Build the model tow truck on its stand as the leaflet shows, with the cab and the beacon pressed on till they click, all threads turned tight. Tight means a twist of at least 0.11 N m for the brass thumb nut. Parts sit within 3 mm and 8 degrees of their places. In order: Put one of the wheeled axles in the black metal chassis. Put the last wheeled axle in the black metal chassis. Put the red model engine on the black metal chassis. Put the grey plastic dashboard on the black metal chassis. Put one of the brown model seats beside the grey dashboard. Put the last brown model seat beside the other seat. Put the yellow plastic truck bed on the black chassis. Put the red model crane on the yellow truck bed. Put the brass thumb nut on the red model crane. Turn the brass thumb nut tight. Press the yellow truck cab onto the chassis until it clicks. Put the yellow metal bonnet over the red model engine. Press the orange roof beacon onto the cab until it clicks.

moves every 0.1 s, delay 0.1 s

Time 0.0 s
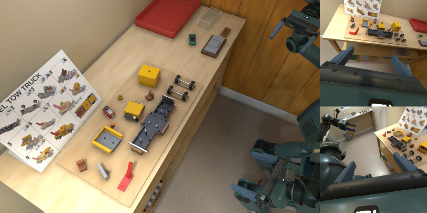C555 R618654426438541433427501568110e670700488 L562671314435554554562496578110e648676240

hold
R500498500 L500497500
R500491500e500491500 L500491500e500491500
R500483500e500483500 L500484500e501483500
R500477500e499477500 L500478500e499478500
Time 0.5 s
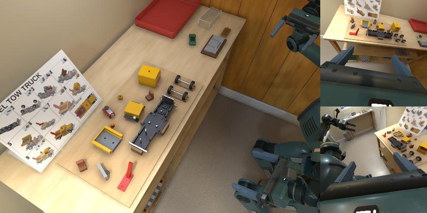C555 R618651426438541433427501568110e669698488 L562668314435554554562496578110e648675240

R500475500e498475500 L500475500e498477500
R500477500e499477500 L500477500e499478500
R500479500e500479500 L500479500e500479500
R500480500e501480500 L500479500e500480500
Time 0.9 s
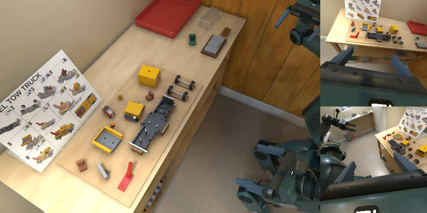C555 R618640426438541433427501568110e669688488 L562658314435554554562496578110e647665240

R500480500e501480500 L500479500e500480500
R500482500e501482500 L500482500e501481500
R500488500e503488500 L500488500e503484500
hold
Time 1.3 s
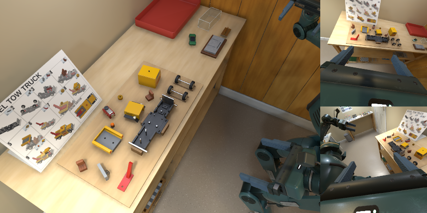C555 R618632426438541433427501568110e669679488 L562649314435554554562496578110e648656240

hold
hold
hold
R500499500
hold
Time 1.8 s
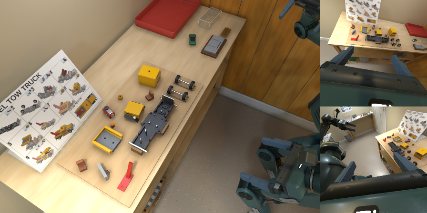C555 R618631426438541433427501568110e670678488 L562649314435554554562496578110e648654240

B503503500
B507507500
B511511501
B515515501
B519519501
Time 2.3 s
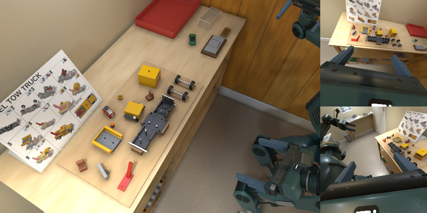C555 R614631425438541433427501568110e666678487 L559649313435554554562497578110e645654239

B522523501
B525526501
B528529501
B531532501
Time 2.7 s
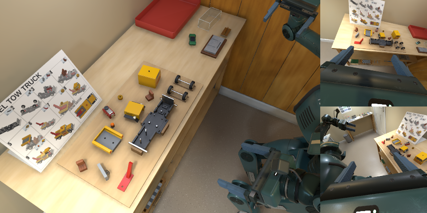C555 R601631422438541433427501568110e653678483 L546649309435554553562497579110e632654236

B533534502
B535535502
B535536502
B536537501
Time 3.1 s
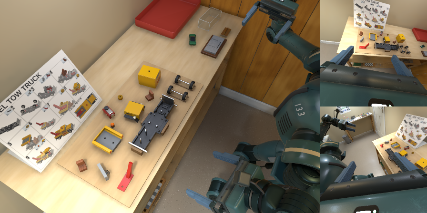C555 R581631416439541432426501568110e632678478 L526649302435554553561496579110e613654230

B537538501
B536537502
B536537502
B534535501
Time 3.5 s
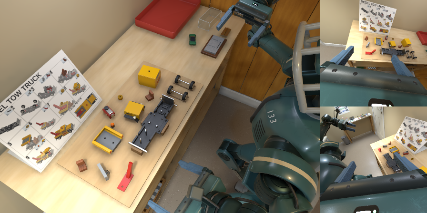C555 R558631409439541432426501567110e609678471 L504649296435554553561496579110e591654223

B532533501
B530531502
B529529502
B526526501
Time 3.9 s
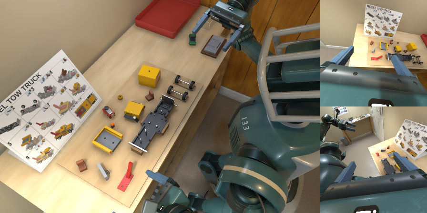C555 R538631403439541432426501567110e588678465 L484649289434554552561496580110e571654217

B523524501
B518520501
B515515501
B512511500
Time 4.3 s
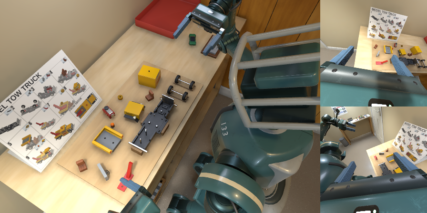C555 R523631398440541432425501567110e574678461 L470649284434554552560496580110e558654213

B507507500
B503504500
hold
hold
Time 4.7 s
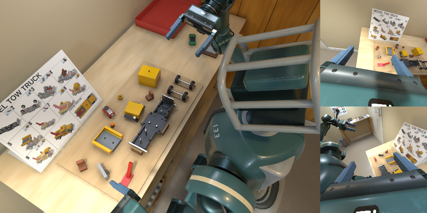C555 R519631397440541432425501567110e569678460 L465649283434554552560496580110e553654212

hold
hold
hold
Re505498502
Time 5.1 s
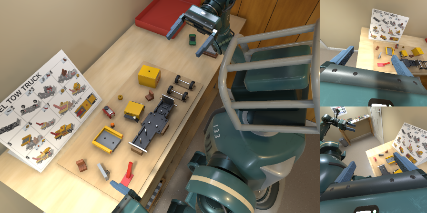C555 R519631397439541432425501567110e569678460 L465649283434554552560496580110e553654212

Re522491508
Re535483511
Re538481510
Re535481507
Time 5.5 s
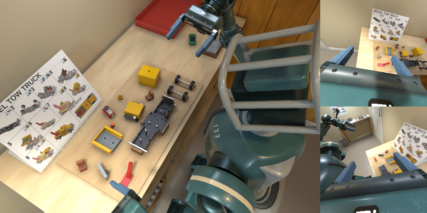C555 R519631397440541432425501567110e577674463 L465649283434554552560496580110e553654212

Re534481505
Re532480503
Re526481501
R500499501e524482499 Le500500500
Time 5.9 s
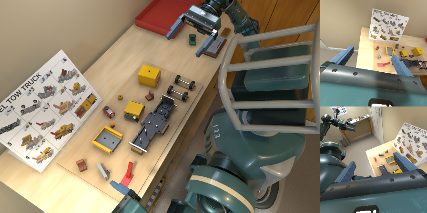C555 R519631397440541432425501566110e592665465 L465649283434554552560496580110e553654212

Re521483498
Re519486498
Re517485497
Re516487497
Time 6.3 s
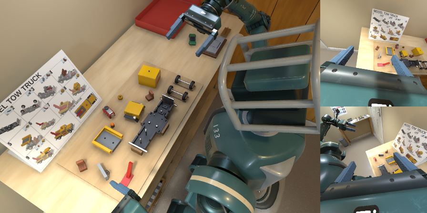C555 R519631397440541431425501566110e601657464 L465649283434554552560496580110e553654212

Re513489497
Re511490497
hold
R500500500500500501500e505495498
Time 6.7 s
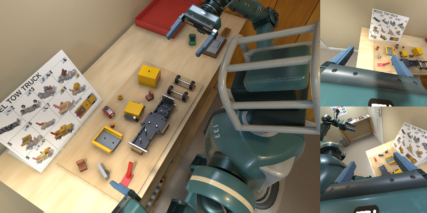C555 R519631397440541431425501566110e607652463 L465649283434554552560496580110e553654212

hold
hold
hold
R502509506
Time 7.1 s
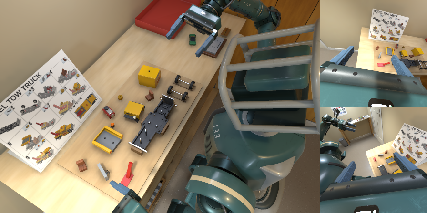C555 R519631397440541431425500566110e608651462 L465649283434554552560496580110e553654212

R503519512
R505528518501500499500
R506535523502499498500
R507540526503498497500
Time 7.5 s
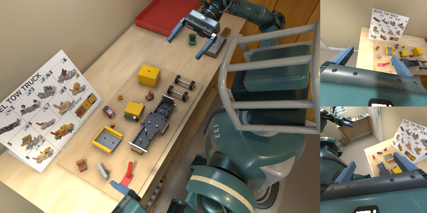C555 R520641403440542432425501566110e614655461 L465649283434554552560496580110e553654212

R508544528503497497500
R508544529504497497500
R508544529505497496500
R508544529505497496500
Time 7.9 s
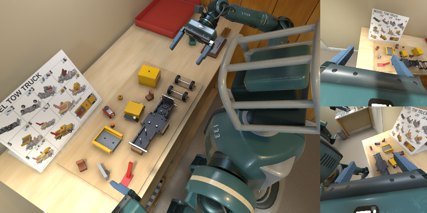C555 R524660415445547431422501563110e624659458 L465649283434554552560496580110e553654212

R509544529505497496500
R509543529505497496500
R509545530505496496500
R508544529505496496500
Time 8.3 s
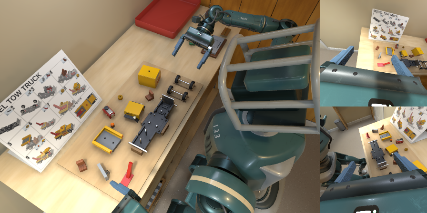C555 R527679428451555432419501559110e628661456 L465649283434554552560496580110e553654212

R508543528505497496500
R508544528506497496500
R508545529506496496500
R508545529505496496500
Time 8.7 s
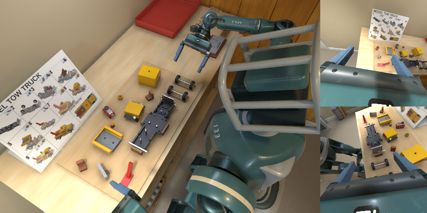C555 R531698441458562434416501554110e627662457 L465649283434554552560496580110e553654212

R508544527505497496500
R507542524505497497500
R505538520505498498500
R503531512504499498500
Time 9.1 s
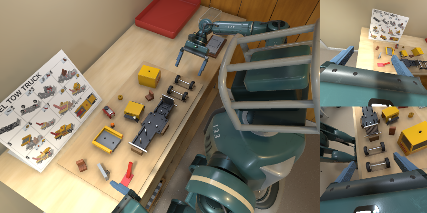C555 R534718452465568436413501549110e622664459 L465649283434554552560496580110e553654212

R500522504502499499500
R500512501
hold
hold
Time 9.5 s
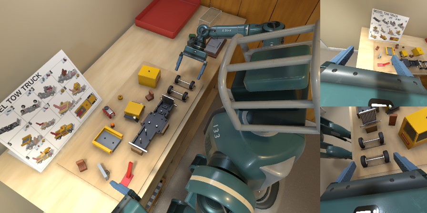C555 R534726455466570437413501548110e619666460 L465649283434554552560496580110e553654212

hold
R497507496500499500500
R495514493
R495519492e492501504
R495521493
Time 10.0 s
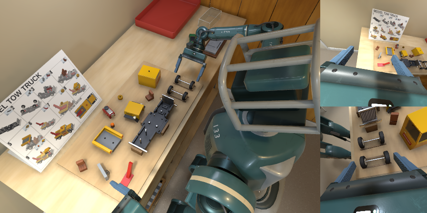C555 R533729453467570437412501548110e618666460 L465649283434554552560496580110e553654212

R496518494501500500500
R498515495
R498508497
R499504499
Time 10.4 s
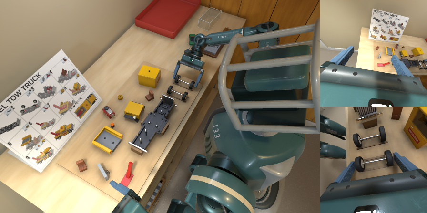C555 R531737450467571438412501548110e615667461 L465649283434554552560496580110e553654212

R500502499
hold
hold
R500500500500500500482
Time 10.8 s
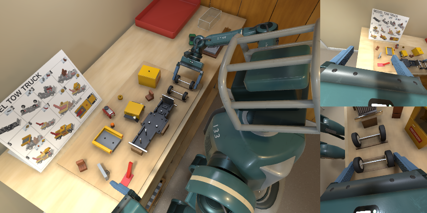C555 R531738450467571438412501548110e615668461 L465649283434554552560496580110e553654212

hold
hold
hold
R500498500
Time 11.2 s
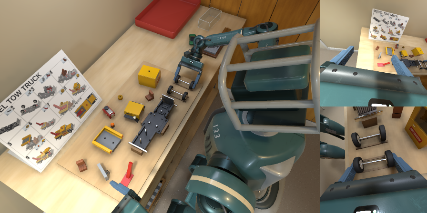C555 R531738450467571438412501548094e615668461 L465649283434554552560496580110e553654212

R500490500
R499479500
R498468497
R496460493
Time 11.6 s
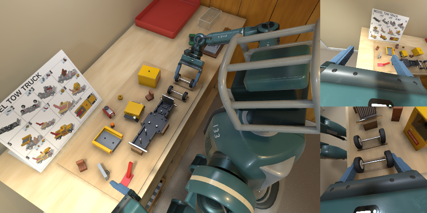C555 R531734450467571438412501548092e616667461 L465649283434554552560496580110e553654212

R490462483
R483467472
R478475463
R475483458
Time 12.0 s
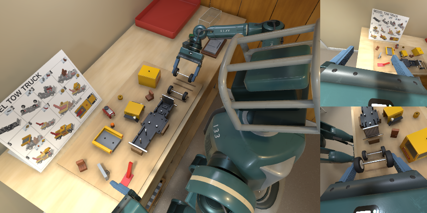C555 R527718442467571438412501548092e618664461 L465649283434554552560496580110e553654212

R474490457
R474493457e476499507
R474495456
R474496456
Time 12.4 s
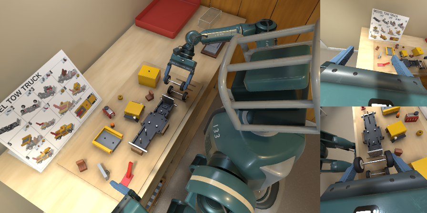C555 R516712424467571438412501547092e609665463 L465649283434554552560496580110e553654212

R474498456
R474499457
R474500456
R475501457e457497498
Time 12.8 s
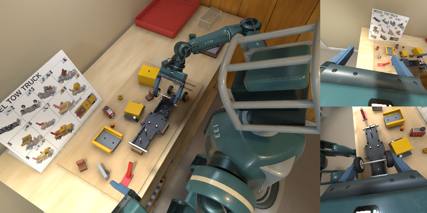C555 R505711404468571438412501547092e593666465 L465649283434554552560497580110e553654212

R474502456
R474504457
R474507457
R476511459
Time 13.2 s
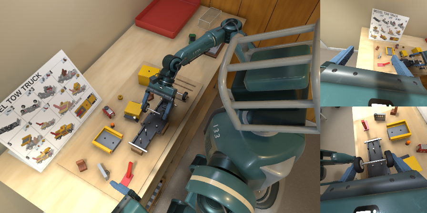C555 R494712384468571438412501547092e573665462 L465649283434554552560496580110e553654212

R480520465e461504484
R485527475
R491527488
R497523497
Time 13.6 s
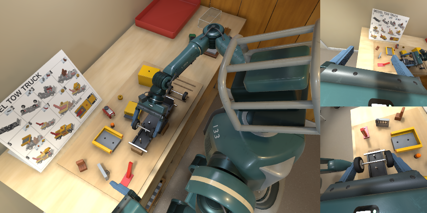C555 R485720369468571438412501547092e556667455 L465649283434554552560496580110e553654212

R500513501
hold
R500501501
hold
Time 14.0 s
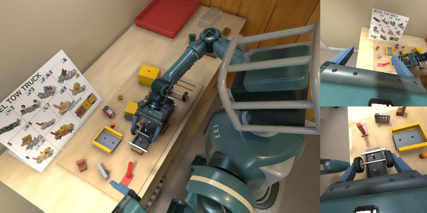C555 R484726368467571438412501548092e554671454 L465649283434554552560496580110e553654212

hold
hold
R500501500
R500503500
R500506500
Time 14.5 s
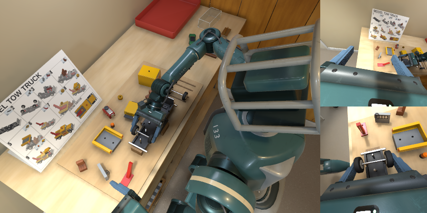C555 R484727368467571438412501548092e554671454 L465649283434554552560496580110e553654212

R500507500
R500510500
R500512500
R501513500
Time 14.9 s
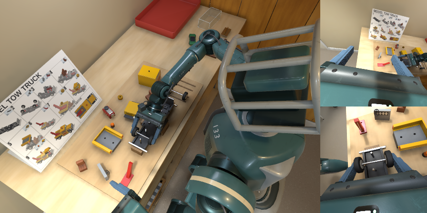C555 R484731368467571438412501548092e554673454 L465649283434554552560496580110e553654212

R501513500
R500511500
R500508500
R500504500
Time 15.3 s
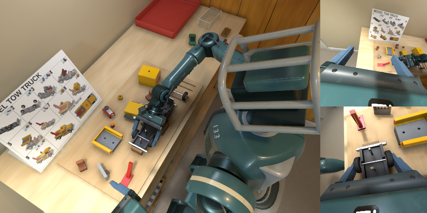C555 R485736368467571438412501548093e554676453 L465649283434554552560496580110e553654212

hold
hold
R500501501500500500510
hold
hold
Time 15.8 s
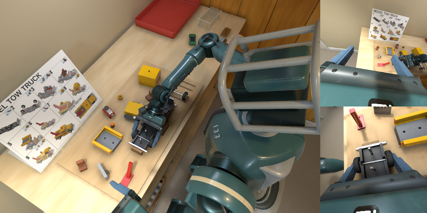C555 R485736368467571438412501548098e554676453 L465649283434554552560496580110e553654212

hold
R501495501
R503486505
R508479513
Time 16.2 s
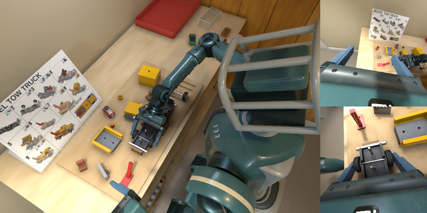C555 R485735368467571438412501548104e554676454 L465649283434554552560496580110e553654212

R514478524
R520481534
R525487540e544492516
R526491543500500500506e548493514
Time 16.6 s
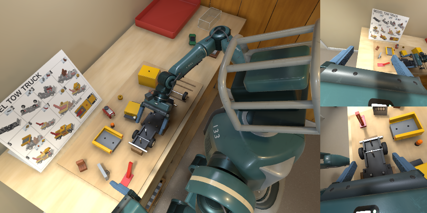C555 R492726380467571438412501548104e566672460 L465649283434554552560496580110e553654212

R526493545e548496510
R527495545e546497506
R527496544e545496503
R527496545e542495500
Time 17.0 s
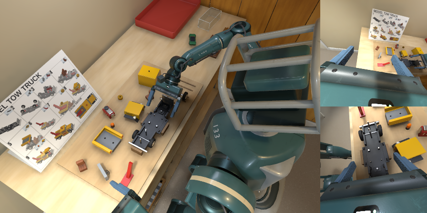C555 R503723400467571438412501548110e587669464 L465649283434554552560496580110e553654212

R527496545
R526497544
R527498545
R526499544
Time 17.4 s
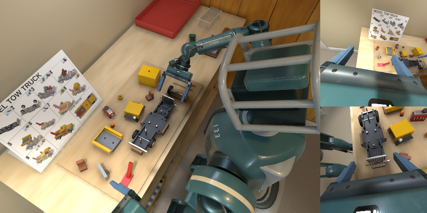C555 R515722420467571438412501548110e605667464 L465649283434554552560496580110e553654212

R525501540
R518506530
R510512518
R504512507
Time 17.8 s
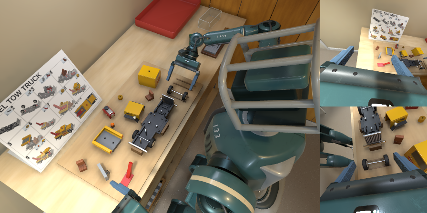C555 R524723436466571438412500548110e615666461 L465649283434554552560496580110e553654212

R501506502
hold
hold
R498508496499500500500
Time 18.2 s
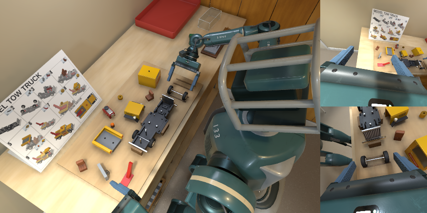C555 R524725437467571438412501548110e615666461 L465649283434554552560496580110e553654212

R496515493
R495520493
R495522493
R497519494
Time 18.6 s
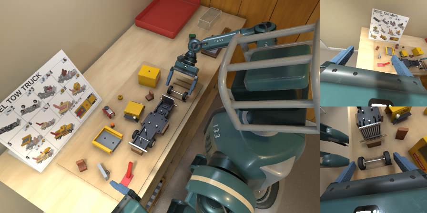C555 R523732434467570437412501547110e612668462 L465649283434554552560496580110e553654212

R498514496
R499508497
R499504498500499500500
hold
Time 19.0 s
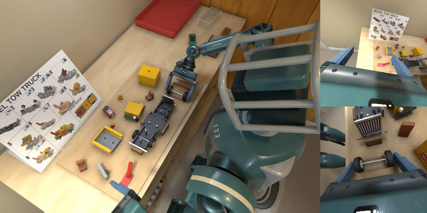C555 R522738432467570437412501547110e610670462 L465649283434554552560496580110e553654212

R500501500
R500501500500500500483
hold
hold
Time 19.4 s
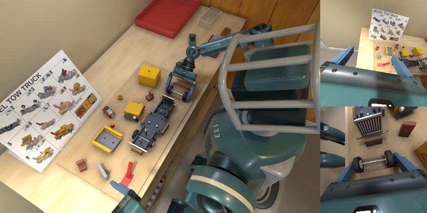C555 R522738432467570436412501547105e609670463 L465649283434554552560496580110e553654212

hold
R500498500
R500489500500500500497
R500478500
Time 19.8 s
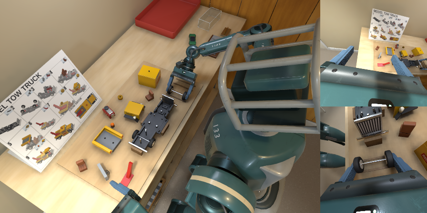C555 R522737432467570436412501547093e609670463 L465649283434554552560496580110e553654212

R500466499
R498458497
R495463494
R496482494
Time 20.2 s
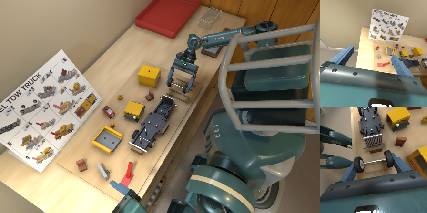C555 R521722431467570437412501547091e613667462 L465649283434554552560496580110e553654212

hold
hold
R498493497500500500500
R496486494
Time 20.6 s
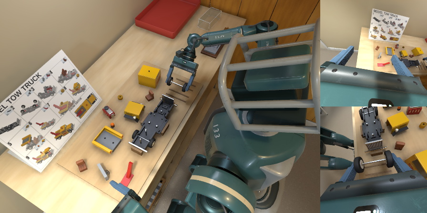C555 R521720430468570437412501547091e613666462 L465649283434554552560496580110e553654212

R495484493
R494485491
R486485478
R476488464
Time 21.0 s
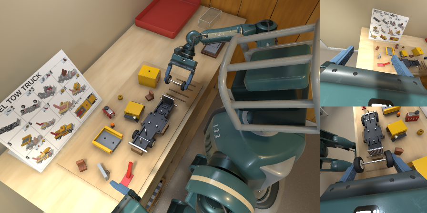C555 R518713426468571437412501547091e611666462 L465649283434554552560496580110e553654212

R472498458
R473509460
R481524470
R489534482e481509500
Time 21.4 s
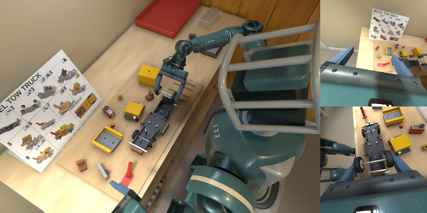C555 R506714408468571437411501546091e598668464 L465649283434554552560496580110e553654212

R495532492
R498525498
R500514500
hold
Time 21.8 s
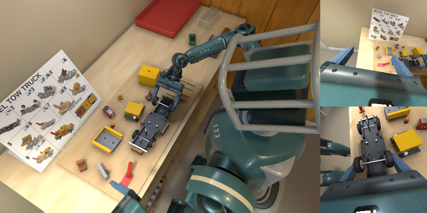C555 R504726405468570437412501547091e592672464 L465649283434554552560496580110e553654212

hold
hold
R500501501
R500503501
R500506500
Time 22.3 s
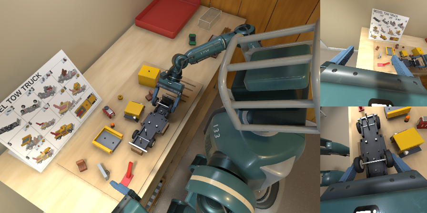C555 R505727405468570437412501547091e592672464 L465649283434554552560496580110e553654212

R500508500
R500510500
R500512500501500500500
R501513500
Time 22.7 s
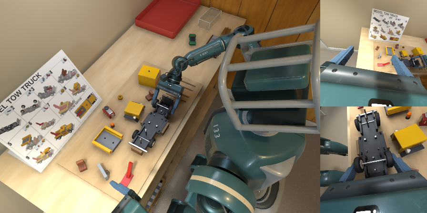C555 R505731405468570437412501547091e592674464 L465649283434554552560496580110e553654212

R500513500
R500511500
R500508500
R500504501
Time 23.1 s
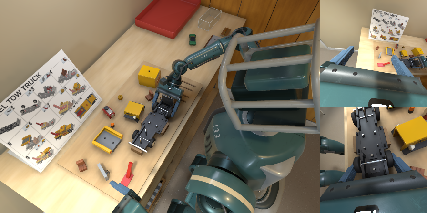C555 R505736405468571437412501547092e591676464 L465649283434554552560496580110e553654212

hold
R501500501500500500496
R501500500500500500509
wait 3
R500500501
hold
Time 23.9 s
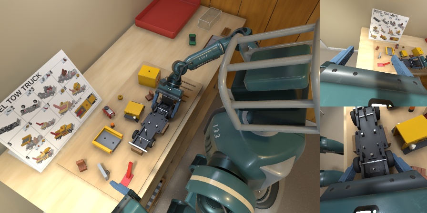C555 R505736405467571437412501547095e591676463 L465649283434554552560496580110e553654212

hold
R500495501
R500490501
R500485500
R500482500
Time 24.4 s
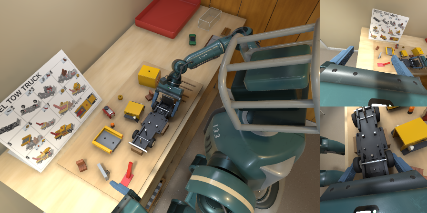C555 R505734405468571437412501547095e591675464 L465649283434554552560496580110e553654212

R500484499
R500488500
R500493500
hold
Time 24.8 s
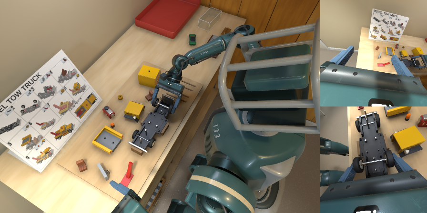C555 R505728405468571438412501547095e592673464 L465649283434554552560496580110e553654212

hold
hold
R500502499500501501500
R500504498
R500506498
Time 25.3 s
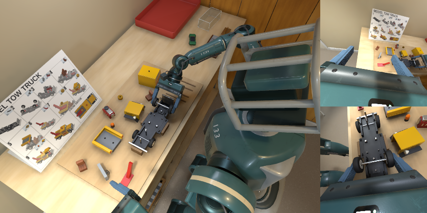C555 R505728405467571438412500548095e593673464 L465649283434554552560496580110e553654212

R500508499
R500510500
R500512500
R500513500
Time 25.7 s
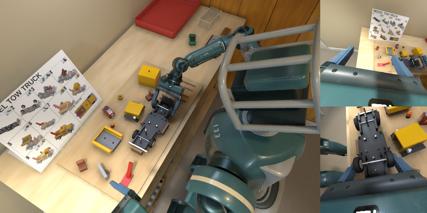C555 R505732404466571438412500548095e592674464 L465649283434554552560496580110e553654212

R500513500
R500511500
R499511499
R499504500
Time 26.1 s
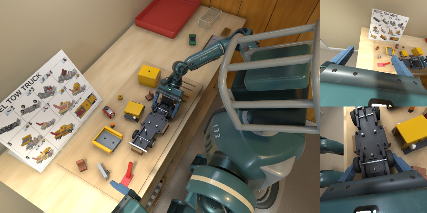C555 R505737405467570437412500547095e591677463 L465649283434554552560496580110e553654212

hold
hold
R499504500501501500510
R499504500501501500509
hold
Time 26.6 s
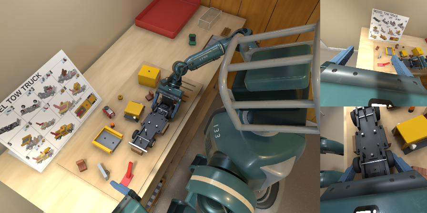C555 R505737405467570437412501548095e591677463 L466649283434554552560496580110e553654212

hold
R499500500
R501492502
R503480506e507488502
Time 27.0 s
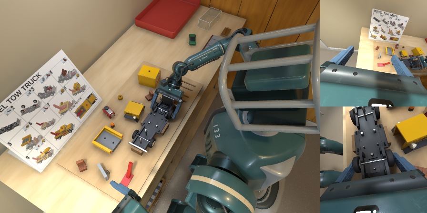C555 R505737405467571438412501548105e591677463 L465649283434554552560496580110e553654212

R503467510500503500500
R500460512500506500500
R492465508500511500500
R484474504499516500460
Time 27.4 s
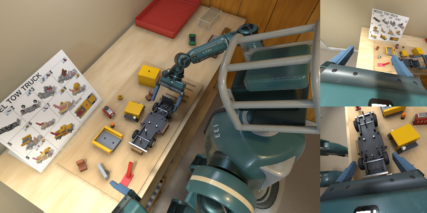C555 R505725409464571440415500552104e596671464 L465649283434554552560496580110e553654212

R480484500499518501460
R479489498500518501460
R478492497500518500460
R478494497500518500500
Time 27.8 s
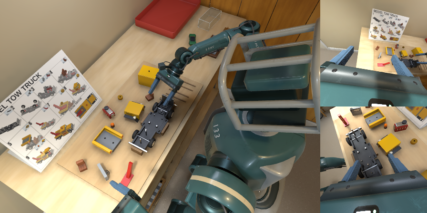C555 R497716409449571451431500572077e595668465 L465649283434554552560496580110e553654212

R478496497500518500500
R478498497499519500500
R479498497499519500500e477501498
R479498497500519500500e474501497
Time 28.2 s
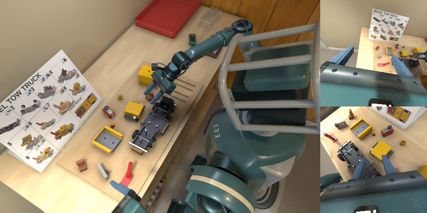C555 R488715408438571467453500588046e586668464 L465649283434554552560496580110e553654212

R479498497500519500500
R478498497500519501500
R479499498500519501500
R479499497499519500500
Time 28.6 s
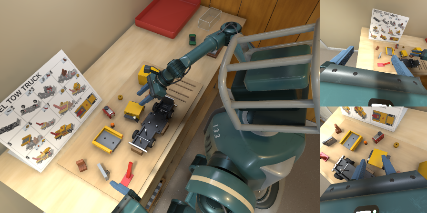C555 R478714406431571486480500598046e574669462 L465649283434554552560496580110e553654212

R479500497499519500500
R479501497500518500500
R480502497500518500500
R480501497500519500500e466504481
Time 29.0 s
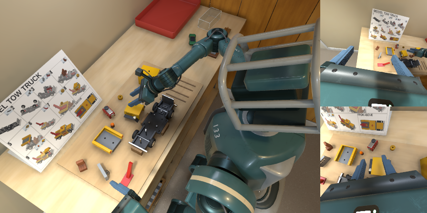C555 R469714405429571505508501600046e560673457 L465649283434554552560496580110e553654212

R480501497500519500500e466501479
R480502496500518500500
R480503496500518501500
R480504497500518501500
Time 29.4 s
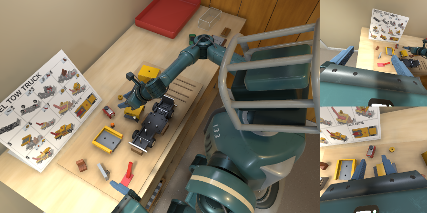C555 R460714403434571525536501593046e545675447 L465649283434554552560496580110e553653212

R480505498500518500500
R480508498500518500500
R480515500501516500500
R481521502500514500500e481503473
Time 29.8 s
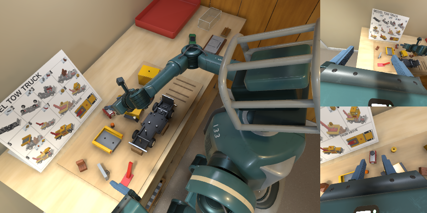C555 R451717402443570542560501580046e533677435 L465649283434554552560497580110e553654212

R486522504500508500500e488499483
R491520505500503501500e494499492
R496512504e499502498
R499504502
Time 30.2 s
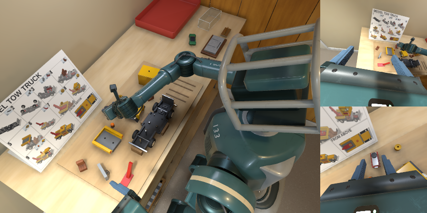C555 R444726403449570550571501570046e527678427 L465649283434554552560496580110e553654212

hold
hold
R499506501500500498500
R497513502
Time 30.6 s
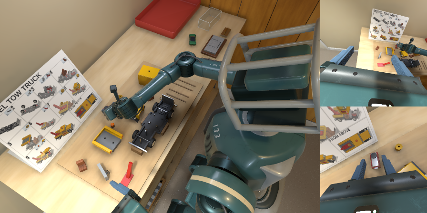C555 R444727404449570550571501570046e528679427 L465649283434554552560496580110e553654212

R496516503500500499500
R496516504
R497514503
R497511503
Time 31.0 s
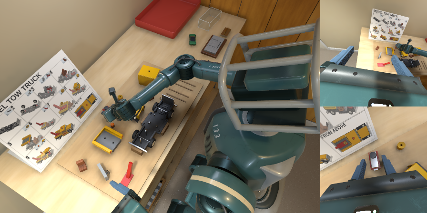C555 R442733405451571550571500570046e527681425 L465649283434554552560496580110e553654212

R498506502
R499504501
hold
R500501500
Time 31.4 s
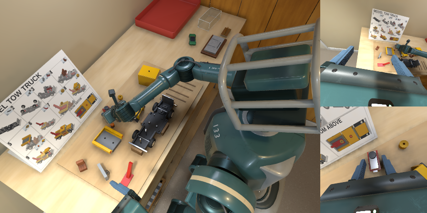C555 R442737406451571550571500570046e527683424 L465649283434554552560496580110e553654212

R500500500500500500460
R500500500500500500460
R500500500500500500460
R500500500500500500463
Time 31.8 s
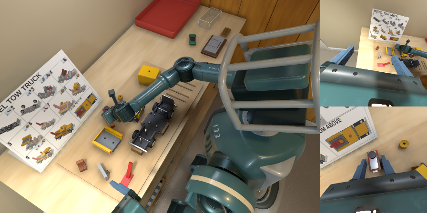C555 R441737406451571550571500570037e527683424 L465649283434554552560496580110e553654212

hold
hold
R500498500
R500489500
R501478500500499500500
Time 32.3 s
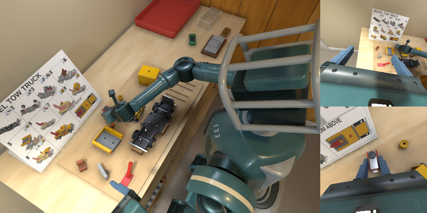C555 R442737406451571550571500570029e527683424 L465649283434554552560496580110e553654212

R506472500500494500500
R512471500500489500500
R517477501500485500500
R519486500500482499500
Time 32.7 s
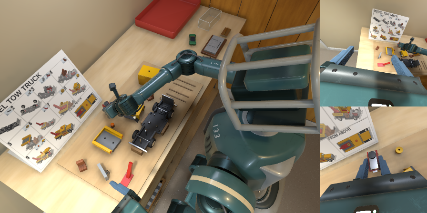C555 R444726406446571545564500576029e530678431 L465649283434554552560496580110e553654212

R519492500500481499500
R520495500500481500500
R520497499500481500500
R520497499500481500500
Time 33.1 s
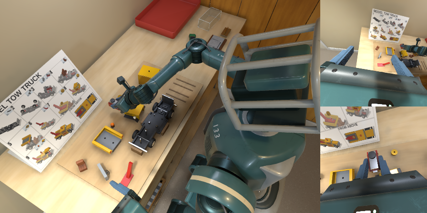C555 R453721406436571529541500591029e541675444 L465649283434554552560496580110e553654212

R521497500500481500500e529491522
R521497500500482500500
R521498499500482499500
R522499499500481499500
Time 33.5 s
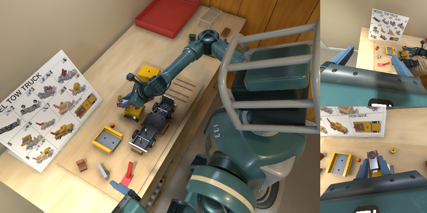C555 R462720406430571509513500599029e554671454 L465649283434554552560496580110e553654212

R521499499500481500500
R522499500499481500500
R522499500499481500500
R522499499500481500500
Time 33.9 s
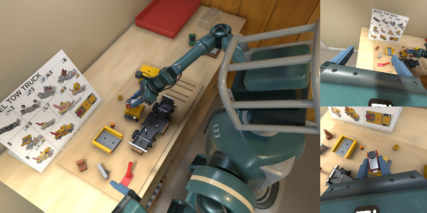C555 R472720406431572489484500599029e567669460 L465649283434554552560496580110e553654212

R523499499501481500500e524486507
R523500500500481499500
R523500500500481499500
R523501500500481500500
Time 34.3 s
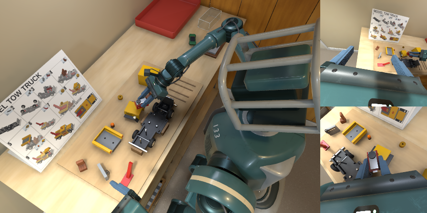C555 R482719406437572469456500590029e578664464 L465649283434554552560496580110e553654212

R524501500500481500500
R524501500500481500500
R524501500500481500500
R524502500500481500500
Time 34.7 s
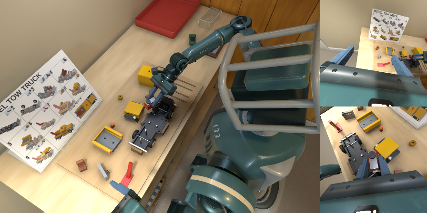C555 R492720406449572453433500574029e587663465 L465649283434554552560496580110e553654212

R523504500501481500500
R521506500501483500500
R516510500500488500500
R510512501500493500500
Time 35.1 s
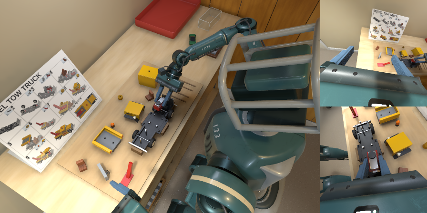C555 R503721406463572441415500553029e592666465 L465649283434554552560496580110e553654212

R505508500500496500500
hold
R500500500
R500500500
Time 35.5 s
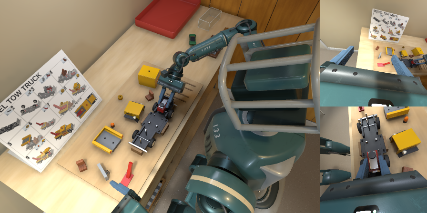C555 R505724406467572438412500547029e593667465 L465649283434554552560496580110e553654212

hold
R500502500499500500500
R500503501
R500504501499501500500
R500505501
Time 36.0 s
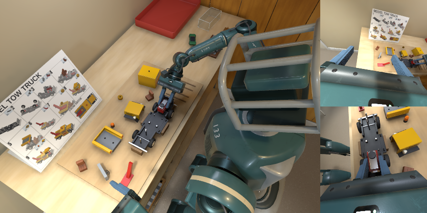C555 R505725406467571438412500547029e593668465 L465649283434554552560496580110e553654212

R500506500
R500507500
R501506500
R501505500
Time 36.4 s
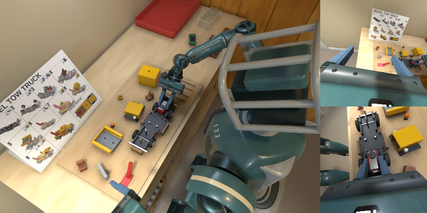C555 R505728406467571438412501548029e592669465 L465649283434554552560496580110e553654212

hold
R500502500500500499500
hold
hold
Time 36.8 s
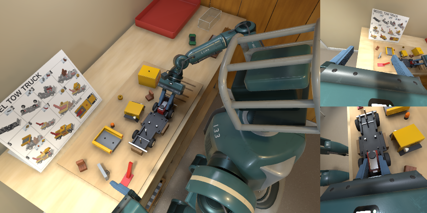C555 R505729406467570437412501548029e592669465 L465649283434554552560496580110e553654212

R500503500500500500510 L490497498
L481494496
L485496497e479505496
R500501501500500499500 Le477518496
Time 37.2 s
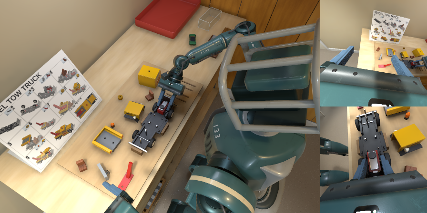C555 R505729406467570437412501547039e592669465 L461647282434554552560496580110e550652211

Le477522497
Le477522497
Le477521500
Le477519501
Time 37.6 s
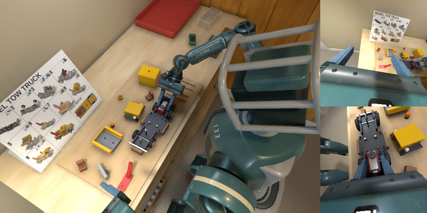C555 R505729406467571437412501547039e592669465 L460647282434554552560497580110e540661210

Le478517502
Le478517503
Le478516504
Le482513504
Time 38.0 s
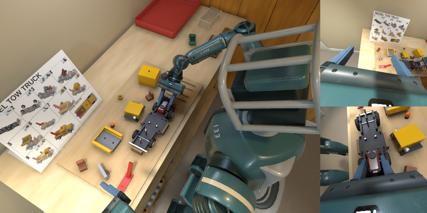C555 R505729406467571437412501547039e592669465 L460647282434554552560497580110e530669210

Le483512504
Le482512505
L499501501e483512505
Le485510505
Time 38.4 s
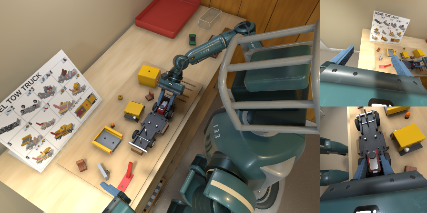C555 R505729406467571437412501547039e592669465 L460647282434554552560497580110e522675212

L500500500500500499500e485510505
Le484510506
L500500501e487508505
L500500501500500500500e487507506
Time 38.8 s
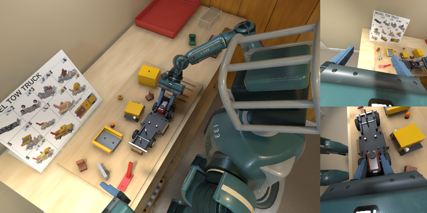C555 R505729406467571437412501547039e592669465 L460647282434554552560496580110e515679215

L500500501e486508507
R501499502 L495500501500499500472e488504506
R502490504 L479500501499496499500
R504480509500501500500 L465503503499493498500
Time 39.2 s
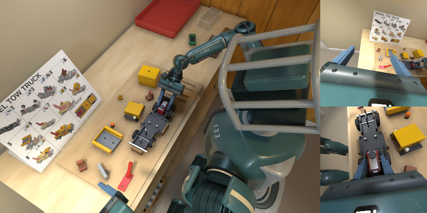C555 R506729407467571437412501547039e592669465 L458647282433554551559497581101e510682217

R505470515500504500500 L467515511498488497500
R506466521499507500500 L478526519497484496500
R506470527499512501500 L488532524497483495500
R504478530499516501500 L493534526498482495500
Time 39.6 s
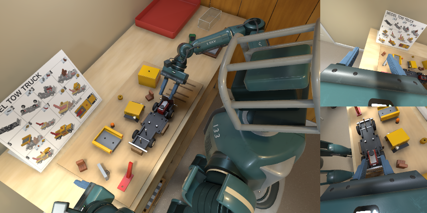C555 R508716415462570440416501555039e600665464 L446655288428560536542497591082e507674217

R502484530499517501500 L496535526498482496500
R501487531499518501500 L498536527498482495500
R502489530499518501500 L500537528499482494500
R502490529499518501500 L501537528500483495500
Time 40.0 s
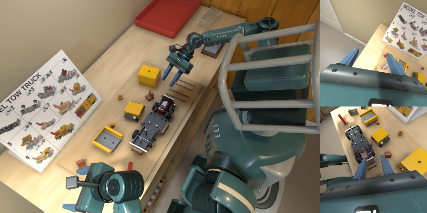C555 R509709428446569452434501575039e612663462 L444671299427567513516498599082e497661220

R502491529499518501500 L502537527500483495500e462463538
R502491530499518501500 L503538528500482494500
R502492530499518502500 L503537528500482494500
R502492530500518502500 L504539528501483494500
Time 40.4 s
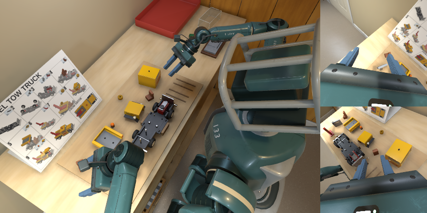C555 R509705441434568467457501590039e620662460 L445688312431572493489498599082e480645237

R503493529500517501500 L504538528502483494500
R503493529500517501500 L504539528502482494500
R503494530500518501500 L505540529502482494500e479508554
R502494529500518501500 L505540528502483495500e484512550
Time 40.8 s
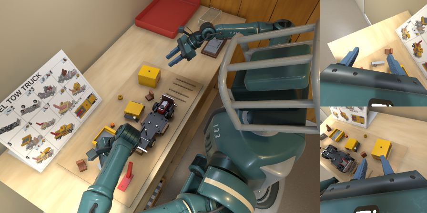C555 R510702454426566486482501598039e626662457 L447705324442578477462499593082e466642262

R503494529500518502500 L504539526502484495500e489515546
R504495529500518502500 L503536522502487496500e492520535
R504497527500517501500 L501529514502492498500e495518520
R503500524500515501500 L499523506502495499500e498512512
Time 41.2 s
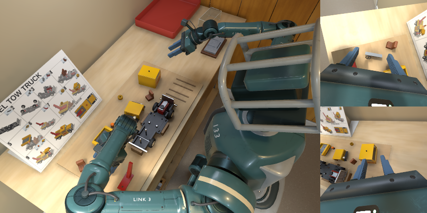C555 R511699467424565506509501600039e628662456 L448721334453582467442500582082e460649281

R502507517500510500500 L498512502501498499500e499506503
R502511511500506500500 Le500502500
R501507505
hold
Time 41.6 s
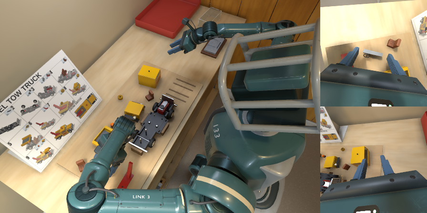C555 R512702474425564517523501597039e628662456 L448726335455583467440499580082e460652284

hold
hold
L500506501500501500500
L499512501499502500500
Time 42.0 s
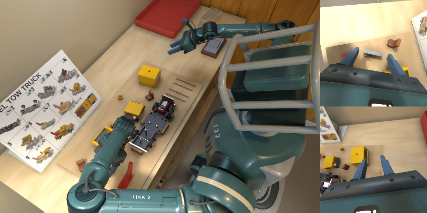C555 R512702474425564517523501597039e628662456 L448726335455583467440499580082e460652284

L497517499
L496519497
L496517497
L497513497
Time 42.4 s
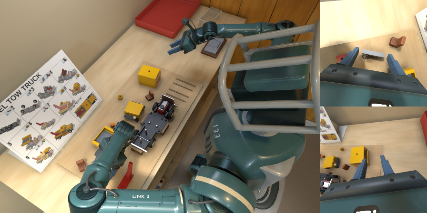C555 R512702474425564517523501597039e628662456 L447734335455583467442500581082e459656285

L498508499
L499505499
hold
hold
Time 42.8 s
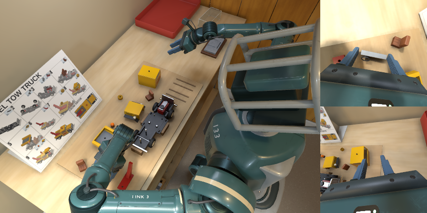C555 R512702474425564517523501597039e628662456 L446737334454583467442500581082e459658285

L500500500500500500460
L500500500500500500460
L500500500500500500460
L500500500500500500460
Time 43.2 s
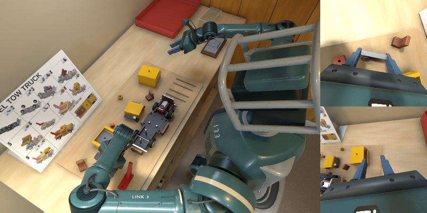C555 R512702474425564517523501597039e628662456 L446737334454583467442500581066e459658285

L500500500500500500490
L500500500500500500490
L500498500500500500490
L500489500
L500478501500501500500
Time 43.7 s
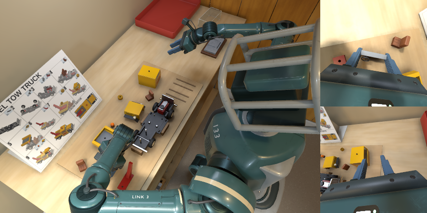C555 R512702474425564517523501597039e628662456 L446736334455583467442500581065e459658285

L503467505500505499500e502480495
L506462508500509500500e503476496
L508469512500513500500
L510480516500517500500
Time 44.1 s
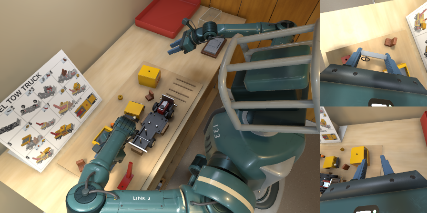C555 R512702474425564517523501597039e628662456 L447722337451583472450500587065e460650283

L511488517500519500500
L511491517500519500500
L512494517500518500500
L512495517500519500500
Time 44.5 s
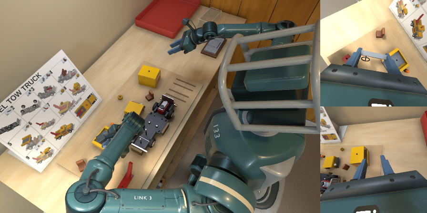C555 R512702474425564517523501597039e628662456 L452716344446583487477500597065e461646283

L511496517500519500500
L512496517500519500500
L513497517500519500500e501495502
L513498517500519500500e501495502
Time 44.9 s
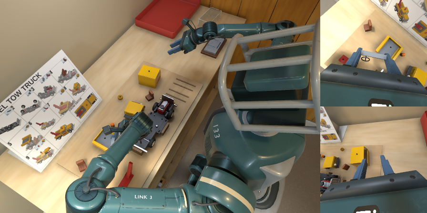C555 R512702474425564517523501597039e628662456 L458714352444583503506500600065e461645284

L512498517500519500500e501496502
L512498517500519500500
L513498517500518500500
L514499516500518500500
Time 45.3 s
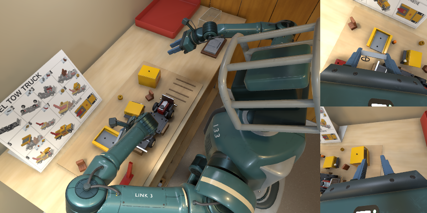C555 R512702474425564517523501597039e628661456 L463714359447583519534501594065e461643285

L513499516500519500500
L513499517500519500500
L514499517500519500500
L515499517500519500500e501496502
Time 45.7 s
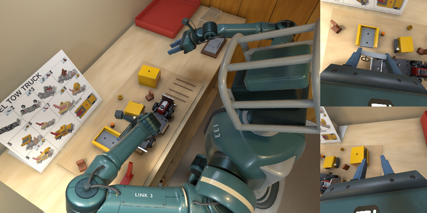C555 R512702474425564517523501597039e628662456 L469713367455583533559501580065e461643285

L514500516500519500500
R500500500 L514500516500519500500
L514500515500518499500
L514500516500519499500
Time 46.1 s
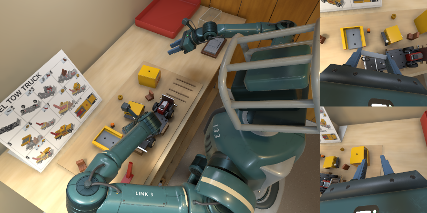C555 R512702474425564517523501597039e628662456 L475713374466583544580501560065e461643286

L515500516500519500500
L515500515501519500500e501497505
L515501515501519500500
L514501515500519500500
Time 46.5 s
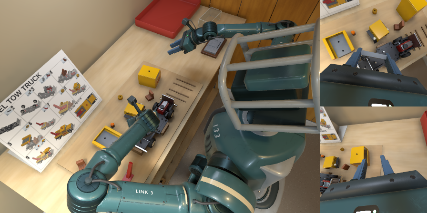C555 R512702474425564517523501597039e628662456 L482713381481583552594500534065e461643288

L515502515499519500500
L515501514500518500500
L515502514500519500500
L515502514500519500500
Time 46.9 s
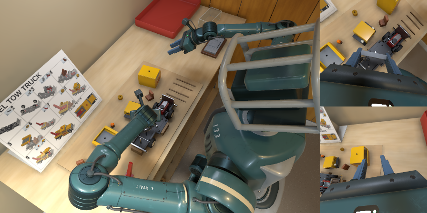C555 R512702474425564517523501597039e628662456 L489714387496583555600500506065e462642291

L515503514500519500500e502499513
L515504514500519500500
L515505514500519500500
L515506513500519500500
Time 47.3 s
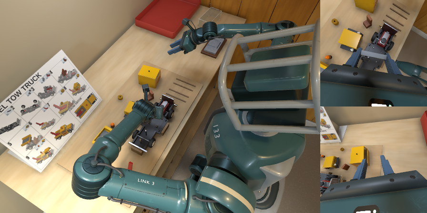C555 R512702474425564517523501597039e628662456 L495716394512583554597500477065e462643297

L514511512500518500500
L512516511500516500500
L508521507500510500500
L503521503501505500500
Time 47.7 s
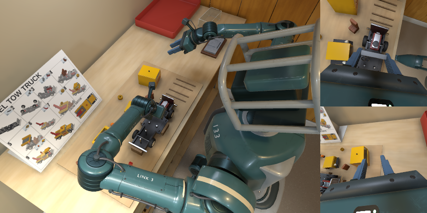C555 R512702474425564517523501597039e628662456 L501721399526583549589500453065e462650304

L500514500
L500504500500500500500
hold
hold
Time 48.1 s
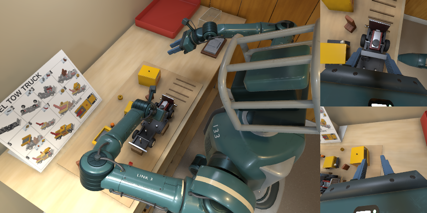C555 R512702474425564517523501597039e628662456 L501726399527583549587500451065e462654306

L500502500
L500504500499500499500
L500506500
L500507500
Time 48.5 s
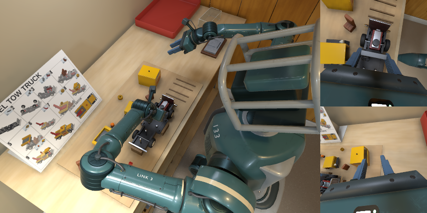C555 R512702474425564517523501597039e628662456 L501727399528583548587499452065e462655306

L500508500
L500508499
L500505499
hold
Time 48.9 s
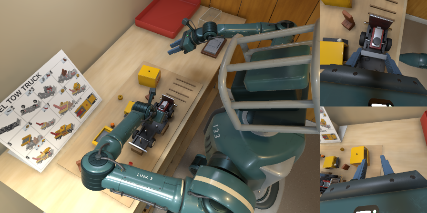C555 R512702474425564517523501597039e628662456 L501730399528583548587499451065e462657307

hold
L500501500500500500510
hold
L500501500
hold
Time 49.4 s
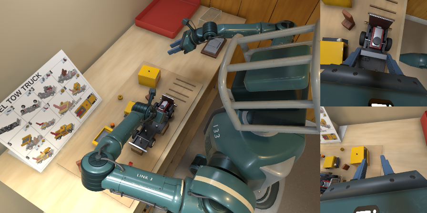C555 R512702474425564517523501597039e628662456 L501731399528583548587499452075e462657306

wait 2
Le500503500
Le498517496
Le498528492
Le499533490
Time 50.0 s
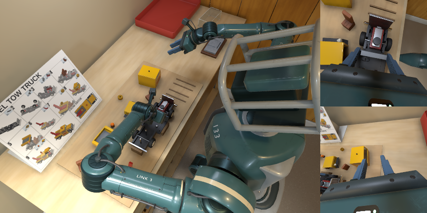C555 R512702474425564517523501597039e628662456 L502730399528583548587499451075e461660305

Le501533492
L500501500e503534493
Le505534494
Le505525496
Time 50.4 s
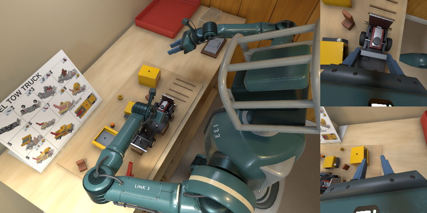C555 R512702474425564517523501597039e628662456 L502730399528583548587499451075e462675302

hold
hold
L498490498
L496479495500498501500
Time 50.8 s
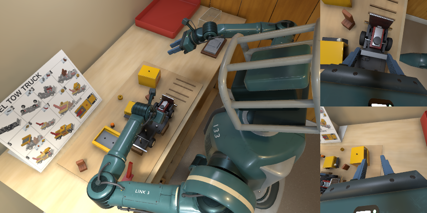C555 R512702474425564517523501597039e628662456 L502731399528583549587499451075e463681301

L490477491500493500500
L485481488501487499500
L481486488502483499500
L481491489502482500460
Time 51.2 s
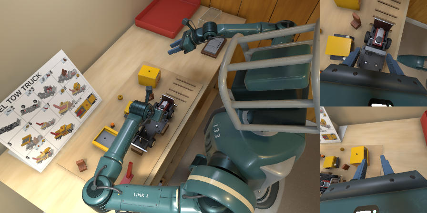C555 R512702474425564517523501597039e628662456 L497722395522582552592499461075e461677295

R500500500 L481495489501482500460
L481497489502482499460
L481497489502482499467
L481498489502482500500
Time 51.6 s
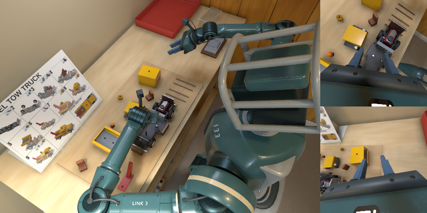C555 R512702474425564517523501597039e628662456 L489719390508581558599499488051e460676287

L480498489502481501500
L481498489502482500500
L481499489502482500500
L481499488501482501500
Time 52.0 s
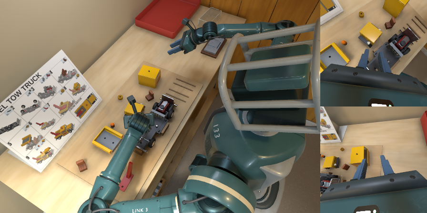C555 R512702474425564517523501597039e628662456 L480718386491579561599499516027e461677281

L481499488502481501500
L481499488502481501500
L481500488501482501500e500500496
L480499488501482501500
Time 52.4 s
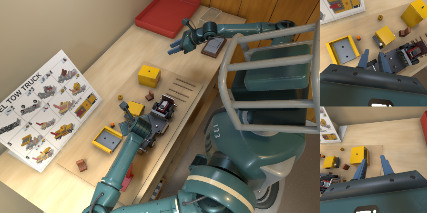C555 R512702474425564517523501597039e628662456 L472717380473577558590499543027e462679277

L480499488502481501500
L481500487502481501500
L481500487501482501500
L482500487501482501500
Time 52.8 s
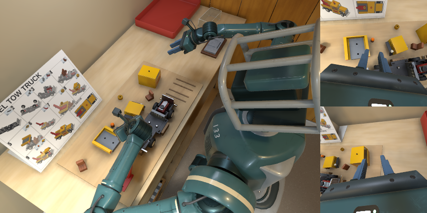C555 R512702474425564517523501597039e628662456 L463717375457575549574499567027e462680276

L482500487501481502500
L481500486501481502500
L481500486501482502500
L482500486501481502500e499500505
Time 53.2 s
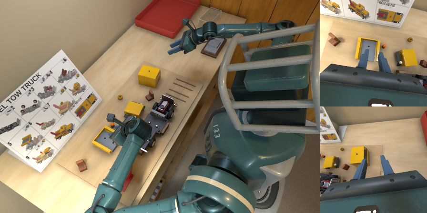C555 R512702474425564517523501597039e628662456 L455717369443574536553499585027e462682277

L482500487501481502500
L482500486501482502500
L483501486500482501500e499499506
L483501486500481502500e497491508
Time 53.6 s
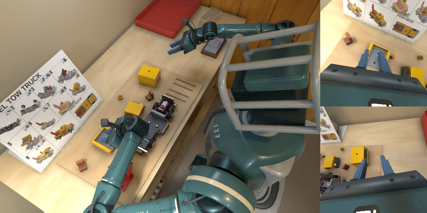C555 R512702474425564517523501597039e628662456 L447717363433571520527499596027e462682279

L483501486500481502500e495482508
L483502486500482502500e495480508
L483501485500482502500e496482508
L483502485500482501500e497482509
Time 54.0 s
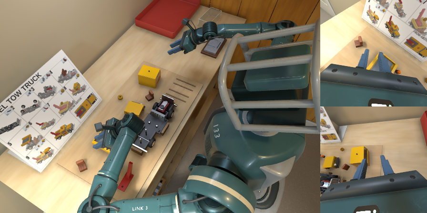C555 R512702474425564517523501597039e628662456 L439718356428569500499499600027e461676283

L483503485500482501500e498483511
L483504485500482502500e498483510
L484507486500483502500e499489511
L484509487500484501500e500493511
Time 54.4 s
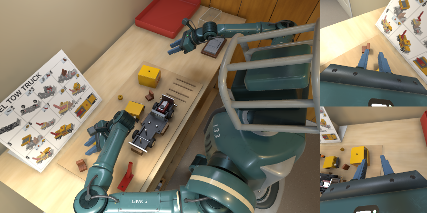C555 R512702474425564517523501597039e628662456 L431719350429568480471498596027e459668287

Re500500500 L486513489500489501500e501495507
L490516493500495500500e500500503
L495511496
L499504499500500500500
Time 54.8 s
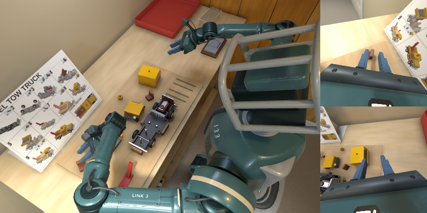C555 R512702474425564517523501597039e628662456 L425725345433567468455498589027e459667290

L500500500
hold
hold
hold
L499506498499499499500
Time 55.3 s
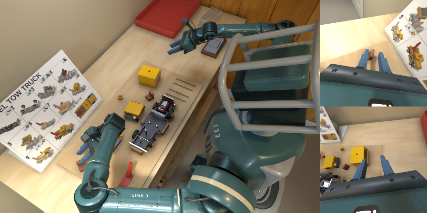C555 R512702474425564517523501597039e628662456 L425726345433567468455498589027e459667290

L497512497498499499500
L495515497
L494514497
L495513497
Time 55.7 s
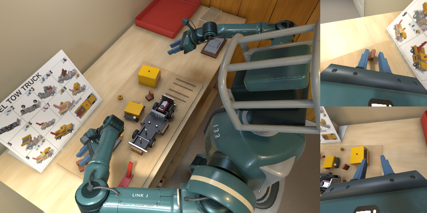C555 R512702474425564517523501597039e628662456 L424730344434567466454500589027e460669291

L497510498
L498506499
L499504499
L499502499
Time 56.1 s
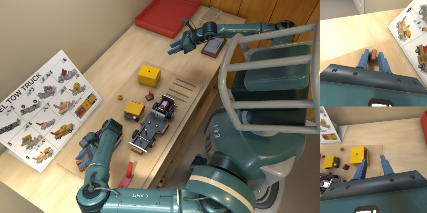C555 R512702474425564517523501597039e628662456 L422734343434567466454500589027e460671291

L499501500
hold
hold
L500500500500500499472
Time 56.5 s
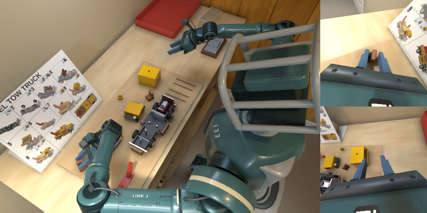C555 R512702474425564517523501597039e628662456 L422735343434567466454500589027e460672291

hold
hold
hold
hold
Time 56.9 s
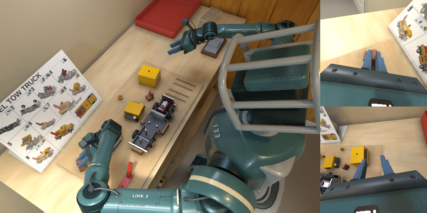C555 R512702474425564517523501597039e628662456 L422735343434567466454501589011e460671291

hold
L500498500
L501489500
L501478501500501500500
L503469503500505500500
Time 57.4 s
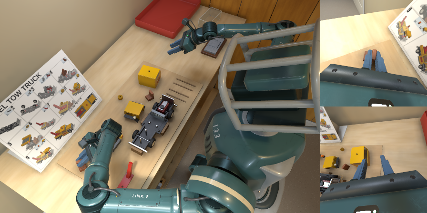C555 R512702474425564517523501597039e628662456 L422733343434567466454500589011e460671290

L505466505500510500500
L507472507500514500500
L509482509500517500500
L509488510500519501500e501488485
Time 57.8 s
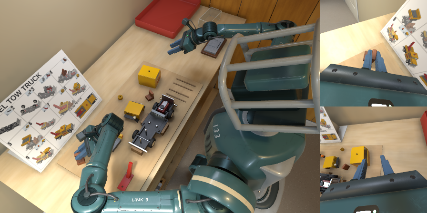C555 R512702474425564517523501597039e628662456 L424720345430567476467500594011e459664285

L510491510500519500500e501488485
L510493510500519500500
L510495510500518500500
L511496510500518500500
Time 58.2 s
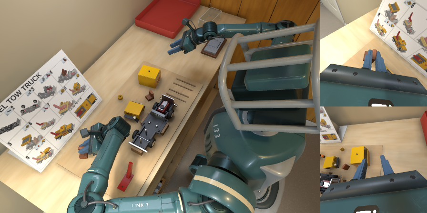C555 R512702474425564517523501597039e628662456 L428715349426567497496500600011e460659279

L511496510500519500500
L511497510500519500500
L511497510500519500500
L512497510500519500500
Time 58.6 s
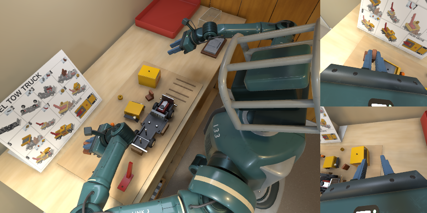C555 R512702474425564517523501597039e628662456 L433714353428567518524500597011e461658272

L512498510500518500500e504495487
Re500501500 L512498509500518500500
L513498509500519500500
L513498509500519500500
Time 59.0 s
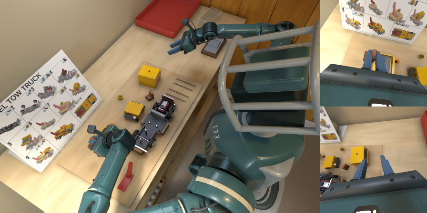C555 R512702474425564517523501597039e628663456 L438713358435567537550500587011e462656265

L513500509500519500500
L512498509500518500500
L513498508500518500500
L513499509500519500500
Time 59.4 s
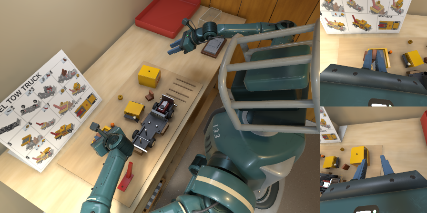C555 R512702474425564517523501597039e628662456 L444712362449567554573501569011e464656260

L514500509499519500500
L514499508499519500500
L513499507500519500500e503489497
L514500507500519499500
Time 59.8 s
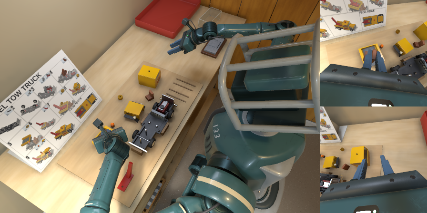C555 R512702474425564517523501597039e628662456 L450712366466567566589501545011e466654257

L515499508500519499500
L514499508500519500500
L514500507500519500500e499491506
L514500506499519500500e498497504
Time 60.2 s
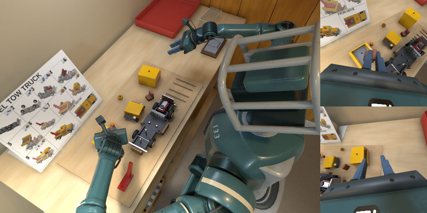C555 R512702474425564517523501597039e628663456 L457711369487567573598500518011e466648258

L515500506499519500500
L515500506500519500500
L515500506500519500500
L515500505500519500500
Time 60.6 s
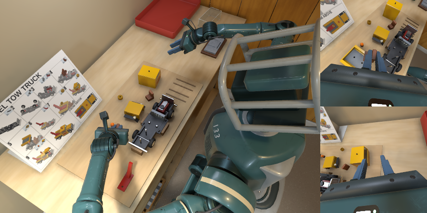C555 R512702474425564517523501597039e628662456 L463711372508568573599500490011e465650260

L515500505500519500500
L514500505501519500500
L514500505501519500500
L515501505500519500500
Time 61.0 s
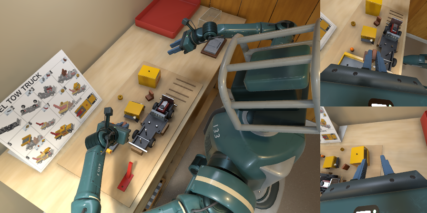C555 R512702474425564517523501597039e628662456 L469711374528567569592500462011e463657263

L514501505500518500500
L513500504500518500500
L513500504500519500500
L514501504500519500500
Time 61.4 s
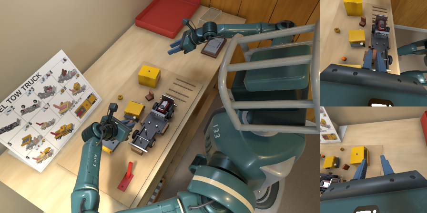C555 R512702474425564517523501597039e628662456 L475711376547567558578500437011e461662271

L514501504499518500500
L512501503499518501500
L512501503500519500500e498499526
Re500502500 L513501503500519500500e499500526
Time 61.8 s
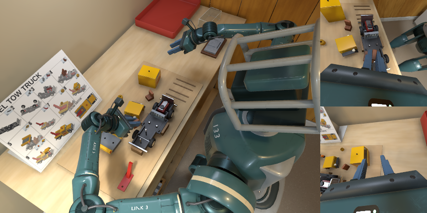C555 R512702474425564517523501597039e628662456 L481712378561567542557500418011e459664281

L512501503500518500500
L512501503500518500500
L512502503500519500500
L512502503500519500500
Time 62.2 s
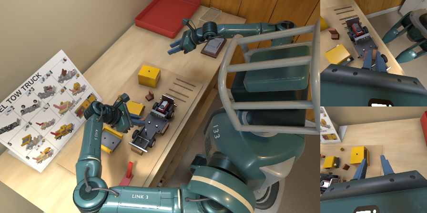C555 R512702474425564517523501597039e628662456 L486712379571567523531500405011e459665292

L511502503500518500500
L511502503499518500500
L511503503499518500500e508499530
L511503503500518500500e509494528
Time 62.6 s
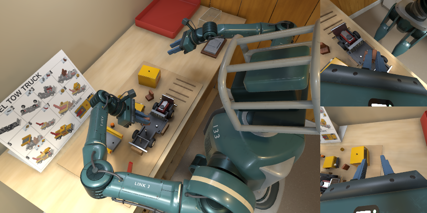C555 R512702474425564517523501597039e628662456 L491713380574567502502500400011e461666305

Re500501500 L510504502500519501500
L510506503500519501500
L510507503500518500500
L509509502500518500500
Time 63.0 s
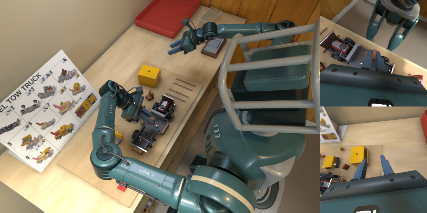C555 R512703474425564517523501597039e628662456 L496715382572567481474500403011e466666318

L508512502500515500500
L505508502500509500500
hold
hold
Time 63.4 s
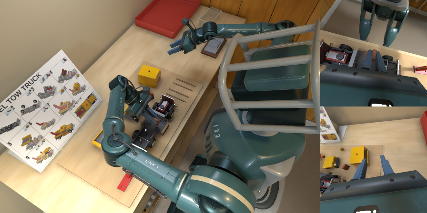C555 R512702474425564517523501597039e628662456 L499719383566567466454500411011e471668328

hold
L500510500500501500500e502502503
L501518501500502500500e505506508
L501514501
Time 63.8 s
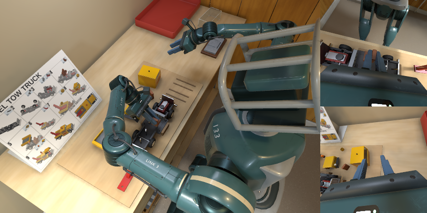C555 R512702474425564517523501597039e628662456 L499720382565567465453500412011e471669328

hold
hold
hold
L500502500500501500500
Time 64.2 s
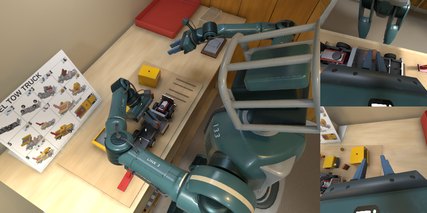C555 R512702474425564517523501597039e628661456 L500724383565567464452500412011e472670329

L501504500499501499500
L501506500
L500507500
L500508500
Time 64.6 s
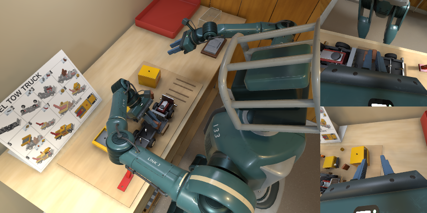C555 R512702474425564517523501597039e628661456 L500725383565566463451500413011e473671330

L500508500
L500505500
hold
hold
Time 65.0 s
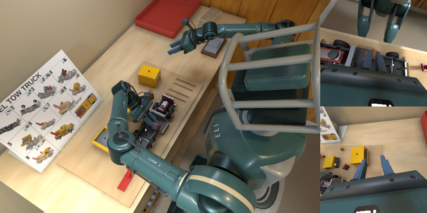C555 R512702474425564517523501597039e628661456 L500728383566566463451500413011e473673331

R494501493500498500500 L500502500500500500510
R489502486500495499488 L500500500
R488503484500490498500 L496490502
R490504485500486497500 L492479503500499500500
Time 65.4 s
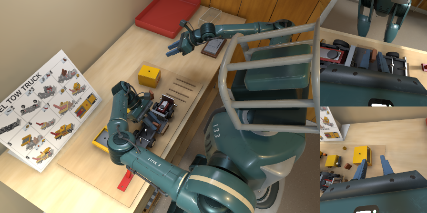C555 R509703470425565513517501599034e626662457 L500728383566566463451500413021e474673330

R491505485500483497500 L487470502500495500500
R491505486500482497500 L482466499500491500500
R492504486500482497500 L480471493500486500500
R493505487500482497500 L482481489500483500500
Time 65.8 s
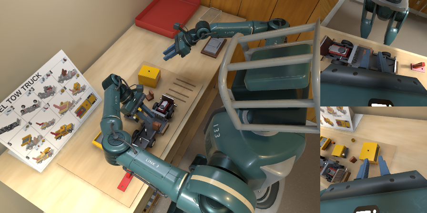C555 R505705463427568493491501600027e621662459 L493715383569566470460500408021e471667328

R493505487501482497500 L483487486500481499500
R493505488501482497500 L484490486500481499500e484492460
R494505488501482496500 L484492486500481500500
R495506489502481497500 L484493485500481500500
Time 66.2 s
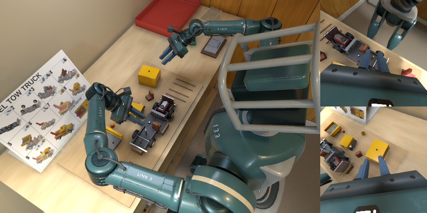C555 R502707458435572475465501594027e614662462 L486709377575566491488500401021e463664311

R495506489502482497500 L484493485500481499500
R495505489502482497500 L485494485500482500500
R495505489502482497500 L484495485500481500500
R495505490502482497500e477494504 L484496485500481500500
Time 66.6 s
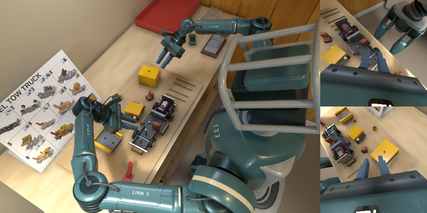C555 R500709453448575460440501580027e605664464 L479706370574566513517500401021e459662294

R495505490502482497500e476493503 L484496485500481499500
R496505490503482498500e477497502 L484496485500482499500
R496506490503482498500 L483496484501482500500
R496505491503482498500 L483496484501481500500
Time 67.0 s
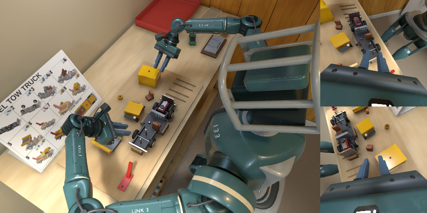C555 R498712448463579450420501560027e595662465 L472705364568565534545500411021e460661277

R496505491503483498500 L484496484500481500500e508495467
R496506491503482498500 L483496484500482500500e510495467
R496506491503482498500 L483497484500481500500e512496467
R495506492503482499500 L483498483500481500500
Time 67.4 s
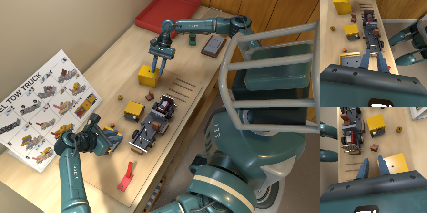C555 R497714444480582446407501536027e584662464 L464703356555565552569500427021e464659261

R496505492503482499500 L483497483500482500500
R496505492503482499500 L482497483500481499500
R496506492503482499500 L482497483500481500500
R496506492504482500500 L483497483500482500500
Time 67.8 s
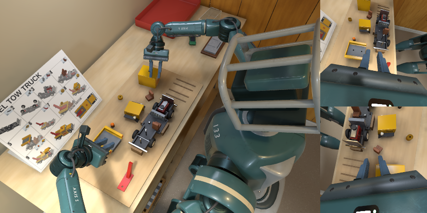C555 R495716440496584446400501508027e573663462 L456702349538565566587500450021e470659248

R496506493504482500500 L483498483500482500500
R495505493503483500500 L482498482501481500500
R495506493503483500500 L482497482501481500500
R496506492504482501500 L482497481500481500500
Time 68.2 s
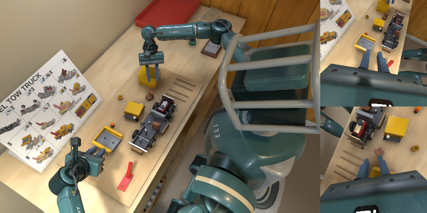C555 R493719437510587451402501481027e564663459 L448701341517565574597500477021e477659237

R496506493504482501500 L482498482500482500500
R495507493503482501500 L482498481500481500500
R495508493502483501500 L482498481500481500500
R496509494503485501500 L482498480500481500500
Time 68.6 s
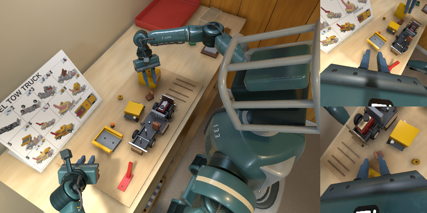C555 R491722434521589460411501455027e555664455 L441700333496565576600500506021e485660230

R498510495502489501500 L482499480500482500500
R499511496501492501500 L482499480500481500500
R500507498 L482499480500481500500
L482499479500481500500
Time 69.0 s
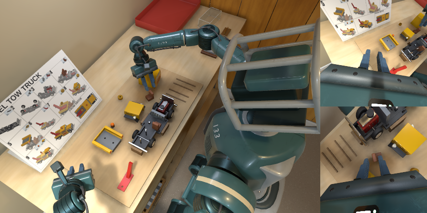C555 R490726432526590465419501442027e551665453 L433699324474565572594500534021e491661224

L482499479500481500500
L483500480500481500500
L484502480500482501500
L485503482501484501500
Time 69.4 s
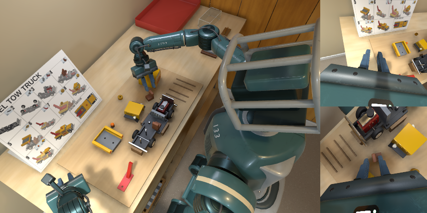C555 R490726432526590465419501442027e551666453 L425699315455565562581500559021e495662221

L489507486501487500500
L493510491500492500500
L497508495499496500500
L499503498
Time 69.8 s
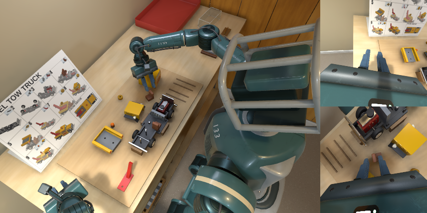C555 R490726432526590465419501442027e551666453 L421702310445564554570500571021e497662220

hold
hold
R500506499
R501512497499501499500
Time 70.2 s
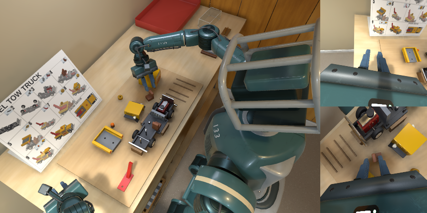C555 R490726432526590465419501442027e551666453 L421702309445564553569500572021e497662220

R502515496
R502515497e502503500
R502513498
R501509498
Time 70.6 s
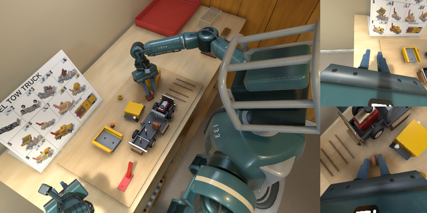C555 R491733430526590464418501443027e551668452 L421702309445564553570500572021e497662220

R501506499
R501504499
hold
R500501500
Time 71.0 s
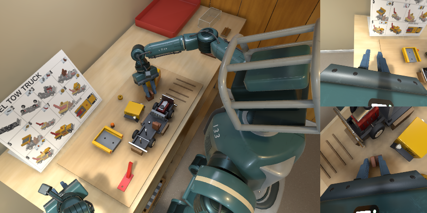C555 R492735430526590464418501443027e551669452 L421702309445564553570500572021e497662220

R500501500500500500473
hold
hold
hold
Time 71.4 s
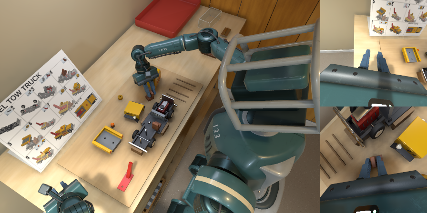C555 R492736430526590464418501443014e551669452 L421702309445564553570500572021e497662220

hold
hold
R500498500
R500489500
R500478500500501500500
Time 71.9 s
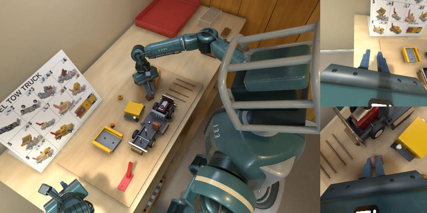C555 R492735430526590464418501443011e551669452 L421702309445564553570500572021e497662220

R500468497500505500500 L500500500
R499463493499509500500
R499470490499514500500
R498480488500517500500
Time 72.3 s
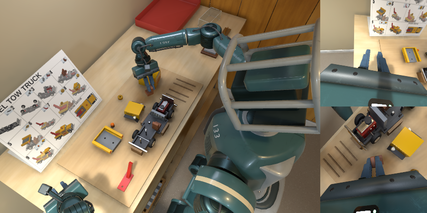C555 R491723429523590462414501449011e553664454 L421702309445564553570500572021e497662220

R498488488500518500500
R498491488499519500500
R498494489499519500500
R498495489500519500500e512494505
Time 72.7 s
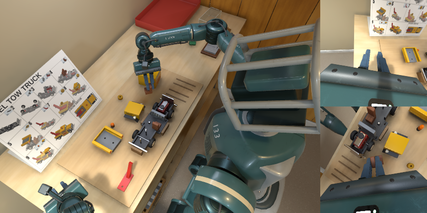C555 R491716423512590458403501474011e559661457 L421702309445564553570500572021e497662220

R498496488500519500500e513492505
R498496489500518501500e513495505
R498497489499518500500
R498497489499519500500
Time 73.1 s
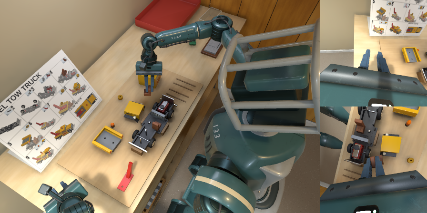C555 R490714418500590456400501503011e564659459 L421702309445564553570500572021e497662220

R498498489500519500500
R498498490500518500500
R498498489500518500500
R498499490500519500500
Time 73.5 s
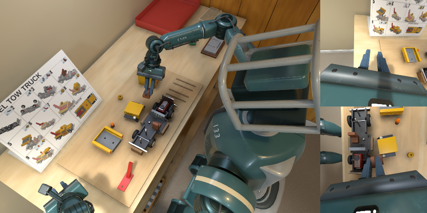C555 R489713413487590458405501531011e568658461 L421702309445564553570500572021e497662220

R499499490500519501500
R499499490499519501500
R498499490499518500500
R498499490500518500500
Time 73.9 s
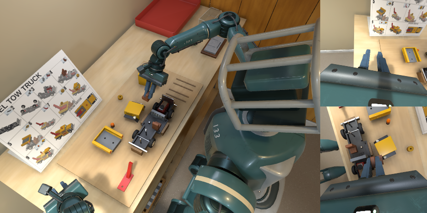C555 R489713409475590463418500557011e570656462 L421702309445564553570500572021e497662220

R499499490500519500500e498489498
R499500490500519500500
R499500490500519500500
R499500490499519500500
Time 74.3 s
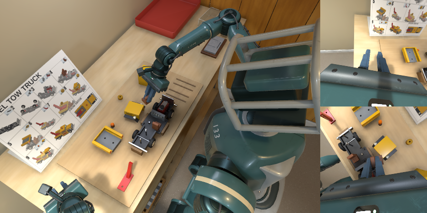C555 R488713404466590472437500577011e570652461 L421702309445564553570500572021e497662220

R499500490499519500500
R499500491500519500500
R499501491500519500500
R500501491500518500500
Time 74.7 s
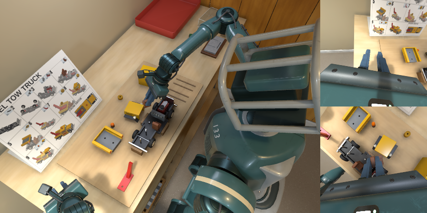C555 R488713400459590483462500592011e566650459 L421702309445564553570500572021e497662220

R500501491500518500500
R500501490499519500500
R500502490499519500500e481496490
R500503491500519499500e479494488
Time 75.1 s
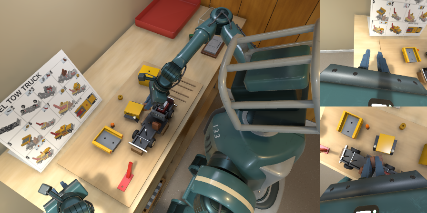C555 R488713396456589495489501599011e559649456 L421702309445564553570500572021e497662220

R500503491500519499500
R500504491500519500500
R501505491500519500500
R501506491500519500500
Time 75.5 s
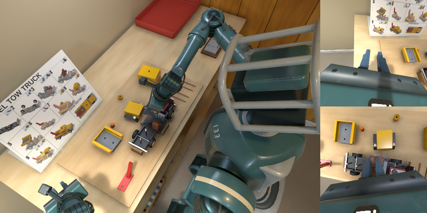C555 R488715392456590507518500598011e550648451 L421702309445564553570500572021e497662220

R501510491500518500500
R501515492500516500500
R501520495500510500500
R501521498500504500500
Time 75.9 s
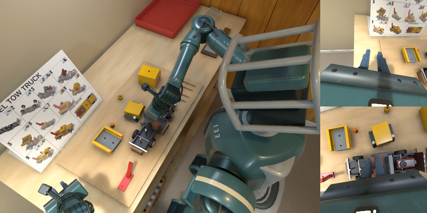C555 R488719388460590519543500590011e541651444 L421702309445564553570500572021e497662220

R501514499500501500500
hold
hold
hold
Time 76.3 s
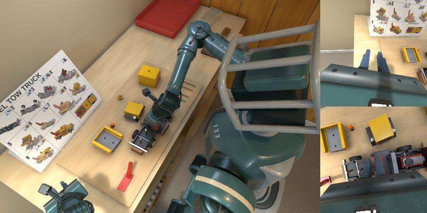C555 R488725388461590521547500588011e539654443 L421702309445564553570500572021e497662220

R500501501500501499500
R500503501
R500506500
R499508500e499501500
R500508500
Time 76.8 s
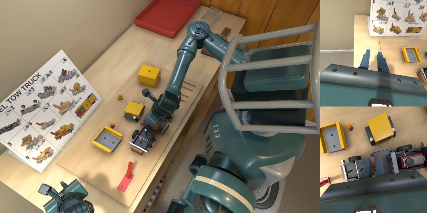C555 R488726388462590521548500588011e538655443 L421702309445564553570500572021e497662220

R500507500
hold
hold
hold
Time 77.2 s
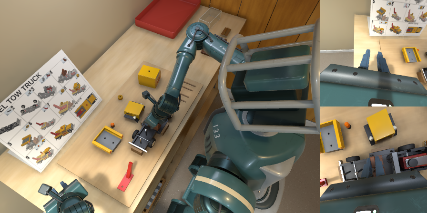C555 R488729388462590521548500588011e538656442 L421702309445564553570500572021e497662220

R500500500499500500510 L504500509
R500499500 L509501520500500500540
R502491499 L514505530500498500540
R505480498 L517509536500497499540e476495517
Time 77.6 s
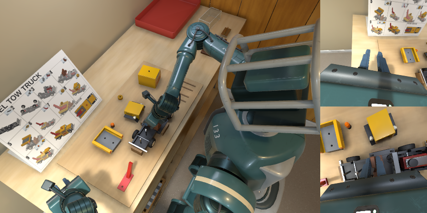C555 R488729388462590520548501588020e538656443 L423703314445564553570500572025e495662222

R507470502501500500500 L519512540500496499540
R510464509501499501500 L521514542500495499540
R513466522502498503500 L522516544500494499540
R514472535503497504500 L522516544500494499540
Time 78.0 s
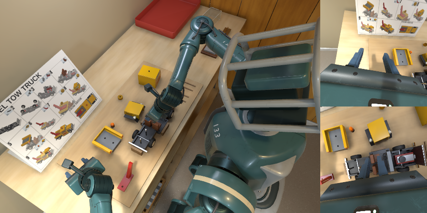C555 R491717389461590521547500588021e542649445 L431708330443565550565500576061e483661231

R513480544503496505500 L522517544500494499540
R513485547503496506500e557497528 L522517543500494499500e467496555
R513489548503496506500e560501523 L521518542500494499500e471495559
R513489548503496506500e562507519 L519518541499494500500e477506559
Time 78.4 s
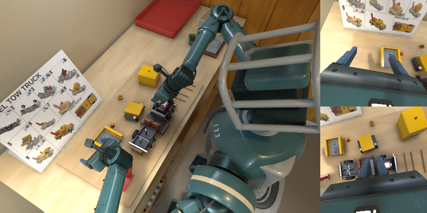C555 R497707407453585522542500591021e563645457 L441716350440567544558499581097e467663252

R512490549503496506500e564511514 L518521538499494499500e485515556
R512492549503496506500e564513508 L515521534500495499500e492515549
R512493549503496506500 L508520523500497499500
R512493549503496506500 L501517513
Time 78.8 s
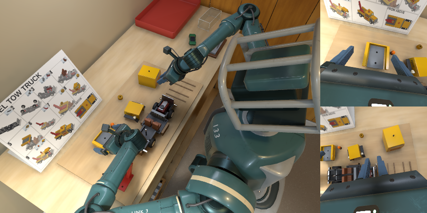C555 R502703428444580522536500593021e591649464 L448724367436567538551499586110e460667276

R512494549503496506500 L499511505
R512494549502496506500
R513495550502496506500 L500500500500500500500
R512496548503496506500
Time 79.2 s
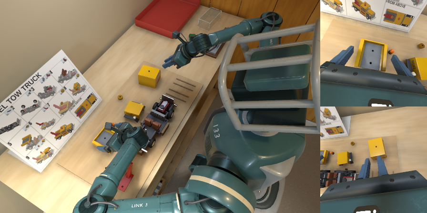C555 R507700450435573520530500595021e615657461 L448729370436568537550499587110e460670281

R511498545503497506500
R510501539502497505500
R507507528501498504500
R504511516501499502500
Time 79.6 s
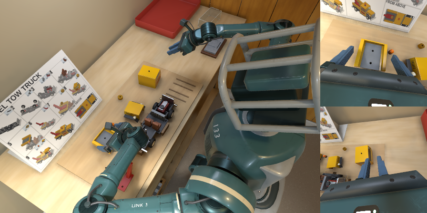C555 R512699470428567519525500597021e627662457 L448729370436568537550499587110e460670281

R502508507
hold
R500500500
hold
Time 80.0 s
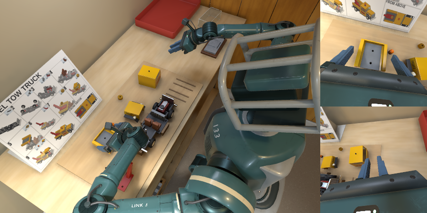C555 R513702474426565519524499597021e628663456 L448729370436568537550499587110e460670281

L499502500
L497508501
L495514502
L495515502
L496513503
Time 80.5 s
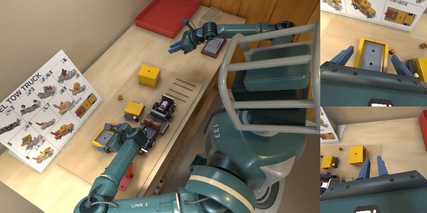C555 R513702474427565519524499597021e628663456 L447732370436568537550499587110e460672282

L497509502
L498504501
hold
L500501500
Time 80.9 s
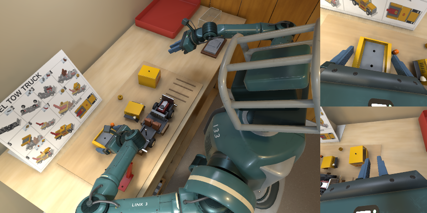C555 R513702474427565519524499597021e628663456 L446736371436568537550499587110e460674282

L500501500500500500460
L500500500500500500460
L500500500500500500460
L500500500500500500460
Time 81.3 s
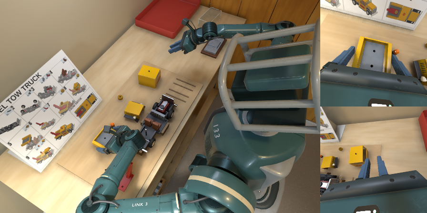C555 R513702474427565519524499597021e628663456 L446736371436568537550499587099e460675282

L500500500500500500490
L500500500500500500490
L500498500500500500490
L500489500
L501478501500501500500e498486497
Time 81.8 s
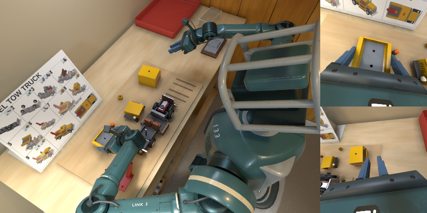C555 R513703474427565519524499597021e628663456 L446736371436568537550499587096e460675282

R500500500500500501500 L504468501500505500500e498479493
L509465502500510501500e499479488
L513472502500514501500e500481483
L515482503500517500500
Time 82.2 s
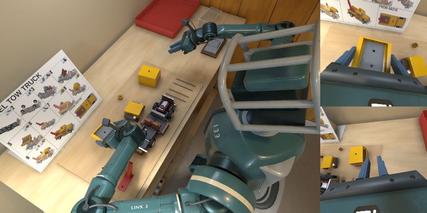C555 R513703474426565519524500597021e628663456 L448722372440567544559500581096e460667279

L516488503500519500500
L517492502500519500500
L517493502500519500500
L517494502500518500500
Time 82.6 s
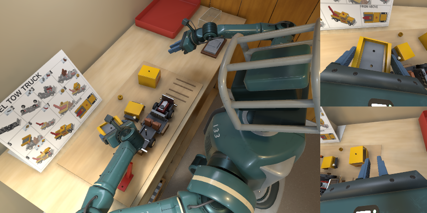C555 R513703474426565519524500597021e628663456 L456718373455568558579500561096e461662271

L517495502500518500500e503489487
L517495501500519500500
L517496501500519500500
L517497501500518500500
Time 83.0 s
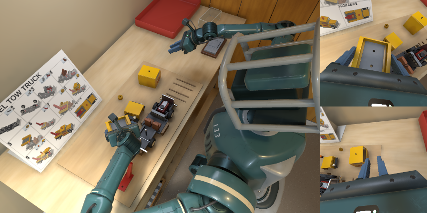C555 R513703474426565519524500597021e628662456 L463716374473568569593500536096e462658265

L517496501500518500500
L518496501500519500500e502480498
L518497500500519500500e503476505
L518498500499519500500e502480505
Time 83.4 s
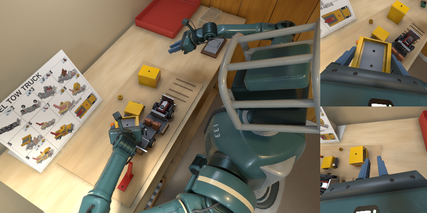C555 R513703474426565519524500597021e628662456 L471714374494567574600499509096e463652263

L518498500499519500500e501489504
L517497500500518500500e499502499
L517498499500518500500e499513497
L517499498500519500500e498516497
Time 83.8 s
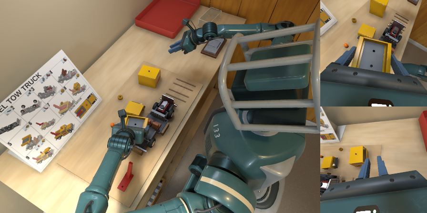C555 R513702474426565519524500597021e628662456 L478713374514568572598499481096e464648265

L518500499500519500500
L516501499500516500500
L512505499500512500500
L507506499501508500500
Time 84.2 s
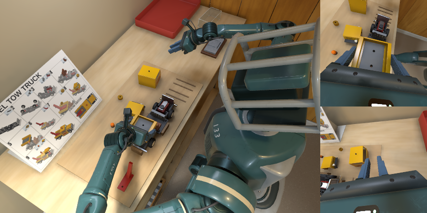C555 R513703474426565519524500597021e628662456 L486714374532568566590499457096e463655265

L504504499501504500500
hold
hold
L500500500
hold
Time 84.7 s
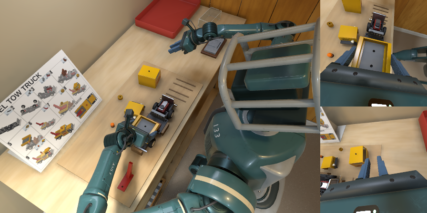C555 R513703474426565519524500597021e628662456 L487715373536567565588499452096e462657265

L501502500500501499500
L501503500
L500504501
L499505501
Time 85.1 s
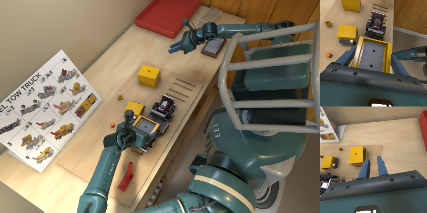C555 R513703474426565519524500597021e628662456 L487716373537567564587499451096e462658266

L500507500
L500508499
L500507499
L500505500
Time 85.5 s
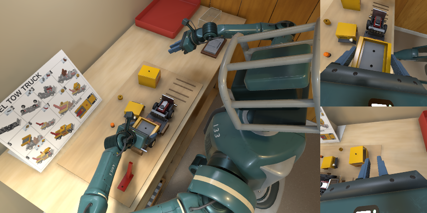C555 R513703474426565519524500597021e628662456 L487720373537567564587499451096e462660266

hold
L500501500
hold
hold
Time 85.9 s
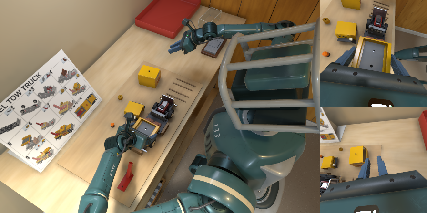C555 R513703474426565519524500597021e628662456 L487721374537567564587499451096e462661266

hold
L500500500
L500503500
L500506500
L500509499
L500510499
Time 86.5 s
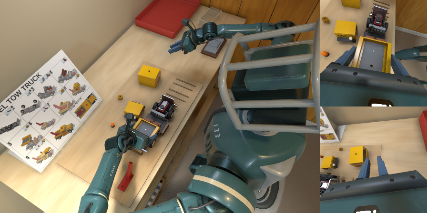C555 R513703474426565519524500597021e628662456 L487722374537567564587499451096e462662267

L500509500
L500507500500499500500
hold
hold
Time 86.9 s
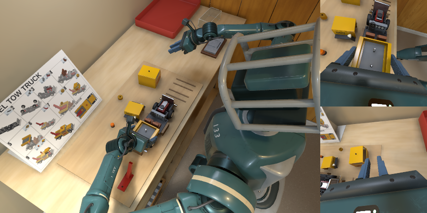C555 R513703474426565519524500597021e628662456 L487726374537567565588499452096e462664267

L500502500
hold
L500502500499500500510
L500502500500500500509
L500502500500500500500
hold
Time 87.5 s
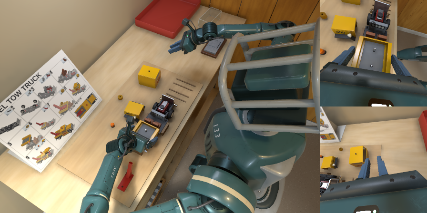C555 R513703474426565519524500597021e628662456 L487726373537567565588499452105e462664267

L500498499
L498491497
L496483492499500501500
L492479481497500502500
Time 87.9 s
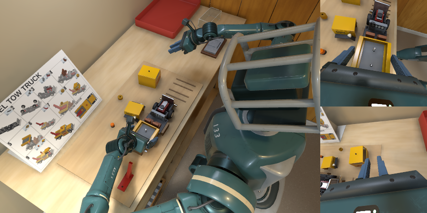C555 R513703474426565519524500597021e628662456 L487725373537567565588499452105e462663266

L488479470494500503500
L485485460492499504500e513481470
Re500503500 L483491454489498506460e515484467
L483495452488499506460e518492466
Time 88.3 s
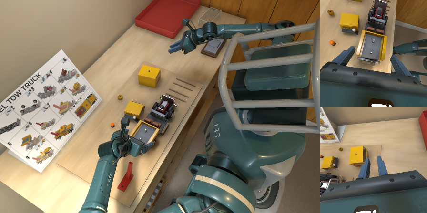C555 R513702474426565519524500597021e628662456 L482717360533574559588499453105e466656255

L483497451488499506460e519494470
L483498454488499506460e518497472
L485501459489499505460e516500477
L490507471492499504460
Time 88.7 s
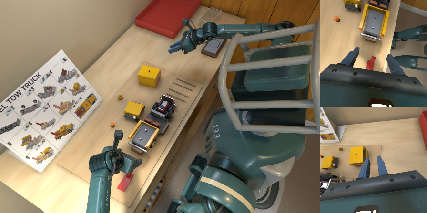C555 R513702474426565519524500597021e628663456 L475715340524585546589499455075e475654241

L495511483494499503463
L498508493
hold
hold
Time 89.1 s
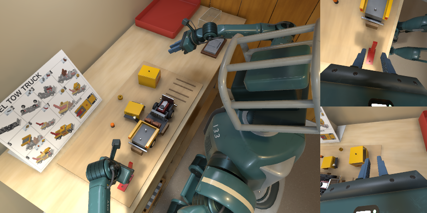C555 R513703474426565519524500597021e628663456 L472718331520590539590499456039e478654237

hold
L500507502500501500500
L501515504
L502522505500501499500
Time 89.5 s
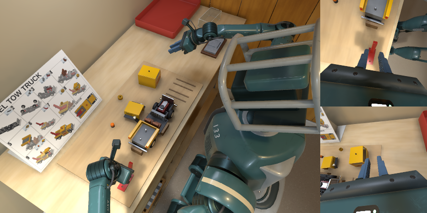C555 R513702474426565519524500597021e628663456 L472719331520590539590499456029e477655238

L502525505
L502525505
L503523505
L502518504
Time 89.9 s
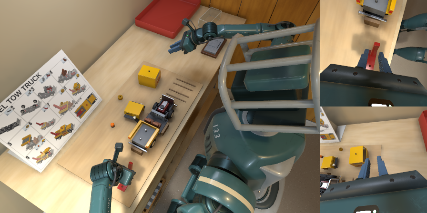C555 R513702474426565519524500597021e628663456 L473729334521590538589498455029e474657242

L501513503
L501508502
L500505501
L500502500
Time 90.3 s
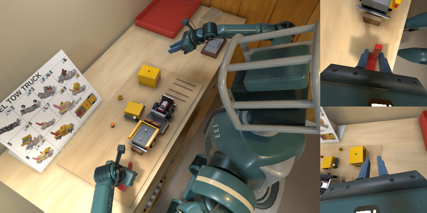C555 R513703474426565519524500597021e628663456 L473736335521590539589499455029e472659244

hold
L500500500500500500471
hold
hold
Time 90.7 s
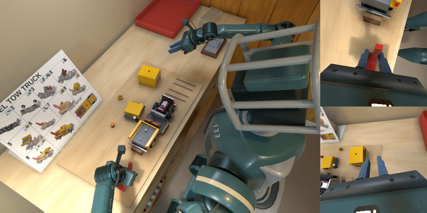C555 R513702474426565519524500597021e628663456 L473736335521590539589499455024e472659244

hold
L500498500
L501490500
L501479500500499500500e504492494
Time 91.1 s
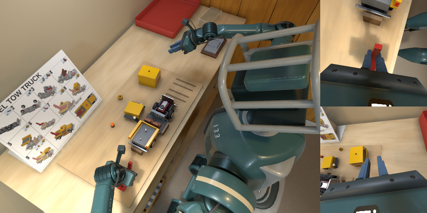C555 R513703474426565519524500597021e628663456 L473736335521590539589499455013e472659244

L500473503501494500500e505489494
L500472505500488500500
L500477506500484500500
L500484507500483500500
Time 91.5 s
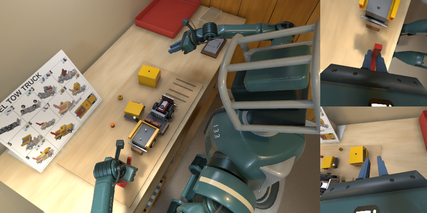C555 R513703474426565519524500597021e628663456 L474725336517590540593499463013e474655242

L500491508500482500500
L500493508501482500500
L500494507501482500500
L500495507500481500500
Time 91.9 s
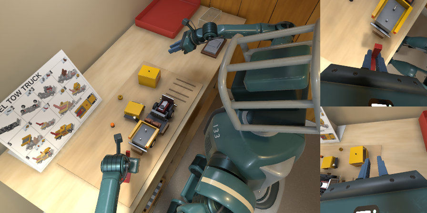C555 R513703474426565519524500597021e628663456 L473720339506590544599499489013e474653242

L500496507500482500500
L500496507500482500500
L500496506500481500500e494493512
L500496506500481500500e493492514
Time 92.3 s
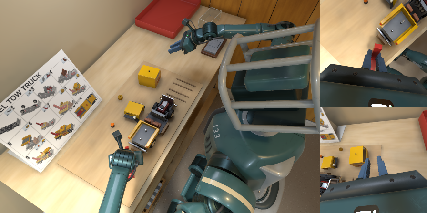C555 R513702474426565519524500597021e628663456 L473718342493590544598499517013e472652245

L500497507501482500500e493493515
L500498506500482500500e492495517
L501497506500481500500
L501497506500481500500
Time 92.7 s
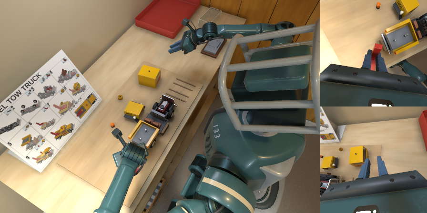C555 R513703474426565519524500597021e628663456 L473717345481590540590499544013e469649252

L500498506500481500500
L500498506501482500500
L501498505501482499500
L501498505500482499500
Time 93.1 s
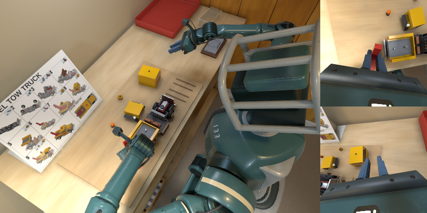C555 R513703474426565519524500597021e628663456 L474716348470590533574499568013e465648261

L501498505500481500500e494493527
L501498505500482500500
L501498505500482500500
L501499505500482500500
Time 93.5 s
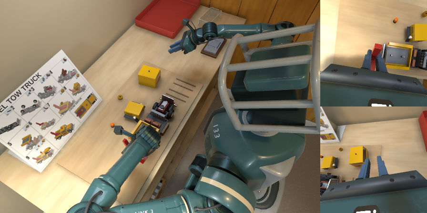C555 R513702474426565519524500597021e628663456 L474715350463590524552499585013e462645271

L502499505500482500500
L502498505500482500500
L502498505500482500500
L502499505500481500500e500496524
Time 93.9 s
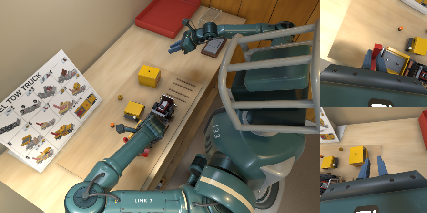C555 R513703474426565519524500597021e628663456 L475715352458590512526499596013e461645282

L502499504500482500500
L502498504500482500500
L502499505500482500500
L502499505500482500500
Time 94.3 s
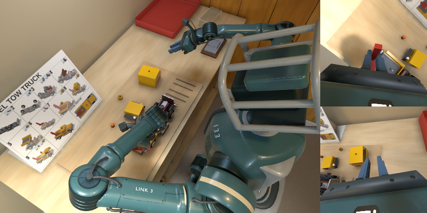C555 R513702474426565519524500597021e628663456 L475714354456590500498499600013e461644292

L503499505501482500500
L503499505501482500500
L503499505500482500500
L503499504500482500500
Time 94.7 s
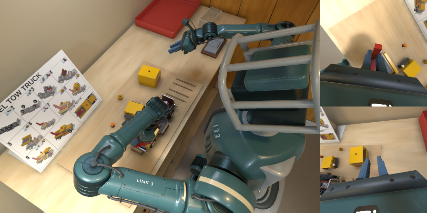C555 R513702474426565519524500597021e628663456 L476714356457590488470499595013e462645300

L503500504500482500500e503500514
L503500505500482500500e504500515
L503499505500482500500e504498513
L503500505500482500500e506491513
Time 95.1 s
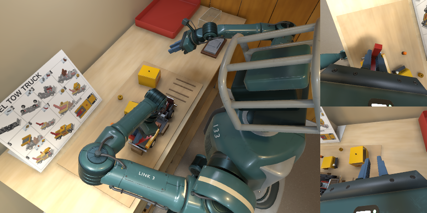C555 R513702474426565519524500597021e628663456 L478713358462589476445499583013e463646307

L503500505500482500500e506492513
L504500506501482500500e506493512
L504501505501483499500e510483513
L504502505500486499500e519465517
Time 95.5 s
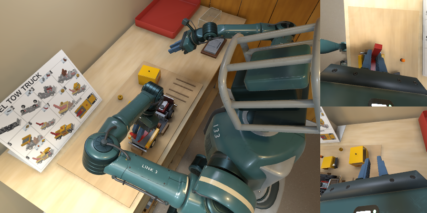C555 R513702474426565519524500597021e628663456 L479714360470590467424499565013e466643313

L503504504500489500500e523462518
L502505503501492500500e521471516
L500503501501496500500e512485508
L499501501e505495503
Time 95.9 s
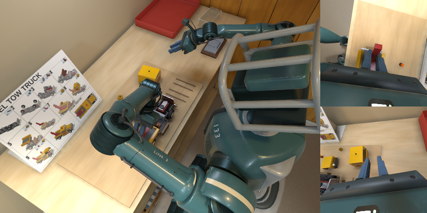C555 R513702474426565519524500597021e628663456 L481715362477590462413499550013e474629320

L500500500500500500500
hold
hold
hold
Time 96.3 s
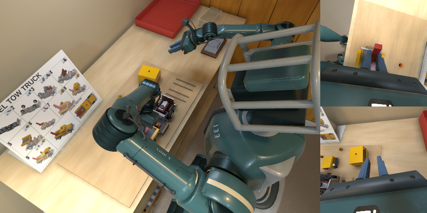C555 R513702474426565519524500597021e628663456 L480716362477590462413498549013e476628320

L501501500500500499500
L501502500499499499500
L500502500499499499500
L501502500499500498500
L501504499
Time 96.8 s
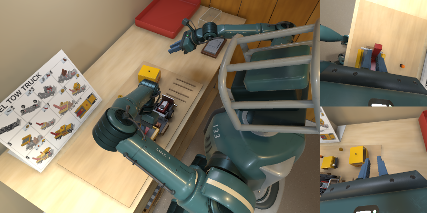C555 R513703474426565519524500597021e628663456 L480716362479590461412500548013e475628321

L500507500
L500510500
L500510500
L500509500
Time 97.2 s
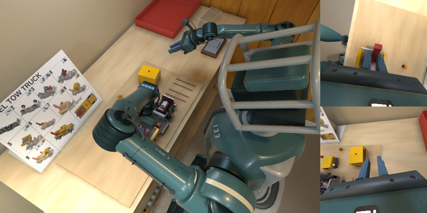C555 R513703474426565519524500597021e628663456 L481720362480590461413501548013e475630322

L500508500
hold
L500502500
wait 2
R490501494500499499500 L499502500500500500510
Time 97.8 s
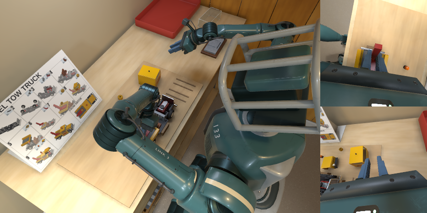C555 R513702474426565519524500597021e628663456 L481722362479590461412501548013e475632323

R480502487500499498519 L500500501
R471505480502497494500 L501490502
R465508475503494489500 L503478504
R464511474504492486500e445480515 L502465505500501500500
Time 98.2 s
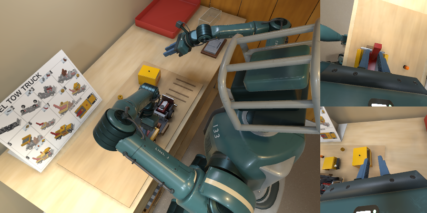C555 R505704469429568518522497598031e620660460 L481721362479590461412501548023e475631322

R465513474504491485500e442480510 L500456505500503500500
R467514475504491485500e440480504 L493457498498509501500
R468514477504490484500e440485499 L486463489497515502500
R469513477503489484500e443489495 L481473484497517503500
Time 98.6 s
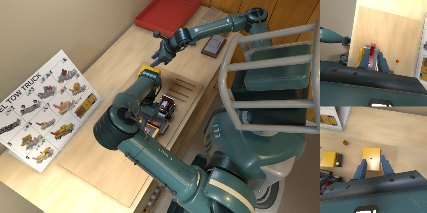C555 R490710457443581514507488599040e594652464 L480704364476589461416501554023e477622318

R471513477502489485500e446493491 L479483481496518503500
R471513478502489486500e445494486 L477489481496518503500
R471513478501489485500 L477492480497518503500
R471513477500489485500 L477493479497519504500
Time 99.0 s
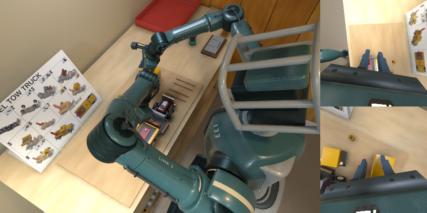C555 R477716447462592509487485598040e569648460 L471695356463586466434501575023e477617307

R472513478500489486500 L477494480498518504500
R472514479500488486500 L477495480498518504500
R471515478499488486500 L477497479498518504500
R473516479498488487500 L478497480498518504500
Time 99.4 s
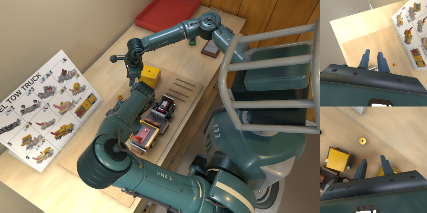C555 R464722437483598504467490594040e546651449 L461692347449583476457501591023e475615293

R476516482498489489500 L478497480499518504500
R484517488499493492500 L477498480499518504500
R490517493499496496500 L477499480499518505500e496520452
R495511498 L478499480499518505500e494532447
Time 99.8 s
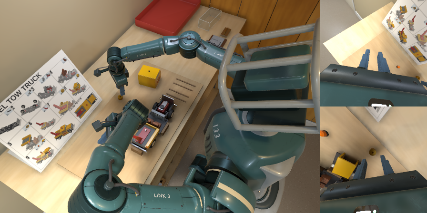C555 R454729429500600500452500587040e529660432 L451691338440579490484501599023e474617275

L479499480500518504500e499538446
R500500501501500500500 L478499479500518504500e506539445
L478500480500518505500e511541448
L478501480501518505500e517542452
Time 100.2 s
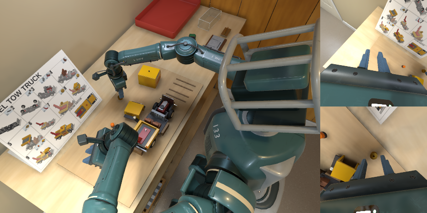C555 R453732428501600500450501587040e527662429 L441690329435575508512501599023e474633251

L479502480501518504500e523537456
L479502480501518504500
L480503480501518504500
L480505480502518504500
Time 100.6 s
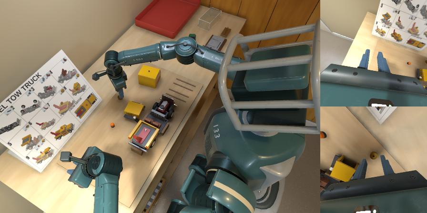C555 R453732428501600500450501587040e527662429 L432691320435571527539501592023e484650232

L480507480502519504500
L481513481502518503500
L485519484502515503500
L490522490501509502500
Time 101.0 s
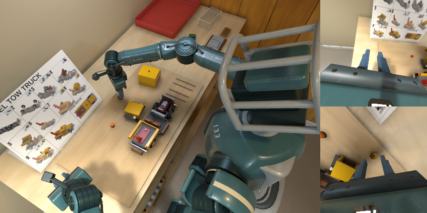C555 R453732428501600500450501587040e527662429 L423694312442566547563500578023e495661222

L496522495500504501500
L499513499
hold
hold
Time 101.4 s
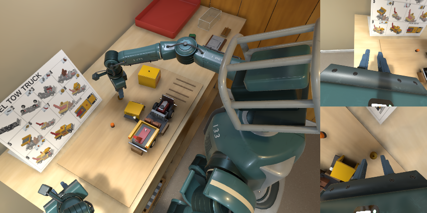C555 R453732428501600500450501587040e527662429 L420703309445564553569501572023e497664220

R500508500
R500515500
R500516500499499501500
R500512500
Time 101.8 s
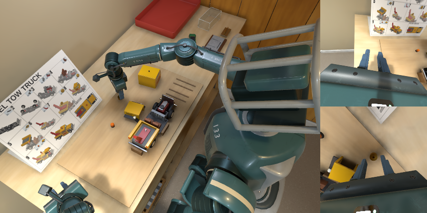C555 R453735428501600500450501587040e526664428 L420703309445564553569501572023e497664220

R500509500500500500500
R500505500
R500502500
R500501500
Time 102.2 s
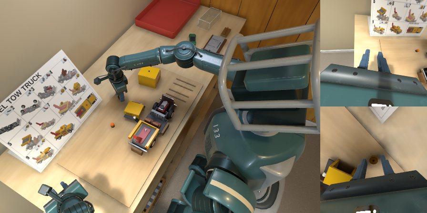C555 R453739428501600499450501586040e526667428 L420703309445564553569501572023e497664220

R500501500500500500478
hold
hold
hold
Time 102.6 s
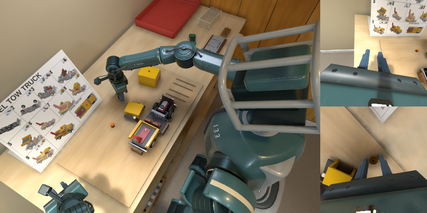C555 R453739428501600499450501586028e526667428 L420703309445564553569501572023e497664220

hold
hold
R500498500500500500493
R500489499
R501478497500499500504
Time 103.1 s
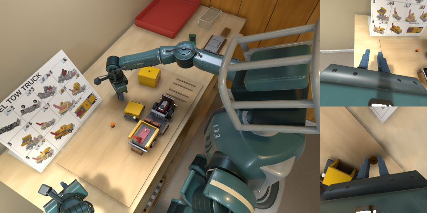C555 R453739428501600499450501586024e526667428 L420703309445564553569501572023e497664220

R507471488500495500500
R514470477500491500500
R520474468500486500500
R525480461499483499500
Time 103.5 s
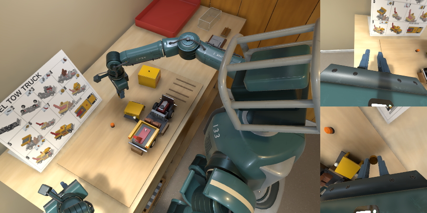C555 R456728423500600500443500582024e530658433 L420703309445564553569501572023e497664220

R527485457499482499500
R527487456500481499500e507482504
R527488456500481499500
R527489456500481499500
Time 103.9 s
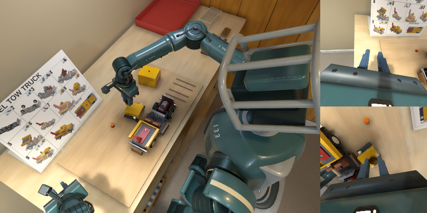C555 R468720405501600500423501564024e534650438 L420703309445564553569501572023e497664220

R527491457500481500500
R527492457500482500500
R525494459500483499500
R522498463500484499500
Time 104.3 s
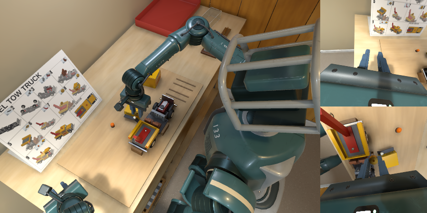C555 R480716387500600501409500540024e535645436 L420703309445564553569501572023e497664220

R516505473499489499500
R509511485499494500500
R504509494500497500500
hold
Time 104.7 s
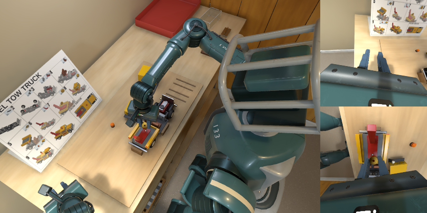C555 R488718375501600500403501524024e532645433 L420703309445564553569501572023e497664220

hold
R500502500499500500500
R500504500
R500505500
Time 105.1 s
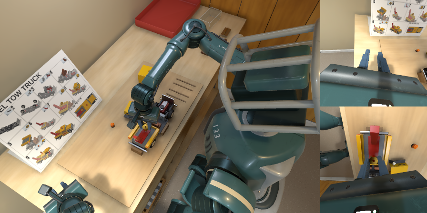C555 R488719374501600500403501523024e532646433 L420703309445564553569501572023e497664220

R500506500
R500507500
R500506500
R500504500
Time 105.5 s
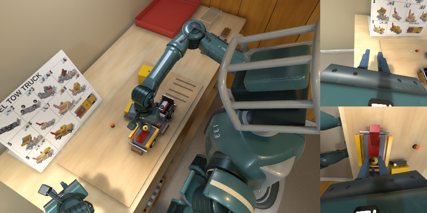C555 R488721375501600500403501523024e531647433 L420703309445564553569501572023e497664220

hold
hold
R500500499499522500500e500496499
R500500499499545500500
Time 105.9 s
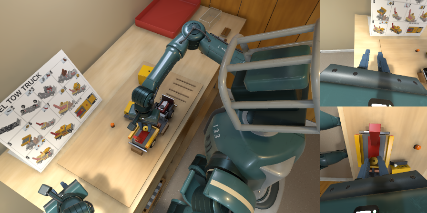C555 R488722375501600500403501523024e531648433 L420703309445564553569501572023e497664220

R500500499499553500500
R499500499499552500500
R499500500499553500500e500492497
R499500500499552500500
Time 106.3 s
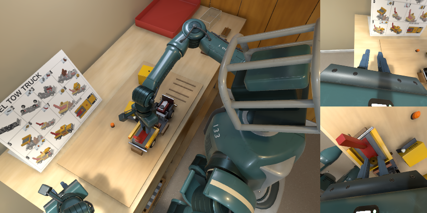C555 R488722375501600499443501582023e532645433 L421703309445564553569501572023e497664220

R499500500500553500500
R499500500500553500500
R499500500499553500500
R499500500499553500500e500490495
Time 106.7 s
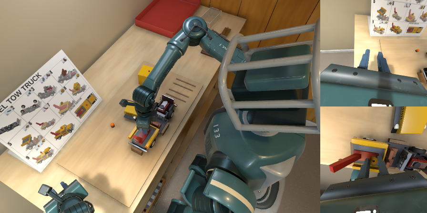C555 R488722375500600499520501598023e532642432 L421703309445564553569501572023e497664220

R499500500499553500500
R499500500499553500500
R499500501500553500500
R499500501500553500500
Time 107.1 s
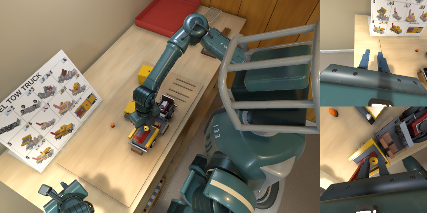C555 R488723375499600499585501553023e532638430 L421703309445564553569501572023e497664220

R500500501500553500500e500487492
R500500500499549500500
R500500500500531500500
R500500500500510499500
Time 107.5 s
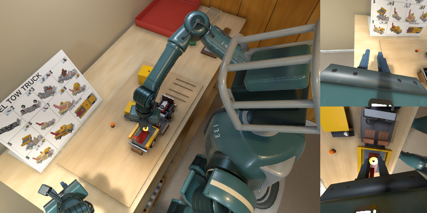C555 R488723375499600499597501478023e532633427 L420703309444564553569501572023e497664220

hold
R500500501500500500500
hold
R500500501500500500510
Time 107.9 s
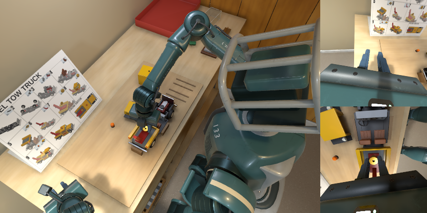C555 R488723375499600500595501469023e532633426 L420703309445564553569501572023e497664220

R500500500500500500508
hold
hold
R500500500500496500500
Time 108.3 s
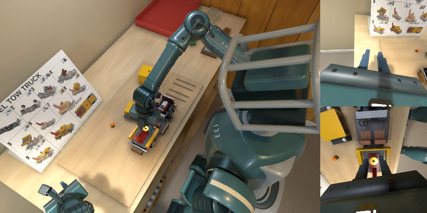C555 R488723375499600500595501469031e532633426 L420703309445564553569501572023e497664220

R500500500500479500500
R500500500500460500500
R500500501501452500500
R499500500501450501500
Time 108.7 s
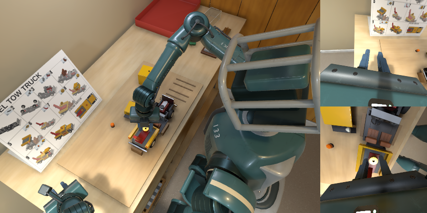C555 R488723375500600499600501510031e532635428 L420703309445564553569501572023e497664220

R500500500500450501500
R500500500500449500500
R500500500501449500500
R500500500501449500500
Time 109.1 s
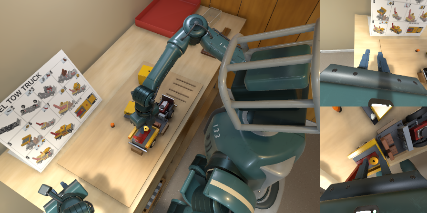C555 R488722375500600499565501576031e532639430 L420703309445564553569501572023e497664220

R500500500500450500500e500505502
R500501500500450500500
R500500500500450501500
R500500500500449501500
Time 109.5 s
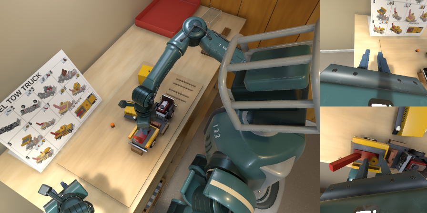C555 R488723374501600499494501600031e531642431 L420703309445564553569501572023e497664220

R500500500501450500500
R500500500501450500500
R500500499500450500500
R501501499500450500500e499504500
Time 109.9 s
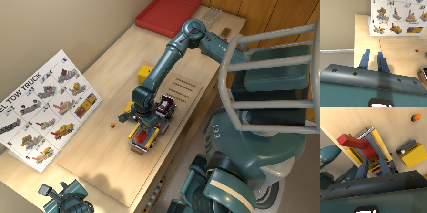C555 R488722375501600500426501568031e531646433 L420703309445564553569501572023e497664220

R500500500500449500500
R500500500500449500500
R500500501500450501500
R501500500500450501500
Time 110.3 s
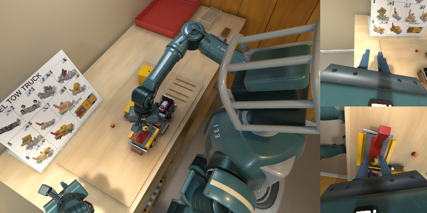C555 R488723374501600500400501497031e531648433 L420703309445564553569501572023e497664220

R500500500501450500500
R500500500501450500500e499501499
R500500500500450500500
R500500500500450500500
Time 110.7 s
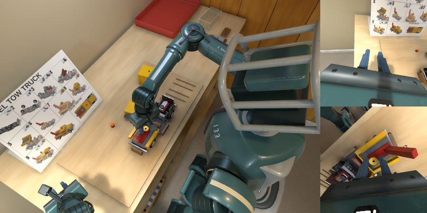C555 R488722374500600500430501428031e531650434 L420703309445564553569501572023e497664220

R500501500500450500500
R500500501501450500500
R500500501501450500500
R500500500500451500500e500500500
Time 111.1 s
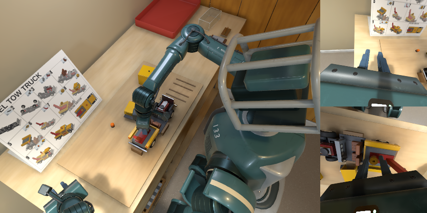C555 R488722375500600501500501400031e531652434 L420703309445564553569501572023e497664220

R500500500500458500500
R500500500500466501500
R500500500500476500500
R500500500500485500500
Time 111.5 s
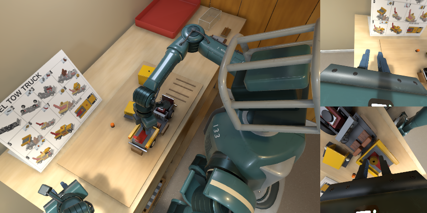C555 R488723375499600500555500417031e532652435 L420703309445564553569501572023e497664220

R500500499500493500500
hold
hold
R500500500500500500487
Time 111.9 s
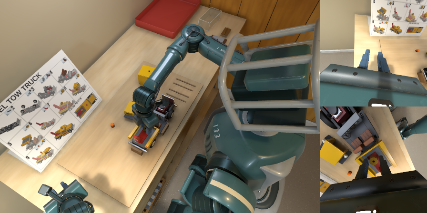C555 R488722375500600500563500422031e532653435 L420703309445564553569501572023e497664220

hold
hold
R500500500
R500500500500504500500
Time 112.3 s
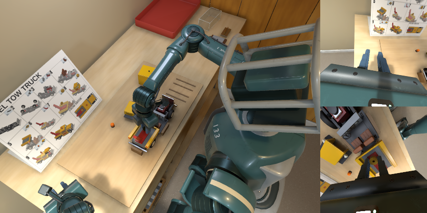C555 R488722375500600500563500423023e532653435 L420703309445564553569501572023e497664220

R500500500500523500494
R500500500500543500500
R500500500500552500500
R500500500500554500500e499496498
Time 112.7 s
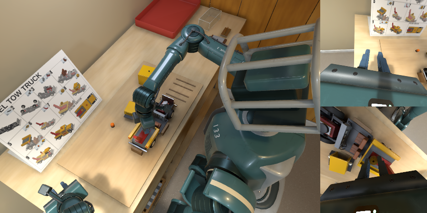C555 R488723375500600500524501403022e531653435 L420703309445564553569501572023e497664220

R500500500499554500500
R500500500499554500500
R500500501499554500500e499494497
R500500501499554500500
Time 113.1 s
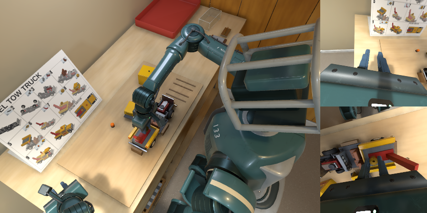C555 R488723374500600501445501416022e531651434 L420703309445564553569501572023e497664220

R500500501499554500500
R500500501499554500500
R500500501500554500500
R500500501500554499500e500493498
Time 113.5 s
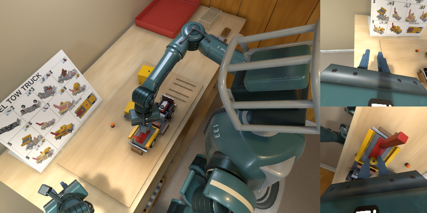C555 R488723374501600500401501483022e531649434 L420703309445564553569501572023e497664220

R500500501499554500500
R500500501500554500500
R500500501500554499500
R500500500500554499500
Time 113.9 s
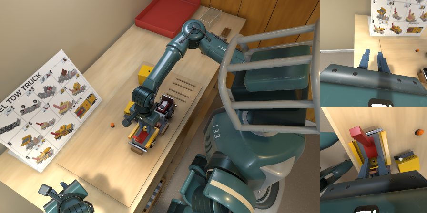C555 R488723374501600499421501561022e531647433 L420703309445564553569501572023e497664220

R500500500500554500500e500491497
R500500500499554500500
R500499500499554500500
R500499500499554500500
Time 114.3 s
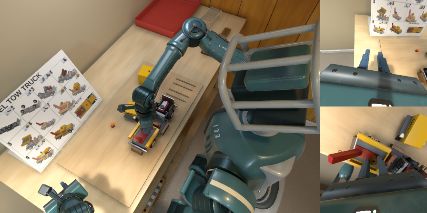C555 R488723375500600499492501600022e531644432 L420703309445564553569501572023e497664220

R500499500499553499500
R500499500499554500500e501489496
R500499500499554500500
R500499499499554500500
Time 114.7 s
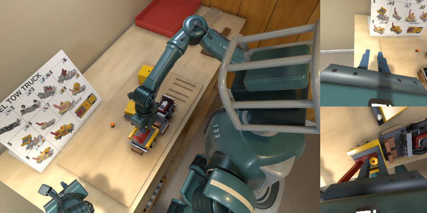C555 R488723375500600499567501574022e532640431 L420703309445564553569501572023e497664220

R500499499499554500500
R500499499499553500500
R500499499499554500500e500487492
R500499499499550500500
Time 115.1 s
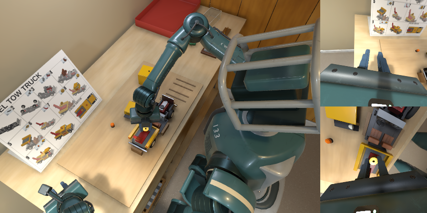C555 R488723375499600500600501502022e532636428 L420703309445564553569501572023e497664220

R500499499499532500500
R499499499499511500500
hold
hold
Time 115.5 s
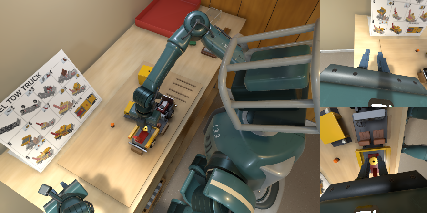C555 R488723375499600500593501464022e532633426 L420703309445564553569501572023e497664220

R500499499500499500510
R500499499500499500509
hold
R500500501
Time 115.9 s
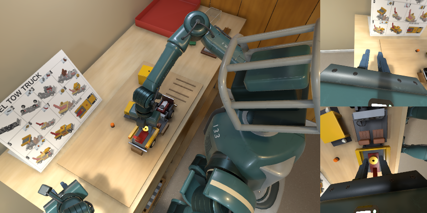C555 R488723374499600500593501464031e531633426 L420703309445564553569501572023e497664220

R500500501500489500500
R500500500500468500500
R500501500500454500500
R500500500500449501500
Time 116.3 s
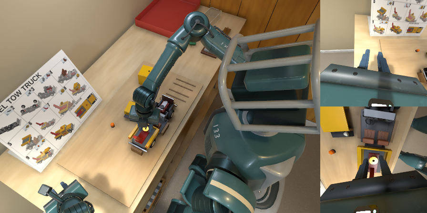C555 R488723374500600499600500495031e532634427 L420703309445564553569501572023e497664220

R500500500500448500500
R500500500501449500500
R500501501501449501500
R500500500500449501500
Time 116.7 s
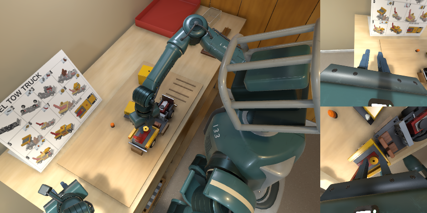C555 R488723374500600499574501567031e532639430 L420703309445564553569501572023e497664220

R500500500500450500500
R500500500501450500500e499505501
R500500500501450500500
R500500500500449500500
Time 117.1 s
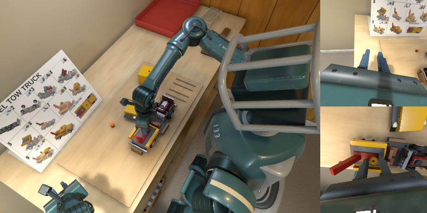C555 R488723375500600499507501600031e532643432 L420703309445564553569501572023e497664220

R500501501500449500500
R500500500500448501500
R500500500500449501500
R501500500501449500500e500503501
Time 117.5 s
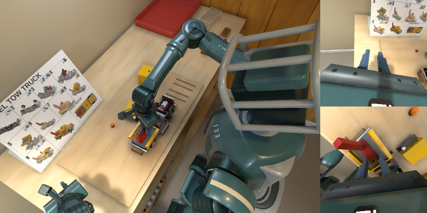C555 R488723375501600499434501575031e532646433 L420703309445564553569501572023e497664220

R500500500501450500500
R500500500500449500500
R500500500500449500500
R500500500500449500500
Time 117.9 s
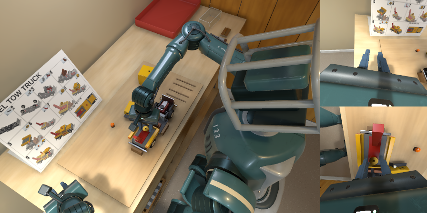C555 R488723375501600500400501508031e531648433 L420703309445564553569501572023e497664220

R500500500501449500500e500503501
R500500500501449500500
R500500500500449500500
R500501500500449500500
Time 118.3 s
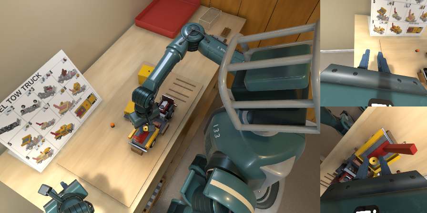C555 R488723374501600501423501436031e531650434 L420703309445564553569501572023e497663220

R500500500500450500500e500501500
R500500500500449500500
R500500500500448501500
R500500500500449501500
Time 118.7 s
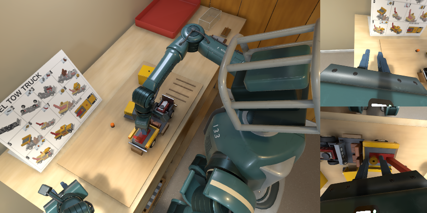C555 R488723375500600500490500400031e531652434 L420703309445564553569501572023e497664220

R500500500501454500500
R500500500501462500500
R500500500500471500500
R500500500500481500500
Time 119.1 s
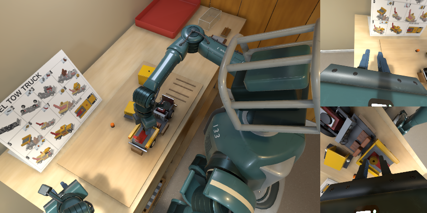C555 R488723375499600500552500415031e532653435 L420703309445564553569501572023e497664220

R500500500500490500500
hold
hold
R500500500500500500487
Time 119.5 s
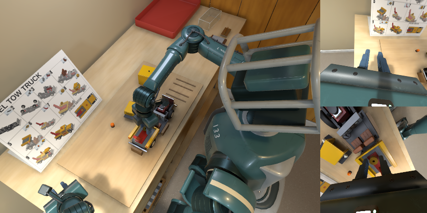C555 R488723375499600500563500423031e532654435 L420703309445564553569501572023e497664220

hold
hold
hold
R500500500500504500500
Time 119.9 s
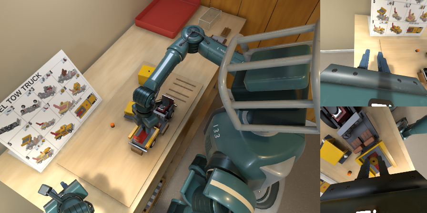C555 R488723375499600500564500423024e532654435 L420703309445564553569501572023e497664220

R500500500500523500493e499495498
R500500500500543500500
R500500500500552500500
R500500500500554500500
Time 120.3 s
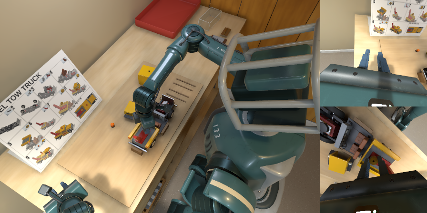C555 R488723375499600500524501403024e532652435 L420703309445564553569501572023e497663220

R500500500499554500500
R500500501499554500500e500496499
R500500501499554499500
R500500501499554499500
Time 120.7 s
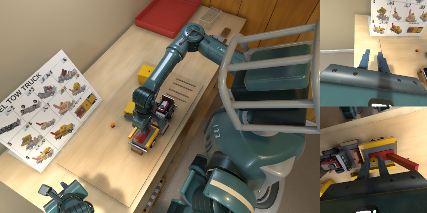C555 R488723374500600500446501416024e531651434 L420703309445564553569501572023e497664220

R500500501500555500500e499494497
R500500501500554500500
R500500501500554500500
R500500501500554500500
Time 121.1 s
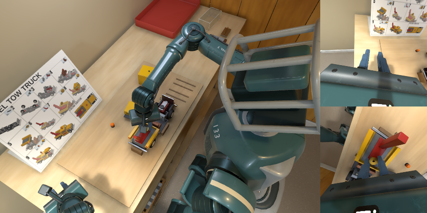C555 R488723374501600500402501483024e531649434 L420703309445564553569501572023e497664220

R500500501500554500500
R500500501500554500500e500492498
R500500501500554499500
R501500501500554499500
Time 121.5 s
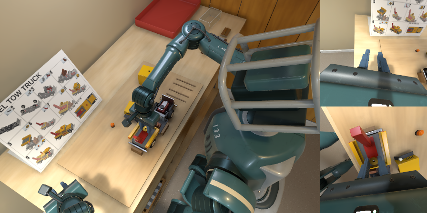C555 R488723374501600499420501561024e531647433 L420703309445564553569501572023e497664220

R501500500500554500500
R501500500499554500500e501491498
R501500500499555500500
R500500500500555499500
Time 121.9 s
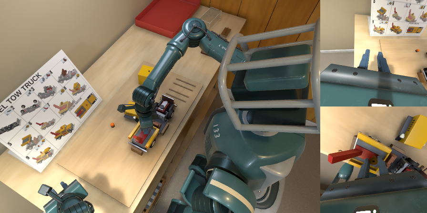C555 R488723375500600499490501599024e532644432 L420703309445564553569501572023e497663220

R500500500499554499500
R500500500499554500500
R500500500499553500500
R500500500499554499500e500489494
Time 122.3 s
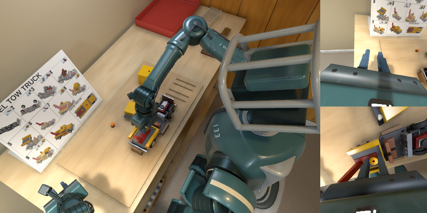C555 R488723375499600499566501575024e532641431 L420703309445564553569501572023e497663220

R500499499499555500500
R500499499500554500500
R500499499500554500500
R500499499499550500500
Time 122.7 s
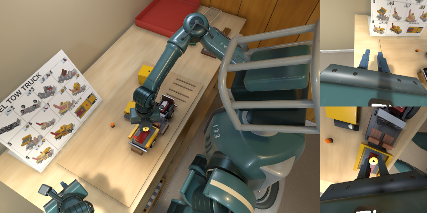C555 R488723375499600500600501502024e532636429 L420703309445564553569501572023e497664220

R500499499499530500500
R500499499499511500500
hold
hold
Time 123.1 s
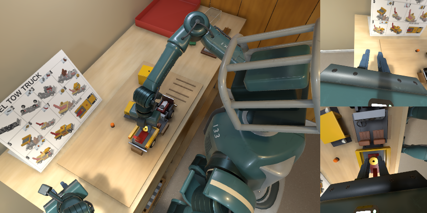C555 R488723375499600500593501464024e532634427 L420703309445564553569501572023e497664220

R499499499500499500510
R499499499500499500507
R500500500
hold
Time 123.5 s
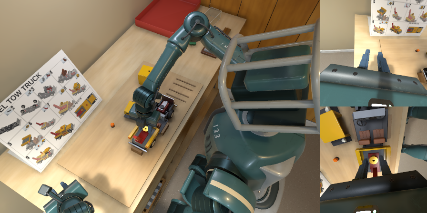C555 R488723374499600500594501465031e532634427 L420703309445564553569501572023e497664220

R500500501500496500500
R500500500500478500500
R500500500500459500500
R500500500501451500500
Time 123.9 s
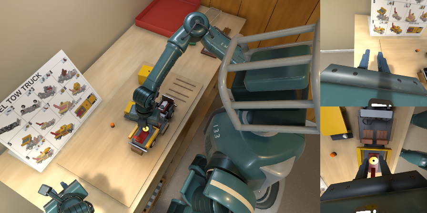C555 R488723374499600499599501487031e532635428 L420703309445564553569501572023e497664220

R500500501501449500500
R500500500500449501500
R500501500500450501500
R501501500501449500500
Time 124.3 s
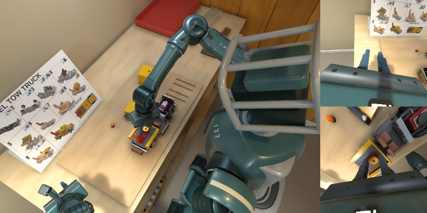C555 R488723374499600498580501560031e532640430 L420703309445564553569501572023e497664220

R500500500501449500500e500506503
R500500500500449500500
R500500500500449500500
R500500500500449501500
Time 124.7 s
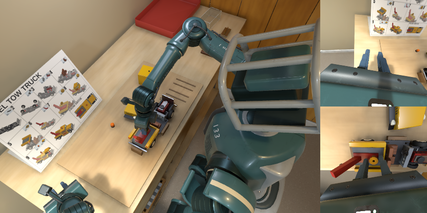C555 R488723374501600499515501599031e532643432 L420703309445564553569501572023e497664220

R500500501501449501500
R500500500501448500500e499503500
R500500500500449500500
R500501500500450500500
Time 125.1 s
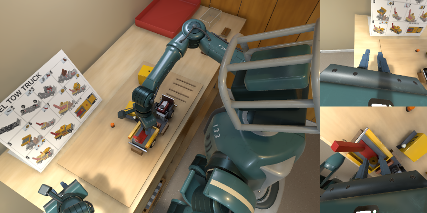C555 R488723375501600499442501581031e531646433 L420703309445564553569501572023e497664220

R501501500500449500500
R500500500501449500500
R500500500501450500500
R500500500500449500500
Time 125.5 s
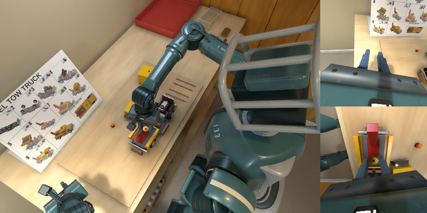C555 R488723375501600500401501517031e531649433 L420703309445564553569501572023e497663220

R500500500500449500500e500501500
R500500500500449500500
R500500500500449500500
R500500500500449500500
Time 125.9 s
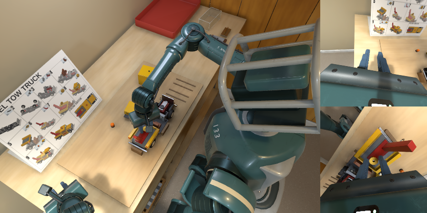C555 R488723375501600500418501443031e531650434 L420703309445564553569501572023e497664220

R500500500500449501500
R500500500500449501500
R500500501501449500500
R500500500501449500500e500500500
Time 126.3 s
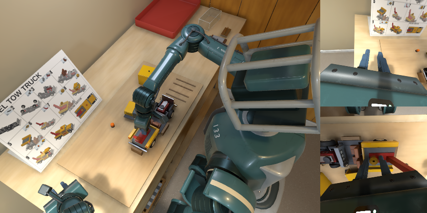C555 R488723375500600500481500402031e532652435 L420703309445564553569501572023e497664220

R500500499500450500500
R500500500500457500500
R500500500500466500500
R500500500500476500500
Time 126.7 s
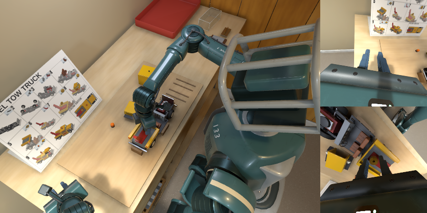C555 R488723375500600500548500412031e532653435 L420703309445564553569501572023e497664220

R500500500501485500500
R500500500501493500500
hold
hold
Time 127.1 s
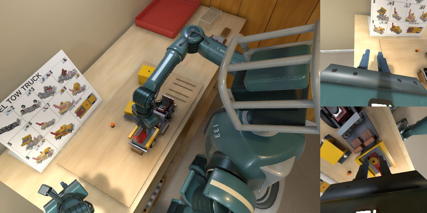C555 R488723375500600500565501424031e531654435 L420703309445564553569501572023e497664220

R500500500500500500487
hold
hold
R500500500
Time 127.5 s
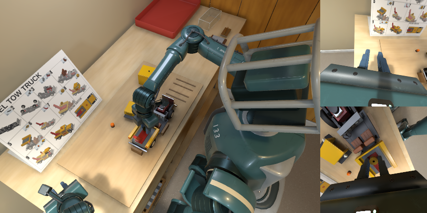C555 R488723375500600501565501424024e531654435 L420703309445564553569501572023e497664220

R500500500500504500500
R500500500499523500493
R500500500499543500500
R500500500500552500500e500494499
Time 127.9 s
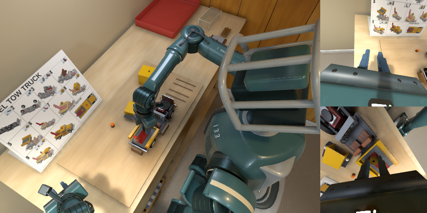C555 R488723375500600500545500411024e531654435 L420703309445564553569501572023e497664220

R500500500500554500500
R500500500499555500500
R500500501499554500500
R500500501499554500500
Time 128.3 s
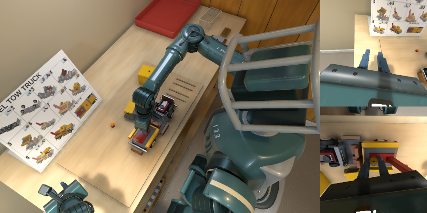C555 R488723374500600501465501406024e531652434 L420703309445564553569501572023e497664220

R500500501500554500500e500495499
R500500501500554500500
R500500501500555500500
R500500501499554500500e500493498
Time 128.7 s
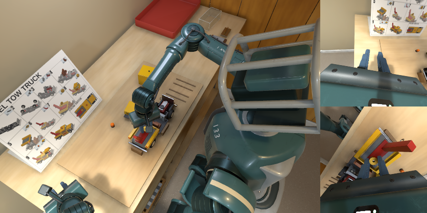C555 R488723374501600500408501462024e531650434 L420703309445564553569501572023e497664220

R500500501499554500500
R500500501500554499500
R500500501500555499500
R500500501500553500500
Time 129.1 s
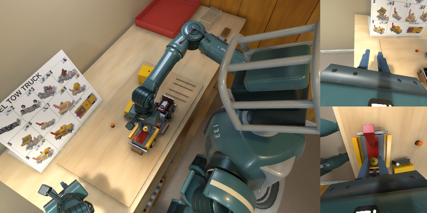C555 R488723374501600499409501542024e531648433 L420703309445564553569501572023e497664220

R501500501500554500500
R501500500499554500500
R501500500499554499500e500491497
R501500500499553499500
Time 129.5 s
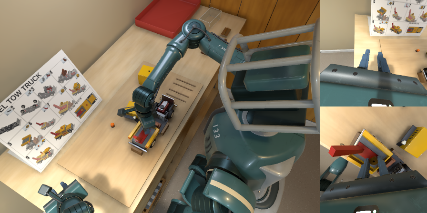C555 R488723374500600499469501595024e532646433 L420703309445564553569501572023e497664220

R501500500500554499500
R500500500499554499500
R500500500499554500500
R500499500500553500500
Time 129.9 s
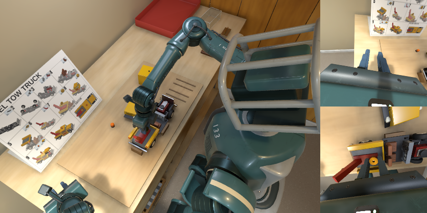C555 R488723375500600499549501587024e532643432 L420703309445564553569501572023e497664220

R500499500500554500500
R500499499499554500500e500488494
R500499499499554500500
R500499499499554500500
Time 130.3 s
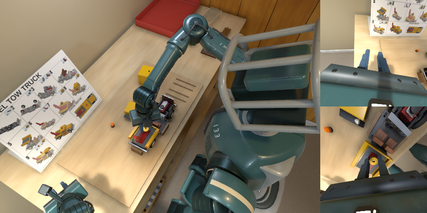C555 R488723375499600499597501524024e532639430 L420703309445564553569501572023e497664220

R500499499499551500500
R500499499499531500500
R500499499500511500500
hold
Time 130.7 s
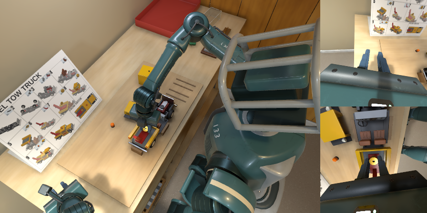C555 R488723375499600500594501466024e532635428 L420703309445564553569501572023e497664220

hold
R499499499499499500510
R499499499499499500507
R500500500500500500500
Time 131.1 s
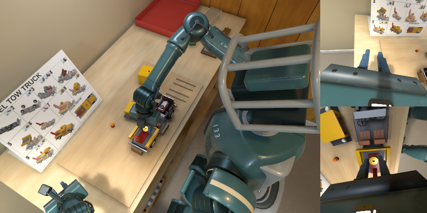C555 R488723374499600499594501466032e531635428 L420703309445564553569501572023e497664220

hold
R500500500500496500500
R500500500500478500500
R500500501501459500500
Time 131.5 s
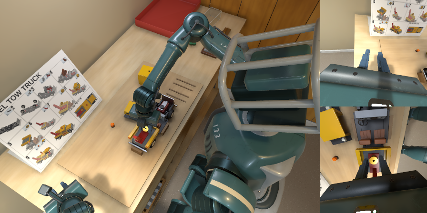C555 R488723374499600499596501472031e531635428 L420703309445564553569501572023e497664220

R500500501501451500500
R500500500500450500500
R500501500500449500500
R500500500501448501500
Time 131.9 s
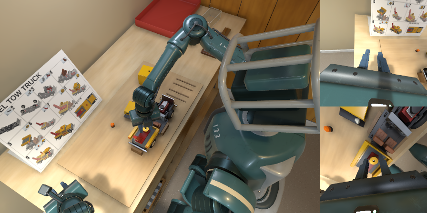C555 R488723374500600499590501544031e532639430 L420703309445564553569501572023e497664220

R500500500501449501500e500505502
R500500500500449500500
R501500501500450500500
R500500501500448500500
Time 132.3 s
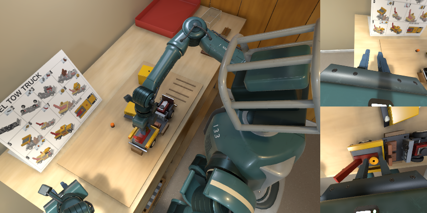C555 R488723375500600499533501594031e532643432 L420703309445564553569501572023e497664220

R500500500501449500500
R500501500501450501500
R500500499500449501500
R500500500500449500500e500503501
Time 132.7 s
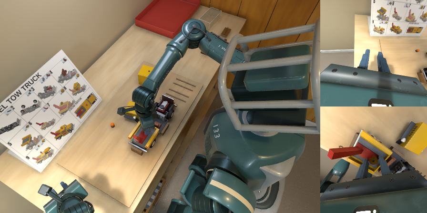C555 R488723375501600499458501591031e531646433 L420703309445564553569501572023e497664220

R500500500500449500500
R500500500500449500500
R500500500501449500500
R500500500501449500500
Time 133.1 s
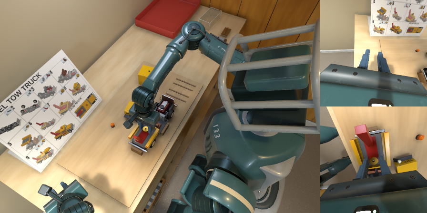C555 R488723375501600499406501535031e531648433 L420703309445564553569501572023e497664220

R500500500500449500500
R500500501500449500500e501502502
R500501500500449500500
R500500500500449500500
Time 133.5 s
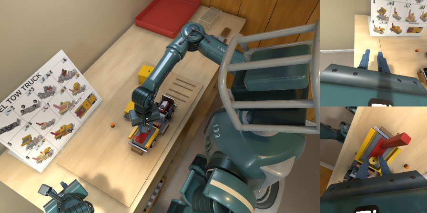C555 R488723375501600500409501459031e531650434 L420703309445564553569501572023e497664220

R500500500500449500500
R500500500500449501500
R500500500500449501500
R500500500501449500500e500500500
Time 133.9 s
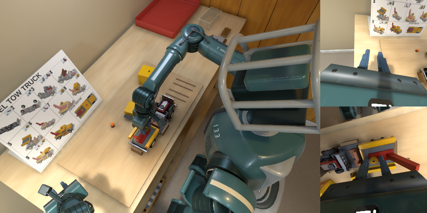C555 R488723375500600500464500407031e531652434 L420703309445564553569501572023e497664220

R500500500501450500500
R500500500500450500500
R500500500500456500500
R500500500500465500500
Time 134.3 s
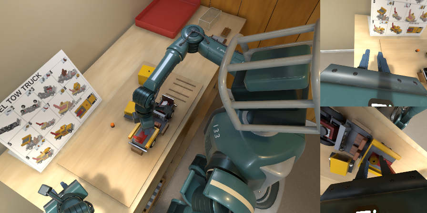C555 R488723375500600500537500407031e532653435 L420703309445564553569501572023e497664220

R500500499501476500500
R500500500501486500500
R500500500500493500500
hold
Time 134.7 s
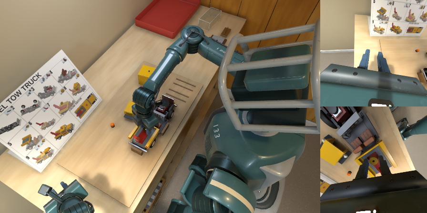C555 R488723375500600500565501424031e531654435 L420703309445564553569501572023e497664220

hold
R500500500500500500487
hold
hold
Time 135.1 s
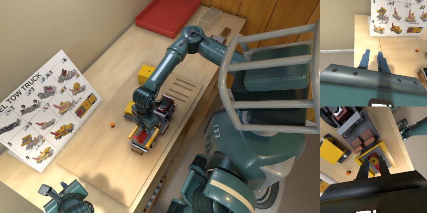C555 R488723375500600500566500424023e532654435 L420703309445564553569501572023e497664220

hold
R500500500500504500500
R500500500500523500494
R500500500500542500500e500494499
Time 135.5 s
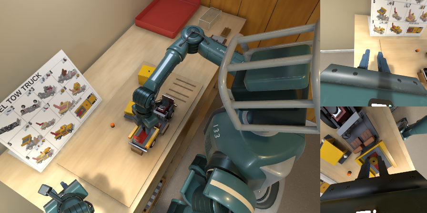C555 R488723375500600500560500420022e532654435 L420703309445564553569501572023e497664220

R500500500500549500500
R500500500500552500500
R500500500499552500500
R500500501499553500500
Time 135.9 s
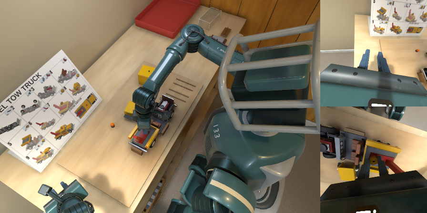C555 R488723374500600501489501401022e531652434 L420703309445564553569501572023e497664220

R500500501499553500500
R500500500500552500500e500494499
R500500500500552500500
R500500501499552500500
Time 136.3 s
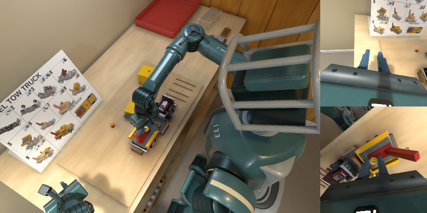C555 R488723374501600501421501438022e531651434 L420703309445564553569501572023e497664220

R500500501499552500500
R500500501500552500500e500493498
R500500500500552500500
R500500500500553500500
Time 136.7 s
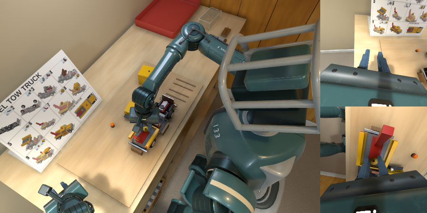C555 R488723374501600500401501512022e531649433 L420703309445564553569501572023e497664220

R500500500499552500500
R500500500499552500500
R500500500499552499500
R500500500499552499500e500491497
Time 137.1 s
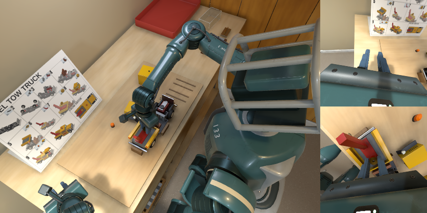C555 R488723374500600499440501580022e531648433 L420703309445564553569501572023e497664220

R500500500499552500500
R500500500500551500500
R500500500499552499500
R500500500499552499500
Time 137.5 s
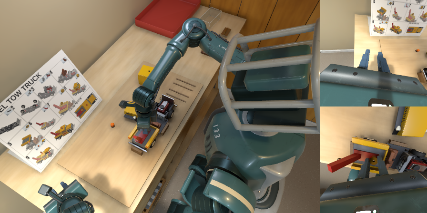C555 R488723375500600499514501599022e532644432 L420703309445564553569501572023e497664220

R500500500500552500500
R500500500500552500500
R500500500499552500500
R500499500499552500500e500489495
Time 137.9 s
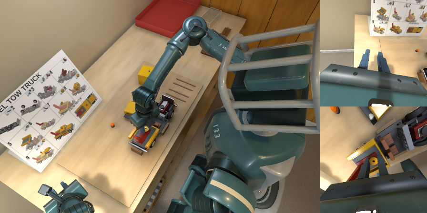C555 R488723375499600499580501559022e531641431 L420703309445564553569501572023e497664220

R500499500499552500500
R500499500499550500500
R500499500500540500500
R500499500500528500500
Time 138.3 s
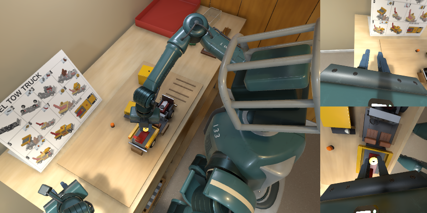C555 R488723375499600500599501489023e532637429 L420703309445564553569501572023e497663220

R500499499499516500500
hold
hold
R500499500500501500510
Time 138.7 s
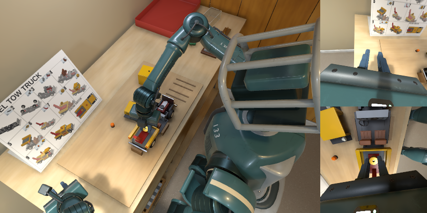C555 R488723375499600500596501470023e531636428 L420703309445564553569501572023e497663220

R500499500500501500508
hold
hold
R500501500500496500500
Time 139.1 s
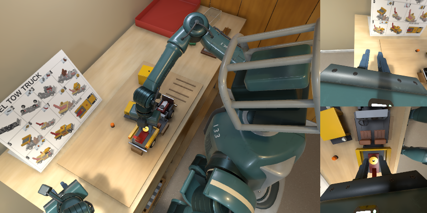C555 R488723374499600500595501470031e532636428 L420703309445564553569501572023e497663220

R500501500500479500500
R500500500501460500500
R500500500501452500500
R500500500500450500500
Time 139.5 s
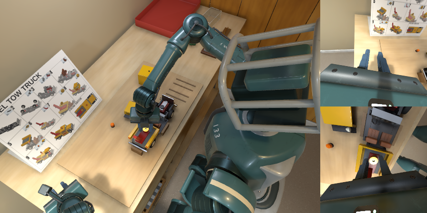C555 R488723374499600499599501511031e531638429 L420703309445564553569501572023e497663220

R500500500500450500500
R500501500501450500500
R500500500500451501500
R500500500500451500500e501504503
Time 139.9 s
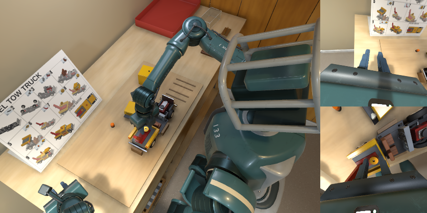C555 R488723374500600499564501576031e531642431 L420703309445564553569501572023e497663220

R500500500501450500500
R500500500501450501500
R500500500500450500500
R500500500500452500500
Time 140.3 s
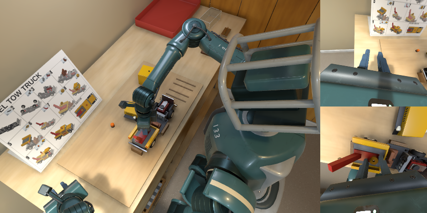C555 R488723375500600499494501600031e531645432 L420703309445564553569501572023e497663220

R500500500500458500500
R501501500500466500500
R500500500500476500500
R500500500500485500500
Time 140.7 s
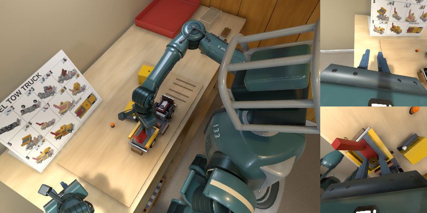C555 R488723374501600499440502580031e531647433 L420703309445564553569501572023e497663220

R500500500500493500500
hold
hold
R500500500500500500487
hold
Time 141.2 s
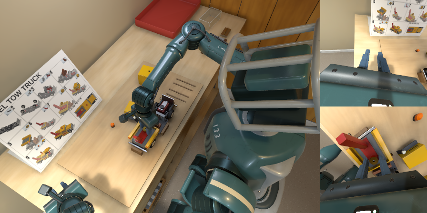C555 R488723374501600499432502574031e531648433 L420703309445564553569501572023e497663220

hold
hold
R500500500500503500500
R500500500500515500493
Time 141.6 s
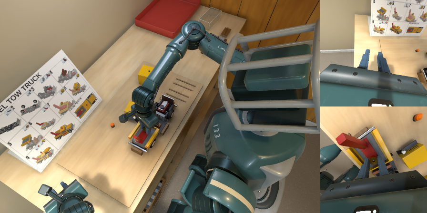C555 R488723375501600499433502574024e531648433 L420703309445564553569501572023e497663220

R500500500500525500504e500494498
R500500500500519500500
hold
hold
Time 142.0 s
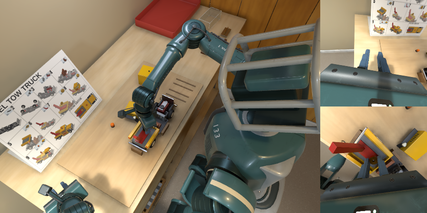C555 R488723375501600499453501588023e531646433 L421703309445564553569501572023e497664220

R499500500500501500504
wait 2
R499500500500515500500
R499500499500527500500
R499500500500521500500
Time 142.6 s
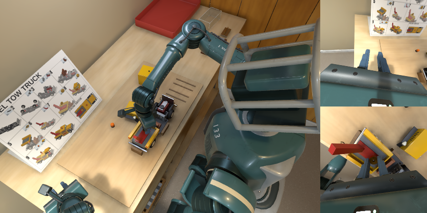C555 R488723375501600499461501592023e531646433 L421703309445564553569501572023e497664220

R500500500500508500504
R501500500
hold
hold
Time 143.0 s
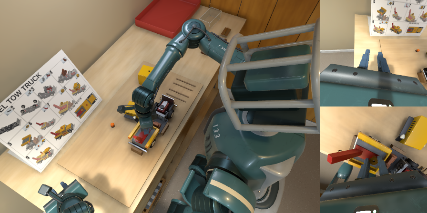C555 R488723375501600499478501597023e531646433 L420703309445564553569501572023e497664220

hold
R501500500500515500500
R501500500499527500500
R500500500499520500500
R499500500500507500500
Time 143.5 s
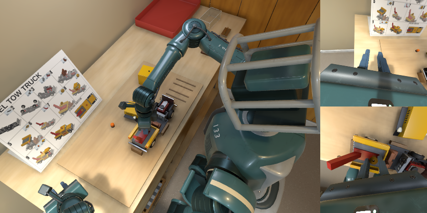C555 R488723375500600499501501600024e532645433 L421703309445564553569501572023e497664220

hold
hold
R499500500500515500500
R499500500500527500500
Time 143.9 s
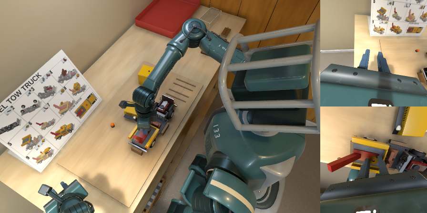C555 R488723375500600499506501600024e532645433 L421703309445564553569501572023e497664220

R500500500500520500500
R501500500500507500500
hold
hold
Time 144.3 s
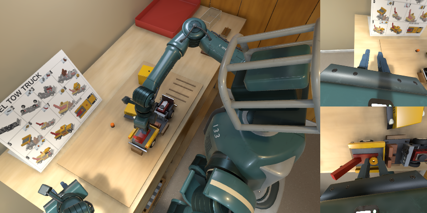C555 R488723375500600499531501595023e532644432 L420703309445564553569501572023e497664220

R500500500500514500504
R500500500500526500500e500495498
R500500500499520500500
hold
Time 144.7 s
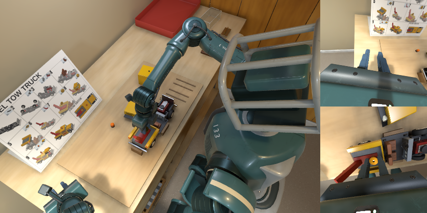C555 R488723375500600499551501586023e532643432 L420703309445564553569501572023e497664220

R500500500500502500500
hold
hold
hold
R500500500500515499500
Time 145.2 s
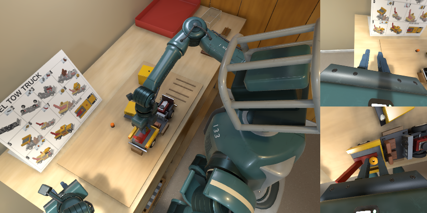C555 R488723375499600499553501585023e532643432 L420703309445564553569501572023e497664220

R500500500500527499500
R500500500500521500500
hold
hold
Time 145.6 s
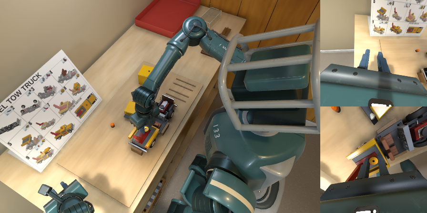C555 R488723375500600499573501568024e531642431 L420703309445564553569501572023e497664220

hold
R500500500500515500500
R500500500499527500500e500493497
R500500500499520500500
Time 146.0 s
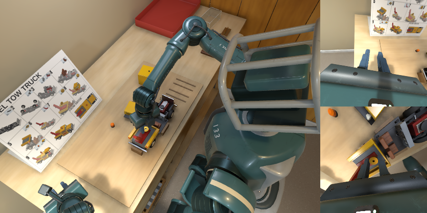C555 R488723375499600499583501556024e531642431 L420703309445564553569501572023e497664220

hold
hold
R500499500500515500500
R500499500500527500500
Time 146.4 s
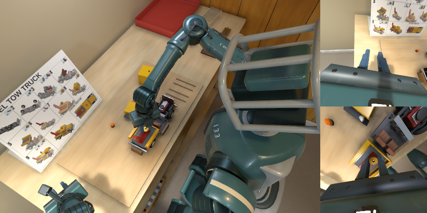C555 R488723375499600499590501544023e532640431 L420703309445564553569501572023e497663220

R500500500500519500500
R500500499500507500500
hold
hold
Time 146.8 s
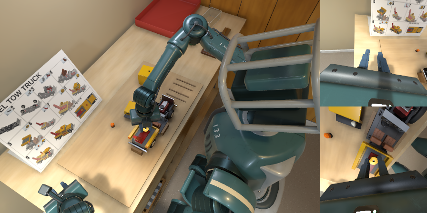C555 R488723375499600499597501522023e532639430 L420703309445564553569501572023e497663220

R500500500500515500500
R500500500499528500500
R500500500500520500500
R500500500500507500500
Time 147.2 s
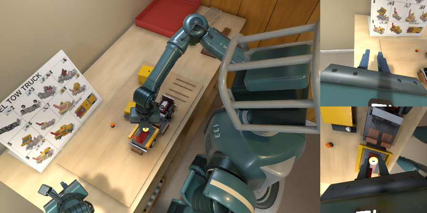C555 R488723374499600499600501498024e531638429 L420703309445564553569501572023e497663220

hold
hold
R500499500500515500500
R500499500500527500500
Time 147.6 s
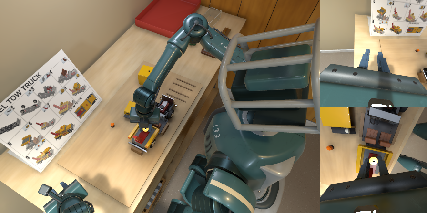C555 R488723374499600499600501493024e531638429 L420703309445564553569501572023e497663220

R500500500500520500500
hold
R500500500500501500504
hold
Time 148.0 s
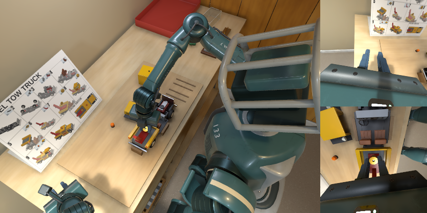C555 R488723374499600500595501470023e531636428 L420703309445564553569501572023e497663220

hold
hold
R500500500500500500510
R500500500500500500508
hold
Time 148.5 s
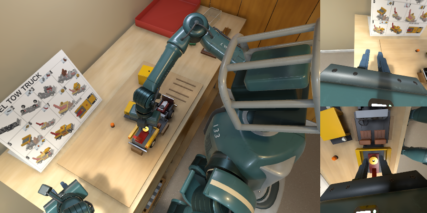C555 R488723374499600500595501470032e531636428 L420703309445564553569501572023e497663220

hold
R500500500500488500500
R500500500500468500500
R500500500500455500500
R500500500500451500500
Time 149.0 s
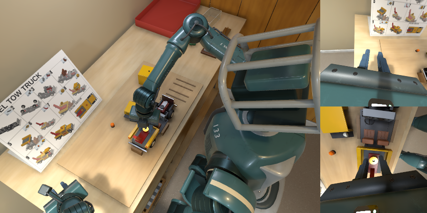C555 R488723374499600500600501492031e531638429 L420703309445564553569501572023e497663220

R500500500501451500500
R500500500501450500500
R500500500500450500500
R500500500500449500500e501505503
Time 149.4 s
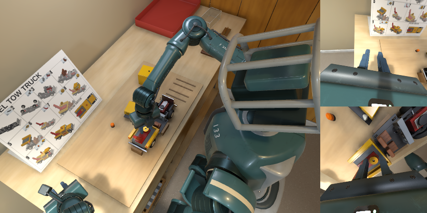C555 R488723374500600499578501562031e531642431 L420703309445564553569501572023e497663220

R500500500500451501500
R500500500500450501500
R500500500501449500500
R500501500501450500500
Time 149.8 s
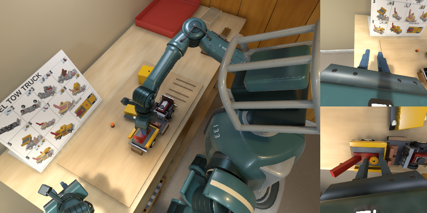C555 R488723374500600498513502599031e532645432 L420703309445564553569501572023e497664220

R500500500500454500500
R501500501500461500500
R500500500500471501500
R500500500500481500500
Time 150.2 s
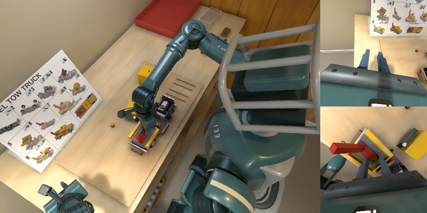C555 R488723375501600499448501585031e531647433 L420703309445564553569501572023e497664220

R500500500500490500500
R500500500500496500500
hold
hold
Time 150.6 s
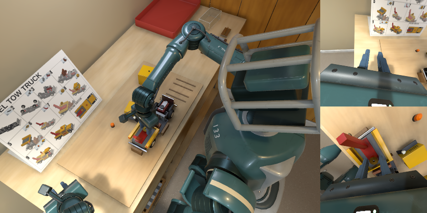C555 R488723374501600499432501573031e531648433 L420703309445564553569501572023e497664220

R500501500500501500487
hold
hold
hold
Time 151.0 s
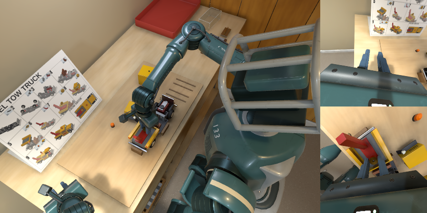C555 R488723375501600499433501574024e531648433 L420703309445564553569501572023e497664220

R501500500500508500492e500495499
R500500500500521500500
R500500499500523500500
R500500499500513500500
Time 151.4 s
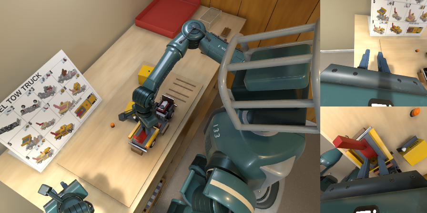C555 R488723375501600499444501583024e531647433 L420703309445564553569501572023e497663220

hold
R500500500500500500504
hold
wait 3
R500500500499514500500
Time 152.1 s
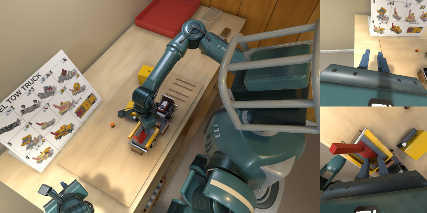C555 R488723375500600499454501589023e531646433 L420703309445564553569501572023e497663220

R500500500499527500500
R501500500500519499500
R501500500500507499500
hold
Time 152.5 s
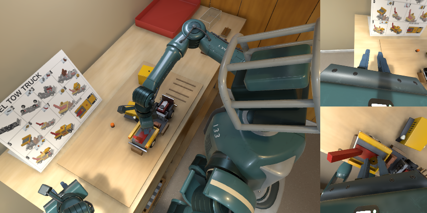C555 R488723375500600499476501597023e531646433 L420703309445564553569501572023e497663220

hold
R500500500500501500510
hold
hold
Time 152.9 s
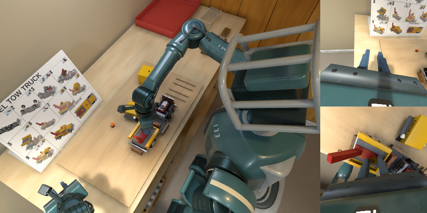C555 R488723375501600499478501598029e531646433 L420703309445564553569501572023e497663220

hold
R500494500
R500483501500499500500
R501478510497496501500
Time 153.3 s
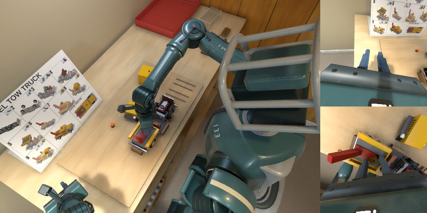C555 R488722375501600499479501598033e532646433 L420703309445564553569501572023e497663220

R501481525494492503500
R501487538491488504540
R501492542490486505540
R502496543490485506540
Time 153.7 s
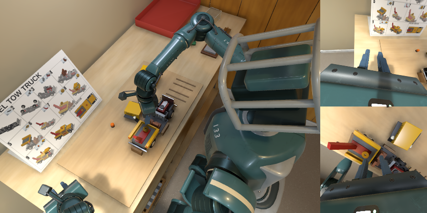C555 R488714384497599490467508594037e541645443 L420703309445564553569501572023e497663220

R502497543490485507540
R501498544490486508540
R501499544490486508540
R501499544491486509534e530514514
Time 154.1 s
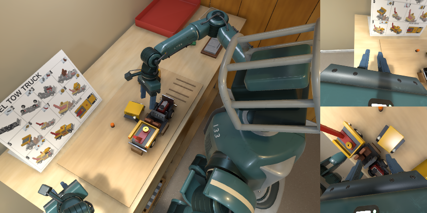C555 R489712403491596473446518582073e558652456 L421703309445564553569501572023e497663220

R501499544491486509500e528513511
R501499544491486510500e522514508
R501500543492487511500e519513506
R501499544492487511500
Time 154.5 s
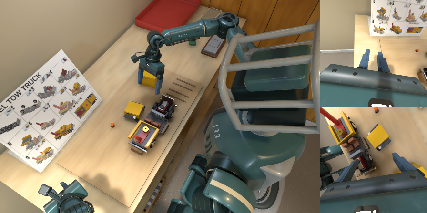C555 R489712423486589457428521566107e570658462 L420703309445564553569501572023e497664220

R501500543492487511500
R501501543492487512500
R501501544492488513500
R501502541493489513500
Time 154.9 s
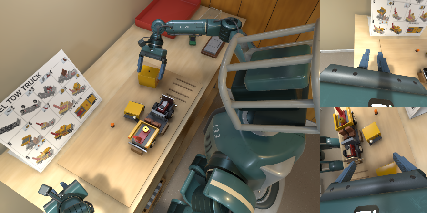C555 R489712442481579442414514548107e574664463 L420703309445564553569501572023e497664220

R501503538494490513500
R500507530495492511500
R499512516496495507500
R499512506
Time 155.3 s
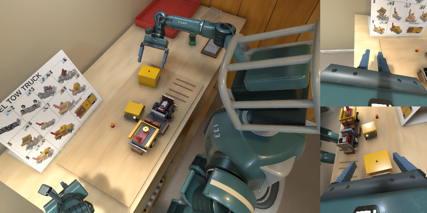C555 R489713458476568431406502534107e568669461 L420703309445564553569501572023e497664220

R499506502500499501500
hold
hold
R498508497
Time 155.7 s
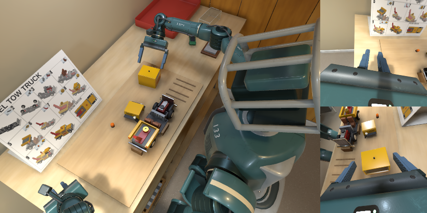C555 R489716460476566429405499532107e565671459 L420703309445564553569501572023e497663220

R497517494500500499500
R497523492
R496524491
R497520492
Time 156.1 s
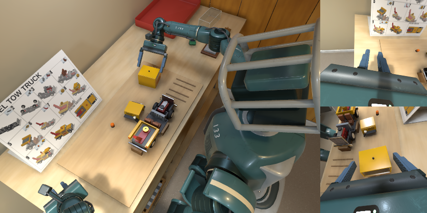C555 R488723458477566429405500531107e564674458 L420703309445564553569501572023e497663220

R498515495
R499509497
R499505498
hold
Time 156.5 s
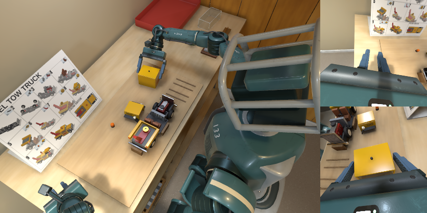C555 R487729455477566429405500532107e563677458 L420703309445564553569501572023e497663220

hold
R500501500500500500460
R500500500500500500460
R500500500500500500460
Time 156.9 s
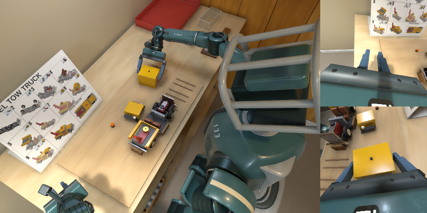C555 R486730455476566429405500532101e563678457 L420703309445564553569501572023e497663220

R500500500500500500460
R500500500500500500490
R500500500500499500490
R500498500500500500490
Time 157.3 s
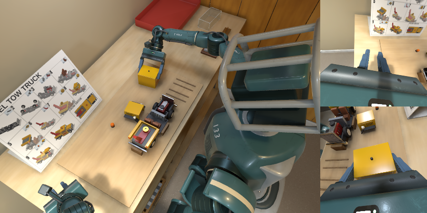C555 R486730455477566429405500531092e563678457 L420703309445564553569501572023e497663220

R500490500
R500479499
R500468495
R501462488499501500500e514481509
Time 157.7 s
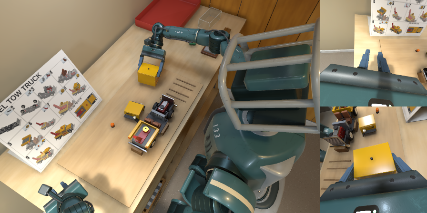C555 R486724454477566429405500532092e565676458 L420703309445564553569501572023e497664220

R503466475499502500500
R505473462499503500500
R505481455500503500500 L501500500
R506486452500503500500
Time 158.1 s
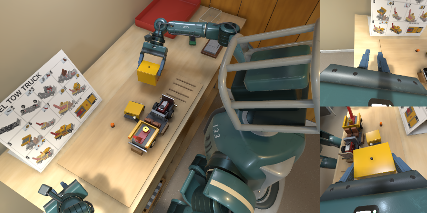C555 R488711442474566430406501535092e574669462 L420703309445564553569501572023e497664220

R506490450499504500500
R505492450499504501500
R505494450499504501500
R506495451500504500500
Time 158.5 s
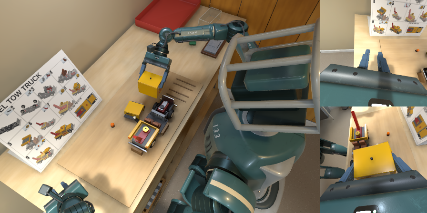C555 R491707420470566431409500540092e582668464 L421703309445564553569501572023e497664220

R506496451500503500500e498493500
R505497450499503500500
R505499454499503500500
R505503460500503500500
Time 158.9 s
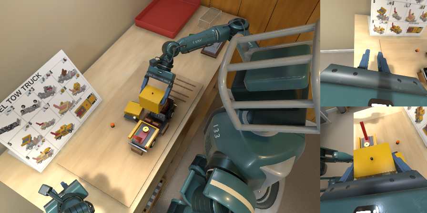C555 R494706398467566433411501545092e583665464 L421703309445564553569501572023e497664220

R503508472500502500500
R501512485
R501509494
hold
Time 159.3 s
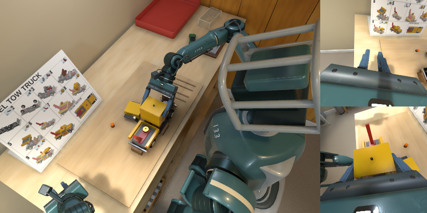C555 R495710388465566434412501547092e579666464 L421703309445564553569501572023e497664220

R500500501500501500500
hold
hold
R500501500
R500503501500499500500
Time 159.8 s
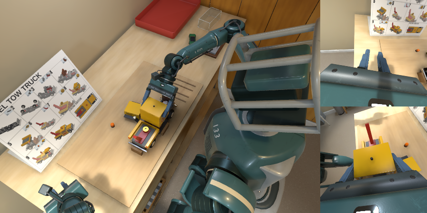C555 R495710388464566434412501548092e579666464 L421703309445564553569501572023e497664220

R500505501
R500506500
R500509500
R500512500
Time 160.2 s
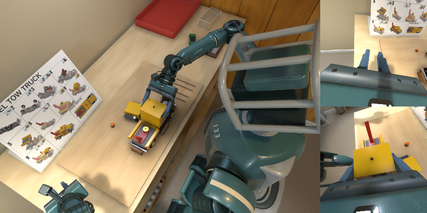C555 R495712388465566434412501548092e579667463 L421703309445564553569501572023e497664220

R500515500
R500516500
R501514500
R501513500
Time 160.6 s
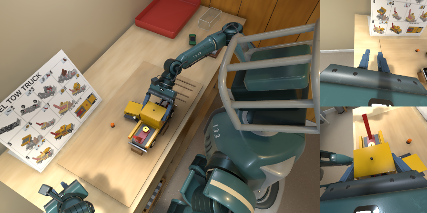C555 R495719388465566434412501547092e578670463 L421703309445564553569501572023e497664220

R500510500
R500507500
R500504500
hold
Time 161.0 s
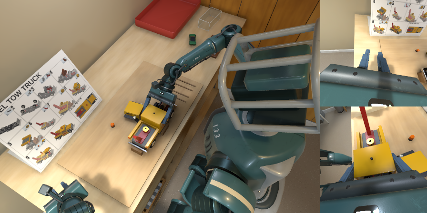C555 R495723388465566434412501548092e578672463 L421703309445564553569501572023e497664220

hold
R500504501
R500506501
R500508501
R500510501e499500500
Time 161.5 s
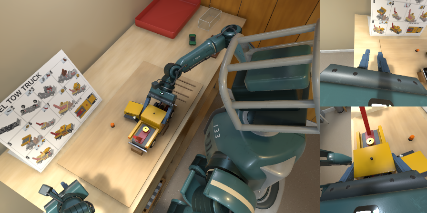C555 R495723388465566434412501548092e578672463 L421703309444564553569501572023e497664220

R500512501
R500514500
hold
hold
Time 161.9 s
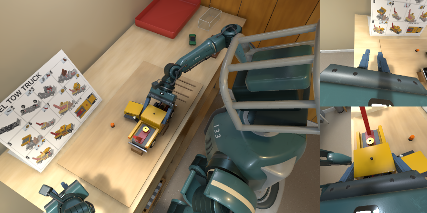C555 R495723388465566434412501547092e578672463 L421703309444564553569501572023e497663220

R500510501
R500507501
R500504501
R500500501
R500498501
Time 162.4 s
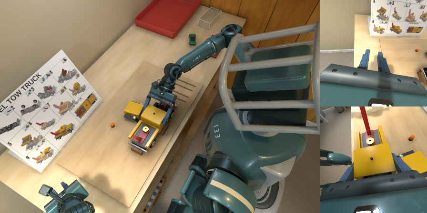C555 R495723388465566434412501547092e578672463 L421703309444564553569501572023e497664220

R500496501
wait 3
R500498500
R500499500501500500510
R500500500501500500509
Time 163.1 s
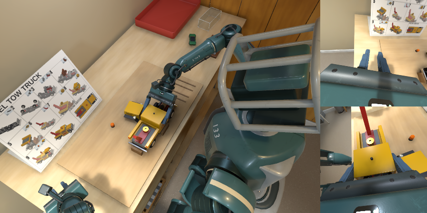C555 R495723388465566433412501547092e578672463 L421703309445564553569501572023e497664220

hold
hold
R501500501
R503491504
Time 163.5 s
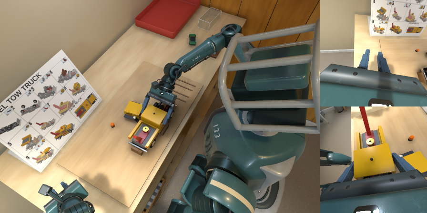C555 R495723388465566434412500547101e578671463 L421703309445564553569501572023e497664220

R505481507
R506470511500501500500
R505464514500503499500
R501468513502508498500
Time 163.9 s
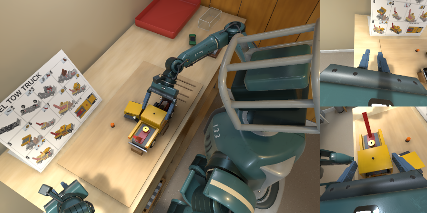C555 R497715391464566434412500548101e582668464 L421703309445564553569501572023e497664220

R495476512504513497477
R492486510505515496500
R490493508505516496500e494483499
R489496506505517496500
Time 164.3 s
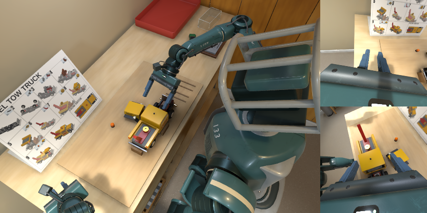C555 R495704396457571445422501562087e585661465 L421703309445564553569501572023e497664220

R489498506504516495500
R490498506503516494500
R489499506504517495500
R489500505504517495500
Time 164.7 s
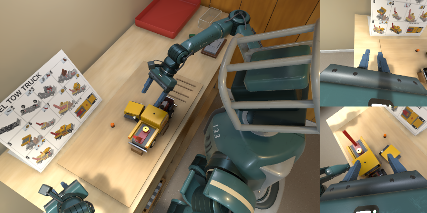C555 R491703399451578462440502580078e580655464 L421703309445564553569501572023e497664220

R490500505503517494500
R491501506502517493500
R491501505502517493500e480488493
R490501505502517494500e480488492
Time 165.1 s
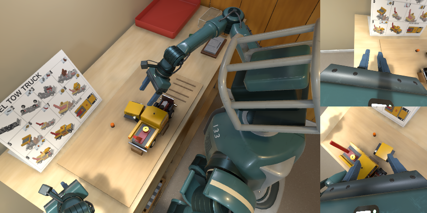C555 R486703402451584479462501593078e572651461 L421703309444564553569501572023e497664220

R490502505502517494500e479491491
R491503505501516493500e479492490
R491502504500516493500
R491503503500516494500
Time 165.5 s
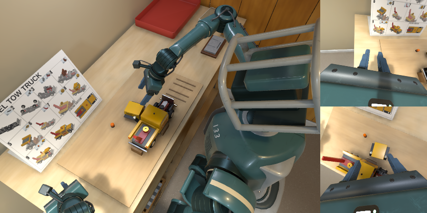C555 R482704404456589493487501599078e563647457 L421703309445564553569501572023e497664220

R490504504500517494500
R490506504499517493500
R491509504499516493500
R490517504499515494500
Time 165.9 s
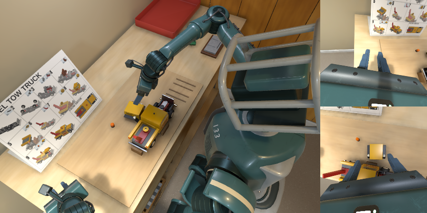C555 R478706406465594503513502599078e554645453 L421703309444564553569501572023e497664220

R489526504499514495500
R490535503499509497500
R493538502500503499500
R496533502
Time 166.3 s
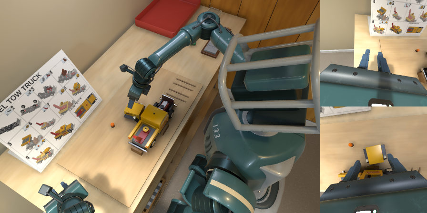C555 R473717407473596508532501595078e546650449 L421703309445564553569501572023e497664220

R497523501e496508498
R498512501
hold
hold
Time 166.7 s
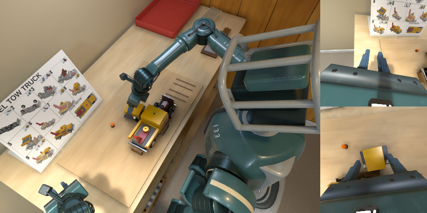C555 R472728408473596508533501595078e544654448 L421703309445564553569501572023e497664220

hold
R499508501500500499500
R498517502
R498518501500500499500
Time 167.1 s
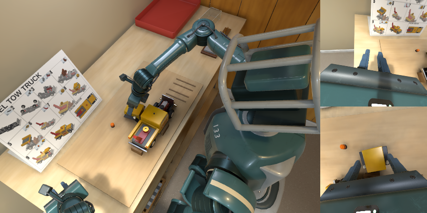C555 R471730408474596508533501594078e544655447 L421703309445564553569501572023e497664220

R498514500
R498508500
R500505501
hold
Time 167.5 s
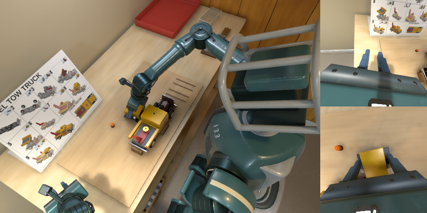C555 R471735408475596508533500594078e542659446 L421703309445564553569501572023e497664220

R500501500
R499500500500500500460
R500500500500500500460
R500500500500500500460
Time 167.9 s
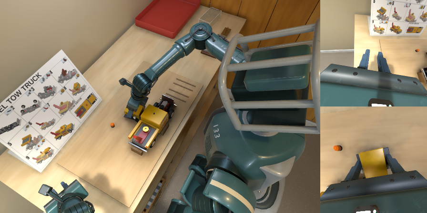C555 R470736408475596508533500594067e542659446 L421703309445564553569501572023e497664220

R500500500500500500460
R500498500500500500490
R500489500500500500490
R500478500500500500490
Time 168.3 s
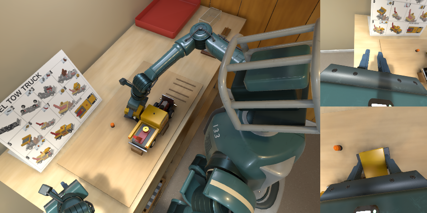C555 R471735408475596508533500594062e542659447 L421703309445564553569501572023e497664220

R500465499
R500457500500499500500
R502454500500497500500
R505456499500494500500
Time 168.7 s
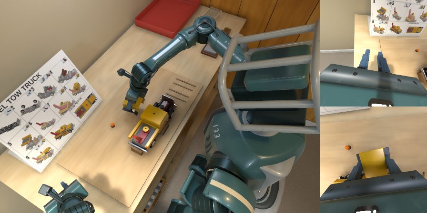C555 R471719408475596508531500595061e544652447 L421703309445564553569501572023e497664220

R509469499500489500500e512483505
R513485499500484500500
R515493500500482500500
R515495499500482500500
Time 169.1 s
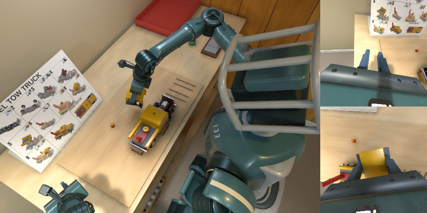C555 R475708408473596503513500599061e550646450 L421703309445564553569501572023e497664220

R515497498501482500500
R515498498500482500500
R515498499500482499500
R516498500500482499500
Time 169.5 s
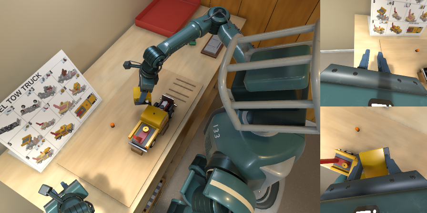C555 R482706407473596496485500599061e556647454 L421703309445564553569501572023e497664220

R516498499500483500500
R516499498500482500500
R515499499500482500500
R515499499500482500500
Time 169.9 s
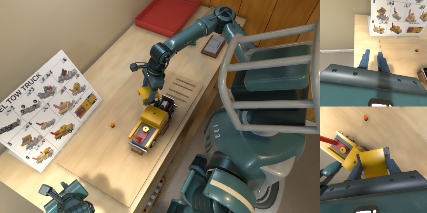C555 R489706407476596489458500591061e563648458 L421703309445564553569501572023e497664220

R516500499500482500500
R516500499500482500500
R516500499500482499500e511501504
R516500499500482499500e510499503
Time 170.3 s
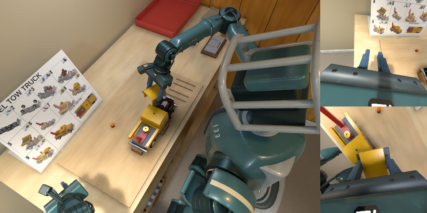C555 R496706407480596482435500576061e568650460 L421703309445564553569501572023e497664220

R516500500500482500500
R516502500501483500500
R514508499500485500500
R511513499500487500500
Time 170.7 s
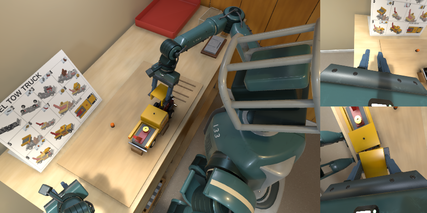C555 R503707407485596478417500556061e573651462 L421703309445564553569501572023e497664220

R507518500
R502519500500498500500
R500513500
hold
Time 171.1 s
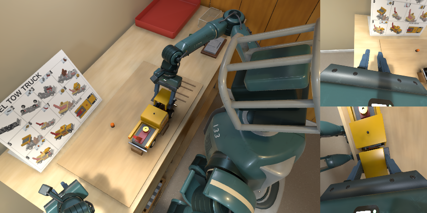C555 R506714406487596476412500548061e574655463 L421703309445564553569501572023e497664220

hold
hold
R500501499500500499500
R499503499
R499505499499501499500
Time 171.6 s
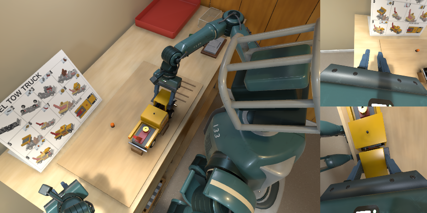C555 R505715406488596476412501548061e574655462 L421703309445564553569501572023e497664220

R500505500
R501505501500500500500
R501504502
R501505501
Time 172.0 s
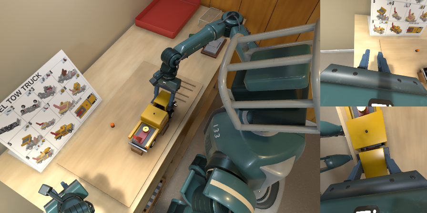C555 R505717406488596476412502548061e574656462 L421703309445564553569501572023e497664220

R501505501
R501505501
R500505500
hold
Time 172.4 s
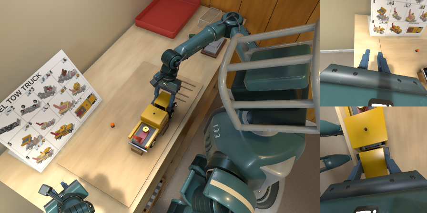C555 R506720407488596476412501548061e574657463 L421703309445564553569501572023e497664220

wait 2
R500500500
R500501500
R500503500
R500506500
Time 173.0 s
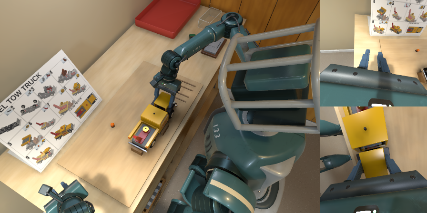C555 R506720407488596476412501548061e574658463 L421703309445564553569501572023e497664220

R500509500
R500510500
R500509500
R500507500500500501500
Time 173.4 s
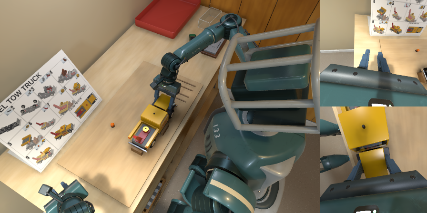C555 R505724407488596476412502548061e573660463 L421703309445564553569501572023e497664220

hold
hold
hold
R500501500500500500510
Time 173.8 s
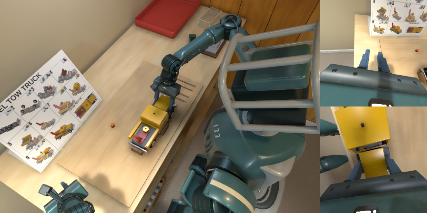C555 R505726407488596476412501548061e573660463 L421703309445564553569501572023e497664220

R500501500500500500509
hold
hold
R500494500
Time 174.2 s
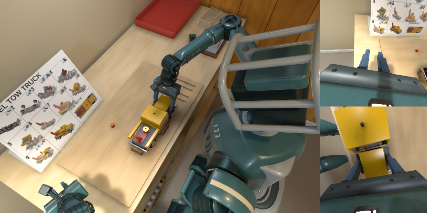C555 R505726407488596476412501548070e573660463 L421703309445564553569501572023e497664220

R501484501
R495475502498500501500e504488501
R483469501494500503500
R468473497490500506500
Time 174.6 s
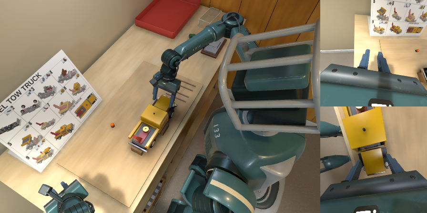C555 R504718407486595474412501548070e574658463 L421703309444564553569501572023e497663220

R455482493487501508500
R447491491485501509460
R445496490484501510460
R446500489484501510460
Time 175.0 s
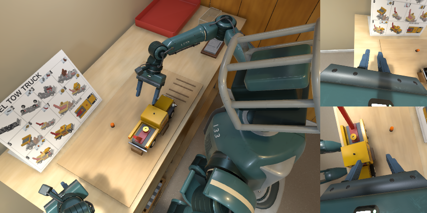C555 R484711404476586455413501549065e567660461 L421703309445564553569501572023e497663220

R445504488485501510468
R448511486486501509500
R453519484488501508500
R462528484491501507500
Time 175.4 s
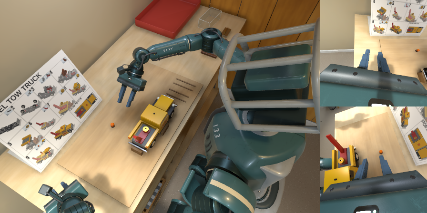C555 R461714397465570437413501550030e554670454 L421703309445564553569501572023e497663220

R474535484495501504500
R483536486498501502500
R491528489
R496519493
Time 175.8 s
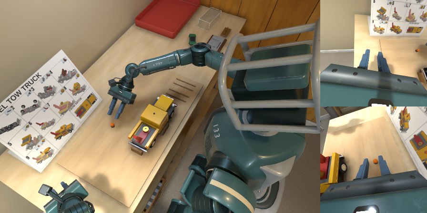C555 R450728391461563433414500550029e545682445 L421703309445564553569501572023e497663220

R499509497
hold
hold
R498508499499501500500
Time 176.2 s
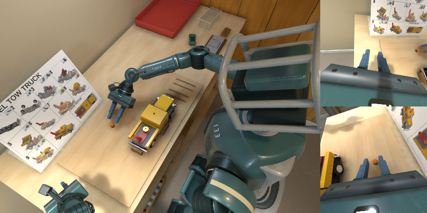C555 R450731389461563433414500551029e544685443 L421703309445564553569501572023e497663220

R496515496e495506494
R496517495
R497513496
R499509497
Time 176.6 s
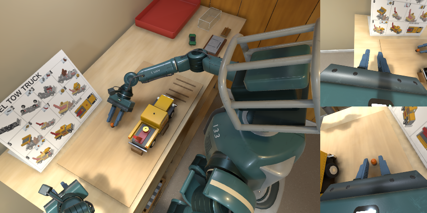C555 R448737388460562433414501551029e542687441 L421703309445564553569501572023e497664220

R499504498
R499502499
hold
R500501500
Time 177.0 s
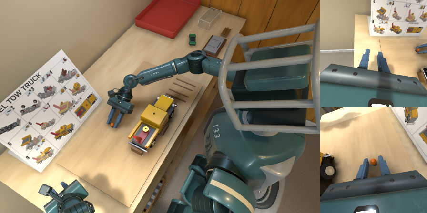C555 R448739387460562433414501551029e542688440 L421703309445564553569501572023e497664220

R500500499500500500471
hold
R500500500
hold
hold
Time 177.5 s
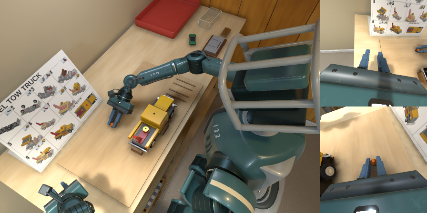C555 R448739387460562433414501551016e542688440 L421703309445564553569501572023e497664220

hold
R500499500
R500490500
R501478500
R505467500
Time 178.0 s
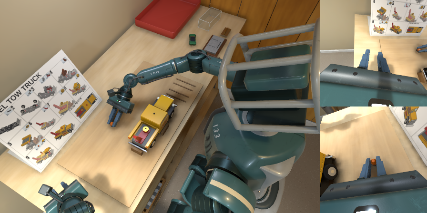C555 R448735387460562433414501551016e542687440 L421703309445564553569501572023e497664220

R512460500
R525462500
R537467500
R544474500
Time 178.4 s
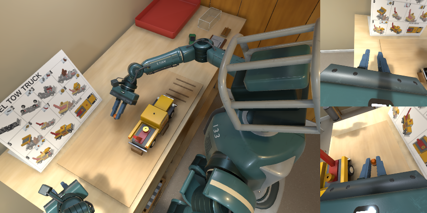C555 R456720387460563433414500552016e547679448 L421703309445564553569501572023e497664220

R549479500499500499500
R550484500e540484521
R550486500
R548489499500500500500
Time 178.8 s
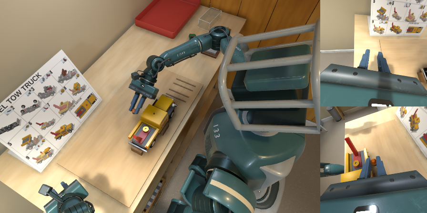C555 R477711388460563433415501552016e564671459 L421703309445564553569501572023e497664220

R544493499
R532500500
R519507500
R509508500
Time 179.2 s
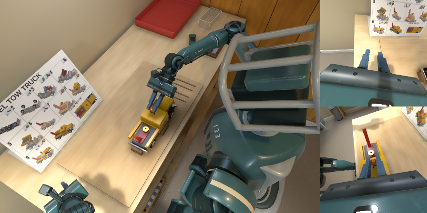C555 R494709388459563433415501552016e580668464 L421703309445564553569501572023e497664220

hold
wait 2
R500501500
R500503500500500499500
R500505500
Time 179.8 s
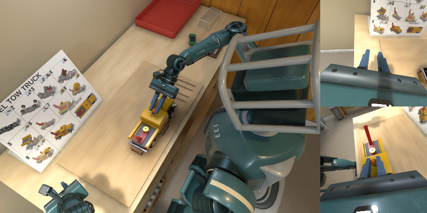C555 R495710388460563433415501552016e582669464 L421703309445564553569501572023e497664220

R500506500
R500507500
R500506500
R500504500
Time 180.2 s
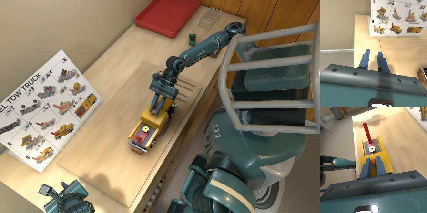C555 R495713388460563433415502552016e581670464 L421703309445564553569501572023e497664220

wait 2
R500503500
R500505500
R500507500
R500509500
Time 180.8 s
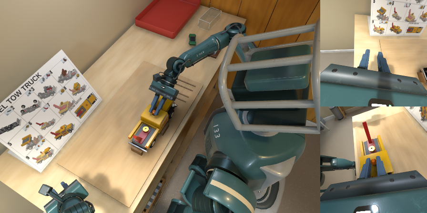C555 R495713388460562433415501552016e581671464 L421703309444564553569501572023e497664220

R500511500
R500512500
hold
R500511500
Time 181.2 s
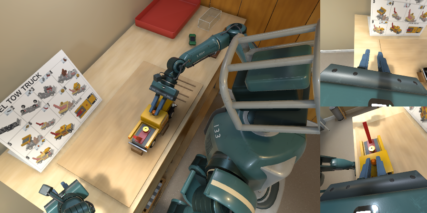C555 R495714388459562433415501552016e582671464 L421703309444564553569501572023e497664220

R500509500
R500506500
R500503500
R500500500
R500498500
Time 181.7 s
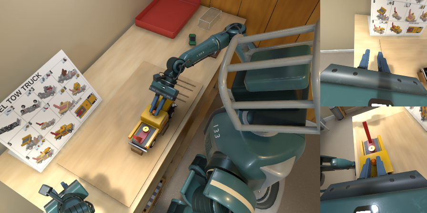C555 R495714388460563433415501552016e582671464 L421703309445564553569501572023e497664220

R500497500
R500496500
hold
hold
R500498500
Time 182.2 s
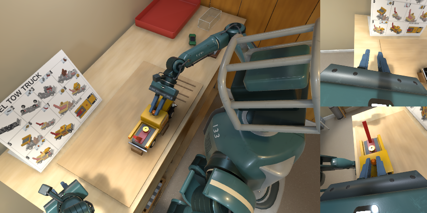C555 R495714388461563434415502552016e581670464 L421703309445564553569501572023e497664220

R500499500500500501511
hold
R500500500
hold
R501500501
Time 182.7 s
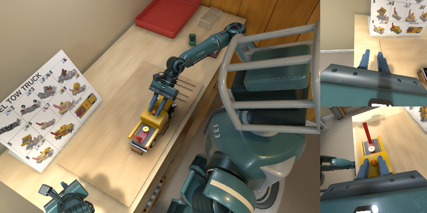C555 R495713388460563434415501552027e581670464 L421703309445564553569501572023e497664220

R503491504
R506482509
R512477519
R517477530500500500540
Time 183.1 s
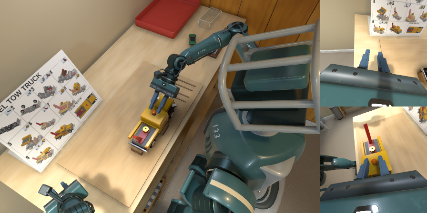C555 R496709390460563434415501552027e584669464 L421703309445564553569501572023e497664220

R522481539500500500540
R525486544500500499540
R526491545500500499540
R526493545500500500540
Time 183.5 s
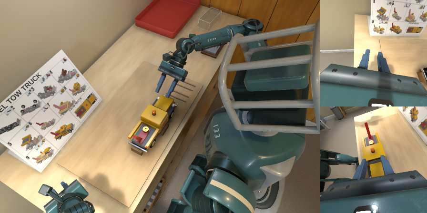C555 R505701406460563434415501553045e600666464 L421703309445564553569501572023e497664220

R525495543500500500536
R522498539
R516505528
R510510517
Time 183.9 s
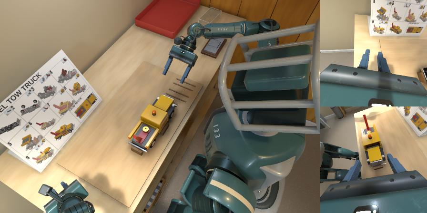C555 R516698425459563434415501553081e614664462 L421703309445564553569501572023e497664220

R504508507
hold
hold
hold
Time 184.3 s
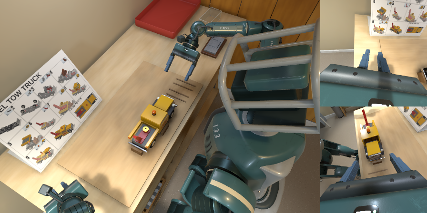C555 R518701429460563434415501553090e616664461 L421703309445564553569501572023e497664220

hold
hold
hold
hold
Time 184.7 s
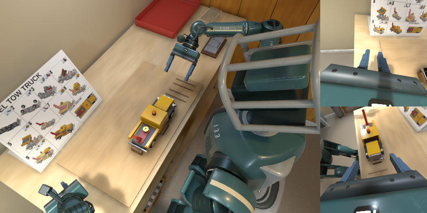C555 R518701429460563434415501553090e616664461 L421703309445564553569501572023e497664220

hold
hold
hold
hold
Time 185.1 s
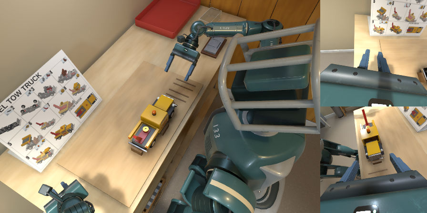C555 R518701429460563434415501553090e616664461 L421703309445564553569501572023e497664220

done
